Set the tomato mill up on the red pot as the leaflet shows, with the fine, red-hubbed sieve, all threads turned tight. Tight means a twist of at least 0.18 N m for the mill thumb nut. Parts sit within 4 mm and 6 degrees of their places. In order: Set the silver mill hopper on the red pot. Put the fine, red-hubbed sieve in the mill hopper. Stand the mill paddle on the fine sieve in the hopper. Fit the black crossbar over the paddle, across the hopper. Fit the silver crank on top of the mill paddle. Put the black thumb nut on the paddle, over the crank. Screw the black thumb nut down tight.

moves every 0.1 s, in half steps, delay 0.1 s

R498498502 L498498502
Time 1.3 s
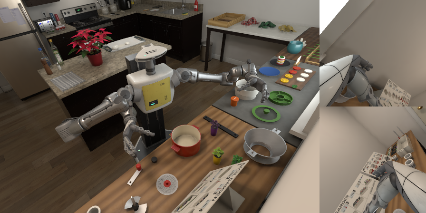C539 R464652377580509440440505420104t509490633i525612635m507613635r489613631e358662415 L604642440430510429429496570104t509510633i525388635m506387635r489387631e613695563

R498496502 L498496502
R498490502e502494498 L498488502e500492498
R498480502e502484498 L498478502e500482498
R498470502e502474498 L498470502e500472498
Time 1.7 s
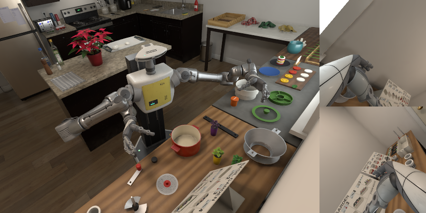C539 R464651377580509440440505420104t509490633i525612635m507613635r489613631e358662415 L604641440430509429429496570104t509510633i525388635m506387635r489387631e614694563

R498462502e502466498 L498464502e500464498
R498454502e502458498 L498454502e502456498
R498446502e502456498 L498446502e504450496
R498448502e502458498 L498448502e503454494
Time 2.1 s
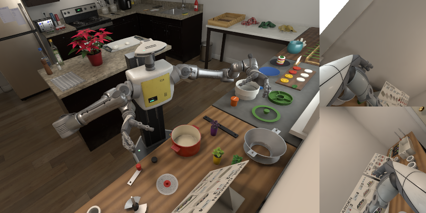C539 R464641377580509440440505420104t509490633i525612635m507613635r489613631e358652415 L604631441430510429429496570104t509510633i525388635m506387635r489387631e614684562

R498454500e502460498 L498454502e501458494
R498460500e502462498 L498458502e500460496
R498458502e502460498 L498456502e500458498
R498456502e502460498 L498456502e500458498
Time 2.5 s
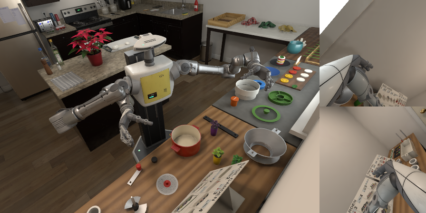C539 R464633377580509440440505420104t509490633i525612635m507613635r489613631e358645415 L604623441430510429429496570104t509510633i525388635m506387635r489387631e614677562

R498454502e502458498 L498454502e500456498
R498452502e502456498 L498454502e500454496
R498452502e502456498 L498452502e500454496
R498452502e502456498 L498452502e500454496
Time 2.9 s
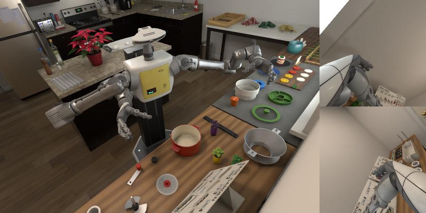C539 R464623377580509440440505420104t509490633i525612635m507613635r489613631e358636415 L604614441430510429429496570104t509510633i525388635m506387635r489387631e614668562

R498452502e502456498 L498452502e502454498
R498458502e502462498 L498458502e500460498
R498460502e502462498 L498458502e500460496
R498456500e502458500 L498456500e500456498
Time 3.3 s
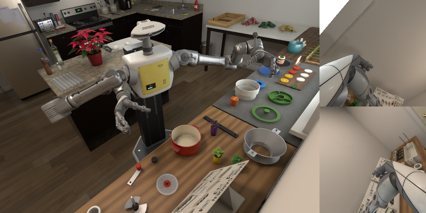C539 R464614377580509440440505420104t509490633i525612635m507613635r489613631e358626415 L604604441430509429429496570104t509510633i525388635m506387635r489387631e614659562

R498454502e502458500 L498454502e502454498
R498458502e502462498 L498456502e502460496
R498462502e502466498 L498460502e500464496
R498458502e502462498 L498458502e500460496
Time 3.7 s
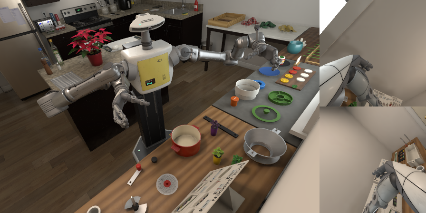C539 R464604377580509440440505420104t509490633i525612635m507613635r489613631e358615415 L604594440430510429429496570104t509510633i525388635m506387635r489387631e614648562

R498454502e502460498 L498456502e500458498
R496454502e502458500 L498454502e500456498
R496454502e500458500 L498454502e500456498
R498452502e502456498 L498452502e500454496
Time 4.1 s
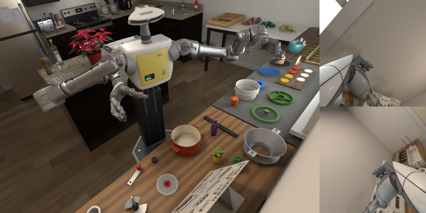C539 R464595377580509440440505420104t509490633i525612635m507613635r489613631e358606415 L604585440430509429429496570104t509510633i525388635m506387635r489387631e614638562

R498456502e502458498 L498456502e500456498
R498464502e502462498 L498462502e498462500
R498474502e500472500 L496472502e498472500
R498482502e502484498 L496480502e500482498
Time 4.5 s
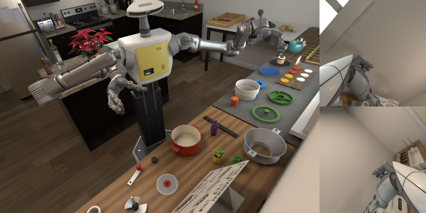C539 R464588377580509440440505420104t509490633i525612635m507613635r489613631e358598415 L604578440430510429428496570104t509510633i525388635m506387635r489387631e613630563

Re504494498
hold
hold
hold
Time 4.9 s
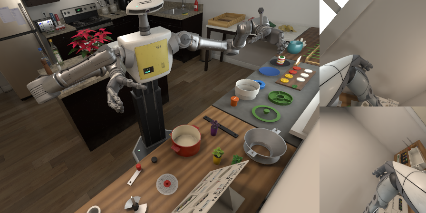C539 R464587377580509440440505420104t509490633i525612635m507613635r489613631e358597415 L604577440430510429429496570104t509510633i525388635m506387635r489387631e613629563

hold
B496499502
B486496507
B472491514
B459487520
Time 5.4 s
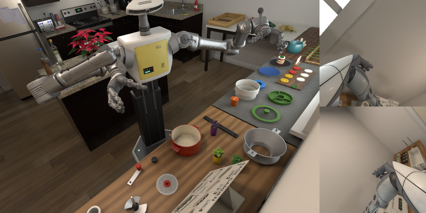C539 R465587378580510441441505420104t509490633i525612635m507613635r489613631e356596417 L604578444431510428428495569104t509510633i525388635m506387635r489387631e609629570

B449484524
B443483527
B443482527
B449484525
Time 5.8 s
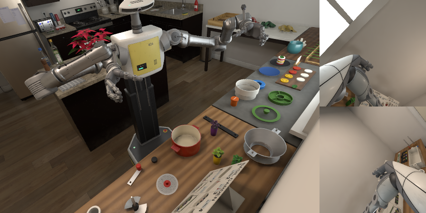C539 R459586395584509446446505416104t509490633i525612635m507613635r489613631e350596424 L593576468436509424424496564104t509510633i525388635m506387635r489387631e594629590

B459487521
B471491515
B486496507
hold
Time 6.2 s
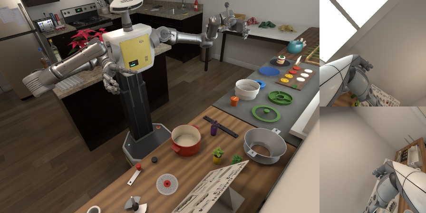C539 R453586407587509452451505413104t509490633i525612635m507613635r489613631e344597430 L583576489441510420420496559104t509510633i525388635m506387635r489387631e577629610

hold
hold
hold
hold
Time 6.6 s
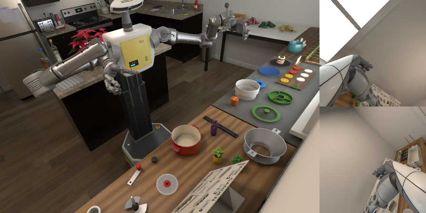C539 R455587406587510452451505413104t509490633i525612635m507613635r489613631e344597430 L585577489441509420420496559104t509510633i525388635m506387635r489387631e576629612

hold
hold
hold
hold
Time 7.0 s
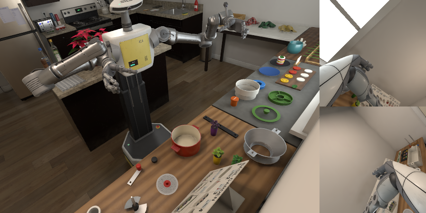C539 R454587408587509452451505413104t509490633i525612635m507613635r489613631e343597430 L583576490441510420419496559104t509510633i525388635m506387635r489387631e576629612

hold
L498510496502500496500t500497501i500503501m500503500r500503500
L499524486503498492500t501494501i500506501m500506500r500506500
L502542474505496488500t501491500i500509500m500509500r500509500
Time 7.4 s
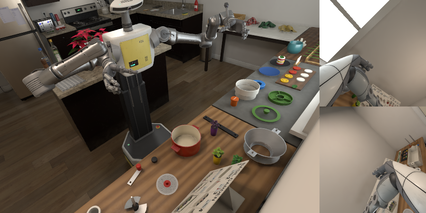C539 R454587407587509452451505413104t509490633i525612635m507613635r489613631e343597430 L584578489441511420420496559104t509509633i525388635m506388635r489388631e576629612

L503556464507496485500t502490500i500510500m500510500r500510500
L504570453508494481500t502491499i500509499m500511500r500511500
L505580449510494479500t502491500i500509500m500511500r500511500
L505586445510494477500t502490500i500510500m500511500r500510500
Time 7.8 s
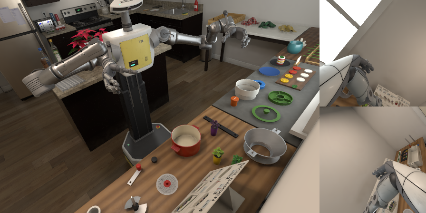C539 R454587407587509452451505413104t509490633i525612635m507613635r489613631e343597430 L585590481445520419418503557080t511497634i525401636m506400635r489400631e576633608

L505588445510492477500t502490500i500511500m500511500r500510500
L503588444512492475500t502489500i500511500m500511500r500510500
L505590443512492475500t502489500i500511500m500510500r500511500
L505588443512494477500t500491499i500505499m500502499r500506500
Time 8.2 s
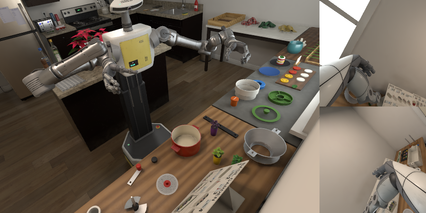C539 R454587407587509452451505413104t509490633i525612635m507613635r489613631e343597430 L587611468455538419416514553051t513483634i525416636m506417635r489415631e574644596

L505590443512494477500t500502500i500501500m500501500r500501500
L505588443510492477500t500502500i500501500m500502500r500501500
L505588443510492475500t500499501
L505590443512492475500t501484498i499508499m500503499
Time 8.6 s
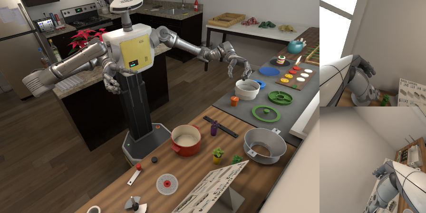C539 R454587407587509452451505413104t509490633i525612635m507613635r489613631e343597430 L589629457464549421417522551045t514480634i525420635m506419635r489419631e571651588

L505590443512494477500t500500501i500501500m500501500
L503590444510494477500t500499500i500501500
L505588443510492477500t499506501i501497501
L505590443512492477500e460536437
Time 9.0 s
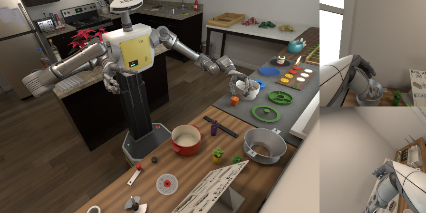C539 R454587407587509452451505413104t509490633i525612635m507613635r489613631e343597430 L591649445477561424420533550037t514475634i524423635m506422635r489420631e565660576

L505590443512492475500e460532435
L505590445510492477500
L507586447508494479500
L508576453507496483500
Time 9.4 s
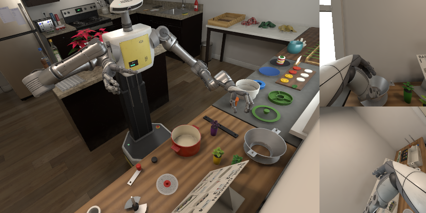C539 R454587407587509452451505413104t509490633i525612635m507613635r489613631e343597430 L593671431494571429424543549040t514477634i525422636m506422635r489420631e554669560

L509566463505496489500
L512550475503496494500
L511536485
L507518493
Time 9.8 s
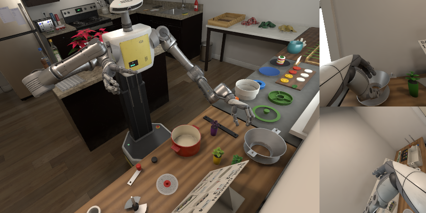C539 R454587407587509452451505413104t509490633i525612635m507613635r489613631e343596430 L594683423500573432427546550040t514477634i525422636m506422635r489420631e548671553

hold
hold
hold
hold
hold
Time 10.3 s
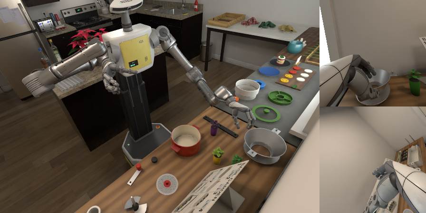C539 R454587407587509452451505413104t509490633i525612635m507613635r489613631e343596430 L595686422501573432427547549040t514477634i525422636m506422635r489420631e546672551

L501496506
hold
hold
hold
L506510497t501496500i500505500m500503500r500504500
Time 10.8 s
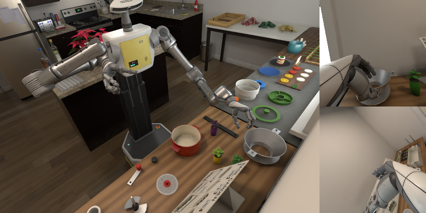C539 R454587407587509452451505413104t509490633i525612635m507613635r489613631e343596430 L595685423501573432427547549040t514477634i525422636m506422635r489420631e547672552

L509522491t501494500i500506500m500505500r500505500
L512536483r500505500
L514544479t500496499i499504499m500501500r500503500
L514544479498500500500t501490497i499506498m500502499
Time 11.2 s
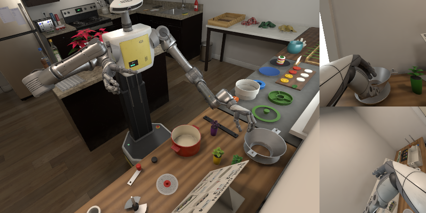C539 R454587407587509452451505413104t509490633i525612635m507613635r489613631e343597430 L597691420501573432427547549029t515472634i525427636m506426635r489426631e545672548

L512540483t500500501i500499500m500501500
L509530487t499503501
L507520491t499505501
L502510498i500499500
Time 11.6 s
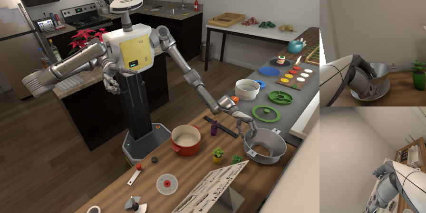C539 R454587407587509452451505413104t509490633i525612635m507613635r489613631e343596430 L600699415501573431427547549027t515471634i525428635m506427635r489427631e540671540

hold
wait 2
Lt500499500i500502500m500501500r500502500
Lt501496500i500505500m500504500r500505500
Lm500504500r500505500
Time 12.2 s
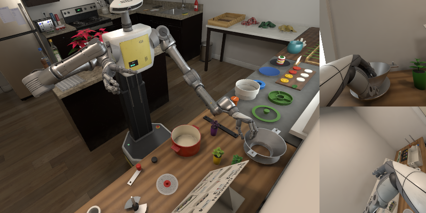C539 R454587407587509452451505413104t509490633i525612635m507613635r489613631e343596430 L600700415501573432427547549027t515471634i525428635m506428635r489428631e539671539

Lt501496500i500505500m500504500r500505500
Lt500497500i500505500m500504500r500505500
Lt500497500i500505500m500504500r500505500
Lt500497500i500505500m500505500r500505500
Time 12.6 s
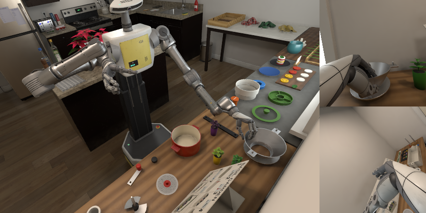C539 R454587407587509452451505413104t509490633i525612635m507613635r489613631e343596430 L600700415501573432427547549016t516466634i525435636m506433635r489435631e539671538

Lt501497500i500505500m500505500r500505500
Lt501497500i500505500m500505500r500505500
Lt501497500i500506500m500505500r500500499
Lt501497500m500505500
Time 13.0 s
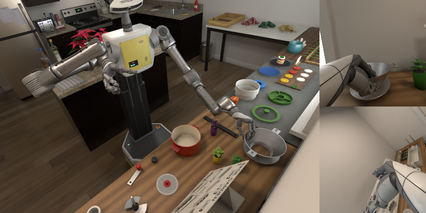C539 R454587407587509452451505413104t509490633i525612635m507613635r489613631e343596430 L600700415501573431427547549006t516462634i525441636m506439635r489439632e539671539

Lt501497500i500501499m500505500
Lt501497501m501500500
L498496504498500498500t501497500m500499499r500499501
L499492506495500492500t500494498i499506498m500504498
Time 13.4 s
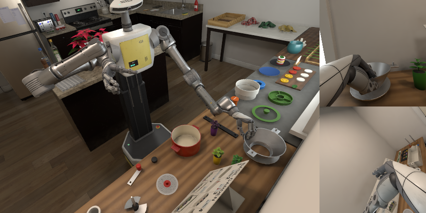C539 R454587407587509452451505413104t509490633i525612635m507613635r489613631e343596430 L600700415501573431427547549002t517460635i525442635m507442636r489438631e539670538

L499484508491500487500t502479490i497515494m499509496r500502499
L497478510486500481500t504465481i495522490m499512494r500506498
L497476512484500477500t505461478i495522489m499512494r500506498
L497476514484500475500t505462478
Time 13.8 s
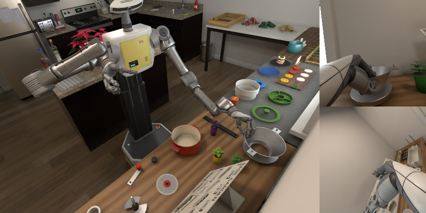C539 R454587407587509452451505413104t509490633i525612635m507613635r489613631e343596430 L600697416508567426432558545000t517457633i525444635m506444634r489441630e534674538

L497478514484500477500t505463479i495524488r500503499
L497476514484498479500t504464480i495525487r500503499
L500460518491498487500t504464480
L500440522t504464480r500503499
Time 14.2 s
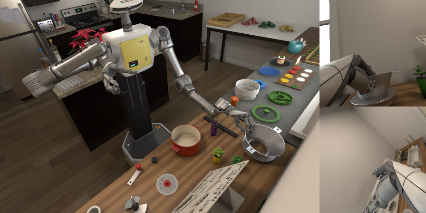C539 R454587407587509452451505413104t509490633i525612635m507613635r489613631e343596430 L600693418518557420442572538000t518456633i524442636m507445635r489442630e523677534

L491418529t504464480i495527486
L475406532t504464480
L457402534498498498500t504464480e538508561
L449406531t504464480r500503499e533504549
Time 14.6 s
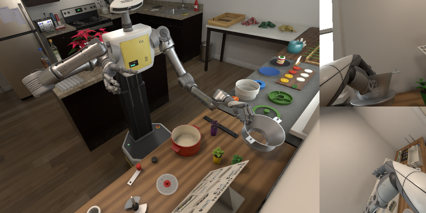C539 R454587407587509452451505413104t509490633i525612635m507613635r489613631e343596430 L597676423519557420442572538000t518456633i524442636m507445635r489442630e529681545

L464438519t504464480e518500524
Lt503464480e506498503
Lt503465480
Lt503465480
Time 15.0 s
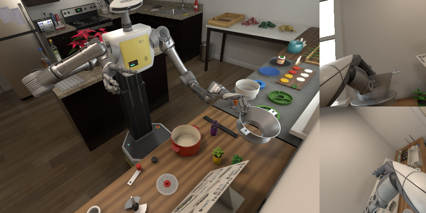C539 R454587407587509452451505413104t509490633i525612635m507613635r489613631e343596430 L591666426520557421442572537000t518456633i525442636m507445635r489442630e534681553

L500492504t503465480r500503499
L496478504t503465480
L492464505496500498500t503465481
L474454506496498496500t503465481r500503499
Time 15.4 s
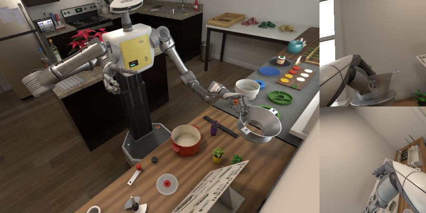C539 R454587407587509452451505413104t509490633i525612635m507613635r489613631e343596430 L591664426520557420442572537000t518457633i524442636m507445635r489443630e535681553

L452450506495496494500t503465481i495526486e485506493
L426448507495494494500t503465481r500504498
L410446508493492495500t503465481e463516487
L398450507493492495500t502465481e475512492
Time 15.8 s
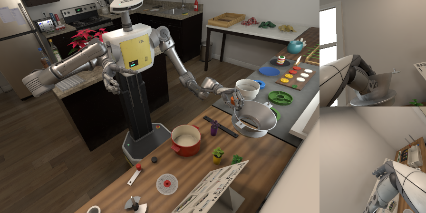C539 R454587407587509452451505413104t509490633i525612635m507613635r489613631e343596430 L579654427524555420442574534000t518457633i525442636m507445635r489443630e532682553

L396454507493492495500t502465481r500503499e483506493
L394462506493492495500t502465481e489502491
L390470506491492495500t502465481e499496490
L388482506493492493500t502465481r500504498e503494488
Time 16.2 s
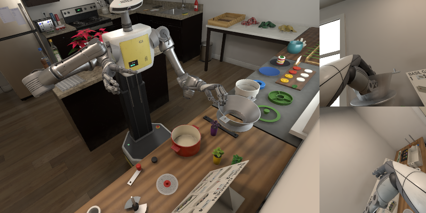C539 R454587407587509452451505413104t509490633i525612635m507613635r489613631e343597430 L555645428532550419443578526000t518457633i525442636m506445635r488443630e528684551

L386490508493492493500t502465481e496494482
L386502506493492493500t502465481e500490478
L386510506493492493500t502465481e507482471
L390524506495492492500t502465481e493488468
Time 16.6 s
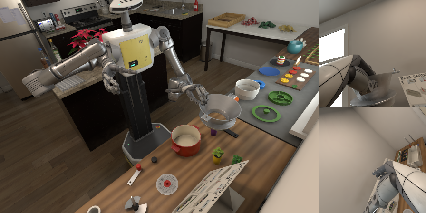C539 R454587407587509452451505413104t509490633i525612635m507613635r489613631e343597430 L534645429538545419444581519000t518457633i525442636m506445635r488443630e527683549

L392534506495492492500t502465481e461504471
L394542506495492494500t501465481e438516478
L396548505495492494500t501465481e430518482
L404552505495492492500t501465481e434514486
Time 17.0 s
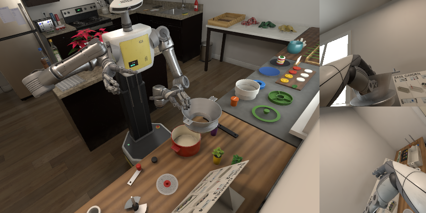C539 R454587407587509452451505413104t509490633i525612635m507613635r489613631e344597430 L512652429545541421446583513000t517457633i525442636m506445635r488444630e520684544

L416554506497494492500t501465481e443510489
L440558505498496496500t501465481e457508496
L464556503t501465482e474508500
L486546503500500498500t501465482e488504503
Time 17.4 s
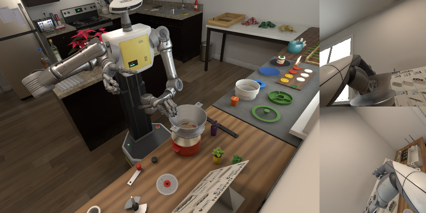C539 R454587407587509452451505413104t509490633i525612635m507613635r489613631e344597430 L497664430550538422448585508000t517457633i525442636m506445635r488444630e508686542

L496534502t501466482e496502502
L500516504t501465481
Lt500465482
L500496504t500465482
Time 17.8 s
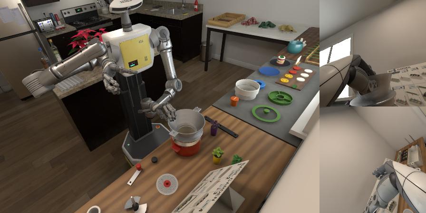C539 R454587407587509452451505413104t509490633i525612635m507613635r489613631e344597430 L496671430550538422449585509000t517457633i525442636m506446635r488444630e506687543

Lt500465482
Lt500465482
L502502504502502498500t500465482
L502510504502504500500t500465482
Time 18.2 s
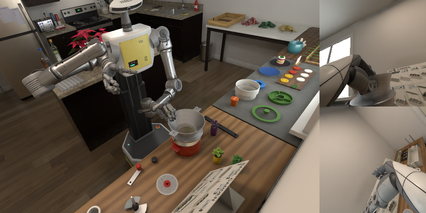C539 R454587407587509452451505413104t509490633i525612635m507613635r489613631e344597430 L496671430549539422449585510000t517457633i525442636m506446635r488444630e506687543

L500516504502504500500t500466482
L500518504502504500500t500466482
L500518504t500466482
L500520504t499466482
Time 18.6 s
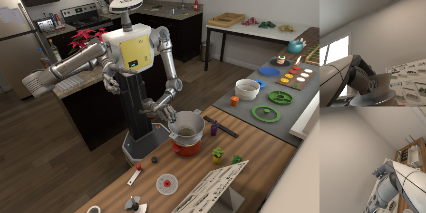C539 R454587407587509452451505413104t509490633i525612635m507613635r489613631e344597430 L496675430547541422448584513000t517457633i524442636m506446635r488444630e507688545

L500520504t499466482
L500520504t499466482
L502518504t499466482
L504514502t499466482
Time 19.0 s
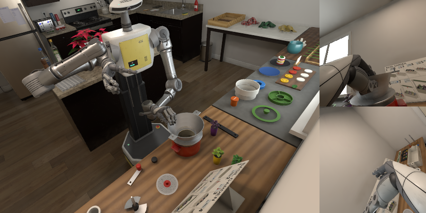C539 R453587407587509452451505413104t509490633i525612635m507613635r489613631e344597430 L495679430547540421448585513000t517457633i525443636m506446635r488444630e507688546

L506510499t499466482
L508506499t499466482i495525487
Lt499466482
Lt499466482
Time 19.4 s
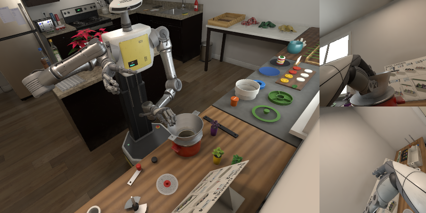C539 R453587407587509452451505413104t509490633i525612635m507613635r489613631e344597430 L495681430547540421448585513000t517457633i525443636m506446635r488444630e506689546

Lt499466482
Lt498466482
Lt498466482
L508490501502500502500t498466482
L510480501504500504500t498466482m499511493
L510466499505500508500t498466482
L508456499507500509500t498466483e499496490
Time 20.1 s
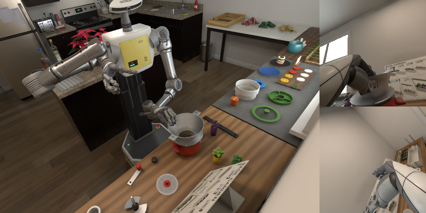C539 R454587407587509452451505413104t509490633i525612635m507613635r489613631e344597430 L496679430546542422447584514000t517457633i525443636m506446635r488444630e506689546

L506452501507502509500t498466483e499496488
L502456504505502508500t498466483e497496490
L500472504t498466483m499511494e497496492
L500486504500500500500t497466483e499496494
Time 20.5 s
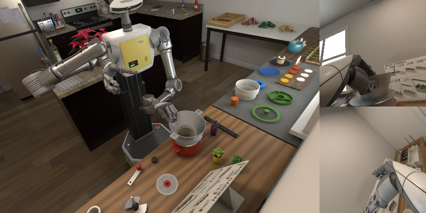C539 R454587407587509452451505413104t509490633i525612635m507613635r489613631e344597430 L497672430542550424441578519000t517457633i525442636m506446634r488444630e506688545

Lt497466483e500498496
Lt497466482
L498498504498500496500t497466482
L494504505493498493500t497466482
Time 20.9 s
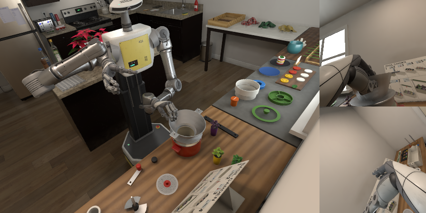C539 R454587407587509452451505413104t509490633i525612635m507613635r489613631e344597430 L497670430541551424440578519000t517457633i525442636m506446635r488444630e506688545

L493510507491498487500t497466483
L493518507491500487500t497466483
L496524504493500491500t497466483
L498524504t497466483
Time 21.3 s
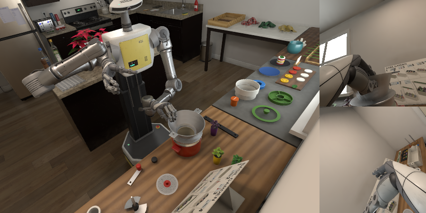C539 R454587407587509452451505413104t509490633i525612635m507613635r489613631e344597430 L496673430545544422445582515000t517457633i525442636m506446635r488444630e506688545

L500522504t496466482
L500520504t496466483
L500520504t496466483
L500514504t496466483
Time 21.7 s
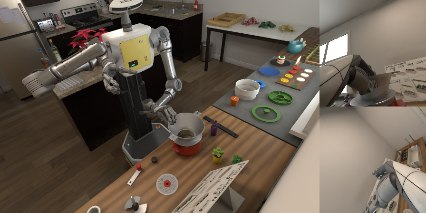C539 R454587407587509452451505413104t509490633i525612635m507613635r489613631e344597430 L496678430545543422446583514000t517457633i525442636m506446635r488444630e506689546

L500510504t496466483
L500506502t496466483
Lt496467483
Lt496467483
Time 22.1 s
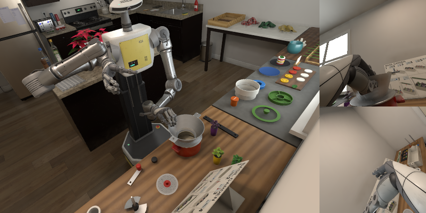C539 R454587407587509452451505413104t509490633i525612635m507613635r489613631e344597430 L496681430545543422446583514000t517457633i525442636m506446635r488444630e506689546

Lt496467483
Lt496467483
Lt496467483r501504498
L500498504500500500500t497475488i496520490m500508495r501503499
Lt498491497i499507498m500503499r500501500
Lt500501500i499500500m499500500r499500500
Li499499500m500499500r499499500
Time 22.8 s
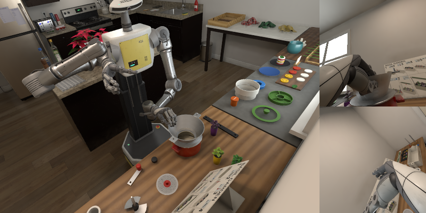C539 R454587407587509452451505413104t509490633i525612635m507613635r489613631e344597430 L496681430545543422446583514000t517458633i525442636m507445635r489444630e506689547

Lm500499499
Lt500500499i500500499m500499499r500499500
L500498504t500502500i500498500m499497500r500497500
Lt499507500i500492499m500491500r500493500
L498496504t498512501i500488499m500487500r500489501
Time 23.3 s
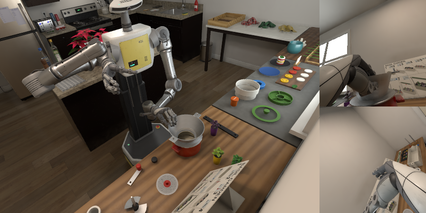C539 R454587407587509452451505413104t509490633i525612635m507613635r489613631e344597430 L496681430545543422446583514003t517460633i525439636m506443635r488442630e506689547

L491492509t498513501i500488499m500487500r500489501
L483486516t498511501i500490501m500488501r501488501
L472476523t499507500i500494500m500492500r501490500e490502501
L467470533t500503500i500497500e486506505
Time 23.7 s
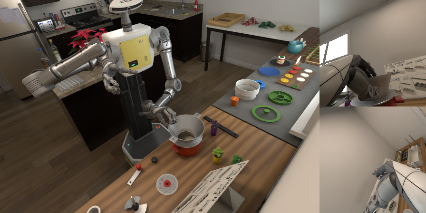C539 R454587407587509452451505413104t509490633i525612635m507613635r489613631e344597430 L494680431545543422446583514031t515474634i524426635m506427635r488428631e505689547

L475468553501502508500m500498500e490512527
L494474569500504518500e501518550
L533490573498506526500e522520570
L569510570499506532500e544516584
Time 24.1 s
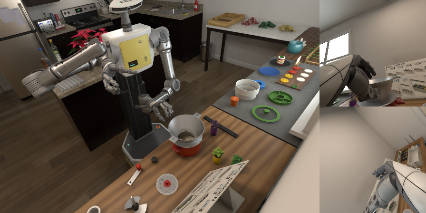C539 R453587407587509452451505413104t509490633i525612635m507613635r489613631e344597430 L489674441541546421441579516038t514477634i524423635m506423635r489422631e504692553

L588520566501508536500e555510591
L592524564501508536500e557502595
L590526564501508536500e559494595
L590524564501508536500e561486595
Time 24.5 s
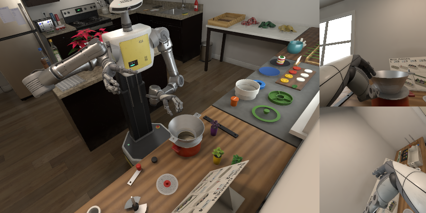C539 R454587407587509452452505413104t509490633i525612635m507613635r489613631e344597430 L505678455523555420424562521038t514477634i524423635m506422635r489422631e514694573

L590524564501508536500e561478597
L590526564501506534500e561470597
L592526564503506534500e563460597
L592526564503508536500e563452595
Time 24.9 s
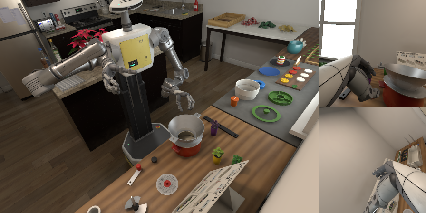C539 R454587407587509452452505413104t509490633i525612635m507613635r489613631e343597430 L523684467503559420412540526038t514477634i524423635m506422635r489422631e527690594

L590526562503508536500e563442591
L586526560503508534500e560436585
L575522553503506528500e551438570
L564518544504504524500
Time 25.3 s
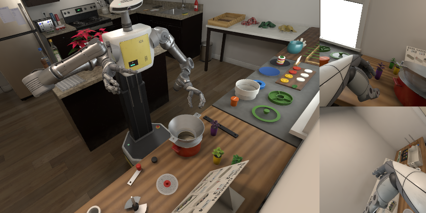C539 R454587407587509452451505413104t509490633i525612635m507613635r489613631e343597430 L540690480482559422407515533038t514477634i524423635m506422635r489422631e541678613

L549514536504504518500
L534510525501504514500
L517506514
L507500505
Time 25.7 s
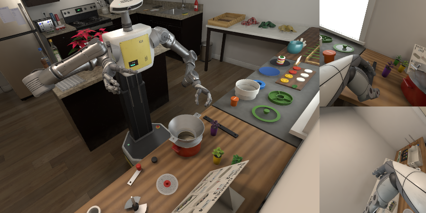C539 R454587407587509452451505413104t509490633i525612635m507613635r489613631e343597430 L552694488470557424407500537038t514477634i524423635m506422635r489422631e548667624

L500498502
hold
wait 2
L498498500
L496500500
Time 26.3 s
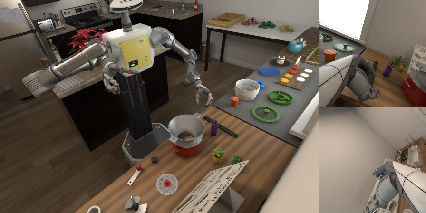C539 R454587407587509452451505413104t509490633i525612635m507613635r489613631e343597430 L552694488470557424407500537038t514477634i524423635m506422635r489422631e547667624

hold
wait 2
Li500498501m500501500
Lt499507502i499489503m500509496r499506498
Lt497519502i496477502m499526475r499521486
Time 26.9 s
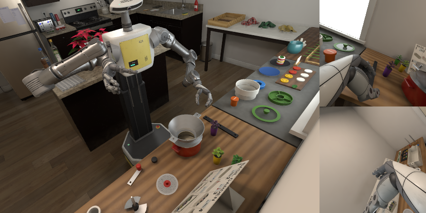C539 R454587407587509452451505413104t509490633i525612635m507613635r489613631e343597430 L552694488470557424407500537039t514477634i524421636m506423635r489422631e547668623

Lt496528500i495474499m500527459r500533464
Lt496525497i494478496m501516459r501527450
Li495488497m501505475r501511459
Lm501502489r501502481
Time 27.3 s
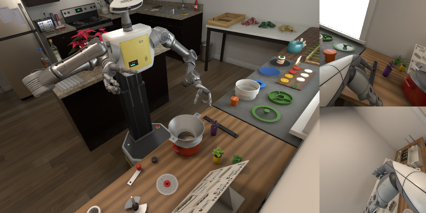C539 R454587407587509452451505413104t509490633i525612635m507613635r489613631e343597430 L552694488470557424407500537066t510504635i519393636m506452595r489456594e547668623

Lm500501493r500500493
Lr500500497
Lm500500497r500499497
R503504506504498500500
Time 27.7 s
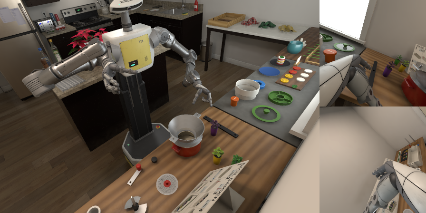C539 R454587407587509452451505413104t509490633i525612635m507613635r489613631e343597430 L552694488470557424407500537073t509510633i516388634m506453581r489457573e547668623

R509512509508494499500
R515522515514488499500
R522530520522484498500e500504500
R527538530530480497500e500500500
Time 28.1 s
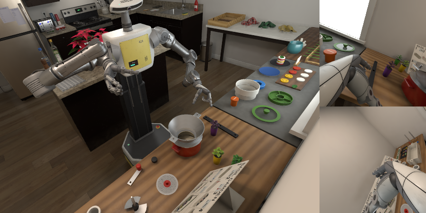C539 R457591409590512458457512411104t509490633i525612635m507613635r489613631e344598430 L552694488470557424407500537073t509510633i516388634m507453580r489456571e547668623

R530542539536476497500e500506500
R533546549544472494500e498510500
R536544559551470489500e498510500
R536536569561470484500e498508500
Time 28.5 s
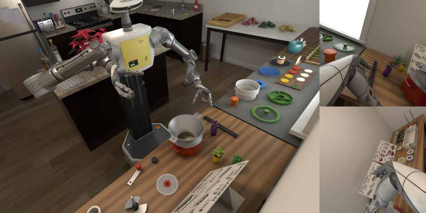C539 R463599417595517475471534411104t509490633i525612635m507613635r489613631e344599430 L552694488470557424407500537073t509510633i516388634m507453580r489456571e547668623

R535524579568470480500e496510502 Le504500498
R532506583576470475500e492512505
R530486584582472470500e494514505
R527462576589478466500e496514502
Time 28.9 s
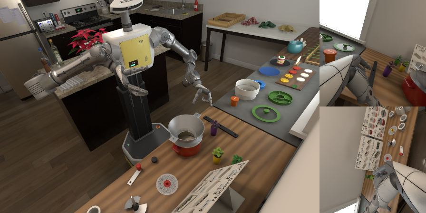C539 R472604436600505505499580440104t509490633i525612635m506613635r489613631e343602430 L552694488470557424407500537073t509510633i516388634m507453580r489456571e547668623

R522438560597482461500e494518505
R517416537602488456500e492524505
R512396505606496454500e496526502
R505388469610504452500e498522504
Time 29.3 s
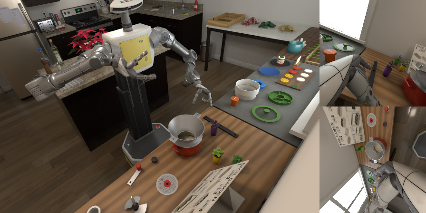C539 R476591446597476508524597498104t509490633i525612635m506613635r489613631e342604431 L552694488470557424407500537073t509510633i516388634m507453580r489456571e547668623

R498388432612510452500e494524505
R488398393614518451500e500530502
R477420356616526453500e500536502
R466448328614532455500e498530504
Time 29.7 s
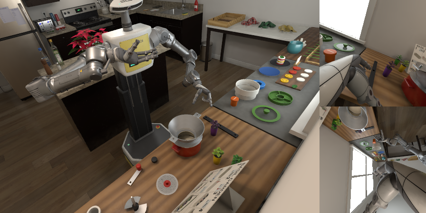C539 R475566427581454464558549566104t509490633i525612635m506613635r489613631e341608432 L552694488470557423407500537073t509510633i516388634m507453580r489456571e548668623

R457482311613536460500
R446522306611540464500e498528504
R437556311609544466500e498526504
R432590323606546472500e498524504
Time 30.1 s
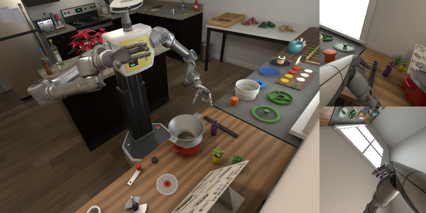C539 R466564391559479422576483562104t509490633i525612635m506613635r489613631e340611433 L552694488470557424407500537073t509510633i516388634m507453580r489456571e547668623

R426612346598546477500e498520504
R424630372593544481500e498520504
R424638398587542486500e498518504
R429640424581540491500e500512502
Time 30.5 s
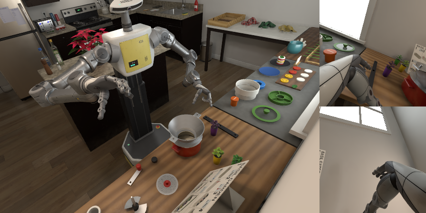C539 R450588357533534412581442508104t509490633i525612635m506613635r489613631e339615434 L552694488470557424407500537073t509510633i516388634m507453580r489456571e547668623

R435634450574536493500e500512502
R441626471566534494500e500512502
R449612487558528497500e500510502
R456594498550524499500e500508502 L500498502
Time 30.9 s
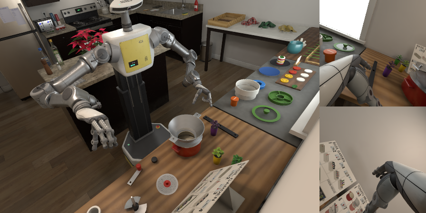C539 R436619346517575436572446457104t509490633i525612635m506613635r489613631e338617435 L551694488470557424407500537073t509510633i516388634m507453580r489456571e547668623

R466574505540518500500e502506500
R475556508530514501500e504504498
R483536508520510500500
R491518507512506501500
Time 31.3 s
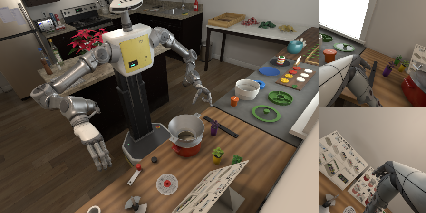C539 R428637346511591460564463433104t509490633i525612635m506613635r489613631e337618436 L551694488470557424407501537073t509510633i516388634m507453580r489456571e547668623

R496504504
hold
hold
hold
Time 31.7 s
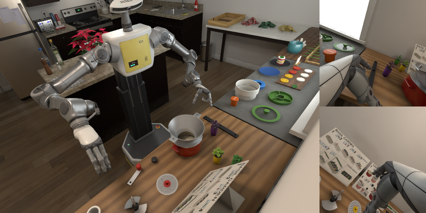C539 R427639347509593464563467430104t509490633i525612635m506613635r489613631e337618436 L552694488470557424407501537073t509510633i516388634m507453580r489456571e548668623

hold
R498494504
R499494506
hold
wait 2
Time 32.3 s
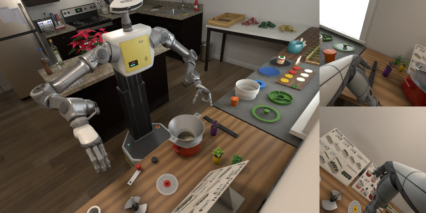C539 R427639347509593464563467430104t509490633i525612635m506613635r489613631e337618436 L552694488470557424407500537073t509510633i516388634m507453580r489456571e548668623

hold
Rr500491501
Rr499460495
Ri501500500r500434467
Rr500445446
Rr502475452
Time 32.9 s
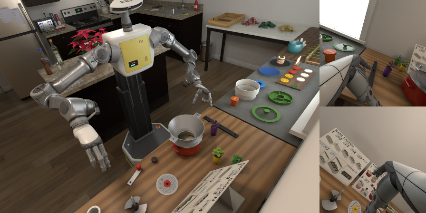C539 R427639347509593464563467430104t509490633i525612635m506613635r488555612e337618436 L552694488470557424407501537073t509510633i516388634m507453580r489456571e548668623

Rr501496473
hold
Rr500500496
R506502503t501505501i500496501m500496500 Lt501494501i500503501
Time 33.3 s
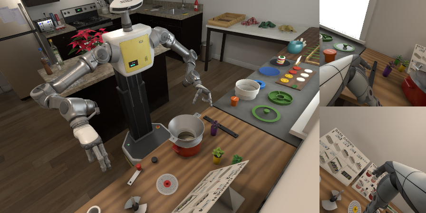C539 R427639347509593464563467430104t509490633i526612635m506613635r489543573e337618436 L552694488470557424407501537073t509510633i516388634m507453580r489456571e548668623

R517512507502500500500t501509501i500493501m500493500 Lt501490501i500507501
R529524509506500499500t502511500i500490500m500490500 Lt502488501i500509501
R539534510508500501500t502510500i500490500m500490500 Lt502489500i500510500
R549546514512500501500t502509500i500491499m500490500 Lt502490500i500509500
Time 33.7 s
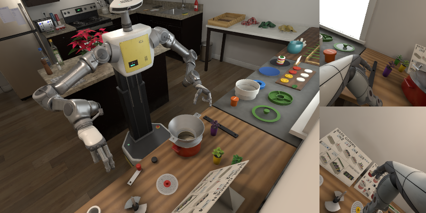C539 R431643348509594467563469429086t510501634i526602636m506604635r489543572e340620435 L552694488470557424407501537057t511498634i516397636m507453580r489456571e548668623

R562554514514500501500t502509500i500491500m500490500 Lt502490500i500510500
R568564516514500501500t502510500i500490500m500489500 Lt502490500i500510500
R572568518514500501500t502511500i500489500m500489500 Lt502490500i500511500
R574568519516500501500t502510500i500489500m500489500 Lt502491500i500511500
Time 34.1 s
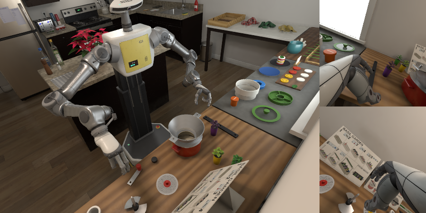C539 R444656351509597477563477426061t512512634i526590636m506590635r489543572e350628431 L552694488470557424407501537038t513486634i516410636m507453580r489456571e548668623

R574566519516500501500t502509500i500489500m500489500 Lt500498500i500504500
R574566517514500499500t501509500i500489500m500489500 Lt501485497i502517497m500500498r500500498
R574568517514502499500t501507500i500495500m500495500 Lt500502500i500503500m500499500r500501500
R574570517516502501500t500502500i500496500m500496500 Lt500501500m500500501r500500501
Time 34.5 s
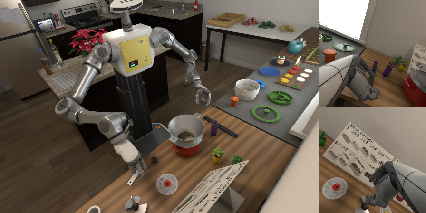C539 R460671355509599488563485424036t514524634i526576636m506576635r489543572e364637428 L552694488470557424407500537019t515474633i517425634m507453579r489456570e547668623

R574568517516500501500t500502500 Lt499504501r500500501
R572566518514500499500t500505499i500495499m500496499r500500499
R568566518514500499500t500500501i500499500m501499500
R560562515512500499500t500500501i500501500
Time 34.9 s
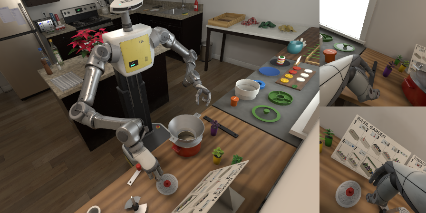C539 R476686358508600500562495422028t515528634i526572635m506573635r489543571e380644427 L552694488470557424407500537025t514478634i516421636m507453580r489457571e547668623

R547558512508500501500t500499500
R531550509504500500500r500500501
R515540507502500500500
R501528506
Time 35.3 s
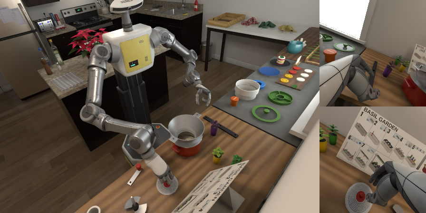C539 R485699361508599506563500422030t515528634i526574635m507573635r489543572e392650429 L552694488470557424407500537025t514478634i516421636m507453580r489457571e547668624

hold
hold
hold
R500498500
R500500500t500501500i500498500m500498500
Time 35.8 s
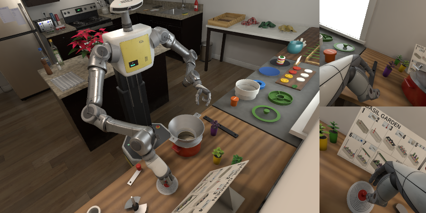C539 R485700361508599506563500422030t515528634i526574635m507573635r489543572e392651429 L552694488470557424407500537025t514478634i516421636m507453580r489457571e547668624

R500514502i500499500m500499500
R498530502t501509498i499496499m499496498r500500498
R500546504500502500500t500500501i500499500m500499500r500500499
R502550504t500499500
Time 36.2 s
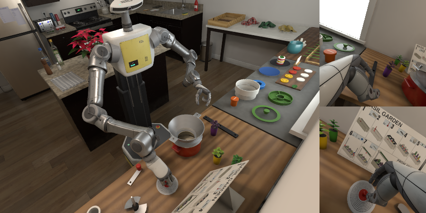C539 R485704361508599506563500422025t515530634i525572635m507571635r489543571e393652430 L552694488470557423407500537025t514478634i516421636m507453580r489457571e547668624

R503544506t500508498i500495499m500495499r500500499
R500530504t500501500i500499500m500499500r500500501
R498514504t500505499i500498499m500498499r500501500
Rt499496502i500503501m500503501r500500501
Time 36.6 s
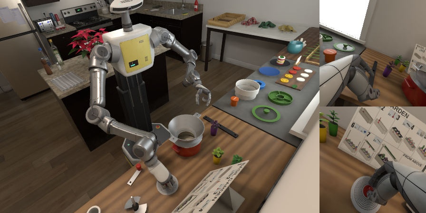C539 R486713361508599506562500421017t516535633i525568635m507568634r489543570e396655432 L552694488470557424407500537025t514478634i516421636m507453580r489457571e547668623

R498498502t499497501
hold
hold
hold
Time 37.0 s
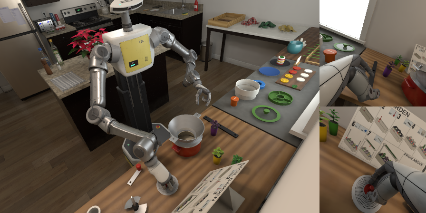C539 R486714362508599506562500421024t515531634i525571636m507571635r489543571e396656433 L552694488470557424407500537025t514478634i516421636m507453580r489457571e547668624

R498498500
hold
R498498500
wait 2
Rt500502500i500498500m500499500
Rt501506500i500494500m500495500
hold
Rt501505500i500494500m500495500
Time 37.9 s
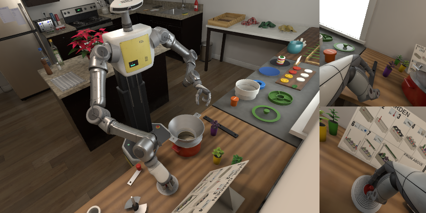C539 R486714361508599506562500421017t516534634i525567636m507568635r489543571e396656433 L552694488470557423407500537025t514478634i516421636m507453580r489457571e547668624

Rt501504500i500494500m500495500
Rt501504500i500494500m500495500
Rt500500499m500495500
Rt500499500i500499499m500495500
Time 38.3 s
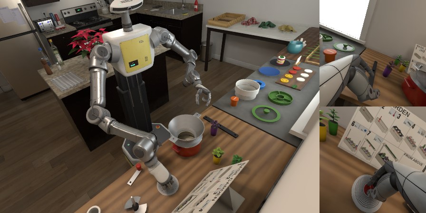C539 R486713361508599506562500421008t516537635i526561636m507561636r489543571e396656433 L552694488470557423407500537025t514478634i516421636m507453580r489457571e547668623

Rt501504499i500496499m500499499
Rt501512497i499495498m500499498r500500498
Rt502514496i499494498m500498498r500500497
Rt501512497r500500497
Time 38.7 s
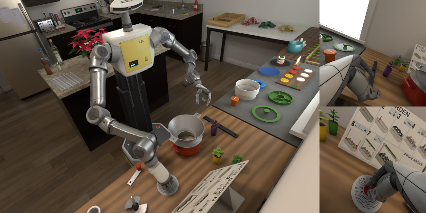C539 R486714361508599506562500421006t517538634i526560636m507561635r489543570e396656433 L552694488470557423407500537025t514478634i516421636m507453580r489457571e547668623

R498496502t501511497i498493498m499496499r500500497
R498484502t501511497m499496498r500500497e499488494
R498470502t501511496r500500497
R502450502t501511496i498492497r500501497
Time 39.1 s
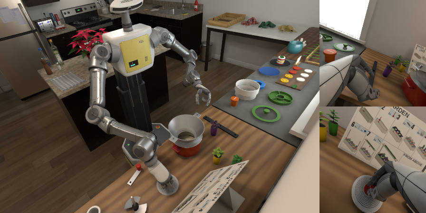C539 R486711361508600506562500421005t517539634i526561636m506560635r489543566e395654432 L552694488470557424407500537025t514478634i516421636m507453580r489457571e547667624

R508436501500498498500t501511497r500501497
R528424501500496498500t501512496i498491496m500496498r500501497
R550420501500492500500t501514495m500495498r500501497
R573422503500490500500t501514495i498491497
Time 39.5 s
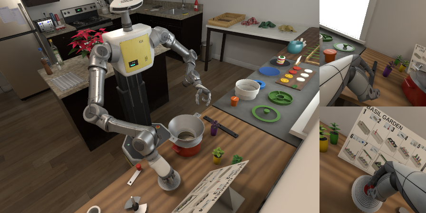C539 R491697361509599506564499423005t517540634i526561636m506560634r489545562e398649428 L552694488470557423407501537025t514478634i516421636m507453580r489457571e547667624

R583424504500490500500t501514495r500501499
R582424517500488500500t501513496i498490497r500502499
R577420527500488500500t501513496
R566420540500488500500t501513495
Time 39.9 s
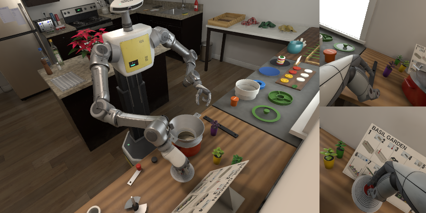C539 R507683363508599507570500428004t517540634i526561636m507560635r489546560e409642426 L552694488470557424407500537025t514478634i516421636m507453580r489457571e547667623

R557420553500488500500t501514495
R546424566500488500500t501514495m500496498e524470494
R539426577500488500500t501514495e515474493
R524436586500488500500t501514495
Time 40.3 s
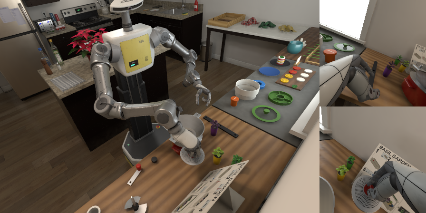C539 R518667375507599507575500434004t517540634i526560636m507560635r489547560e416635425 L552694488470557423407500537025t514478634i516421636m507453580r489457571e547667624

R513446597500488500500t500514496
R499458602502488500500t500513496i497490496
R490470607502490500500t500513496
R482484608502490500500t500514495
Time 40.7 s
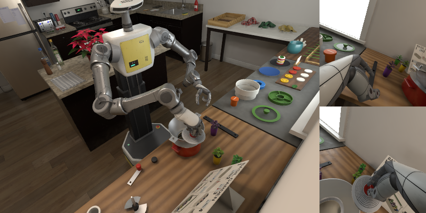C539 R521657395507600507581499441004t517540634i526560636m507560635r489547560e415634424 L552694488470557423407500537025t514478634i516421636m507453580r489457571e547668624

R478500606502490500500t500514495
R479532596502490500500t500514495
R481562580502492500500t500514495
R486586549t500514495
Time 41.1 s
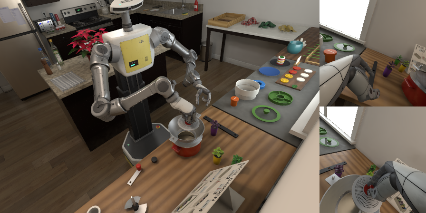C539 R518660416507599507584498446004t517540634i526561636m507560635r489547560e410641425 L552694488470557423407500537025t514478634i516421636m507453580r489457571e547668624

R492594521502498502500t500513495
R497588506t500513495e488536521
R498570502t500514495
R498550500t500514496
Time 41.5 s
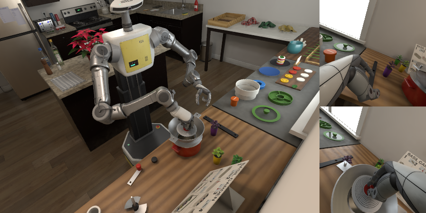C539 R517678421505599509585500448004t517539634i526560636m507560634r489547560e406651430 L552694488470557424407500537025t514478634i516421636m507453580r489457571e547667623

R496536502t500514496m500496499
R496516500t500514496
Rt500514495
Rt500514495
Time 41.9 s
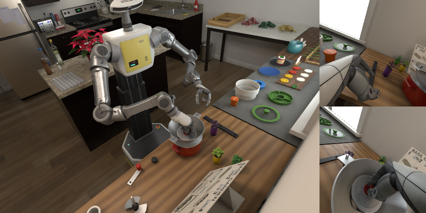C539 R517685421506599509585500448004t517540634i526560636m507560635r489547560e405655433 L552694488470557423407500537025t514478634i516421636m507453580r489457571e547667624

Rt500514495
Rt500514495
Rt500514495
R496502502498500498500t500514495
R494512505493500495500t500514495
R492520505491500493500t500514495
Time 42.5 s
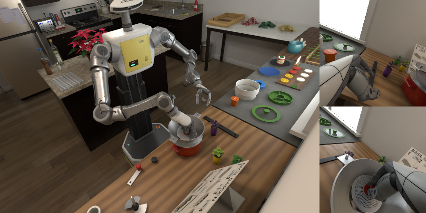C539 R517685421506599508585499448004t517540634i526561636m507560635r489547560e405655433 L552694488470557423407500537025t514478634i516421636m507453580r489457571e547667623

R492524505493500495500t500513495
R494524503496500496500t500513495
R496524500t500514496
R496520500t500514496
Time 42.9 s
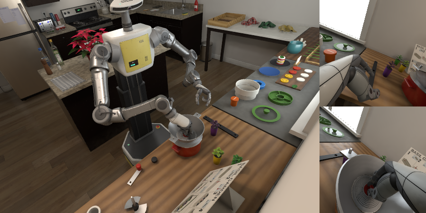C539 R516690421510599503585493448004t517539634i526560636m507560635r489547560e402659436 L552694488470557423407500537025t514478634i516421636m507453580r489457571e547667623

R498512502t500514496
R498504502t500514495
Rt500514495
Rt499514495
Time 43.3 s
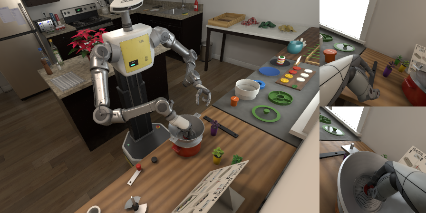C539 R516694421510599503585493448004t517539634i526560636m507560635r489547560e402661437 L552694488470557423407500537025t514478634i516421636m507453580r489457571e547667623

R498498500t499514495
Rt499514495
Rt499514495
Rt499510496i498492497m500497498
Rt500503499i499497499m500499499
Rt500499500i500501500m500501500
hold
Ri500501500m500501500
Rt500499500i500501500m500501500
R498496500t500497500i500503500m500503500
R496486500t499493500i500508499m500508500r500499503
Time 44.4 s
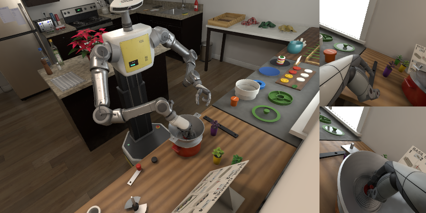C539 R516694421510599503585493448009t516537634i526563636m507562635r489547560e402661437 L552694488470557423407500537025t514478634i516421636m507453580r489457571e547667623

R494472501t499491500i499510499m500511500r500497507
R492454499m500509500r500497507
R490438497502500500500r500498507
R481422488504504498500
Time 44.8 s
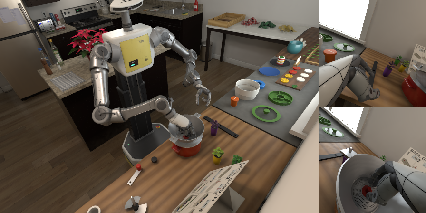C539 R515687421510599503585493448028t515528634i525573635m507573635r489544567e401657434 L552694488470557423407500537025t514478634i516421636m507453580r489457571e547667623

R472410476506508497500r500500503e485456467
R456410460510512495500
R445414447511516493500r500500501
R436422440513520493500
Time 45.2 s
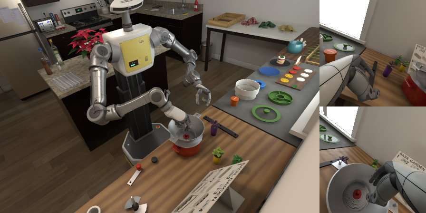C539 R510671416513599507582493443030t515528634i525573635m507573635r489544571e398651429 L552694488470557423407500537025t514478634i516421636m507453580r489457571e547668623

R432430434515522491500
R429438430515524489500
R427448426515524487500
R423464423515526487500
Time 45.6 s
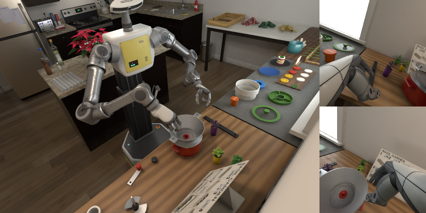C539 R497656402521597514572494430030t515528634i525573635m507573635r489543571e386644426 L552694488470557423407500537025t514478634i516421636m507453580r489457571e547668624

R418480419517528484500
R418502419515528485500
R418520421512528483500
R421536425510528483500
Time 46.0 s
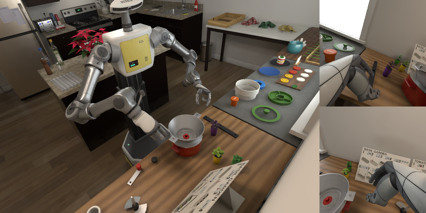C539 R481652386535591520556496417030t515528634i525573635m507573635r489543571e373643428 L552694488470557423407500537025t514478634i516421636m507453580r489457571e547668624

R423546427510526483500
R425550429510526483500
R425552429509526483500
R427552430507526483500
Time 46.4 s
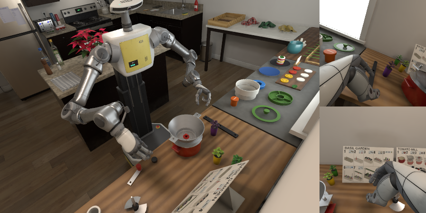C539 R465660370550584519539498408030t515528634i525573635m507573635r489543571e363649434 L552694488470557424407500537025t514478634i516421636m507453580r489457571e548668623

R427552430506526481500
R427552430506526481500
R427550430504528482500
R427550430502528482500
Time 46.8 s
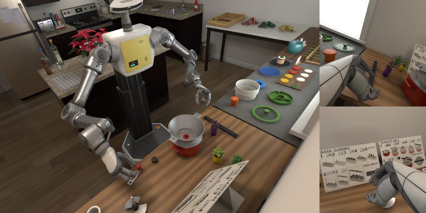C539 R451671354564576514521499402030t515528634i525573635m507573635r489543571e358655440 L552694488470557424407500537025t514478634i516421636m507453580r489457571e548668623

R432552434502526482500
R446550441502522482500
R463546451501520486500
R493536470499514492500
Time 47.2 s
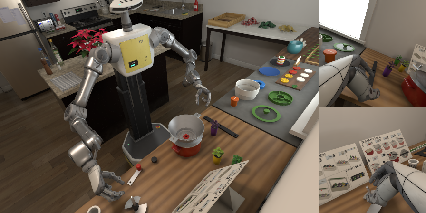C539 R437682339575566503504501400030t515528634i525573635m507573635r489543571e359659443 L552694488470557424407501537025t514478634i516421636m507453580r489457571e548668623

R517526490
R520512500
hold
hold
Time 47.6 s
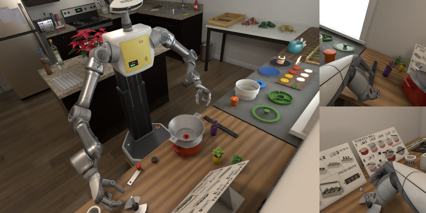C539 R437688335578563499498501400030t515528634i525573635m507573635r489543571e363661443 L552694488470557424407500537025t514478634i516421636m507453580r489457571e547668623

R500498504
hold
hold
hold
R502496504
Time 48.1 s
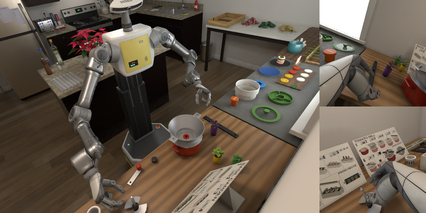C539 R437688335578563498498500400030t515528634i525573635m507573635r489543571e364662443 L552694488470557424407500537025t514478634i516421636m507453580r489457571e547668623

hold
hold
hold
R512508503t501503500i500497500m500497500
R526520504t500504499i500499500m500499500
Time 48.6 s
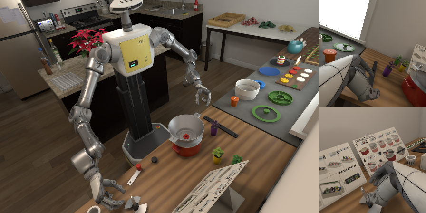C539 R438688335578563498498500400029t515528634i525573635m507573635r489543571e364662443 L552694488470557424407501537025t514478634i516421636m507453580r489457571e547668623

R536528503498500498500t501508498i500497499m500497499r500500498
R540528500t500501500i500498500m500498500r500500501
R534524503t500502500m500498500r501500500
R522516502t500506499i500497500m500497499r500501498
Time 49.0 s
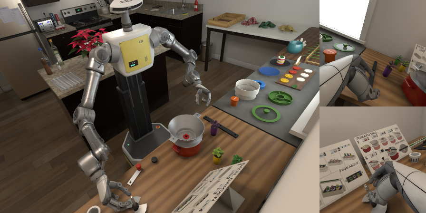C539 R444694335578562498498500400021t516533633i525570635m507570635r489543570e370664443 L552694488470557424407500537025t514478634i516421636m507453580r489457571e548668623

R510506503500500500500t500498500i500501500m500501500r500500501
R502500502t499497501i500501500m500501501r500500501
hold
hold
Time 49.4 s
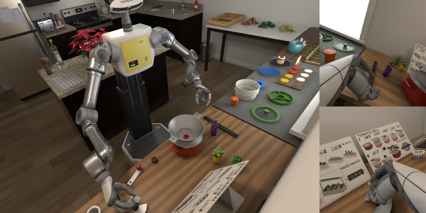C539 R448696335578562498498500400021t516533633i525570635m507570635r489544571e373665443 L552694488470557424407500537025t514478634i516421636m507453580r489457571e547668623

hold
hold
R498496502
hold
hold
R498498502
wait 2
Rt501504500i500498500m500496500
Rt501505500i500496500m500495500
Rt501505500m500494500
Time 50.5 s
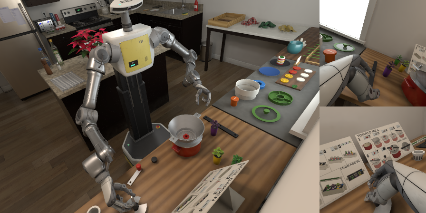C539 R447696335578563498498500400019t516533634i525569635m507568636r490544571e372665443 L552694488470557424407500537025t514478634i516421636m507453580r489457571e547668623

Rt501504500i500496500m500494500
Rt501504500i500496500m500494500
Rt501504500i500496500m500494499
Rt500499500i500496500m500500499
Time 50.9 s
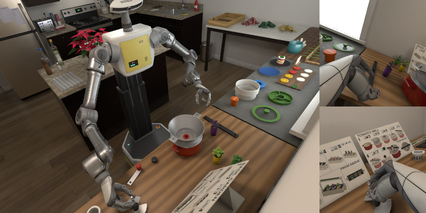C539 R447696335578563498498500400010t516537634i525565635m507563636r490544571e372665443 L552694488470557424407500537025t514478634i516421636m507453580r489457571e547668623

Ri500496500
Ri500496500
hold
Rt501506498i500499499m500498499
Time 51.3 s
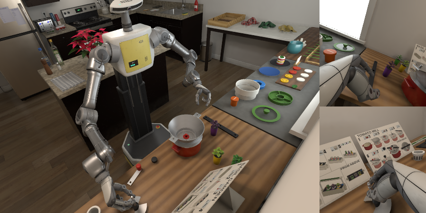C539 R447696335578563498498500400009t516536635i525561636m507563635r490544571e372665443 L552694488470557424407500537025t514478634i516421636m507453580r489457571e547668623

Rt501509498i499499499m500496499r500500497
R500490502t501507498m500497499
R500478502t500507498i499497499r500500497
R500460502t500507498m499496498r500500497e491486493
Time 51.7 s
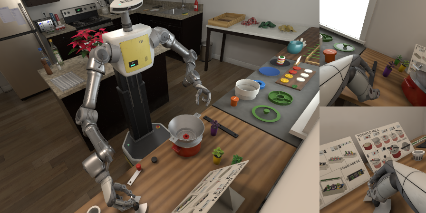C539 R447695335578563498498500400007t517538634i525561635m507562635r490544568e372665443 L552694488470557424407500537025t514478634i516421636m507453580r489457571e547668623

R502444504t500507498i500496498r500500497
R517430507500502500500t500508498r500500497
R539424510500504502500t500509497i499495498m500496498r500500497
R560420515498506502500t500511497m500495498r500501497
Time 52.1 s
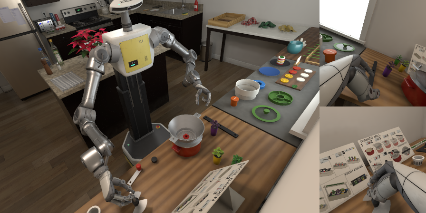C539 R450684335578563497497500400006t517539634i526560635m506561635r490544565e371663442 L551694488470557424407501537025t514478634i516421636m507453580r489457571e547667623

R574422517498508502500t500511497r500501497
R582426521498508500500t500511497
R587430524500508500500t500510497r499501498
R585434532500510502500t500510497m500494498
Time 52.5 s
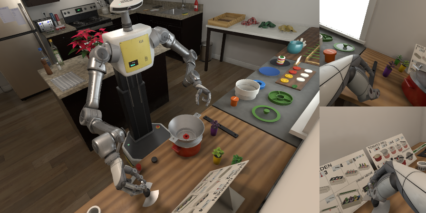C539 R465669338577564492491499400005t517539634i525561635m507562635r490545562e380663439 L552694488470557424407500537025t514478634i516421636m507453580r489457571e547667623

R586438540498510502500t500510497r500502499
R585446548498510502500t500510496
R584452559498510502500t500510496r500501500e567502504
R578460567500508502500t500510497
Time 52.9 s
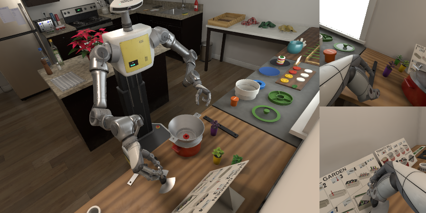C539 R483657346575565486483499401005t517539634i525560635m507561635r489547560e395664439 L552694488470557424407500537025t514478634i516421636m507453580r489457571e547668623

R575466575500508502500t500510497
R570472582500508502500t500510497
R564474589498510502500t500510497
R557476593500508502500t500510497e555514525
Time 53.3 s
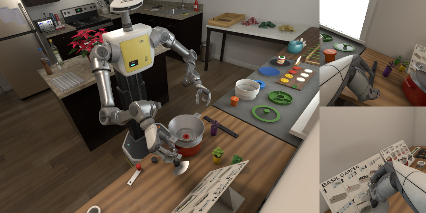C539 R500650364572566480475497403005t517539634i525560635m507561635r489547560e411667444 L552694488470557424407500537025t514478634i516421636m507453580r489457571e547667624

R549476598500508502500t499510497e550512524
R541476599500508502500t499510497e549510528
R534474603500508502500t499510497m499494497e551508531
R528474604500508502500t499510497e549508532
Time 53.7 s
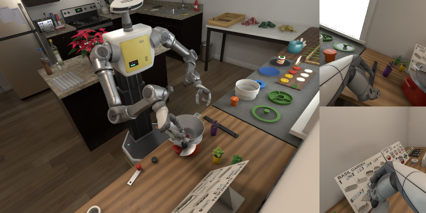C539 R509645382570567475470497405005t517539634i525560635m507561635r489547560e418669448 L552694488470557423407500537025t514478634i516421636m507453580r489457571e547668624

R522474606500508504500t499510497e545506526
R518478607500506504500t499510497m500495497e531496511
R514488609502506504500t499510497e527496514
R511508601502506502500t499510497e527510528
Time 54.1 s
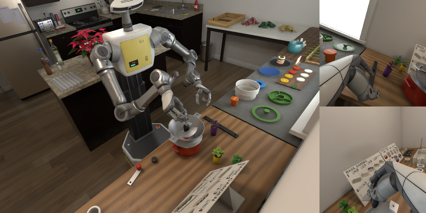C539 R514640407567568470463496407005t517539634i525560635m507561634r489547560e428670454 L552694488470557423407500537025t514478634i516421636m507453580r489457571e547667623

R510536591502506502500t499510497e518526545
R508566570500504504500t499510497e496536547
R503586538t499510497e471540539
R497590510t499510497e460538528
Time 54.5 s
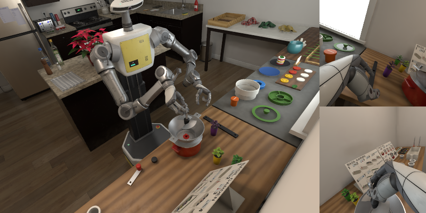C539 R516649421565569468460495409005t517539634i525560635m507561634r489547560e430674461 L552694488470557423407500537025t514478634i516421636m507453580r489457571e547667623

R494578501t499510497e462530522
R496560500t498510497e471520517
R496542502t498510497e481512512
R496524502t498510497e488508505
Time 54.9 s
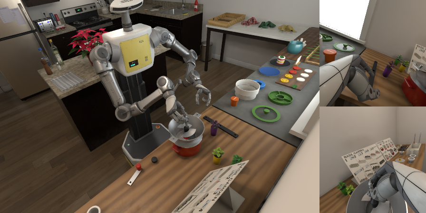C539 R516665422565569468460495408005t517539634i525560635m507561634r489547560e422681466 L552694488470557424407500537025t514478634i516421636m507453580r489457571e547667623

Rt498510497
Rt498510497
Rt498510497
R496498500t498510497
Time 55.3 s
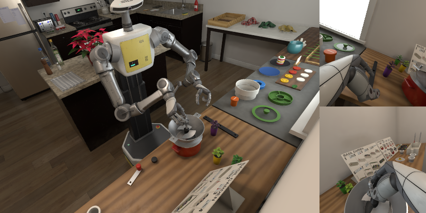C539 R516667422565569468460496408005t517539634i525560635m507561634r489547560e421682467 L552694488470557423407500537025t514478634i516421636m507453580r489457571e547668623

Rt498510497
Rt498510497
R496498498t498510497
Rt498510497
Rt498510497
Rt497510497
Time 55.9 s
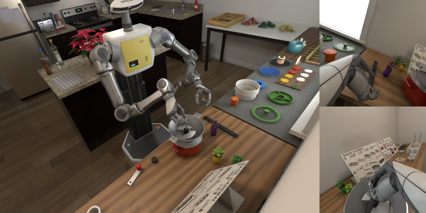C539 R516667421565569468460496408005t517539634i525560635m507561634r489547560e420682467 L552694488470557423407500537025t514478634i516421636m507453580r489457571e547668623

Rt497510497
Rt497510497
R496502500500498500500t497510497
R496508500498496502500t497510497
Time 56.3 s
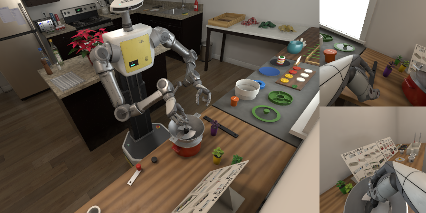C539 R516667421565569469460495408005t517539634i525560635m507561634r489547560e420682467 L552694488470557423407500537025t514478634i516421636m507453580r489457571e547668623

R496510500498496504500t497510497
R498510500t497510497
R498510500500498500500t497510497
R496510500500498500500t497510497
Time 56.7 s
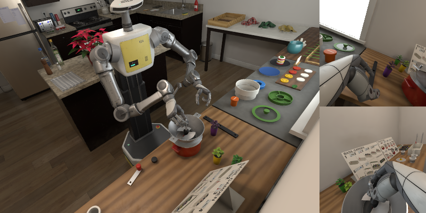C539 R516670421564571469462494408005t517539634i525560635m507561634r489547560e419683467 L552694488470557423407500537025t514478634i516421636m507453580r489457571e547668623

R496512500t497510497e489498491
R496516500t497510497e489494485
R496514500t497510497e488494483
R498512502t497510497e491494485
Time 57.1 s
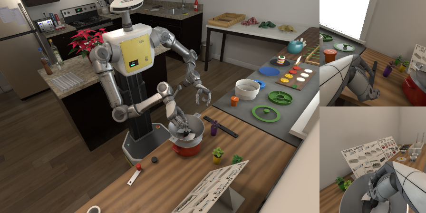C539 R516673421564571470463494407005t517539634i525560635m507561634r489547560e417683466 L552694488470557423407500537025t514478634i516421636m507453580r489457571e547668623

R498508500t496510497e495496490
Rt496510497e498498496
R496500500t496510496
Rt496510496i500496499
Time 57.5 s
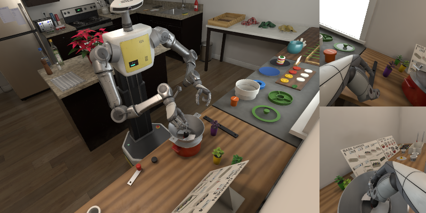C539 R516675421564571470463494407005t517539634i525560635m507561634r489547560e415682464 L552694488470557423407500537025t514478634i516421636m507453580r489457571e547668623

Rt496510497
Rt496510497
Rt497508498i499497499m500496499 L498498500500498500500
Rt499503499i499499500m500499500 L500500498502494500500
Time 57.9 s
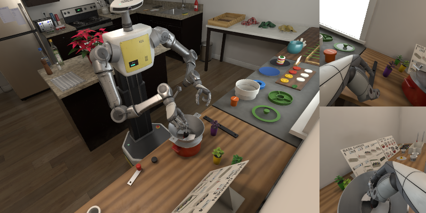C539 R516675421564571470463494407005t517539634i526560635m507561634r489547560e415682464 L552694488470557423407500537025t514478634i516421636m507453580r489457571e547668623

R496498502500500498500t500500499i500501500m500501500 L499502494502488500500
Rt500499500 L501504490500482500500
Ri500501500 L505506486500476500500
Rt500499500i500501500m500501500 L506508481502470498500e466546457
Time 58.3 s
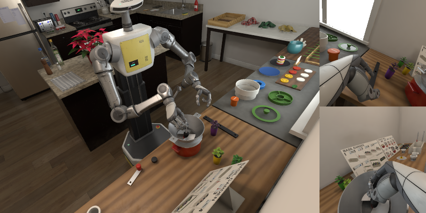C539 R516675422565570470463494407008t516537634i526561635m507562635r489547560e415682464 L553695486478557421404500527025t514478634i516421636m507453580r489457571e544672621

R496496500t500497500i500503500m500503500 L508510479504466498500
R490490503t499493500i500508500m500508500r500499503 L508510477502462500500
R481480508t498490500i500511500m500511500r500497506 L508510477502462500500
R467468513t498489500i500513500m500512501r500497507 L508510475502462500500e451546426
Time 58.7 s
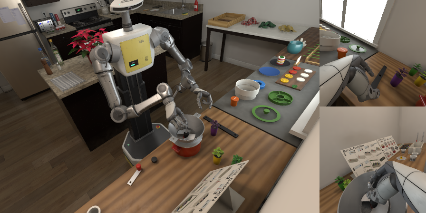C539 R515674422565570470463494407019t516532634i526567635m507568635r489546562e415682464 L556697482498559419400500503025t514478634i516421636m507453581r489457571e536682611

R455460514500498500500t499491500i500511500m500510501r500498507 L508510475502460500500e455540422
R438464498500492496500t499495500 L508510475502460500500e454534418
R418474477499486494500r500500503 L510510475502460500500e456528416
R405490454501478490500e369498476 L510510473502462500500
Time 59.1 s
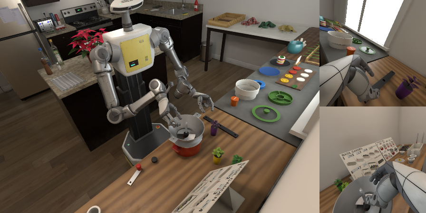C539 R502666422568569473468495405041t514522634i526580635m507579635r489543570e404683462 L560700476523560423404500471025t514478634i516420636m507453581r489457571e523692592

R402502441501474488500e346490480 L508510473504462500500
R402508437501472486500e338478487 L509510471504462500500
R406508438503472486500e345466494 L512512473502462500500
R417508445503476488500e365460496 L516516472500466502500
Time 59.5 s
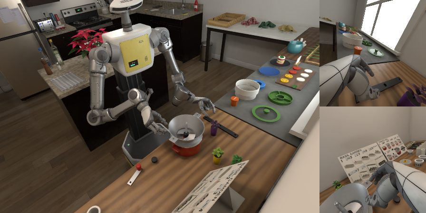C539 R485667411576563487484498401042t514522634i526580635m507580636r489543571e379681459 L563703471540561432414500450025t514478634i516420636m507453581r489457571e518694579

R430506454501480490500 L518518474500474502500
R447504465501484492500 L520522476502484500500
R462500475501488494500 L520520480
R481498488 L513512489
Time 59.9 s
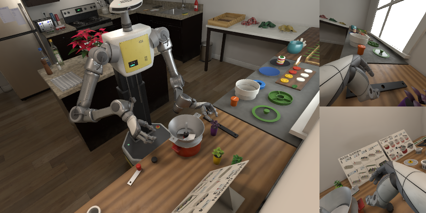C539 R472669402582558499499500400042t514522634i526580635m507580636r489543571e355673459 L567707466551562440423501436025t514478634i516420636m507453581r489457571e514693565

R494498499
hold
hold
hold
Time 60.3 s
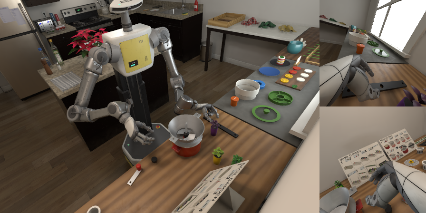C539 R470669401582557500500500400042t514522634i526580635m507580636r489543571e352671459 L568708465550562440423501436025t514478634i516420636m507453581r489457571e514692563

hold
R502498504
R505498506
hold
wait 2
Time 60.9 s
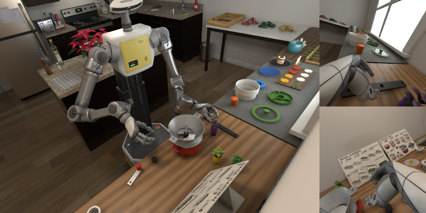C539 R470669401582557500500500400042t514522634i526580635m507580636r489543571e352671459 L568708465550562440423501436025t514478634i516420636m507453581r489457571e514693563

L509510493t500499500i500502500
L519520484498500502500t500494500i500507499m500500498r500500499
L526528476t500499500i500502500m500499500r501500500
L528530471r500500501
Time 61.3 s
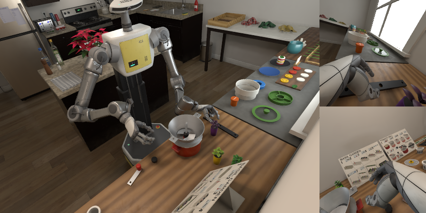C539 R470669402582557500500500400042t514522634i526580635m507580636r489543571e352671459 L570710463550562440423500436022t514476634i517423636m507453580r489457571e515692561

L522526476t500502500m500500501r500500501
R500498502 L515516485
L507514493
R502500502 Lr500500501
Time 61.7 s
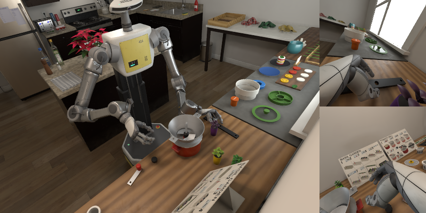C539 R470669402582557500500500400042t514522634i526580635m507580636r489543571e352671459 L574714458550562440423500436023t514476634i517423636m507453580r489457570e516690556

hold
Lr500500502
Lr500499503
L502510496503500506500r500499504e507494489
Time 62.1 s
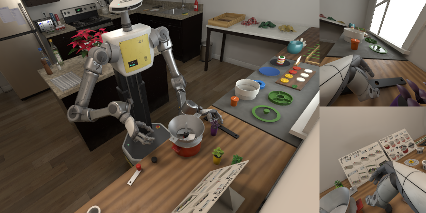C539 R470669402582557500500500400042t514522634i526580635m507580636r489543571e352671459 L574715457550563440423500436022t514476634i517423636m507453580r489457569e516690556

L503510494511500511500
L505512491511500513500
L504514496511500511500r500500502
Lr500500499
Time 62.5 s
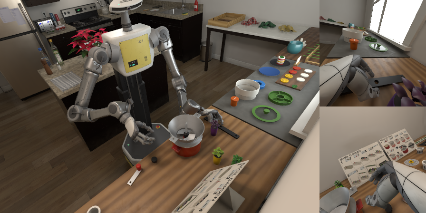C539 R470669401582557500500500400042t514522634i526580635m507580636r489543571e352671459 L574715456545570445423499436021t515475633i517423636m507453580r489456573e517688552

hold
L504514504502498500500t499504502
Lt499505502
Lt499503501i499502499
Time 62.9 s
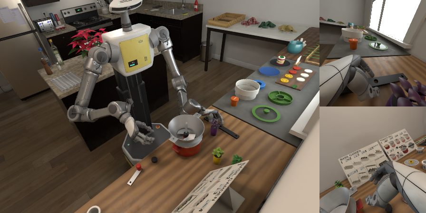C539 R470669402582557500500500400042t514522634i526580635m507580636r489543571e352671459 L574715456543572446423498436020t515474633i517423636m507453580r489456572e517688551

L502508502504500500500t500499501i499506500
L502502502506500501500t501497500i500505500
Li500505500
Lt501495500i501506500
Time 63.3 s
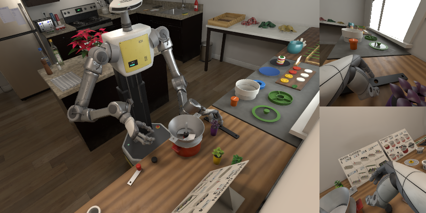C539 R470669401582557500500500400042t514522634i526580635m507580636r489543571e352671459 L574715456542574447423498436017t515473634i516427636m507453580r489456572e517688551

L501502506i500506500
Lt500499500i500501500
Lt501494498i501506498m500500499r500500499
Lt501487497i502512496m500500497r500500497
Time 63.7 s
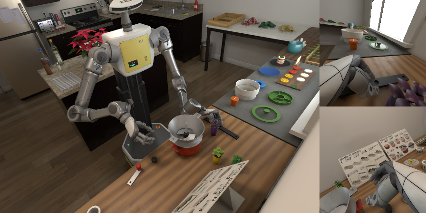C539 R470669401582557500500500400042t514522634i526580635m507580636r489543571e352671459 L574715456542574448423499436014t515472635i516430636m507453580r489456572e517687550

Lt502481495i503517494m500500496r500500497
L500500504t502482495r500500497
L500490504t502482495i502516495m500500497r500500497
L500474504t502482495m500500497r500500497
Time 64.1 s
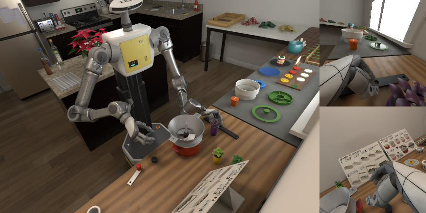C539 R470669401582557500500500400042t514522634i526580635m507580636r489543571e352671459 L575715456542574448423499436012t515471634i518432635m507453577r489456569e517687550

L500452504t501485496i501513496m500500497r500500497
L500436504t501490498i501508498m500500497r500500497
L500420504t501489497i501510497m500500497r500499497e517488484
L500406502t501487497i501512497m500500497r500499497e520484478
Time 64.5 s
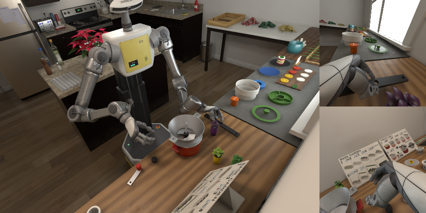C539 R470669401582557500500500400042t514522634i526580635m507580636r489543571e352671459 L575705456542574448423499436012t515471634i517431635m507453572r489456564e519686549

L500398502t501485496i502514496m500500497r500499497e522480472
L500400502t502483496i503516495m500499497r500499498
L500434502t502483495i503517494
L500474502t501483495r500499499
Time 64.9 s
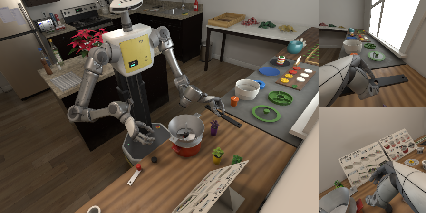C539 R470669401582557500500500400042t514522634i526580635m507580636r489543571e352671459 L575687456542574448423499436012t515470634i517432636m507452569r489455561e522684545

Lt501483495
Lt501483495i502516495
Lt501483495
Lt501483495
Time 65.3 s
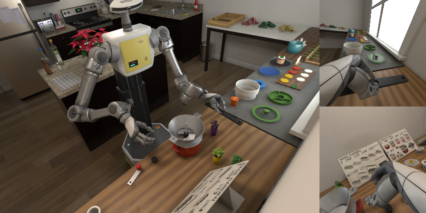C539 R470669401582557500500500400042t514522634i526580635m507580636r489543571e352671459 L575684456542574448423499436012t515470634i517432635m507452568r489454560e522683544

L500498504t502483495
Lt502483495
L502498504t502483495
Lt502483495
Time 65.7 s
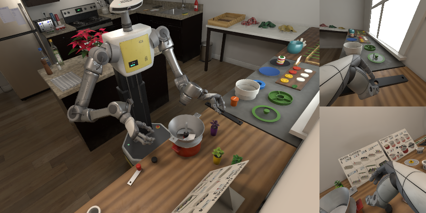C539 R470669401582557500500500400042t514522634i526580635m507580636r489543571e352671459 L575684456542574448423499436012t515470634i516432635m507452568r489454560e522683544

Lt502483495
Lt502483495
L500490504t501483495
L500474504t501483495
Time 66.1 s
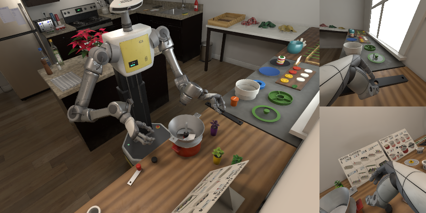C539 R470669401582557500500500400042t514522634i526580635m507580636r489543571e352671459 L575684456542574448423499436012t515470634i516432635m507452568r489454560e522683544

L494456501500504500500t501483495
L486444495500510500500t501483495
L473444486500520500500t501483495e513488489
L460454480498530498500t501483495e514494499
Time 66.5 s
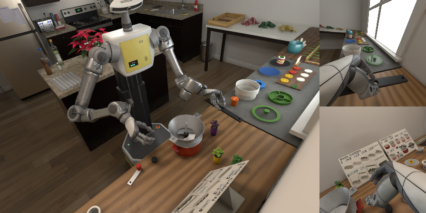C539 R470669401582557500500500400042t514522634i526580635m507580636r489543571e352671459 L573674455540574446420499440012t515470634i516432635m507452568r489454560e523681542

L453466474498536498500t501483495e509500505
L449474474498540500500t501483495e505502508
L449476473498540500500t501483495e507500507
L449478473498540498500t501483495
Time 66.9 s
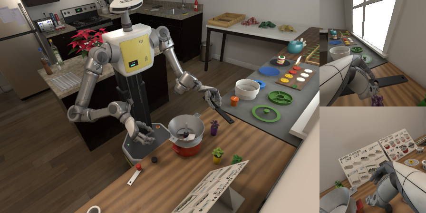C539 R470669401582557500500500400042t514522634i526580635m507580636r489543571e352671459 L562668449525574437407499463012t515470634i516432635m507452568r489454560e525681543

L449478473498540498500t501483495
L449478473498540500500t501483495e531488507
L449478471498540500500t501483495e545480508
L451478472498540500500t501483495e536482503
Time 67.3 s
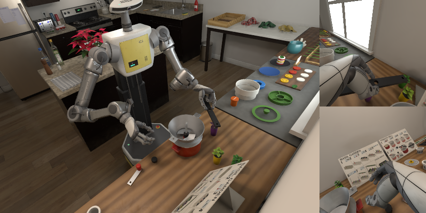C539 R470669401582557500500500400042t514522634i526580635m507580636r489543571e352671459 L550664442507573432400501491012t515470634i516432635m507452568r489454560e528680544

L451478470498542500500t501483495
L449476471498542502500t501483495e503494492
L449476471498540502500t501483495
L449476471496540500500t501483495
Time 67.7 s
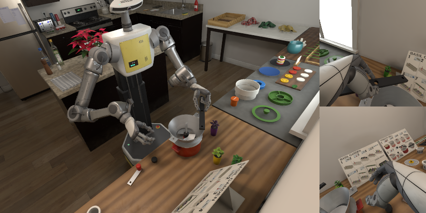C539 R471669401582557500500500400042t514522634i526580635m507580636r489543571e352671459 L539659435486573433402500520012t515470634i516432635m507452568r489454560e533678544

L451478468496540500500t501483495
L451478470498540500500t501483495
L451480470498540500500t501483495
L453486470498538502500t501483495
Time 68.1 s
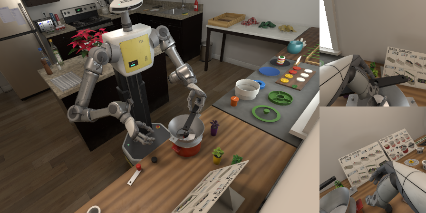C539 R471669401582557500500500400042t514522634i526580635m507580636r489543571e352671459 L527655428468572438412501547012t515470634i516432635m507452568r489454560e534675541

L462504475498532502500t501483495e515486493
L472526482498524502500t501483495e509498505
L485538491498514500500t501483495e501508514
L494538499t501483495
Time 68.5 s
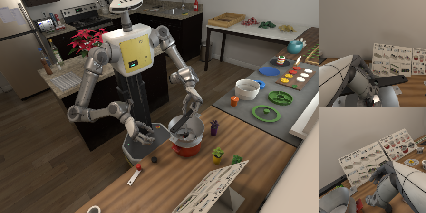C539 R470669401582557500500500400042t514522634i526580635m507580636r489543571e352671459 L519658423455571446424501565012t515470634i516432635m507452568r489454560e537672539

L500526504t501483495
Lt500483495
Lt500483495
Lt500483495
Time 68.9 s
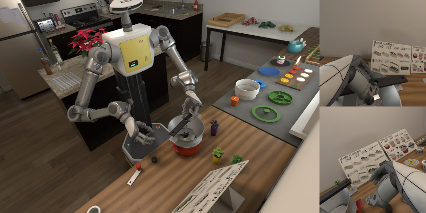C539 R470669401582557500500500400042t514522634i526580635m507580636r489543571e352671459 L519663423454571446425501566012t515470634i516432635m507452568r489454560e536675542

Lt500483495
L500502504500500502500t500483495
L500506504t500483495
L502510504t500483495
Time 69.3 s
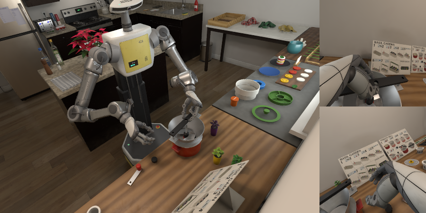C539 R470669401582557500500500400042t514522634i526580635m507580636r489543571e352671459 L519663423454571446425500566012t515470634i516432635m507452568r489454560e536675542

L502512504t500483495
L500514504t500483495i503517494
L500516504t500483495
L500516504t500483495
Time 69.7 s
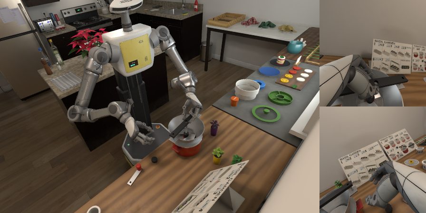C539 R470669401582557500500500400042t514522634i526580635m507580636r489543571e352671459 L519666423454571446425500566012t515470634i517432635m507452568r489454560e535676543

L500512504t500483495
L500508502t500483495
L500506502t500483495
L500508502t500483495
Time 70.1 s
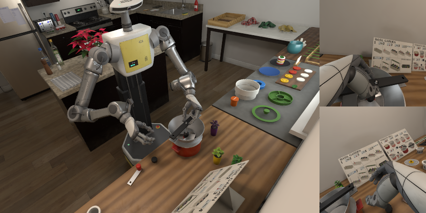C539 R470669401582557500500500400042t514522634i526580635m507580636r489543571e352671459 L519670423454571446425500566012t515470634i517432635m507452568r489454560e534677544

L500510502t500483495
L500510504t500483495
L500508504t500483495
L500508504t500483495
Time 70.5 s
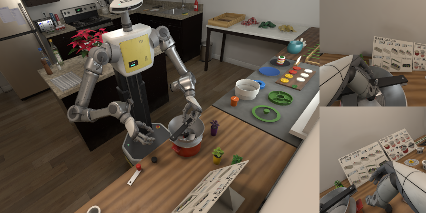C539 R470669401582557500500500400042t514522634i526580635m507580636r489543571e352671459 L519672423454571446425500566012t515470634i517432635m507452568r489454560e533678545

Lt500483495
L500502504t500483495
Lt500483495
Lt500483495
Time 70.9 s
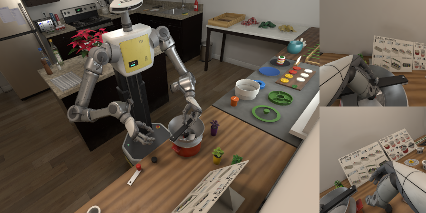C539 R470669401582557500500500400042t514522634i526580635m507580636r489543571e352671459 L519673423454571446425500566012t515470634i517432635m507452568r489454560e533679546

L500498502t500483495
Lt500483495
R494502503500502500500 Lt500491498i501508498
R484510501500508500500 Lt500499500i500501500
R472522499500516500500 Lt500501500i500499500
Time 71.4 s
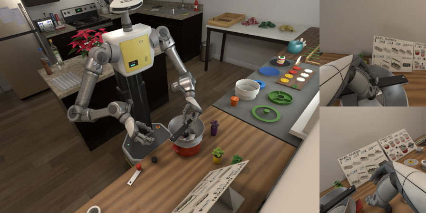C539 R470669401582557499499500400042t514522634i526580635m507580636r489543571e352671460 L519673423454571446425500566013t515471634i517431635m507452568r489454560e533679546

R461532495498522500500
R449540495498526500500e497536558 L500498504t500501500i500500499
R439550494500532500500e498538568 Li500499500
R433556490500538500500e505542578 L503494506t499505500i500495500m500500501r500500501
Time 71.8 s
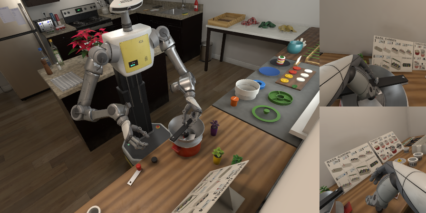C539 R460677399581557486482500402042t514522634i526580635m507580636r489543571e351677469 L519673423454571446425500566016t515472634i517430635m507452568r489454560e533679546

R431560490500540500500e513544581 L507486511t499506500i500491500m500501506r500502505
R431560490500540500500e517540579 L516476521i500493500r500503507
R431558490498538500500 L523466528t500501500m500500507r500503507
R441556489498536500500 L521452534m500500506r500501506
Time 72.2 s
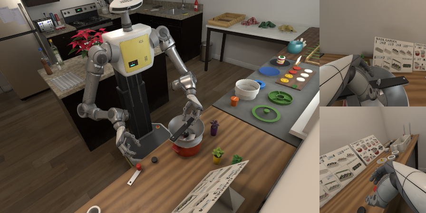C539 R445690396574557464456500410042t514522634i526580635m507580636r489543571e352686486 L521670425454571446424500566025t514478634i517422635m507453574r489456566e534678547

R457554486500530500500 L516436539498502502500m500500505e535482507
R480546484500522500500 L501420538496504504500e534478501
R504534482 L485410534495506507500m500500502r500500501e525478490
R515520487 L472404529493506507500e516478480
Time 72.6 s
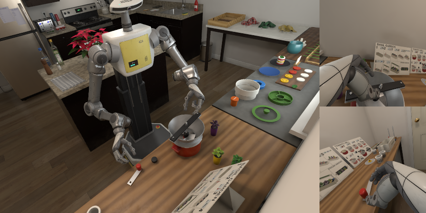C539 R438700392566557451440500420042t514522634i526580635m507580636r489543571e358691497 L523656433452569446425500567024t514477634i517421635m507453579r489457571e541675548

L467404529493508509500e514476475
R502500500500502500500 L465404529493508509500e513474471
L467406529493508509500
R500496502 L470414525493506507500
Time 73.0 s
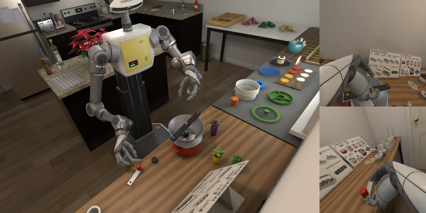C539 R439702390565557450439500421042t514522634i526580635m507580636r489543571e361692496 L515636438445563444429500570024t514477634i517421635m507453580r489457571e543670544

L476426522493506507500
L480442518
L483456516496504504500
L489470511
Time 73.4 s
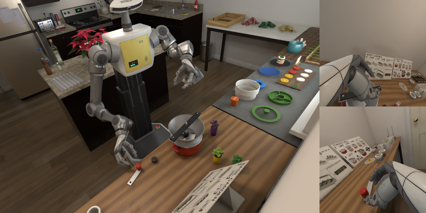C539 R439702390565557450439500421042t514522634i526580635m507580636r489543571e361692496 L510621442441558444431500573024t514477634i517421635m507453580r489457571e545664536

hold
hold
hold
Lt500501500i500498500
Lt499508501i501490502m499499512
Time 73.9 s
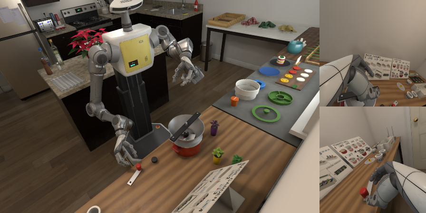C539 R439702390565557450439500421042t514522634i526580635m507580636r489543571e361692496 L509619443440557444432500573024t514477634i517421635m507453580r489457571e545664535

Lt497519502i504481502m498485537
Lt496527500i507473500m499461550
Lt496524497m501439538
Lt498514497i505487497m502457518
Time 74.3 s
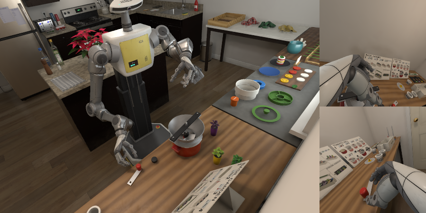C539 R439702390565557450439500421042t514522634i526580635m507580636r489543571e361692496 L509619443440557444432500573073t510501635i522395637m505428628r489457571e545664535

Lm501473502
Lm500489500
Lm500493499
R506504499t500503500i500497500m500497500 Lt501494501i501499500m500506500
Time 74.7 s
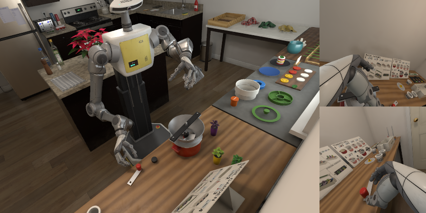C539 R439702390565557450439500421042t514522634i526580635m507580636r489543571e361692496 L509619443440557444432500573104t509510633i525392636m507388636r489457571e545664535

R515512491t500504500i500499500m500498500 Lt501491501i501503500m500511500
R525520484t501509499i499497500m500496499r500500498e524502480 Lt502489500i500506499m500512500
R532528477500500502500t500501500i500498500m500499500r500500501 Lt502490500i500508499m500510500
R532526479r500500501 Lt502490500i500508499m500510500
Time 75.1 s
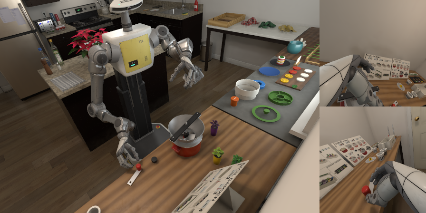C539 R443706387565557450439500421033t515528634i525577635m507576635r489543570e364693494 L510619443440557444432500573085t510499634i526397636m507400635r489457571e545664536

R525520484 Lt502490500i500509500m500510500
R513510493 Lt502490500i500510500m500510500
Lt502490500i500511500m500511500
R500498502 Lt502490500i500511500m500505500
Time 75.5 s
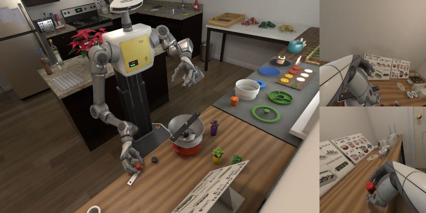C539 R447710384565558450439500421035t514525634i526576635m507577635r489543572e370693492 L510619443440557444432500573057t513485634i526411635m507414636r489457571e545664536

R500498502 Lt500497500i500505500m500505500
Lt500498500i500505500m500503500
Lt500501500i500501500m500501500
Lt500495499i500504499m500502499r500500499
Lt500499500i500502500m500501500r500500501
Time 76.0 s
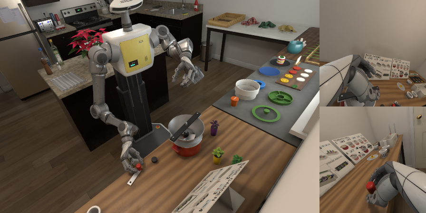C539 R448710384565558450439500421035t514525634i526576635m507577635r489543572e370693492 L510619443440557444432500573045t514480634i526419635m507419635r489457571e545664536

Rt500503500i500497500m500496500 Li500501500m500501500
Rt501504500i500496500m500495500 Lt500494499i500503500m500504499r500499499
Rt501504500i500496500m500495500 Lt500499500i500501500m501500500r500499500
Rt501504500i500496500m500495500 Lt500497500i500502500m500501500
Rt501504500i500496500m500495500 Lt500502501i500499501m500498501r500500501
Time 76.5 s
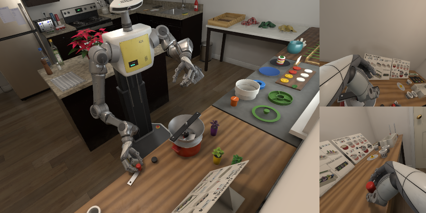C539 R447710384565558450439500421027t515529634i526573635m507572636r489543572e370693492 L510619443440557444432500573038t514476633i526422635m507422635r489456571e545664536

Ri500496500m500497500 Li500499500
Rt500499500i500495500m500500499 Lt500502500m500499500
Rt500505498i499498499m500496498 Lt500501500
Rt502516496i499494498m500491497r500500497
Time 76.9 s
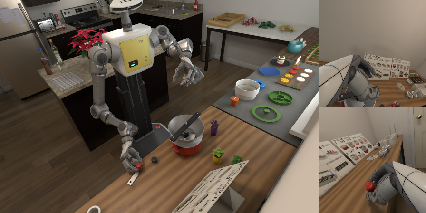C539 R447710384565558450439500421023t515530634i526569636m507570636r489543572e370693492 L509619443440557444432500573041t514478634i526421635m507420635r489456572e545664536

Rt503526491i498490496m499487495
R500490502t503527491i498489497m499487495r500500497
R500478502t503527491i498488496r500500497
R500462502t502526491m499486494r500500497
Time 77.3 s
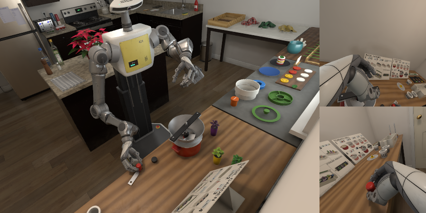C539 R448709384565558450439500421020t516532634i525568635m507568635r489543569e370693491 L510619443440557444432500573042t514478634i526421635m507420635r489456572e545664536

R502446502500498500500t502525491r500500497e492492475
R514432499500492500500t502525491m500486494r500501497e490486459
R532420495500486500500t502525491r500501497e495482444
R547414492500478500500t502525491r500501497e500476432
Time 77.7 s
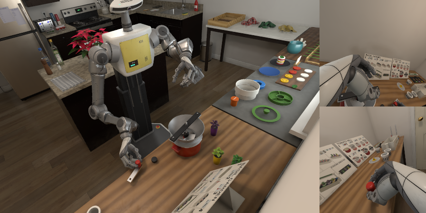C539 R449699384566558452441500419020t516532634i525569635m506568635r489544565e368692487 L509619443440557444432500573042t514478634i526421635m507420635r489456572e545664536

R559412491500472500500t502525491r500501497e503468421
R565412490500468500500t502525491e504462415
R569414490500466500500t502525491r500501499e508456413
R570416494498466500500t502525491r500501499e510452413
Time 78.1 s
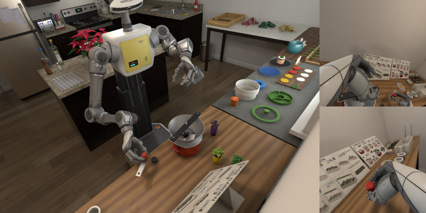C539 R461682382574558465457500410020t516532634i525568635m507568635r489545561e369686472 L510619443440557444432500573042t514478634i526421635m507420635r489456572e545664536

R572418501498464500500t502525491e510448417
R571422510500462500500t502525491e511446421
R568426518500462498500t502525491e512444429
R565432528500462498500t502525491
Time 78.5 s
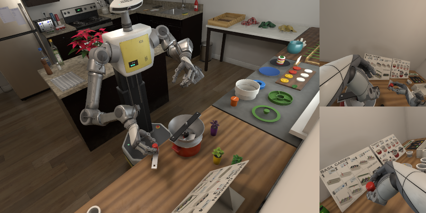C539 R476666382580558485481500402020t516532634i525568635m507568635r489546560e371675455 L509619443440557444432500573042t514478634i526421635m507420635r489456572e545664536

R562438537500460500500t501525491
R558446545500460500500t501525491
R553454553500462500500t501525491
R546460560500462498500t501525491
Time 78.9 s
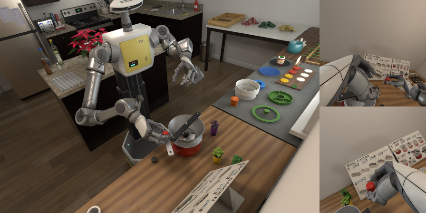C539 R489653390581558507509500400020t516532634i525568635m507568635r489546560e373665443 L509619443440557444432500573042t514478634i526421635m507420635r489456572e545664536

R536464567500462498500t501525491
R529472574500460500500t501525491
R521478578500460500500t501525491
R516486583500462500500t501525491e488466479
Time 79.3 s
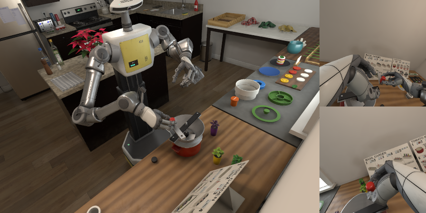C539 R498646404576558529536499407020t516532634i525568635m507568635r489546560e373657437 L509619443440557444432500573042t514478634i526421635m507420635r489456572e545664536

R508492588500462498500t501525491
R504502590502462498500t501525491
R504512588502464500500t501525491
R503528572500470500500t501525491
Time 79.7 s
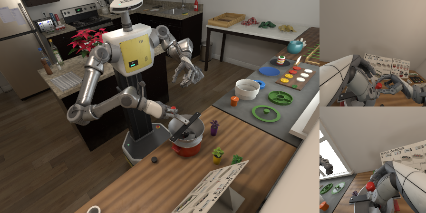C539 R499645422566558549560499420020t516532634i525568635m507568635r489546560e370652434 L509619443440557444432500573042t514478634i526421635m507420635r489456572e545664536

R502544544500482500500t501525491
R502548522500492500500t501525491
R501540508t501525491
R500526504t501525491
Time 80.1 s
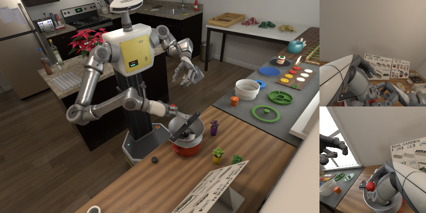C539 R500653433558558558571499430020t516532634i525568635m507568635r489546560e369654435 L510619443440557444432500573042t514478634i526421635m507420635r489456572e545664536

Rt501525491
R500502504t501525491
Rt501525491
Rt501525491
R500498502498500502500t501525491
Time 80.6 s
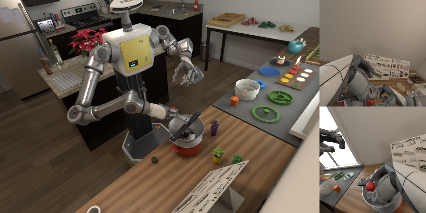C539 R500657433558558558571499430020t516532634i525568635m507568635r489546560e368655437 L509619443440557444432500573042t514478634i526421635m507420635r489456572e545664536

R500498502496502504500t501525491
R500500502496504504500t501525491
R502504502t501525491
R500506504t500525491
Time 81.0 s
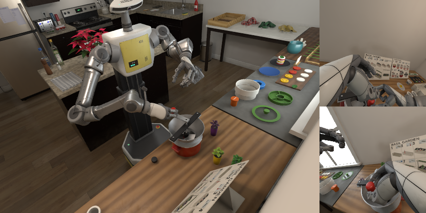C539 R500657433557560556570500429020t516532634i525568635m507568635r489546560e369655436 L509619443440557444432500573042t514478634i526421635m507420635r489456572e545664536

R500506504t500525491
R500506502t500525491
R500508502t500525491
R498508504t500525491i499489496
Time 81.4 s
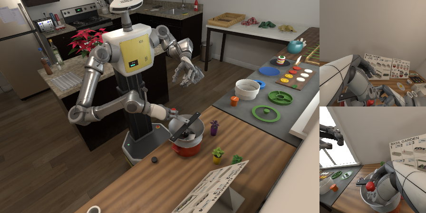C539 R500659433557560556570500428020t516532634i525568635m507568635r489546560e369656437 L509619443440557444432500573042t514478634i526421635m507420635r489456572e545664536

R498508504t500525491
R500508502t500525491
R500508502498500500500t500525492
R500510504498500498500t500525492
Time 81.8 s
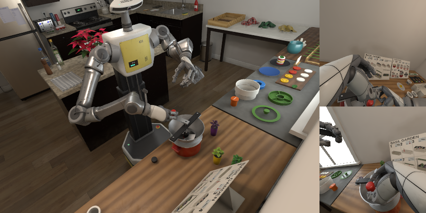C539 R500662433557560556570500428020t516532634i526568635m507568635r489546560e369657438 L509619443440557444432500573042t514478634i526421635m507420635r489456572e545664536

R498512504498500496500t500525492i498489497
R498510504498500496500t500525491
Rt500525491
Rt500525491
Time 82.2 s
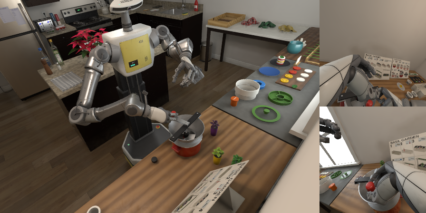C539 R500664433558560555570497429020t516532634i526568635m507568635r489546560e368659440 L509619443440557444432500573042t514478634i526421635m507420635r489456572e545664536

Rt500525491m499485493
Rt500525491
Rt500513496i499494498m499492497 L502498496498498500500
Rt500501500i500500501m499500500 L503500484496496502500
Rt500499500i500501500m500501500 L503504468496492504500
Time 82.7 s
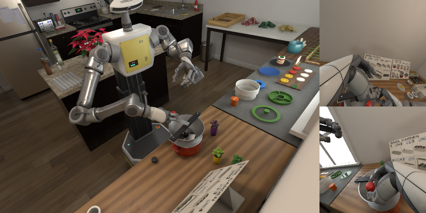C539 R500664433558560555570497429021t515531634i526568635m507568635r489546560e368659440 L510619442440556443431500572042t514478634i526421635m507420635r489456572e545664535

L506506451495488507500
Ri500501500m501501500 L506512439491484507500
R498498502t500500499i500501500m500501500 L506526433487478509500e463522489
R496494498t499496500i500505500m500505500r500500501 L503550447485474511500e471532513
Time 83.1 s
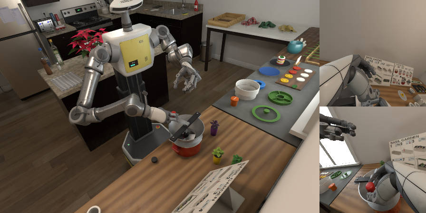C539 R500664433558560555570497429025t515530634i526570636m507571636r489546560e368659440 L511622428444550433423500564042t514478634i526420635m507420635r489456572e538666531

R489486495t499492500i500508500m500509500r500498505 L502576476485472511500e478546544
R481476486t498489500i500510500m500510500r500497507 L497590510483474510500e470562569
R472468476t499492500i500508500m500508500r500498507 L492592539485478507500e449578583
R465466467494496505500t499496500r500499506 L488584561487480507500e448574591
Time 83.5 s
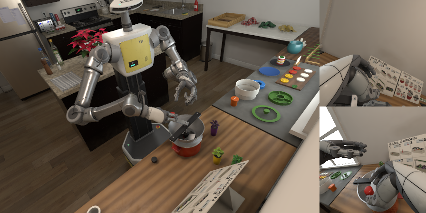C539 R496660429558560555570497428046t513519634i526581636m507581636r489543567e364655438 L511639427455538420413501549042t514478634i526420635m507420635r489456572e531679544

R458470458489488511500 L485574574488482505500e455562599
R460478455482484518500t500501500 L487564581488484505500e461552602
R468490461478482520500t500501500m499500500r500500501 L488558583488486505500e453546601
R477498466476480522500 L487552576490486505500e444540591
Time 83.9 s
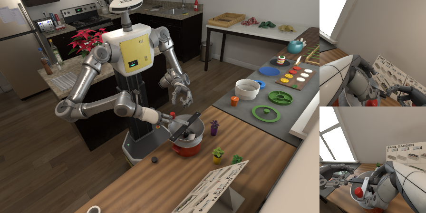C539 R488657421548570553576497435048t513519634i526583636m507583636r489543570e359642432 L509651440463531412408501539042t514478634i526420635m507420635r489456572e524688560

R477502468474478522500 L485548560492488503500e441530576
R477502470472478521500 L483538530494492503500e452520547
R477504470472480519500 L486522497e482506506
R477504468472480519500 L492510483e507496485
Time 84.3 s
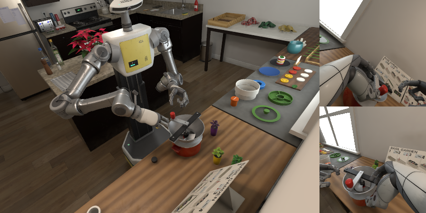C539 R482658413527586543586498449048t513519634i526583636m506583636r489543571e361629426 L505661449469525408405501532042t514478634i526420635m507420635r489456572e512695576

R477504470471480517500 Le513494487
R477502472471480515500
R476504474471480515500 L501496506
R476504474469480513500
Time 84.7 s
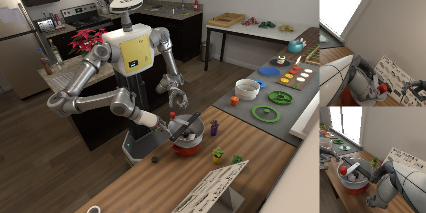C539 R477660406513595529592499461048t513519634i526583636m506583636r489543571e362625424 L505661447469526408405501532042t514478634i526420635m507420635r489456572e513695574

R476504474469480511500
R478504476473482511500
R480504480477484508500
R485502485478488506500
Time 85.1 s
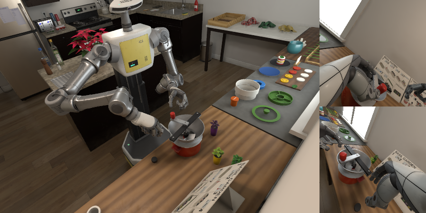C539 R471661399503599510597500474048t513519634i526583636m506583636r489543571e361621424 L505661447469526408405501532042t514478634i526420635m507420635r489456572e513695574

R489502489484490503500
R493500495490494503500
hold
hold
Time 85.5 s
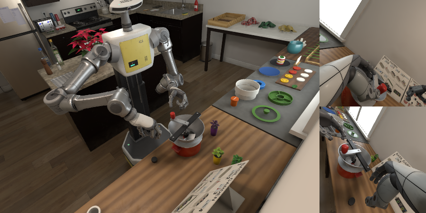C539 R469662396500600500598500481048t513519634i526583636m506583636r489543571e360620424 L505661447469526408405501532042t514478634i526420635m507420635r489456572e513695574

hold
hold
hold
R500496504
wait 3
L493504495498498496500t500497500i500503500m500503500e501498494
L489510487495498494500t500496500i500501500m500502500r500500499e503498488
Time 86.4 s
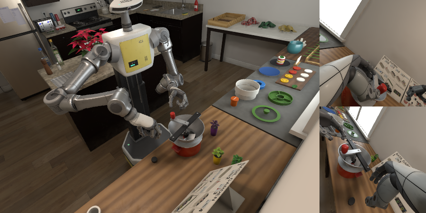C539 R469662396500600500598500480048t513519634i526583636m506583636r489543571e360620424 L505661447469526408405501532042t514478634i526421635m507420635r489456572e513695574

L482516476493498493500t500499500m500501500r500501500e506496479
L479516468493498493500t500499500i500501500m500501500e498498474
L483514465495498494500t500493499i500504500m500504499r500500499e489498469
L487510469t500499500i500501500m500501500r500499500e487498471
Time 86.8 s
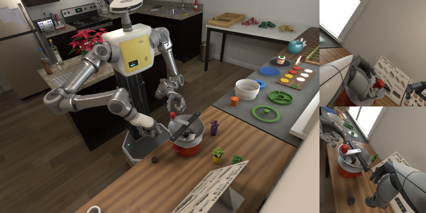C539 R469662396500600500598500480048t513519634i526583636m506583636r489543571e360620424 L501665441472523407405507530037t514475634i526422635m507423635r489457571e513694571

L492506477t500501500e492498475
L497502484i500499500r500500501e496496480
L497500492
hold
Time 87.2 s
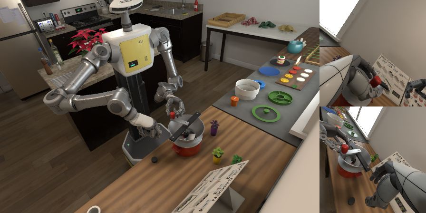C539 R469662396500600500598500480048t513519634i526583636m506583636r489543571e360620424 L500666436473523407405508530035t514475634i526423635m507424635r489456572e511694566

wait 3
Lt500499500i500501500m500501500
Lt501495500i500504500m500505500
Li500504500
Li500504500m500505500
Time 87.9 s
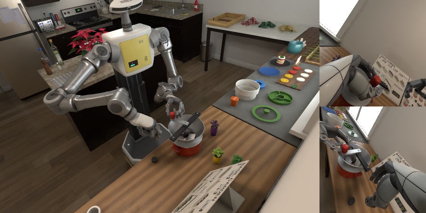C539 R469662396500600500598500480048t513519634i526583636m506583636r489543571e360620424 L500666436472523407405508530028t515471634i526426635m507427635r489456572e511694566

Lt500497500i500504500m500505500
Lt500497500i500504500m500505500
Lt501497500i500505500m500499500
L500498504t501491498i499504499m500504498r500500499
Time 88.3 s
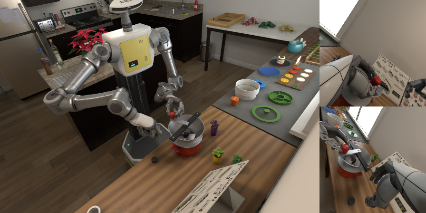C539 R469662396500600500598500480048t513519634i526583636m506583636r489543571e360620424 L500666436473523407405508530024t515470634i526430636m507430636r489456572e511694566

Lt502481494i499508497m499509496r500500497
Lt503472490i498512495m499514494
Lt502474491r500500497
L504494502502502504500t502474491i498514496m500514495r500500497
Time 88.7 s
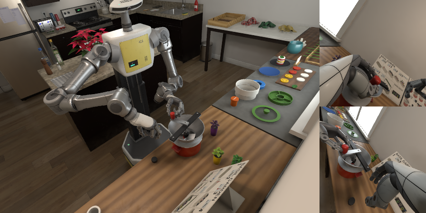C539 R469662396500600500598500480048t513519634i526583636m506583636r489543571e360620424 L500666436472523407405508530021t516467634i525430635m506431635r489456569e511694566

L508490501505504508500t502474490r500500497
L510488501507504507500t502473490r500500497e529490485
L508488503507504507500t502473490i498513496r500499497e535486485
Lt502474490r500499497e525490490
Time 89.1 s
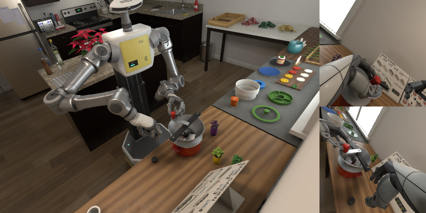C539 R469662396500600500598500480048t513519634i526583636m506583636r489543571e360620424 L501665435469526409406501533021t516468634i525431635m507431635r489456565e515692564

Lt502473490r500499497
Lt502474490r500499497
L500496502t502474490
R498500504 Lt502474490r500499499
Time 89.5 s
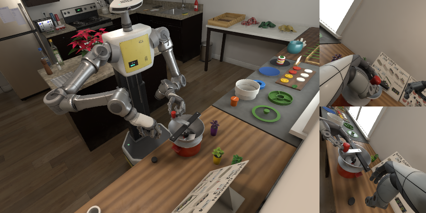C539 R469662396500600500598500480048t513519634i526583636m506583636r489543571e360620424 L501664436468526409406501533021t516468634i525431635m507431635r489455561e517692564

R500510504500496500500 Lt502474490
R500524504500490500500 Lt502474490
R500540502498486500500 Lt502474490
R498554502498482500500 Lt502474491
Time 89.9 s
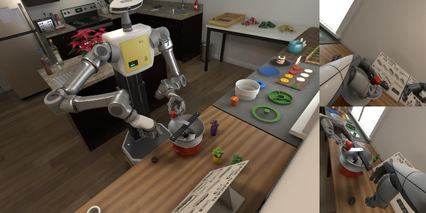C539 R469666396500600500599500485048t513519634i526583636m506583636r489543571e360621424 L501664435468526409406501533021t516468634i525431635m507431635r489454561e517692564

R500570502500478500500 Lt502474491
R500580504500474500500 Lt502474490
R500584502500472500500 Lt502474490
R500582502500474500500 Lt502474490
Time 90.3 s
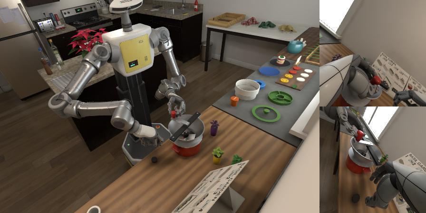C539 R469681396500600500600500502048t513519634i526583636m506583636r489543571e362627425 L501664435468526409406501533021t516468634i525431635m507432635r489454561e517692564

R498574502500480500500 Lt502474490
R498562504498488500500 Lt502474490
R500546504498494500500 Lt502474491
R500532504 Lt502474491
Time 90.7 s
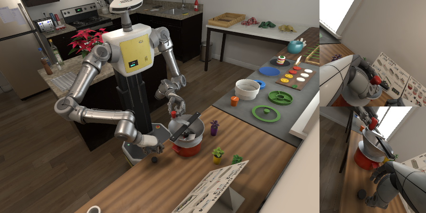C539 R469697396500600500599500515048t513519634i526583636m506583636r489543571e366635426 L501664435468526409406501533021t516468634i525431635m507431635r489454561e517692564

R500516504 Lt502474491
Lt502474490
Lt502473490
Lt502473490m499513494
R500500502t500502500i500497500m500498500 Lt501474490
R500514502t500503500i499498500 Lt501474490
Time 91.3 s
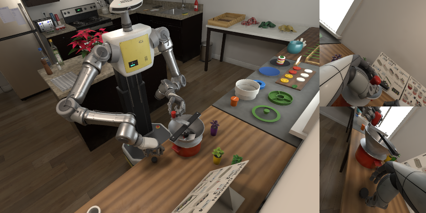C539 R469700396500600500599500515047t513519634i526583636m506583636r489543571e366636427 L501664435468526409406501533021t516468634i525431635m507432635r489454561e517692564

R500530502500500498500t501512498i499494499m500494498r500501498 Lt501474490
R500542502t500501500i500499500m500499500r500500501 Lt501474491
R502548504m501500500r500500501 Lt501474491
R502542504m500501501 Lt501474491
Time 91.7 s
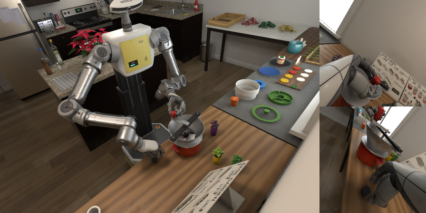C539 R469705396501600500599499515036t515526633i525578635m506579635r489544570e367639428 L501664435468526409406501533021t516468634i525431635m507432635r489454561e517692564

R500530504 Lt501473490i499513496
R500514504 Lt501473490
R500502504500500500500 Lt501473490
Lt501473490
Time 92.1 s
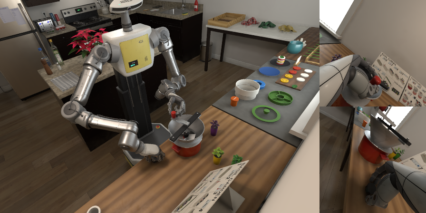C539 R469713396501600500599499515042t514522634i526579636m506580636r489543571e368643429 L501664435468526409406501533021t516468634i526431635m507432635r489454561e517692564

Lt501473490i498512496
Lt501473490
Lt501473490
Rt501504500i500496500m500496500 Lt501473490
Rt501506500i500494500m500495500 Lt501473490
Ri500494500m500494500 Lt501473490
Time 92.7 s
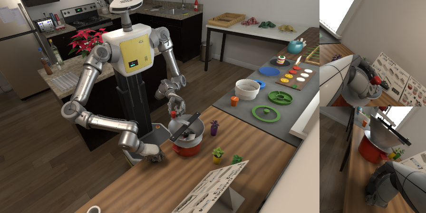C539 R469713396501600500599499515038t514523634i526577636m506578636r489543571e368643429 L501664435468526409406501533021t516468634i526431635m507432635r489454561e517692564

Rt501504500i500494500m500494500 Lt501473490
Rt501504500i500494500m500494500 Lt501473490
Rt500499500i500497500m500494500 Lt501473490
Rt500504499i499498499m500498499 Lt501473490
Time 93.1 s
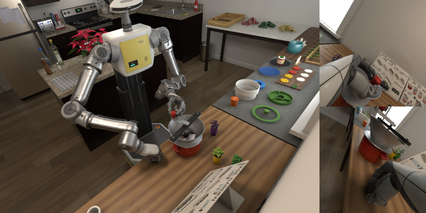C539 R469713396501600500599499515028t515527634i526571636m506571636r489543571e368643429 L501664435468526409406501533021t516468634i526431635m507432635r489454561e517692564

Rt501511497i499496498m500497498r500500498 Lt501473490
Rt501515497i499495499m500496498r500500497 Lt501473490
Rt501513497i499494499r500500497 Lt501473490
R500490502t501512498m500495498r500500497 Lt501473490
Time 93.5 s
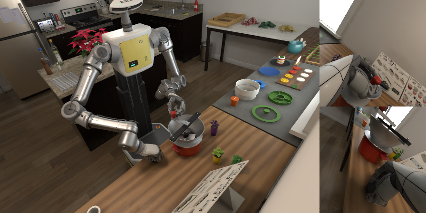C539 R469713396501600500599499515026t515529634i526571636m506571636r489543569e368643429 L501664435468526409406501533021t516468634i526431635m507432635r489454561e517692564

R500480502t501511498i499493498m500494498r500500497 Lt501473490
R500464504t501511498r500500497 Lt501473490
R501448506t501512497r500501497 Lt501473490m499513495
R501432512500498500500t501513497r500501497 Lt501473490
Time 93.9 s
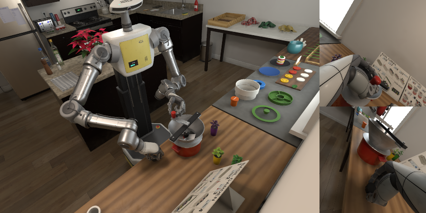C539 R469708396501600500599499515026t515528634i525571636m507570635r489544565e367641429 L501664435468526409406501533021t516468634i526431635m507432635r489454561e517692564

R504418520500494500500t501513497r500501497e493458485 Lt501473490
R507408530500492500500t501514496i499493498r500501497e494452482 Lt501473490
R509402537500490500500t501515496i499492498m500493497 Lt501473490
R510400541500488502500t501517496i499491498r500501498 Lt501473490
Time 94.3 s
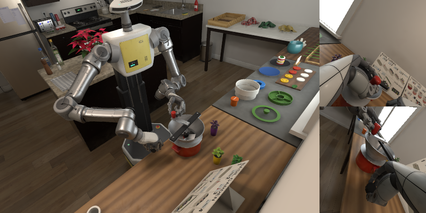C539 R470691400501600499598499519026t515529634i526571636m507571636r489545561e365633426 L501664435468526409406501533021t516468634i526431635m507432635r489454561e517692564

R510400545502486502500t501517496m500492497r500501499 Lt501473490
R512398545502486500500t501517495 Lt501473490
R512400547502486500500t501517495r500501500 Lt501473490
R519404551502482500500t501517495 Lt501473490
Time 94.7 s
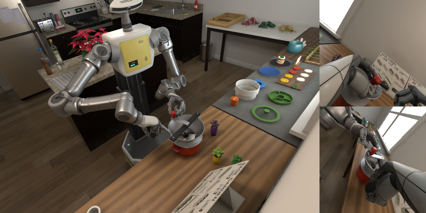C539 R472670409500600500596500528025t515529634i526571636m507570635r489546560e364624423 L501664435468526409406501533021t516468634i526431635m507432635r489454561e517692564

R527406552502478500500t501516496 Lt501473490
R541420552500474500500t501516496 Lt501473490
R559442549500470500500t501516496 Lt501473490
R578466541502466502500t501516495 Lt501473490
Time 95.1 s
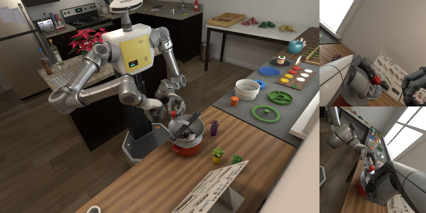C539 R478653419501600499590500544025t515529634i526571636m507570635r489547560e370616420 L501664435468526409406501533021t516468634i526431635m507432635r489454561e517692564

R595480525502466502500t501516495 Lt501473490
R606488512500468500500t501516496 Lt501473490
R607492502500472500500t501516496 Lt501473490
R602498497500474498500t501516496 Lt501473490
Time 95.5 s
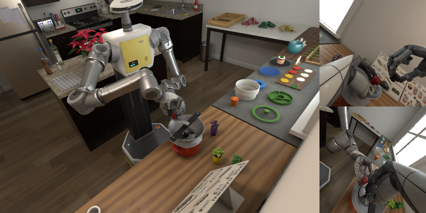C539 R498649423500600501577500564026t515529634i526570636m507570635r489547560e393616417 L501664435468526409406501533021t516468634i526431635m507432635r489454561e517692564

R594508493498478498500t501517496 Lt501473490
R572524495498484498500t501517496 Lt501473490
R542542498498492500500t501517496e552512515 Lt501473490
R514548499498496500500t501516496e521518510 Lt501473490
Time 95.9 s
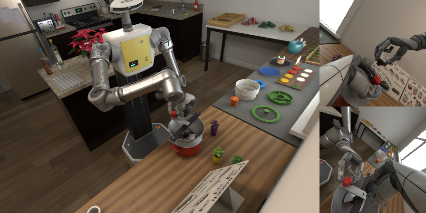C539 R516653422500600501567499574025t515529634i526570636m507570635r489547560e417616419 L502664435468526409406501533021t516468634i526431635m507432635r489454561e516692564

R500538500t501516495e505518506 Lt501473490
R498524502t501516495e500514504 Lt501473490
R498510502t501516496 Lt501473490
Rt501516496 Lt501473490
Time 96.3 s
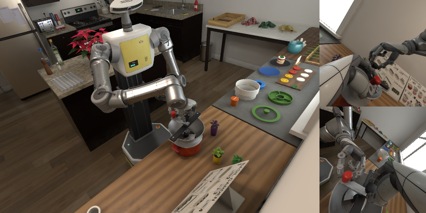C539 R517660421500600500566500575025t515529634i526570636m507570635r489547560e419619420 L501664435468526409406501533021t516468634i526431635m507432635r489454561e517692564

Rt501516496 Lt501473490
Rt501517496 Lt501473490
Rt501517496 Lt501473490i498513496
Rt501516496i499491497 Lt501473490
R498498502t501516496 Lt501473490
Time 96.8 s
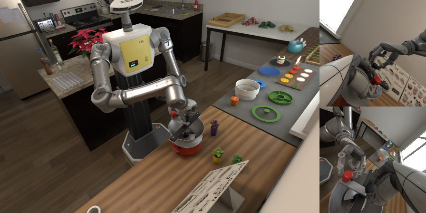C539 R517660421500600500566500575025t515529634i526570636m507570635r489547560e419620420 L501664435468526409406501533021t516468634i526431635m507432635r489454561e517692564

Rt501517495 Lt501473491
R498498502t501517495 Lt501473491
Rt501517495 Lt501473491
Rt501516495 Lt501473490
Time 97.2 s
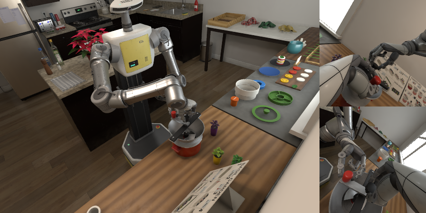C539 R517660421500600500566500575025t515529634i527570635m507570635r489547560e419620420 L501664435468526409406501533021t516468634i526431635m507432635r489454561e517692564

Rt501516496 Lt501473490
R498502504500500498500t501516496 Lt501473490
R498506504t501516496 Lt501473490
R498508502t501517496m499493497 Lt501473490
R500508504t501517496 Lt501473490
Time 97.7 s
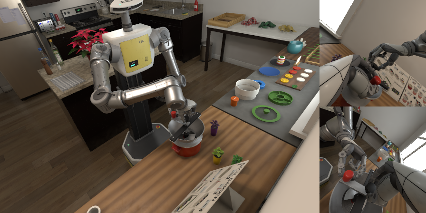C539 R517661421501600500566499575025t515528634i526570635m507570635r489547560e418620420 L501664435468526409406501533021t516468634i526431635m507432635r489454561e517692564

R500508504t501517496 Lt500473490
R500506504t501517496 Lt500473490
R498502502t501517496 Lt500473490
R498502502t501517496 Lt500473490
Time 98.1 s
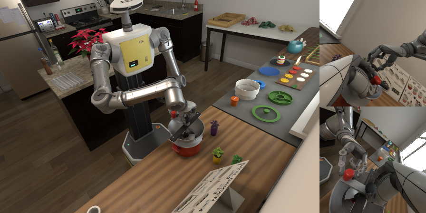C539 R517663421501600500566499575025t515529634i526570635m506570635r489547560e418621421 L501664435468526409406501533021t516468634i526431635m507432635r489454561e517692564

Rt501517496 Lt500473490
Rt501517496 Lt500473490
Rt501517496 Lt500473490
Rt501517496 Lt500473490
R498500504500502500500t501517496 Lt500473490
R498500504500512500500t501517496 Lt500473490
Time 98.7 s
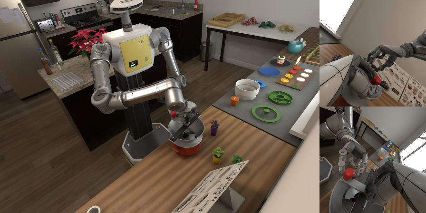C539 R517663421501600500566499575025t515529634i526570635m506570635r489547560e418622421 L501664435468526409406501533021t516468634i526431635m507432635r489454561e517692564

R498500504500524500500t501517496 Lt500473490
R498500502500544500500t501517496 Lt500473490
R498500502500562500500t501517496 Lt500473490
R498500502500580500500t501517495 Lt500473490
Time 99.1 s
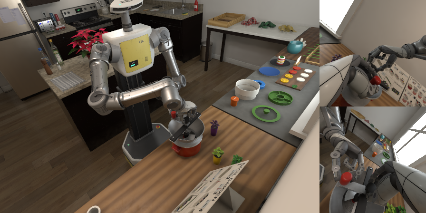C539 R517663421500600500582500558025t515529634i526570635m506570635r489547560e414623420 L501664436468526409406501533021t516468634i526431635m507432635r489454561e517692564

R498502504500594500500t501517495 Lt500473490
R500502504500602498500t501517495 Lt500473490
R501500506500604498500t501516496 Lt500473490
R501500506500604500500t501517496 Lt500474490
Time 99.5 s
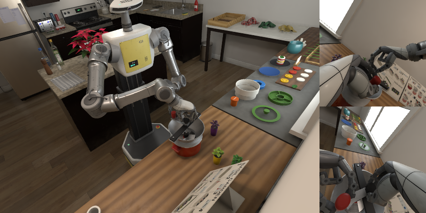C539 R517663421500600500600500494025t515529634i527570635m506570635r489547560e405626419 L501664436468526409406501533021t516468634i526431635m507432635r489454561e517692564

R500500504498602500500t501516496 Lt500473490
R500500502498604500500t501517496 Lt500473490
R500500504498604500500t501517496 Lt500473490
R502500504498604500500t501517496 Lt500474490
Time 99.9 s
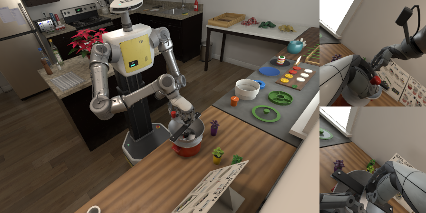C539 R516663421501600501570500428025t515529634i527570635m506570635r489547560e411634423 L501664435468526409406501533021t516468634i526431635m507432635r489454561e517692564

R502500504498602502500t501517495 Lt500474490
R500500504498598502500t501517495i498491498e591500534 Lt500474490
R503502506498592502500t501517495e576414497 Lt500474490
R502502504500594502500t501517495m501493498e568340476 Lt500474490
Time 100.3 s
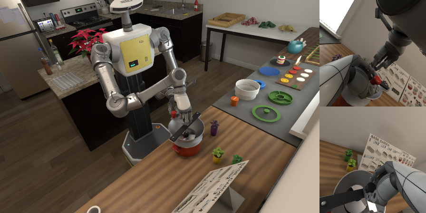C539 R517664421501600501506501400025t515529634i526570635m506570635r489547560e429638430 L502664436468526409406501533021t516468634i526431635m507432635r489454561e517692563

R498500498500600502500t501516496i498490497e576332491 Lt500474490
R496500498500604502500t501516496e578366517 Lt500474490
R498500500500604502500t501516496e580402535 Lt500474490
R500498502500576502500t501517496i498491498e559442533 Lt500474490
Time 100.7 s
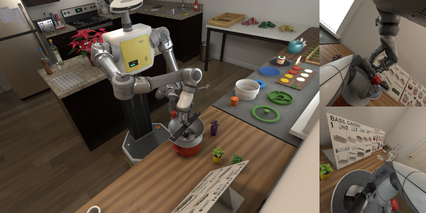C539 R517664421501600500439500420025t515529634i526570635m507570635r489547560e443608428 L502664436468526409406501533020t516467634i526431635m507431635r489454561e517692564

Rt501517496 Lt500474490
R496500500500508500500t501517496 Lt500474490
R496500500t501517495 Lt500474490
Rt501517495 Lt500474490
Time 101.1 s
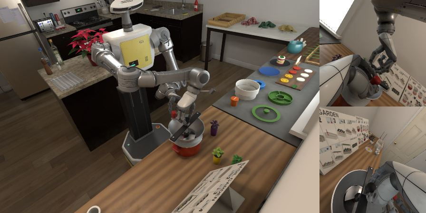C539 R517663421500600500422500438025t515529634i526570636m507571635r489547560e450601432 L502664435468526409406501533020t516467634i526431635m507431635r489454561e517692563

Rt501515496i499492498m499494498 Lt500474490
R500500502500496500500t500507499i499496499m500497499e500492502 Lt500474490
R498500502500490500500t500499500i499500500m501500500e502486500 Lt500474490
R498500502500460500500i500501500m501501500e485458491 Lt500474490e502498498
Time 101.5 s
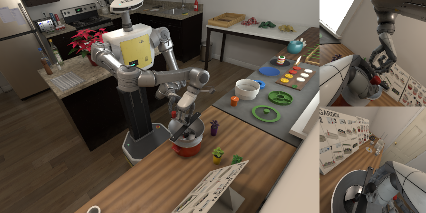C539 R517663421500600500424500435027t515528634i526571636m507571635r489547560e450599432 L502664436468526409406501533020t516468634i526431635m507431635r489454561e517692564

R498500500500420500500i500501500m500501500e460450476 Lt500474490
R498498500500394500500t500499500i500501500m500501500 Lt500474490
R496498502500388500500t500499500i500502500m500502500e420472459 Lt500474490
R496498502500388498500t499496500i500505500m500506500r500499502 Lt500474490
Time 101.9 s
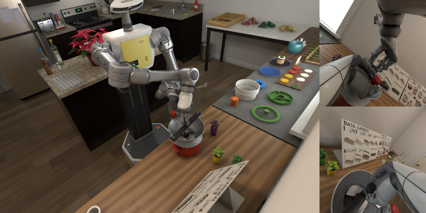C539 R517664421500600500481500402031t514526634i526573636m507573636r489547560e438590425 L502664436468526409406501533021t516468634i526431635m507431635r489454561e517692564

R498498502502388498500t499496500r500498505 Lt500474490
R498498502502388498500t500498500m500503500r500499506e403490467 Lt500474490
R498498502500388498500t500501500r500499506 Lt500474490
R498496502500386498500m500499500r500499505 Lt500474490
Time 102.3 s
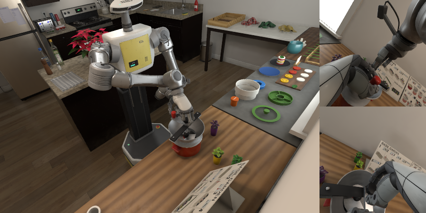C539 R517664421500600500549500413039t514523634i526577636m507578636r489545566e424588420 L501664435468526409406501533021t516468634i526431635m507431635r489454561e517692564

R498496500502388498500r500498504e426482487 Lt500474490
R498496500502398498500r500499503 Lt500474490
R500496500502412498500 Lt500474490
R500498502502420498500 Lt500474490
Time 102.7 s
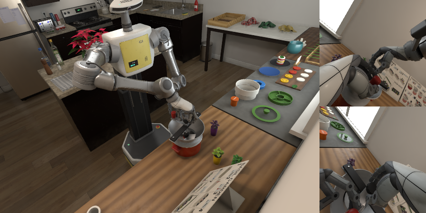C539 R516664421499600500596501472037t514524634i526577636m507577636r489543571e410584417 L501664435468526409406501533021t516468634i526431635m507432635r489454561e517692564

R502494500502430498500 Lt499474490
R504492498500440498500e523488506 Lt499474490
R504494502500444498500e503552490 Lt499474491
R499500506500442500500e496596482 Lt499474490
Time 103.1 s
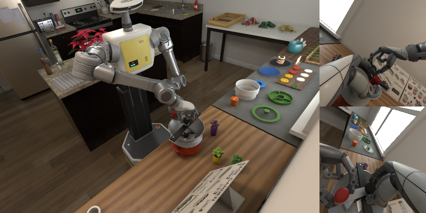C539 R517664421500600500598500520037t514524634i526577636m507577636r489543571e413575419 L502664436468526409406501533021t516468634i526431635m507431635r489454561e517692564

R496500502500426502500e519612488 Lt499474490
R496498500500404502500 Lt499474490
R500498504500390500500 Lt499474490
R503498508500386500500 Lt499474490
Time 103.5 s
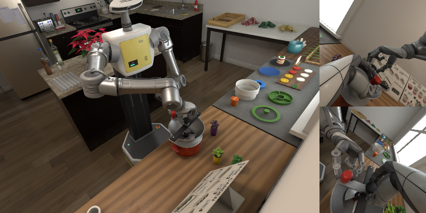C539 R516664420501600500570500571037t514524634i526577636m507577636r489543571e415594417 L501664435468526409406501533021t516468634i526431635m507432635r489454561e517691564

R503498506500386502500e635526550 Lt499474490
R500498504498390502500 Lt499474490
R498496504498424502500 Lt499474490
R496498504498466504500 Lt499474490
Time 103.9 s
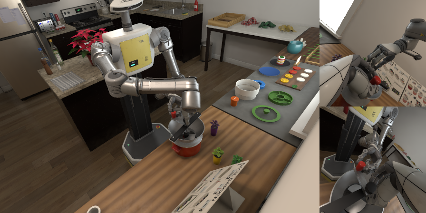C539 R517664421502600501496499600037t514524634i526577636m507577636r489543571e442602427 L502664436468526409406500533021t516468634i526431635m507432635r489454561e516692564

Lt499474490
Lt499474490
Lt499474490
Lt499474490
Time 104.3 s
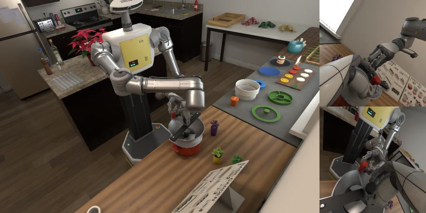C539 R517664421501600501492499600037t514524634i526577636m507577636r489543571e444602428 L501664435468526409406501533021t516468634i526431635m507432635r489454561e516691564

Rt500503500i500495500m500496500 Lt499474490
R498498502498502500500t501505500i500493500m500494500 Lt499474490
Rt501505500i500493500m500494500 Lt499474490
R496498502500504500500t501504500i500498499m500494499 Lt499474490
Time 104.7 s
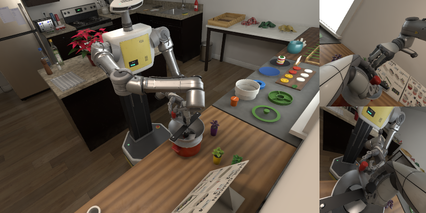C539 R517664421500600500493500600029t515527634i526573636m507573636r489543571e444602428 L502664436468526409406501533021t516468634i526431635m507431635r489454561e517691564

R496498502500508500500t500501499i499496499m500498499 Lt499474491
R498498502500512500500t501508498i499494498m499496498r500500499 Lt499474491
R498498502500524500500t501515496i499491498m499494498r500500497 Lt499474491
R498498502500550500500t501517496i499491498e447494475 Lt499474490
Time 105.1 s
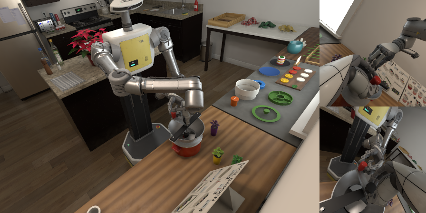C539 R517664421500600500503500600027t515528634i526571636m507570635r489544570e440602426 L502664435468526409406501533021t516468634i526431635m507432635r489454561e517691564

R496498502500578498500t501516496m500494498r500500497 Lt499474490
R496498500500598498500t501517495i498490497m500493497r500500497 Lt499474490
R496498500502608498500t501517495r500500497e398472463 Lt499474490
R496498502502608498500t501517495r500501497 Lt499474491
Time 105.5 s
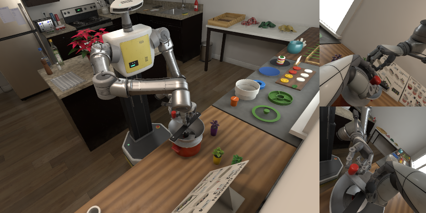C539 R517664421499600499555501584026t515528634i526571636m507570635r489544566e426600420 L501664435468526409406501533021t516468634i526431635m507431635r489454561e517692563

R498498504500602498500t501517496r500501497 Lt499474491
R501498506500588498500t501517496r500501497e462424499 Lt499474491
R500498504500574496500t501517496r500501497 Lt499474491
R498498504500566498500t501518496e486462503 Lt499474490
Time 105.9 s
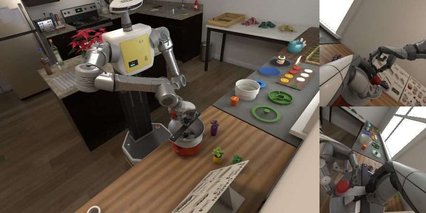C539 R517664421499600500595501530026t515528634i526571635m507570635r489545563e411587417 L501664435468526409406501533021t516468634i526431635m507432635r489454561e517692564

R499500508500570500500t501518496m500494498r500501498e475532492 Lt499474490
R499500506500580498500t501517496r500501499e473582486 Lt499474490
R498498502500588496500t501517495r500501499 Lt499474490
R500498502500600498500t501517495 Lt499474491
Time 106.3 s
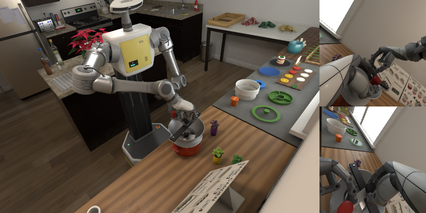C539 R516664421499600500597501477026t515528634i526571635m507570635r489546560e407589416 L501664436468526409406501533021t516468634i526431635m507432635r489454561e517692564

R502500504500610500500t501517495 Lt499474491
R502500504498614500500t501517495e578526513 Lt499474491
R502498504498614500500t500517496 Lt499474490
R500498504498612502500t500517496e603502529 Lt499474490
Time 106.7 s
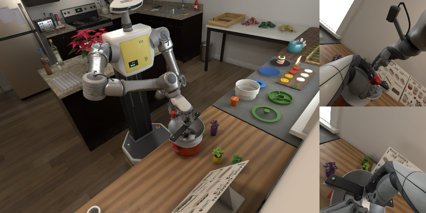C539 R517664421501600501553500415026t515528634i526571635m507570635r489546560e415598417 L502664435468526409406501533021t516468634i526431635m507432635r489454561e517692564

R500498504498614504500t500517496e608500536 Lt499474490e500496500
R500498504498614504500t500518495e608486542 Lt499474491
R500500504500614504500t500518495e607456552 Lt499474491
R500500504500612504500t500518495e608432562 Lt499474491
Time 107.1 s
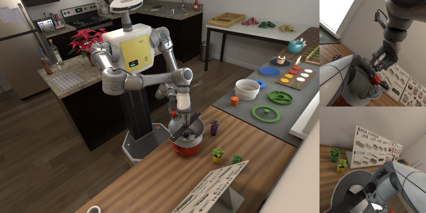C539 R517664421502600501465501406026t515528634i526571635m507570635r489546560e440594426 L502664435468526409406501533021t516468634i526431635m507431635r489454561e517692563

R500498504498602504500t500518495e599432567 Lt499474491
R500496504498564502500t500518495 Lt499474491i498514495
R498496502500526502500t500517495 Lt499474491
R496498500t500518495 Lt499474491
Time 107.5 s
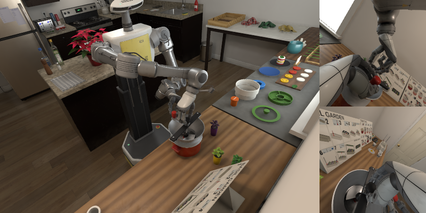C539 R517664421501600499426500433026t515528634i526571635m507570635r489546560e452585434 L502664436468526409406501533021t516468634i526431635m507432635r489454561e516692564

Rt500518495 Lt499474490
Rt500518495 Lt499474490
R498498504500498500500t500512497i499493499m500496499 Lt499474490
R498498504500494500500t500504500i500498500m500499500e502498502 Lt499474491
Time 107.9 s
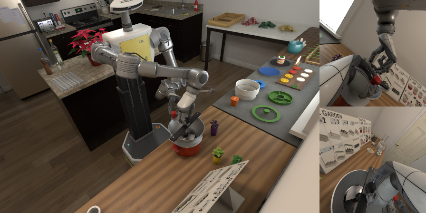C539 R517664421500600500425500434026t515528634i526571635m507570635r489546560e452586434 L502664435468526409406501533020t516468634i526431635m507431636r489454561e516692564

R498498502500480500500t500499500i500500499m500501500e496490498 Lt498475491
R498498500500444500500i500500499 Lt498474491
R498498502500408500500t500500499i500501500m500501500 Lt499474490
R496498502500392500500t500499500m500501500 Lt499474490
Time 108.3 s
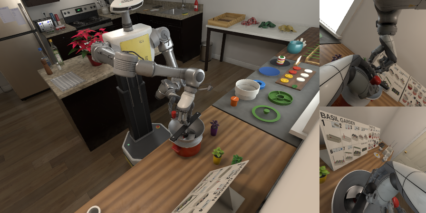C539 R517664421501600499446500416029t515526634i526572635m507572635r489546560e449583433 L502664436468526409406501533021t516468634i526431635m507432635r489454561e516692564

R496498502500390500500t500497500i500504500m500503500e422482461 Lt499474490
R496500502502390500500t499496500m500504500 Lt499474490
R498498502502388500500t500498500i500503500r500500501e406490462 Lt499474491
R498498502500388498500t500501500i500502500m500502500r500498505 Lt499474491
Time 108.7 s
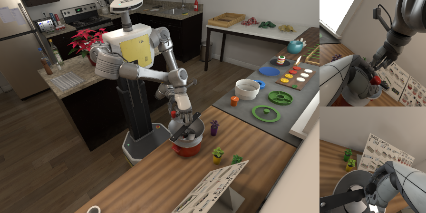C539 R517664421500600500523500403036t514523634i526576635m507576635r489546560e434579425 L501664436468526409406501533021t516468634i526431635m507432635r489454561e517692564

R496498502500388498500t500501500r500497507e413498474 Lt499474491
R496500500502390500500t500501500r500497507 Lt499474490
R498496500502394498500r500499506e449482493 Lt499474491
R498498500502408498500 Lt499474491
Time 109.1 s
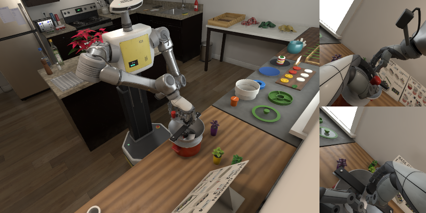C539 R517664421499600500586501449037t514524634i526577635m507577635r489543568e416577420 L501664435468526409406501533021t516468634i526431635m507432635r489454561e517692564

R500498502502424498500 Lt499474491
R503500506502432500500r500500501e562410545 Lt499474491
R505500506502444498500e622374585 Lt499474491
R507486493498462496500e616398586 Lt499474491
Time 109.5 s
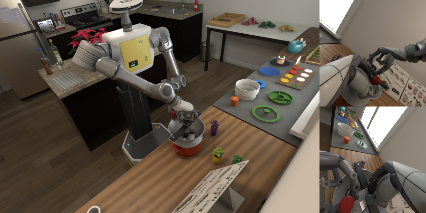C539 R517665422500600501600500503037t514524634i526577635m507577635r489543571e418566423 L501664435468526409406501533021t515468634i526431635m507432635r489454561e517692564

R503484494498470498500e564458546 Lt499474491
R494496503500470500500e527504510 Lt499474491
R492502501502468502500e514522495 Lt499474491
R494502501502468502500e511526493 Lt499474491
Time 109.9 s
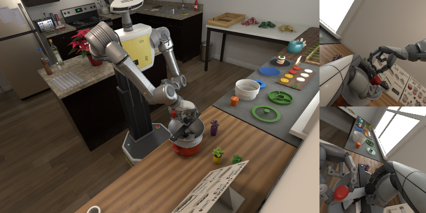C539 R517663421501600500596499529037t514524634i526577635m507577635r489543571e432555433 L501664436468526409406501533021t515468634i526431635m507432635r489454561e517692564

R498502504500468502500e513528493 Lt499473491
R503500506500444500500e519546488 Lt499473491
R505496506500412498500e528578479 Lt499473491
R500500502500394500500e536608477 Lt499473490
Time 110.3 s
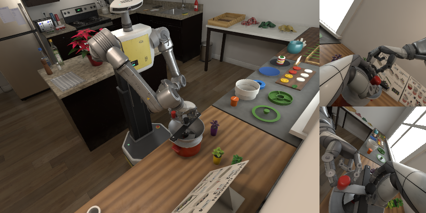C539 R517664421501600499581500558037t514524634i526577635m507577635r489543571e433559432 L501664436468526409406501533021t515468634i526431635m507432635r489454561e517692563

R498502500500390502500e549626485 Lt499473490
R498500500500390502500e564632502 Lt499473490
R498498502500394502500e580628523 Lt499473490
R498498504502426502500 Lt499473490
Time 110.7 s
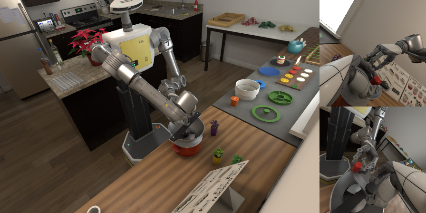C539 R517664420501600499506501600037t514524634i526577635m507577635r489543571e446586430 L501664435468526409406501533021t515468634i526431635m507432635r489454561e516692564

Lt499474490
Lt499474490
R496498504500500500500 Lt499474490
Lt499474491
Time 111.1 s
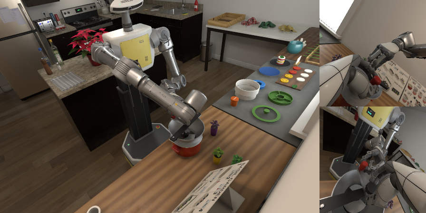C539 R517664421500600500492500600037t514524634i526577635m507577635r489543571e449590432 L501664436468526409406501533021t516468634i526431635m507432635r489454561e516692564

R498500502 Lt499474491
Rt500501500i500499500m500499500 Lt499474491
Rt501504500i500496500m500495500 Lt499473491
R498498504500502500500t501505500i500495500 Lt499473491
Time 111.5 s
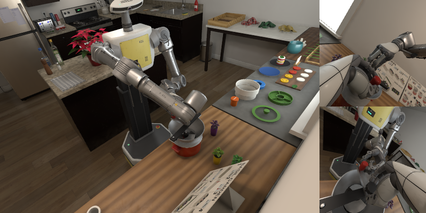C539 R517664421500600500492500600035t514525634i526577635m507576635r489543571e450591432 L502664436468526409406501533021t515468634i526431635m507432635r489454561e516692564

R496498502500504500500i500495500m500495500 Lt499473491i497513496
R496498502500506500500t500501500i500495500m500495500 Lt499473490
R498498502500510500500t500502499i499499499m500498499 Lt499473490i498513496
R498498504500514500500t501510498i499497499m500496498r500501498 Lt498474490
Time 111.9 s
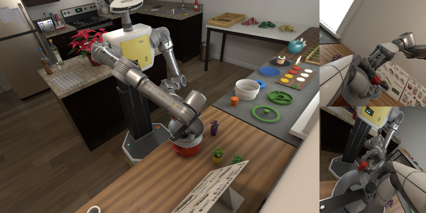C539 R517664421500600500497500600029t515527634i526572636m507571636r489543571e448590431 L502664435468526409406501533021t516468634i525431635m507432635r489454561e516692564

R498498504498536500500t501517496i499494498m500494497r500500497 Lt498474490
R496498502498564500500t501518495i499492498m499493497r500500497 Lt498474490
R496498502500588498500t501517496m499492497r500500497 Lt498474490
R496496502502604498500t501516496i499491498r500500497 Lt498474490
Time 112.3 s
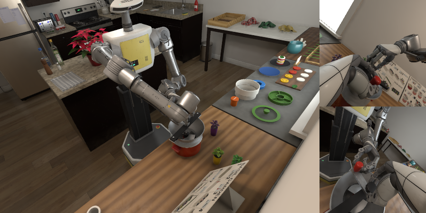C539 R517664421499600499537501593026t515529634i526572635m506571635r489544567e437584425 L502664436468526409406501533021t516468634i526431635m507432635r489454561e517692564

R498496502502612498500t501516496r500500497 Lt498474490
R498496502500614498500t501516496r500501497 Lt498474490
R500496504500614498500t501516496r500501497 Lt498474491
R501498506500612498500t501516496m500493498r500501497 Lt498474491
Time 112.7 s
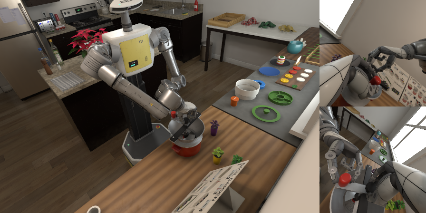C539 R517664421499600500589501546026t515529634i526572635m506570635r489544564e423575422 L501664435468526409406501533021t516468634i526431635m507432635r489454561e517692564

R501498506500612498500t501517496 Lt498474491
R503498506500612498500t501517496r500501498 Lt498474490
R504496504498606498500t501517496i498492498e588414578 Lt498474491
R502496502498600500500t501517495r500502499e587438576 Lt498474491
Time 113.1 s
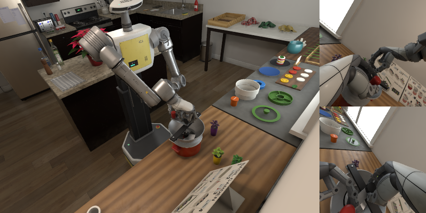C539 R517664421501600502595500469026t515529634i526571635m506570635r489545561e427556430 L501664435468526409406501533021t516468634i526431635m507432635r489454561e516692564

R500496500496600500500t501517495m500494498e580464565 Lt498474491
R498498498496606500500t501518495i499493498e571492548 Lt498474491
R496498500496610502500t501518495e558522523 Lt498474490
R498498502498612502500t501518495e546554498 Lt498474491
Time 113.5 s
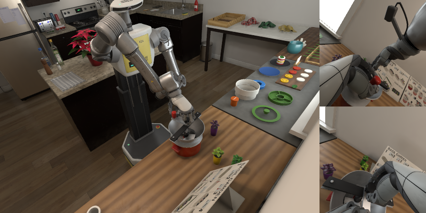C539 R517664421502600501549500413026t515528634i526571635m506570635r489547560e441547442 L502664435468526409406501533021t516468634i526431635m507432635r489454561e516692564

R498500502498614502500t501518495e548568494 Lt498474491
R498500502500614502500t501518495 Lt498474491
R498498504500612502500t501518495 Lt498475491
R501498506498612502500t500518495 Lt498474491
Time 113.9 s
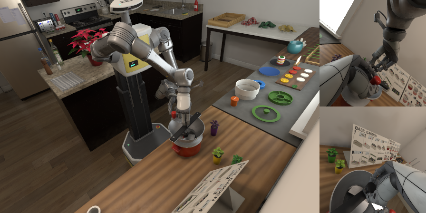C539 R517664420502600501461501408026t515529634i526571635m506570635r489547560e454560444 L502664435468526409406501533021t516468634i526431635m507432636r489454561e517692563

R501498506498592502500t500517496 Lt498474491
R501498506500550502500t500517496 Lt498474491
R498498504500516502500t500517496i499492498 Lt498474491
Rt500517496 Lt498474491
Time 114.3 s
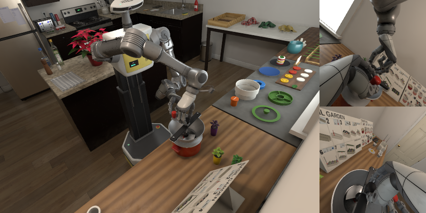C539 R517664421500600500426500432026t515529634i526572635m506570635r489547560e461566447 L502664436468526409406501533021t516468634i526431635m507432635r489454561e517692564

Rt500517496 L496498502t498474491
R500498500500498500500t500509498i499495499m500496499 Lt497474491
R500498500500492500500t500501500i500499500m500499500e502498504 Lt497474491
R498498500500470498500t500499500i500501500m500501500 Lt497474491
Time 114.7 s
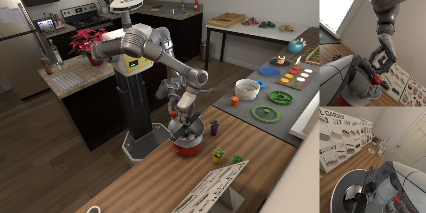C539 R517664421500600500428500431027t515528634i526572636m506571636r489547560e461566448 L502664436468526409406501533021t516468634i526431635m507432636r489454561e516692564

R498498500500432498500 Lt497474491
R498498500500404500500t500500499i500501500m500501500 Lt497474491
R496500500500392500500t500500499i500501500m500501500e439466465 Lt497474490
R496500502500390498500t499497500i500504500m500504500 Lt497474490
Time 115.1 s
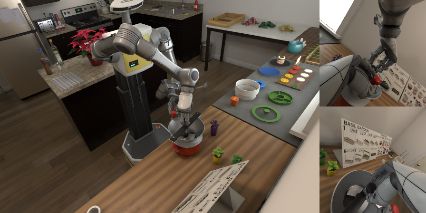C539 R517664421500600500481500402030t515526634i526573636m506573636r489547560e452558443 L501664436468526409406501533021t516468634i526431635m507432635r489454561e516692564

R496498504502390498500t499496500m500504499e405506432 Lt497474490
R496498502502390498500 Lt497474491
R496500500502390498500t500499500m500502500r500498504e391536428 Lt497474491
R496500500500390498500t500501500r500497507 Lt497474491
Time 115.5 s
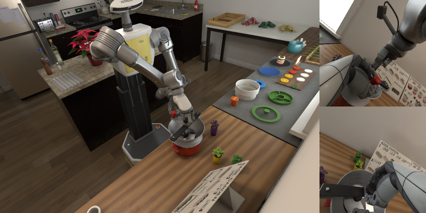C539 R517664421499600500557500418038t514523634i526577636m506577635r489546561e432560430 L501664436468526409406501533021t516468634i526431635m507432635r489454561e517692564

R498498500500390498500r500497507 Lt497474491
R498498500502388498500t500501500r500499506 Lt497474490
R500498500502388498500r500500504 Lt497474490
R502496500502390498500r500500503 Lt497474490
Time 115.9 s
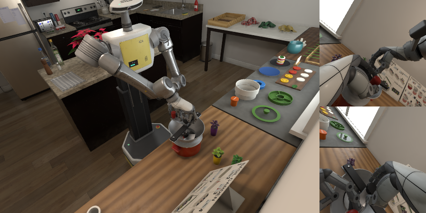C539 R516665421499600499596501474037t514524634i526577636m506577635r489544569e421562425 L501664435468526409406501533021t516468634i526431635m507432635r489454561e516692564

R504494500502390498500e563488528 Lt497474491
R504492502502390498500e553530509 Lt497474491
R498498502500390500500e541572488 Lt497474491
R496500500500390502500e541600482 Lt497474491
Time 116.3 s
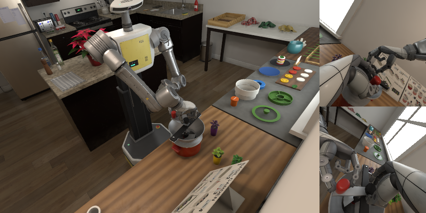C539 R518664422502600499580499559037t514524634i526577636m506577635r489544571e431564428 L502664436468526409406501533021t516468634i526431635m507432635r489454561e516692564

R496500498500390502500e551624485 Lt497474490
R498500498500392502500e566628502 Lt497474490
R498500500500392502500e589618526 Lt497474490
R500498504500412504500 Lt497474491
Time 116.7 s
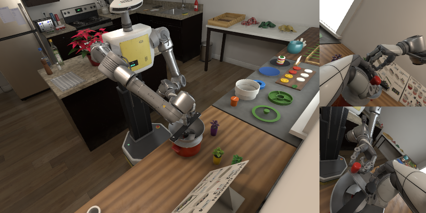C539 R517664421502600499514500599037t514524634i526577636m506577635r489544571e443586428 L501664435468526409406501533021t516468634i526431635m507432635r489454561e516692564

R501498506500452504500 Lt497474491
Lt497474491
Lt497474491
Lt497474491
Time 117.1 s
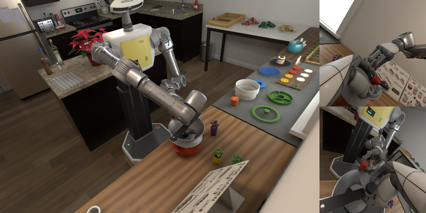C539 R517664421500600500493500600037t514524634i526577636m506577635r489544571e449591432 L502664436468526409406501533021t516468634i526431635m507432635r489454561e516692564

Lt497474491
Rt500501500i500498500m500499500 Lt497474490
Rt501505500i500494500m500495500 Lt497474490
R498498502500502500500 Lt497474490
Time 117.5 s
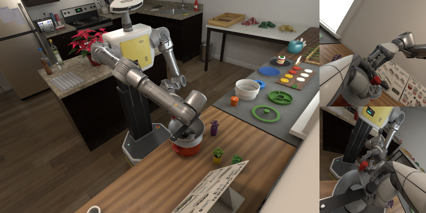C539 R517664421500600500493500600034t514525634i526574636m506576635r489544571e449591432 L502664436468526409406501533021t516468634i526431635m507432635r489454561e516692564

R498498502500504500500t501504500i499494500m500495500 Lt497474491
R498498502500506498500t500499500i499499500m500495500 Lt497474491
R496498504500510498500m500495500 Lt497474491
R496498502500516500500t500503499i500496499m500499499 Lt497474491
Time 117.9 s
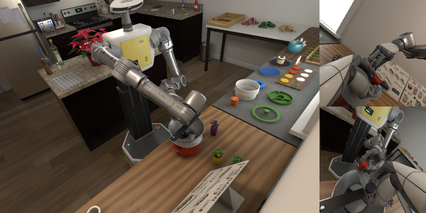C539 R517664421501600500496500600029t515526634i526573636m506571636r489544571e449591431 L502664436468526409406501533021t516468634i526431635m507432635r489454561e516692564

R498498502500540500500t501511498i499493498m500498498r500500498 Lt497474491
R498498502500568500500t501515497i499492498m500497498r500500497 Lt497474491
R496498502500590500500t501515497i499491498m500495498r500500497 Lt497474491
R496496502500604498500t501516496i499490498m500494498r500500497 Lt497474491
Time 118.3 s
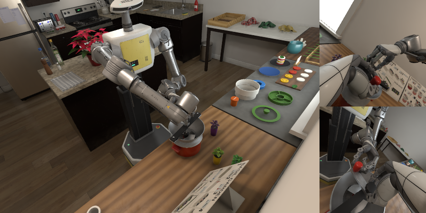C539 R517664421499600500531501595026t515528634i526571636m506570635r489544569e441586427 L502664436468526409406501533021t515468634i526431635m507432635r489454561e517692564

R496496502500612498500t501517496i498489497m500493498r500500497 Lt497474490
R498498502502614498500t501517496r500500497 Lt497474490
R498498504500614498500t501517495m500494498r500501497 Lt496474490
R501498506500612498500t501517495r500501497 Lt496474491
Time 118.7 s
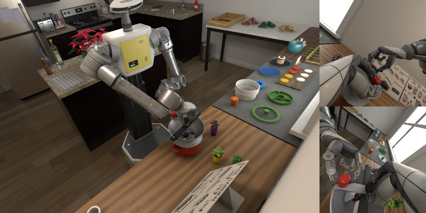C539 R517664421499600500590501544026t515528634i526571636m506569635r489544565e423575422 L501664435468526409406501533021t516468634i526431635m507432635r489454561e517692564

R501498508500612498500t501517495m500495498r500501497 Lt496474491
R503498506500612498500t501517495r500501497 Lt496474491
R502496504498604498500t502517495e589416578 Lt496474491
R502496502498596500500t501517495r500501499e583444571 Lt496474491
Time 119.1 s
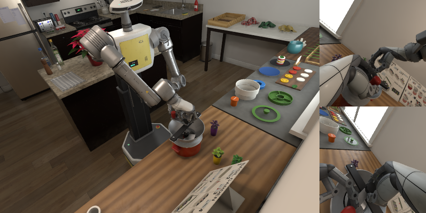C539 R517664421501600502594500466026t515528634i526571636m507569635r489545561e427555431 L501664436468526409406501533021t515468634i526431635m507432635r489454561e516692564

R500496498496596502500t502518495r500501499e574470560 Lt496474491
R498498498496604502500t502517495e566496544 Lt496474491
R496498500496610502500t502518496e556524521 Lt496474491
R496498504498612502500t502518496e546554496 Lt496474491
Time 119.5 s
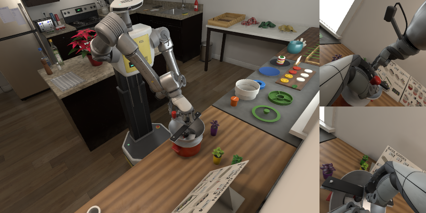C539 R517664421501600501548500412026t515528634i526570636m506569634r489546560e441548442 L502664435468526409406501533021t516468634i526431635m507432635r489454561e516692564

R498500504498614502500t502518496m500496499e555560503 Lt496475491
R498500502498614502500t502518496 Lt496475491
R500498504498614502500t502518495 Lt496475491
R501498506500612502500t502518495 Lt496475491
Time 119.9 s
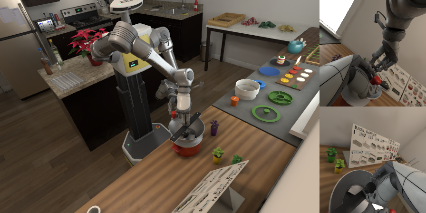C539 R517664420501600500469501405026t515528634i526570636m506569635r489546560e451557443 L502664435468526409406501533021t516468634i526431635m507432635r489454561e516692564

R501498506500592502500t502518495e559552529 Lt496475491m499513494
R500498504500550502500t502518495 Lt496475491
Rt502518495 Lt496475491
Rt502518495 Lt496475491m500513494
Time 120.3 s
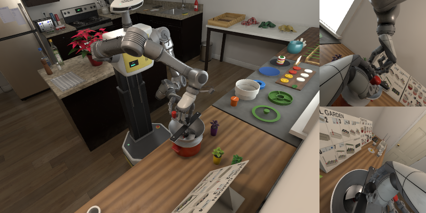C539 R517664421500600501426501433026t515528634i526571636m506569635r489546560e461565449 L502664435468526409406501533021t516468634i526431635m507432635r489454561e516692564

Rt502518495 Lt496475491
R500498500498498500500t501510498i499494499m500497499 Lt496475491
R500498500498492500500t500501500i500499500m500499500 Lt496475491
R500498500500470498500t500499500i500501500m500501500 Lt496475491
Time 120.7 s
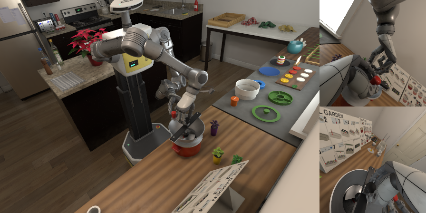C539 R517664421500600500426500432026t515528634i526571636m506570635r489546560e462565449 L502664435468526409406501533021t516468634i526431635m508432635r489454561e516692564

R500498500500432498500 Lt496475491
R498498500500402500500t500500499i500501500m500501500 Lt496475491
R496498502500390500500t500499500i500502500m500501500e439464465 L496498502500500500500t496475491
R496498502500388498500t499497500i500504500m500504500e416488441 Lt496475491
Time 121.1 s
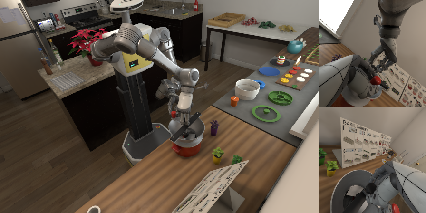C539 R517664421500600500470500405030t514525634i526572636m506571635r489546560e455560446 L502664436468526409406500533021t516468634i526431635m508432635r489454561e516692564

R498498502502390498500t499496500m500504500 Lt496475491
R498500502502390498500t500498500e393526423 L498498500t496475491
R498500502502388498500t500501500i500502500m500502500r500498504 Lt496474491
R496500500500388498500r500497507 Lt496474491
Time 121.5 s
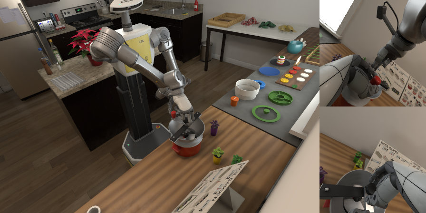C539 R517664421499600500547500412037t514522634i526576636m506576635r489546560e437559433 L502664436468526409406500533021t516468634i526431635m508432635r489454561e517692564

R496498502500390498500m500501500r500498508 Lt496474491
R498498502502390498500r500499506 Lt496474491
R500498502502388498500r500500504 Lt496474491
R502496500502388498500 Lt496474491
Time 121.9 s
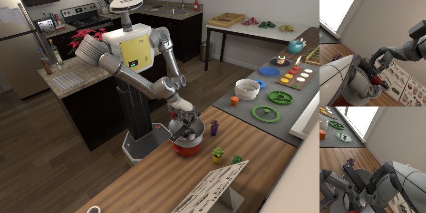C539 R517665421499600499598500483037t514524634i526577636m506577635r489543570e422561426 L501664436468526409406500533021t515468634i526431635m508432635r489454561e516692564

R502494500502390498500e559492525 Lt496474491m499512495
R504492502500390498500r500500501e551534505 Lt496474491
R498500502500388500500e541576486 Lt496474491
R496500500500388502500e542606480 Lt496474491
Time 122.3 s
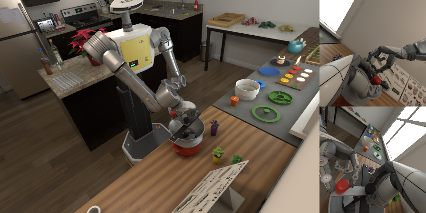C539 R518664422501600499586499550037t514524634i526577636m506577635r489543571e429561429 L502664436468526409406500533021t515468634i526431635m508432635r489454561e516692564

R494500499500390502500e551620487 Lt496474491
R496500498500390502500e571626506 Lt496474491
R498500500500390502500 Lt496474491
R500500504500410504500e588592542 Lt496474491
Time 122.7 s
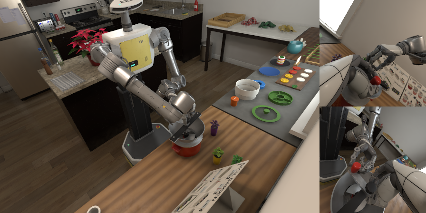C539 R517664421502600500524500597037t514524634i526578636m506577635r489543571e438582426 L501664435468526409406500533021t515468634i526431635m508432635r489454561e516692564

R503496508500452504500 Lt496474491
Lt496474491
Lt496474491
R496498502500500500500 Lt496474491
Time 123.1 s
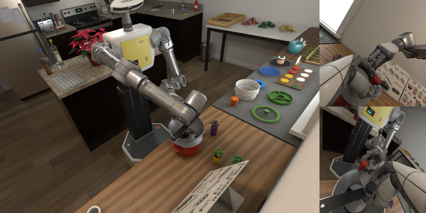C539 R517664421500600500493500600037t514524634i526578636m506577635r489543571e449592431 L502664436468526409406500533021t515468634i526431635m508432635r489454561e516692564

Lt496474491
Lt496474491
Lt496474491
R496498502t500503500i500495499m500497500 Lt496474491
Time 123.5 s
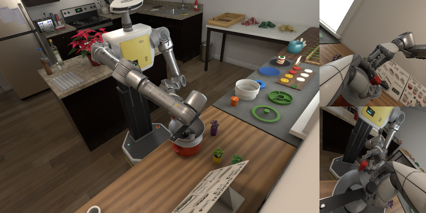C539 R517664421500600500493500600037t514524634i526578636m506577635r489543571e449592432 L502664436468526409406500533021t515468634i526431635m508432635r489454561e516692564

R496498502500502500500t501505500i500493499m500495500 Lt496474490
Ri500494500m500495500 Lt496474490
R498498502500504500500t501504500i500501500m500495500 Lt496474491
R498498502500508500500t500499500m500495500 Lt496474491i498513495
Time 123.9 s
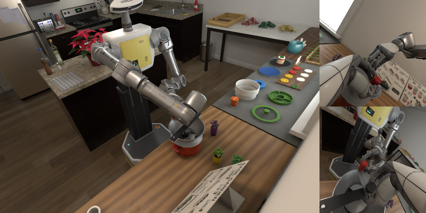C539 R517664421500600500494500600029t515528634i526573636m506572636r489543571e449592431 L501664436468526409406500533021t516468634i526431635m508432635r489454561e516692564

R496498504500512500500t500504499i499496499m500498499 Lt496474491
R496498504500528500500t501510498i499492499m500495498r500500497 Lt496474491
R496498502498554500500t501508498i499494499m500497498 Lt496474491
R496498500500578498500t501509498r500500497 Lt496474491
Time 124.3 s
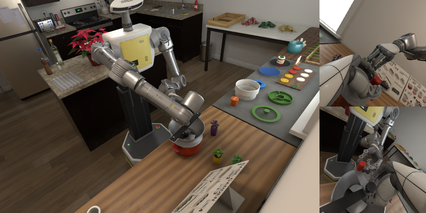C539 R517665421500600500510500600027t515528634i526572635m506571635r489543570e446591429 L502664436468526409406500533021t516468634i526431635m508432635r489454561e516692564

R496498500500598498500t501510498i499495499m500496498r500500497 Lt496474491
R496498502500610498500t501512497i499494498m500495498r500500497e407446470 Lt496474491
R498498502500614498500t501514497i499492498m500494498r500500497 Lt496474491
R498498504500614498500t501515496m500493498r500501497 Lt496474491
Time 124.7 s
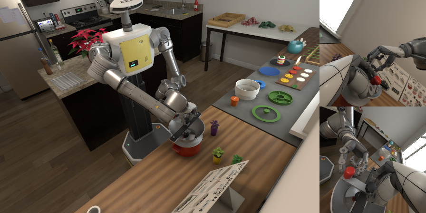C539 R517665421499600499572501569026t515529634i526572635m507571635r489544566e428581422 L501664435468526409406500534021t516468634i526431635m508432635r489454561e517692564

R500498504500612498500t501516496i499491498r500501497 Lt496474491
R501498506500612498500t501516496r500501497 Lt496474491
R503498506500612498500t501516496 Lt496474491
R502498504500606498500t501516496r500501498 Lt496474491
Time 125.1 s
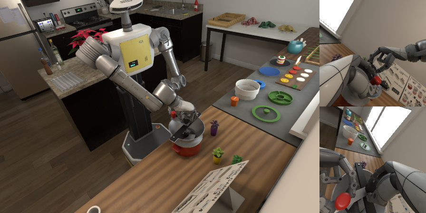C539 R517665421500600501600500495026t515529634i526571635m507570635r489545562e422564425 L501664435468526409406500533021t515468634i526431635m508432635r489454561e517692564

R502496502498594498500t501516495i499492498e581432571 Lt496474491
R500498500496584500500t501516496r500502499e570460558 Lt496474491
R498500498496588502500t501517495i499493498m500495498e565480548 Lt496474491
R498498498498600500500t501517495e560500537 Lt496474491
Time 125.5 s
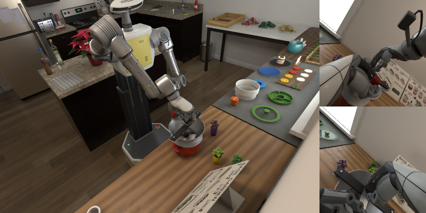C539 R517665421501600501576500435026t515528634i526571635m507569635r489546560e436549438 L502664436468526409406500533021t516468634i526431635m508432635r489454561e516692564

R498498500498610500500t501517496e552528517 Lt496475491
R498498502498612502500t501518496e546556496 Lt496475491
R498500502498612504500t501517496e557560505 L496496502t496476491m499514494
R498500502500614504500t502518495 Lt496476491
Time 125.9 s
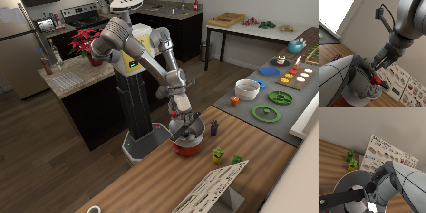C539 R517664421502600501508501400026t515528634i526570635m507569635r489547560e445553442 L502664436468526409406500533021t516467634i526430635m508431635r489454561e516692564

R500500504498614502500t502517495 Lt496476491
R501498506498614502500t502518495 Lt496476491
R501498506500588502500t502517495e555550527 Lt496476491
R498500504500546502500t502517496i498493498 Lt496476491
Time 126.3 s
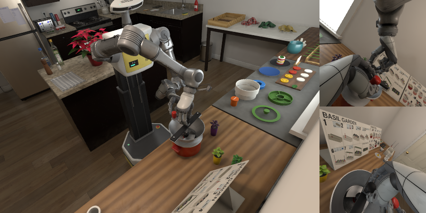C539 R517665421501600500430501429026t515529634i526571635m507570635r489547560e460565448 L502664435468526409406500533021t516467634i526430635m508431635r489454561e516692563

R498498502t502516496 Lt496476491
Rt501516496 Lt496476491
Rt501516496i499492498 Lt496476491
Rt501516496 Lt496476491
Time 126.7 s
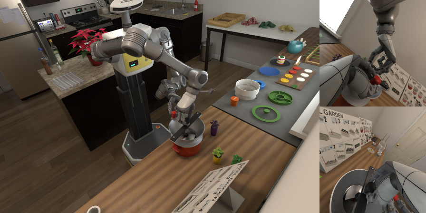C539 R517665421500600500426500433026t515529634i526572635m507570635r489547560e462565449 L502664436468526409406500533021t516467634i526430635m508431635r489454561e516692564

R500498500500496500500t501508498i499496499m500497499 Lt496476491
R500498500500492498500t500499500i499500500m500499500 Lt496476491
R498498500500468498500i500501500m500501500 Lt496476491
R498498500500428500500i500501500 Lt496476491
R498498500500400500500t500500499i500501500m500502500e449460474 Lt496475491
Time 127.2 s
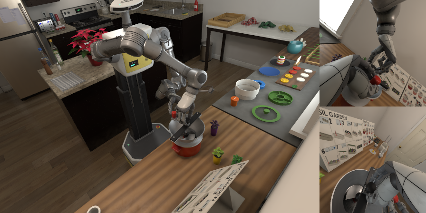C539 R517665421500600500433500426029t515527634i525572635m507571635r489547560e460564448 L502664435468526409406500533021t516467634i526430635m508431635r489454561e516692564

R496498502500392498500i500502500 Lt496475491
R496498502500390498500t500498500i500503500m500503500e414492438 Lt496475491
R496500502500390498500t500498500 Lt496475491
R496502500502390498500t500498500e390530422 Lt496475491
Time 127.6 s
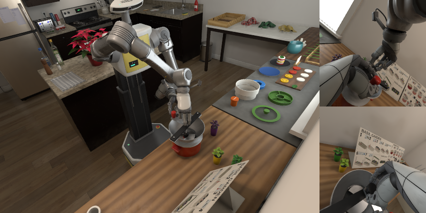C539 R517664421500600499501499400032t515526633i526575635m507574635r489547560e447557440 L501664436468526409406500533021t516468634i526431635m508432635r489454561e516692564

R496500502502390498500t500499500 Lt496475491
R496498500502390498500t500500501i500501500m500502500r500498504 Lt496475491
R498496502500388498500r500497507 Lt496475491
R498498500500388498500r500497507 Lt496475491
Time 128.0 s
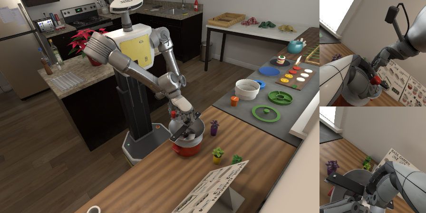C539 R517665421500600500572500431036t514524634i526576635m507576635r489546561e427562428 L501664435468526409406500533021t516468634i526431635m508432635r489454561e517692564

R500498500502390498500r500499506 Lt496475491
R502498500502390498500r500500504e538478521 Lt496475491
R504494502502390498500e560490525 Lt496475491
R500496502502390500500e557530509 Lt496475491
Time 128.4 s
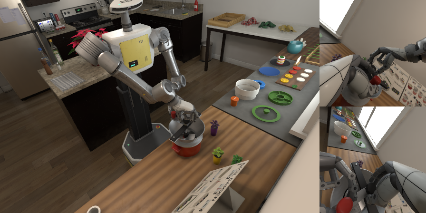C539 R517665421501600499600499504037t514524634i526577635m507577635r489544570e424560427 L501664435468526409406500533021t516468634i526431635m508432635r489454561e516692564

R498498502502390500500r500500501e545570492 Lt496475491
R496500500500390502500e541604482 Lt496475491
R496500498500390502500e551624487 Lt496475491
R498500498500390502500e569628506 Lt496475491
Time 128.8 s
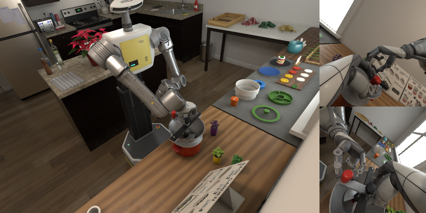C539 R517664422502600499567499574037t514524634i526577635m507577635r489544571e433570427 L501664436468526409406500533021t516468634i526431635m508432635r489454561e516692564

R498500500500392502500 Lt497475491i498513496
R498498504500416502500 Lt497475491
R501496508500456502500 Lt497475491
Lt497475491
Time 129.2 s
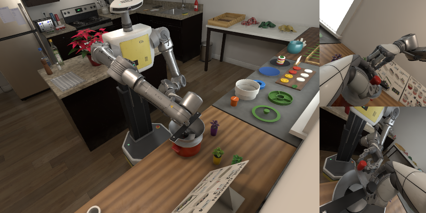C539 R517665421501600500497500600037t514524634i526577635m507577635r489544571e448590431 L502664435468526409406500533021t516468634i526431635m508432635r489454561e516692564

Lt497475491
Lt497475491
Lt497475491
Lt497475491
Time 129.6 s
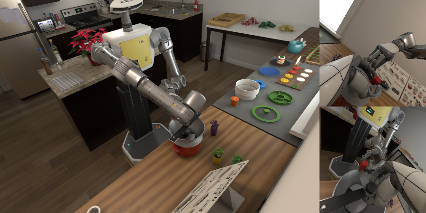C539 R517665421501600500494500600037t514524634i526577635m507577635r489544571e449590432 L501664435468526409406500533021t516468634i526431635m508432635r489454561e516692564

R498500504 Lt497475491
R498500504 Lt497475491
Lt497475491
Lt497475491
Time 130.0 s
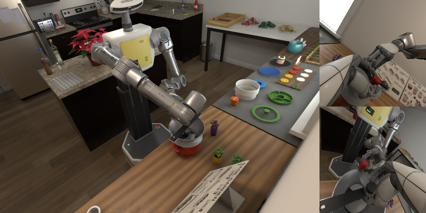C539 R517665421501600500494500600037t514524634i526577635m507577635r489544571e449590432 L501664436468526409406500533021t516468634i526431635m508432635r489454561e516692564

Lt497475491
Rt500503500i500499500m500498500 Lt497475491
R498498502500502500500t501506500i500495500m500495500e504516502 Lt497475491
Rm500495500e500520500 Lt497475491
R496498502500504500500t501505500i500495500m500495500 Lt497475491
R496498504500506500500t500500499i500501500m500498500 Lt497475491
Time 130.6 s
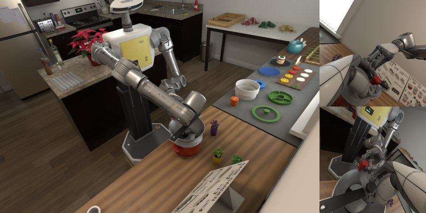C539 R517665421501600500496500600029t515528635i526574636m507573636r489544571e448591431 L501664436468526409406500533021t516468634i526431635m508432635r489454561e517692563

R496498504500510500500t501507498i499497499m500497499r500500499e493510495 Lt497475491
R498498502500518500500t501514496i499494498m500495497r500500497e487508491 Lt497475491
R498498502500542500500t501516496i499492498m500494497 Lt497475491
R496498502500570500500t501512497i499494499m500495498r500500497 Lt497475491
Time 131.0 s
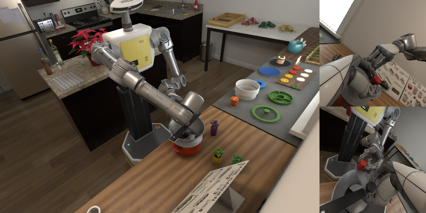C539 R517665421500600500507500600027t515529634i526573635m507572635r489544569e446591430 L501664436468526409406500533021t516468634i526431635m508432635r489454561e516692564

R496496502500592500500t501513497i499494499r500500497 Lt497475491
R496496502500606498500t501514496i499493498m499494498r500500497 Lt497475491
R498498504500612498500t501516496i499492498r500501497 Lt497475491
R498498504500614498500t501517496m500493498r500501497 Lt497475491
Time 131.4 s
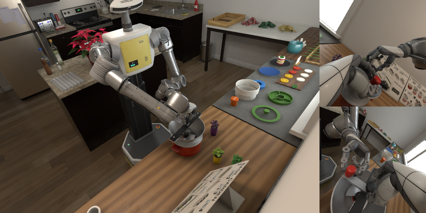C539 R517665421499600499568501574026t515530634i526573635m507572635r489544566e429582422 L501664435468526409406500533021t516468634i526431635m508432635r489454561e516692564

R500496504500614498500t501517496r500501497 Lt497475491
R501498506500614498500t501517496i499492498r500501497 Lt497475491
R503498508500612498500t501517495 Lt497475491
R503498506500612498500t501517495r500501498e585396577 Lt497475491
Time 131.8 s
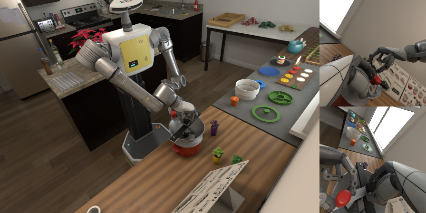C539 R517665421500600501600500501026t515530634i526573635m507571635r489545562e421566424 L501664435468526409406500533021t516468634i526431635m508432635r489454561e516692564

R502496502498608498500t501517495e590418580 Lt497475491
R500496498496604500500t501518495r500501499e585448573 Lt497475491
R498498498496604502500t501518495e578476559 Lt497475491
R498498498496608502500t501518495e566506538 Lt497475491
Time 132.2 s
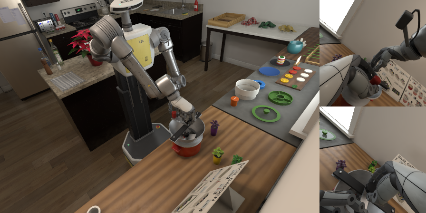C539 R517665421501600501573500431026t515529634i526572635m507570635r489547560e437549438 L502664436468526409406500533021t516468634i526431635m508431635r489454561e516692564

R498500500498612502500t501518495m499495498e551538511 Lt497475491
R498500500498614502500t501518495e541568488 Lt497475491
R496500500498614502500t501518495e552570497 Lt497476491
R496500502498614502500t501518495 Lt497476491
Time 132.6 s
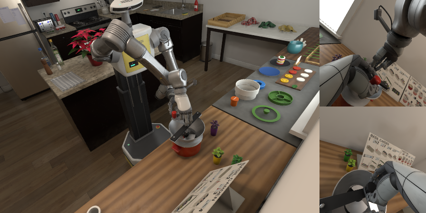C539 R517665421501600501501501400026t515529634i526572635m506570635r489547560e446555441 L502664435468526409406500533021t516467634i526430635m508431635r489454561e516692563

R500498504498614502500t501518495 Lt497476491
R500498504500612502500t501518495 Lt497476491
R500498504500580502500t501518495 Lt496476491m498514494
R498498504500536502500t501518495 Lt496476491
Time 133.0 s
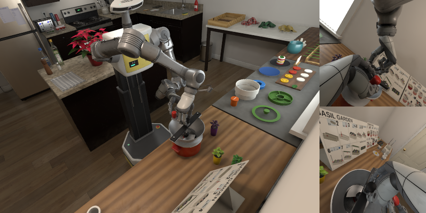C539 R517665421501600500427501432026t515529634i526572635m506571635r489547560e460567446 L502664435468526409406500533021t516467633i526430635m507431635r489454561e516692563

R498498502t501517495 Lt497476491
R498498500500502500500t501517495 Lt497476491
Rt500517495 Lt496476491
Rt500515496 Lt496476491
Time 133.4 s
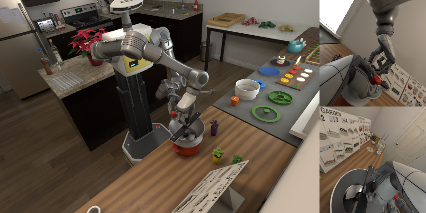C539 R517665421500600500424501435026t515530634i526573635m506571635r489547560e461568447 L502664436468526409406500533021t516467633i526430635m506431635r489454561e516692564

R500498500498496500500t500507498i499497499m500498499 Lt496476491
R498498500498490500500t500499500i500501500m500501500 Lt496476491
R498498500500460500500e488480497 Lt496476491
R498498500500422498500i500501500m500501500 Lt496476491
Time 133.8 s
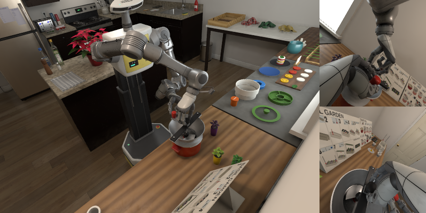C539 R517665421500600500428500431029t515528634i526574635m506572635r489547560e461568447 L502664436468526409406500533021t516467633i526430635m506431635r489454561e517692564

R498496500500398498500t500500499i500501500m500501500 Lt496476491
R496496502500390500500t500499500i500502500m500502500 Lt496475491
R496498502500390500500t500498500i500502500m500503500e426476457 Lt496475491
R496502502502390500500t500498500m500502500e410500440 Lt496475491
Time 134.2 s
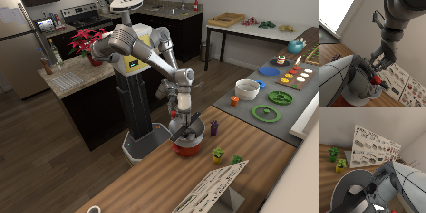C539 R517665421500600499502499400033t515526634i526576635m506575635r489547560e447558440 L501664436468526409406500534021t516467634i526430635m506431635r489454561e516692564

R496500502502390498500 Lt496475491
R496498500502390498500 Lt496475491
R496498500500390498500r500499503 Lt496475491m500513495
R498500502502390498500m500501500r500498505 Lt496475491
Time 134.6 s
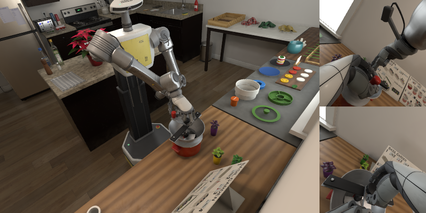C539 R517665421499600500565500424035t514525634i526576635m506576635r489547560e432560430 L501664435468526409406500533021t516468634i526430635m506432635r489454561e517692564

R498500502502390498500i500501500m501501500r500499506e456508482 Lt496475491
R500498500502390498500r500499506 Lt495475491
R500496500502390498500r500499504 Lt495475491
R502494500502390498500r500499503e545506514 Lt495475491
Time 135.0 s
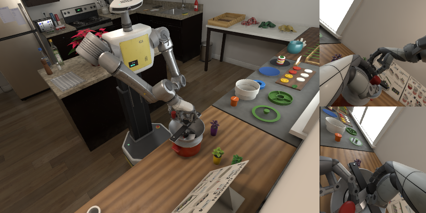C539 R517665421500600499600500494036t514525634i526577635m507577635r489545568e423560427 L501664435468526409406500533021t516468634i526430635m507431635r489454561e516692564

R502494502502390498500e544540500 Lt495475491
R498500502500392500500e537578485 Lt495475491
R498500500500392500500e541604482 Lt495475491
R496500498500390502500e553622491 Lt495475491
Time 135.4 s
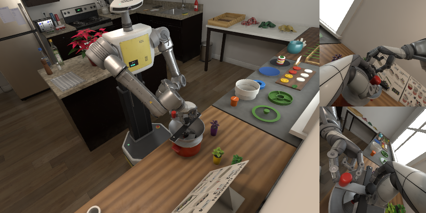C539 R517665422502600499574499567036t514524634i526577635m507577635r489544570e430566427 L502664436468526409406500533021t516468634i526430635m507431635r489454561e516692564

R496500498500390504500e575620511 Lt495475491
R498500500500394504500 Lt495475491
R500498504500424502500r500499501 Lt495475491
R501496506500464502500 Lt495475491
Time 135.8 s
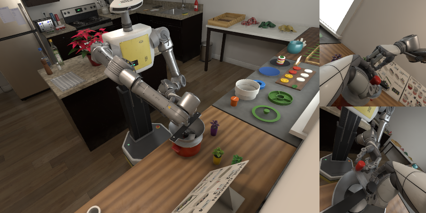C539 R517665421501600500507500600036t514524634i526577635m507577635r489544570e443587428 L501664435468526409406500533021t516468634i526430635m507432635r489454561e516692564

R498498504r500500501 Lt495475491
Lt495475491
Rr500500501 Lt495475491
R498498502 Lt495475491
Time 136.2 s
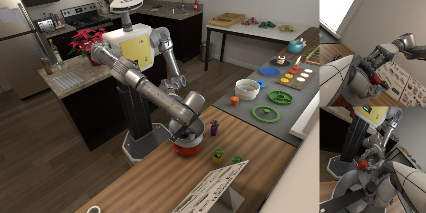C539 R517665421500600500499500600036t514524634i526577635m507577635r489544571e448590431 L501664436468526409406500533021t516468634i526430635m507432635r489454561e516692564

Lt495475491
Rt500499500 Lt495475491
Rt500503500i500497500m500496500 Lt495475491
R496498502500502500500i500496500 Lt495475491
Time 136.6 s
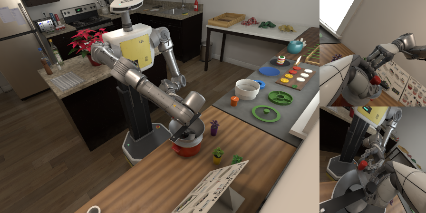C539 R517665421500600500499500600036t514524634i526577635m507577635r489543571e448590431 L501664436468526409406500533021t516468634i526430635m507432635r489454561e516692564

R498498502500504500500i500496500m500496500 Lt495475491
R498498504500506500500t500503500i500496500m500496500 Lt495475491
R498498504500508500500i500501500m500495500 Lt495476491
R496498502500514500500t500498500m500495500 Lt495476491
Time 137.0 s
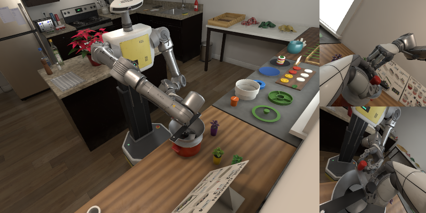C539 R517665421500600500503500600029t515527634i526573635m507572635r489543571e447590431 L501664435468526409406500533021t516468634i526430635m507431635r489454561e516692564

R496498502500536498500t500507499i499496499m500497499r500500499 Lt495475491
R498498502500562498500t501518496i499490498m499493497r500500497 Lt495475491
R496498500500586500500t502525493i498487497m499491495 Lt495475491
R496498502500600500500t502526492i498488497m499489495r500500497 Lt495475491
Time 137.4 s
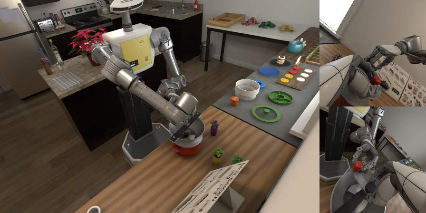C539 R517665421500600500534500594026t515529634i526572635m507570635r489543569e440586427 L502664436468526409406500533021t516468634i526430635m507432635r489454561e516692564

R498498504500608498500t502528490i498486496m500488495r500500497 Lt495475491
R498498504500612498500t502528490r500500497 Lt494475491
R498498504500612498500t502528490i498485496r500500497 Lt494475491
R501498506500610498500t502527490r500501497 Lt494475491
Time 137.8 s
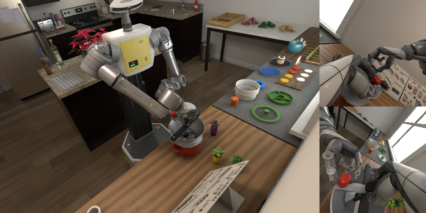C539 R517665421499600500590501543025t515530634i526572635m507570635r489543566e423574422 L501664436468526409406500533021t516468634i526430635m507432635r489454561e516692564

R501498506500610498500t502527490r500501497 Lt494475491
R503498506500610498500t502527490r500501497 Lt494475491
R502498504500606498500t502528490e589418578 Lt494475491
R502498502498600500500t502528490r500501498e587442574 Lt494475491
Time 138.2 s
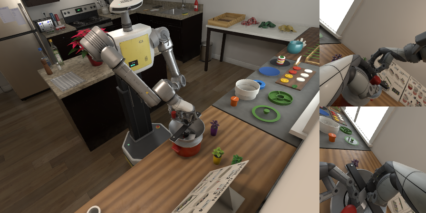C539 R517665421501600502594500466025t515529633i525572635m507569635r489544562e427556430 L502664435468526409406500533021t516468634i526430635m507432635r489454561e516692564

R500498500496598500500t502528490r500502499e578470561 Lt494475491
R498498500496602502500t502529490i498487496e566496544 Lt494476491
R500498500496608502500t502529490e554526519 Lt494476491
R498500502498612502500t502530490m500490496e544556496 Lt494476491
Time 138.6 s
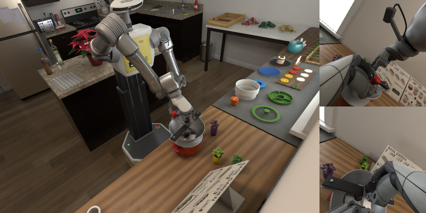C539 R517665421502600501548500412025t515528634i525571635m507568634r489546561e442548442 L502664435468526409406500533021t516467633i526430635m507431635r489454561e516692563

R498498504498612502500t502530490e552562499 Lt494477491m499514494
R500498504500612502500t502530490 Lt494477492
R503498506500594502500t502529490 Lt494477492
R503498508498554502500t502529490 Lt494477492
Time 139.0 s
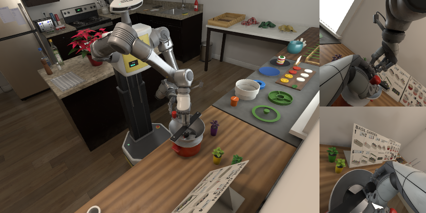C539 R517665421501600501472501404025t515529634i525571635m507569635r489546561e451558443 L502664435468526409406500533021t516467633i526430635m507431635r489454561e516692564

Rt502529490m499489495 Lt494477492
Rt502529490m499488495 Lt494477492
R500498502500502500500t502528490 Lt494477492
Rt502528490 Lt494477492
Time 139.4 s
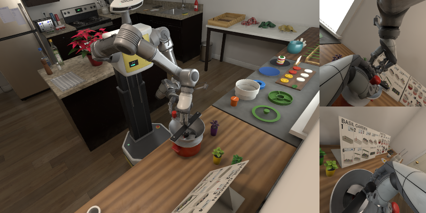C539 R517665421500600500459500409025t515529634i526571635m507570635r489546561e455561445 L502664436468526409406500533021t516467633i526430635m507431635r489454561e517692564

Rt502528490 Lt493477492
Rt502528490 Lt493477492
R500498500t502528490 L494498501t493477492
R498498498t502528490 L494498499t493477492
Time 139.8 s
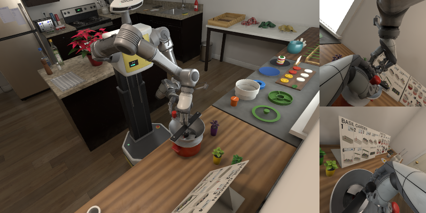C539 R517665421500600500459500409025t515529634i526571635m507570635r489546561e456561445 L502664436468526409406500533021t516467633i526430635m507431635r489454561e517692564

R498498496t502528490 L494498497t493477492
Rt502528490 L494498499t493477492
Rt502528490 Lt493477492
Rt502528490 Lt493477492
R500498502t502528490 Lt493477492
Rt501528490 L496498502t493477492
R502498504t501528490 L496498504t493477492
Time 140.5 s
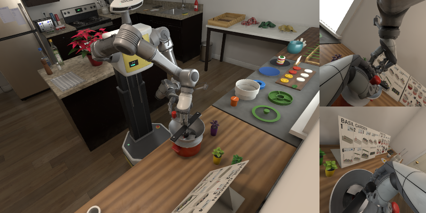C539 R516665421500600500458500409025t515529634i526571635m507570635r489546561e455561445 L502664435468526409406500533021t516467633i526430635m507431635r489454561e516692563

Rt501528490 Lt493477492
Rt501528490 Lt493477492
Rt501528490 Lt493477492
Rt501528490 Lt493477492
Rt501528490 Lt493477492
Rt501528490 Lt493477492
R500498500t501528490 Lt493477492
Rt501528490 L494498499t493477492
R498498498t501528490 L492498497t493477492i499515495
R498498498t501528490 Lt493477492
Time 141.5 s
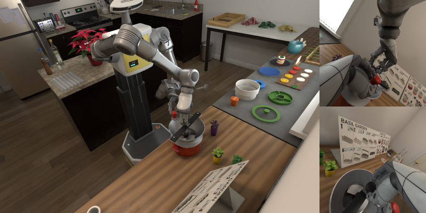C539 R516665421500600500458500409025t515529634i526571635m507570635r489546561e455561445 L502664435468526409406500533021t516467633i526430635m507431635r489454561e516692563

R498498498t501528490 Lt493477492i498514495
R500498500t501528490 Lt493477492
R502498502t501528490 L496496502t493477492
R502498504t501528490 L496496504t493477492
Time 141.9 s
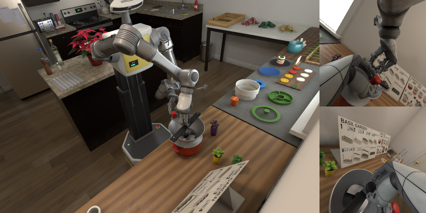C539 R516665421500600500458500409025t515529634i526571635m507570635r489546561e455561444 L502664435468526409406500533021t516467633i526430635m507431635r489454561e516692563

R503498506t501528490 L499498506t493477492
R503498506t501528490i498486495 Lt493477492
Rt501528490 Lt493477492
Rt501528490 Lt493477492
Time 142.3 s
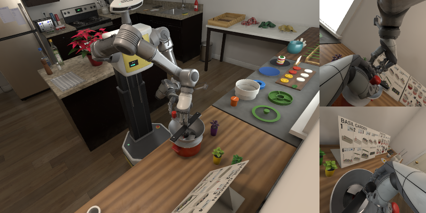C539 R516665421500600500458500409025t515529634i526571635m507570635r489546561e455561445 L502664436468526409406500533021t516467633i526430635m507431635r489454561e516692564

R502498502t501528490 Lt493477492
Rt501528490 Lt493477492
R498498502500500500500t501528490 Lt492477492
Rt501528490 Lt492477492
Rt501528490 Lt493477492
Rt501528490 Lt493477492
R498498502500500500500t501528490 Lt493477492
Rt501528490 Lt492477492
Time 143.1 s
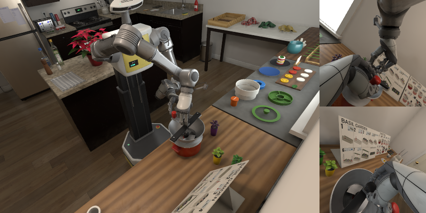C539 R516665421500600500459500409025t515529634i526571635m507570635r489546561e455561445 L502664436468526409406500533021t516467633i526430635m507431635r489454561e516692564

Rt501528490 Lt493477492
Rt501528490 Lt492477492
Rt501523493i498489497m499490496 Lt492477492
R500498502500502498500t500509498i499496499m500496499 Lt492477492
R502498502500504498500t500499500i500501500m501500500 Lt492477492
R502498502m500501500 Lt492477492
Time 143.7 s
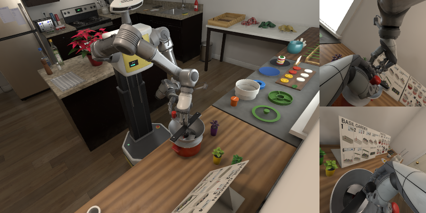C539 R516665421500600500459500409026t515528634i527571635m507570635r489546561e455561445 L502664436468526409406500533021t516467633i526430635m507431635r489454561e516692564

Ri500501500m500501500 Lt492477492
Rt500500499i500501500m500501500 Lt493476491
R500496502t500498500i500503500m500503500 Lt493476491
R498486500t499494500i500506500m500507500r500499503 Lt493476491
R498472500t499492500i499509500m500511499r500499505 Lt493476492
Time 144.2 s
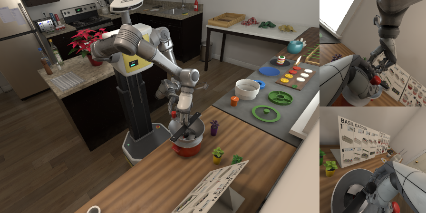C539 R517665421500600500458500409032t515526634i527574635m507574635r489546561e455561445 L502664435468526409406500533021t516468634i526431635m507432635r489454561e516692564

R496456502t499495500i499506500m500507500r500499506 Lt493476492
R494440501r500499506 Lt493476492
R481428490r500499505 Lt493475491
R468422479r500499504e457452496 Lt493475491
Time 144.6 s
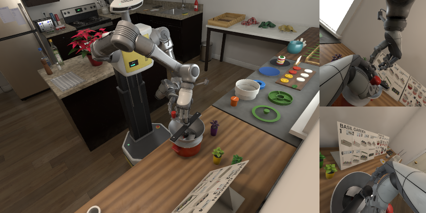C539 R516655421501600500458500409046t513519634i526581635m507582635r489545568e451554445 L502664436468526409406500533021t515468634i526431635m507432635r489454561e516692564

R455430472r500499502e451454492 Lt493475491
R451440468e451464488 Lt493475491
R457456472e459478488 Lt493475491
R468468479e471486491 Lt493475491
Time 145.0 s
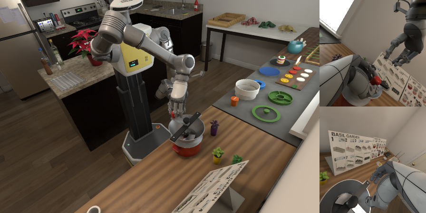C539 R508641414501600500458500409046t513519634i526581635m507582635r489544571e440544443 L502664436468526409406500533021t515468634i526431635m507432635r489454561e516692564

R483482490 Lt493475491
R494492497 Lt493475491
Lt493475491
Lt493475491
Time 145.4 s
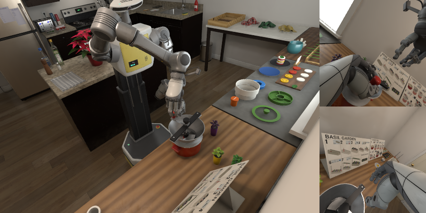C539 R505638412501600500458500409046t513519634i526582635m507582635r489544571e437543443 L501664435468526409406500533021t515468634i526431635m507432635r489454561e516692564

Lt493475491
L500496504500502500500t493475491
L500496504500504500500t493475491
L503498506498506500500t493475491
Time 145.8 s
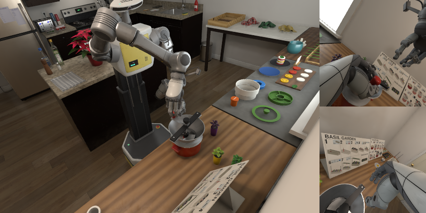C539 R505639412501600500458500409046t513519634i526582635m507582635r489544571e437543443 L502664436467526409406500534021t515468634i526431635m507432635r489454561e516692564

L503498506498506498500t493475491
L503498506500504498500t493475491
Lt493475491
Lt493475491
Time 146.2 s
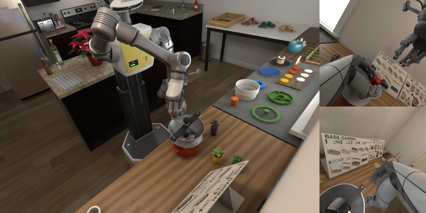C539 R505639412501600500458500409046t513519634i526582635m507582635r489544571e437543443 L502664436464526410407500538021t515468634i526431635m507432635r489454561e519691565

Lt493475491
Lt493475491
Lt493475491m500512495
L498496502t493475491
L498496500t493475491
Lt493475491
Lt493475491
Lt493475491
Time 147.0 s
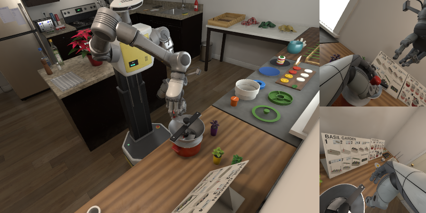C539 R505639412501600500458500409046t513519634i526582635m507582635r489544571e437543443 L502664436464526410407500537021t515468634i526431635m508432635r489454561e519691565

Lt493475491
L498496502500500500500t495486496i499507498m499507497
Lt500499500i500501500m500501500
Lt500501500i500499500m500499500
L498498504
Lt500500499i500499500m500499500
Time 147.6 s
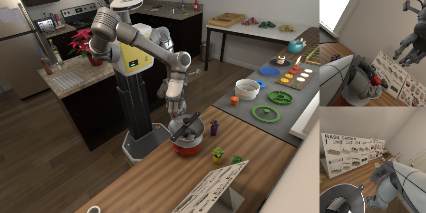C539 R505639412501600500458500409046t513519634i526582635m507582635r489544571e437543443 L502664436464526411407500537024t515471634i526430635m508431635r489454561e519691565

Li500499500m500499500
L501496506t499504500i500496500m500496500
L503494516t499508500i500492500m500491499r500502505
L509492527t499506500m499492500r500501506
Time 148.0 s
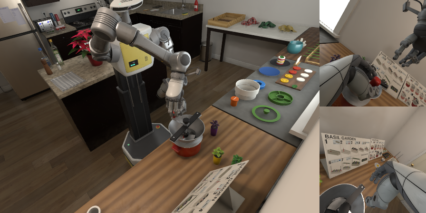C539 R505638412501600500458500409046t513519634i526582635m507582635r489544571e437543443 L502664437464526410407500537030t515473634i526427635m508428635r489454561e519691565

L514488541i499497500r500501506e521500528
L521484552r500501506e530496539
L530482566e535494553
L545480572t500500501e540488567
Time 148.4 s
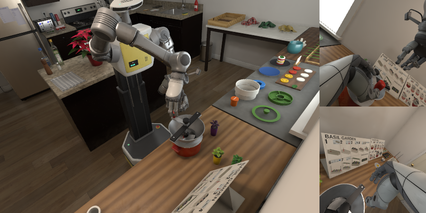C539 R505638412501600500458500409046t513519634i526582635m507582635r489544571e437543443 L507661448464526410407500537040t514478633i525422635m507421635r489456570e525691575

L559482573r500500501e549482576
L569484570e553474579
L571486570e554470581
L564486564e547466578
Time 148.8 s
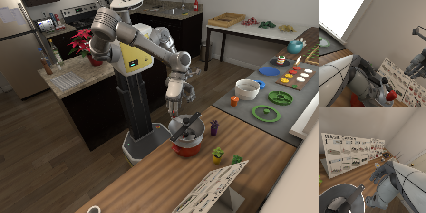C539 R505638412501600500458500409046t513519634i526582635m507582635r489544571e437543443 L519658461464526411407500538040t514477634i525422635m507421635r489456571e532687587

L555488555e536468569
L544490542e527472556
L531492531e520478540
L520494522e513484527
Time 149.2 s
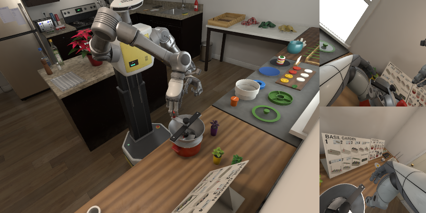C539 R505638412501600500458500409046t513519634i526582635m507582635r489544571e437543443 L530656472464526411407500538040t514477634i525422635m507421635r489456571e541681603

Le507494511
hold
hold
hold
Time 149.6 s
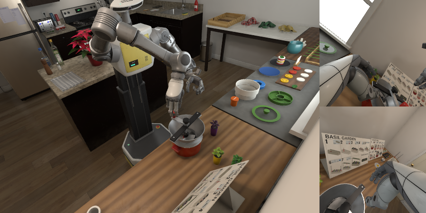C539 R505639412501600500458500409046t513519634i526582635m507582635r489544571e437543443 L533656474464526411407500538040t514477634i525422635m507421635r489456571e542679606

hold
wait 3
L496498498
hold
hold
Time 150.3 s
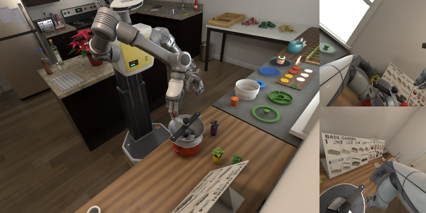C539 R505638412501600500458500409046t513519634i526582635m507582635r489544571e437543443 L532655473464526410407500537040t514477634i525422635m507421635r489456571e542679606

hold
hold
hold
hold
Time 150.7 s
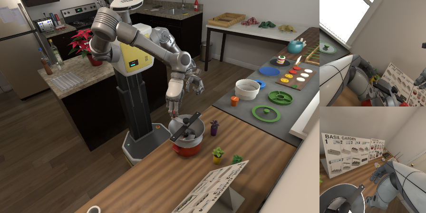C539 R505638412501600500458500409046t513519634i526582635m507582635r489544571e437543443 L532655473464526410407500537040t514477634i525422635m507421635r489456571e542679606

hold
hold
hold
hold
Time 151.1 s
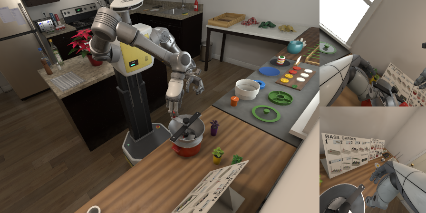C539 R505638412501600500458500409046t513519634i526582635m507582635r489544571e437543443 L532655473464526410407500537040t514477634i525422635m507421635r489456571e542679606

done
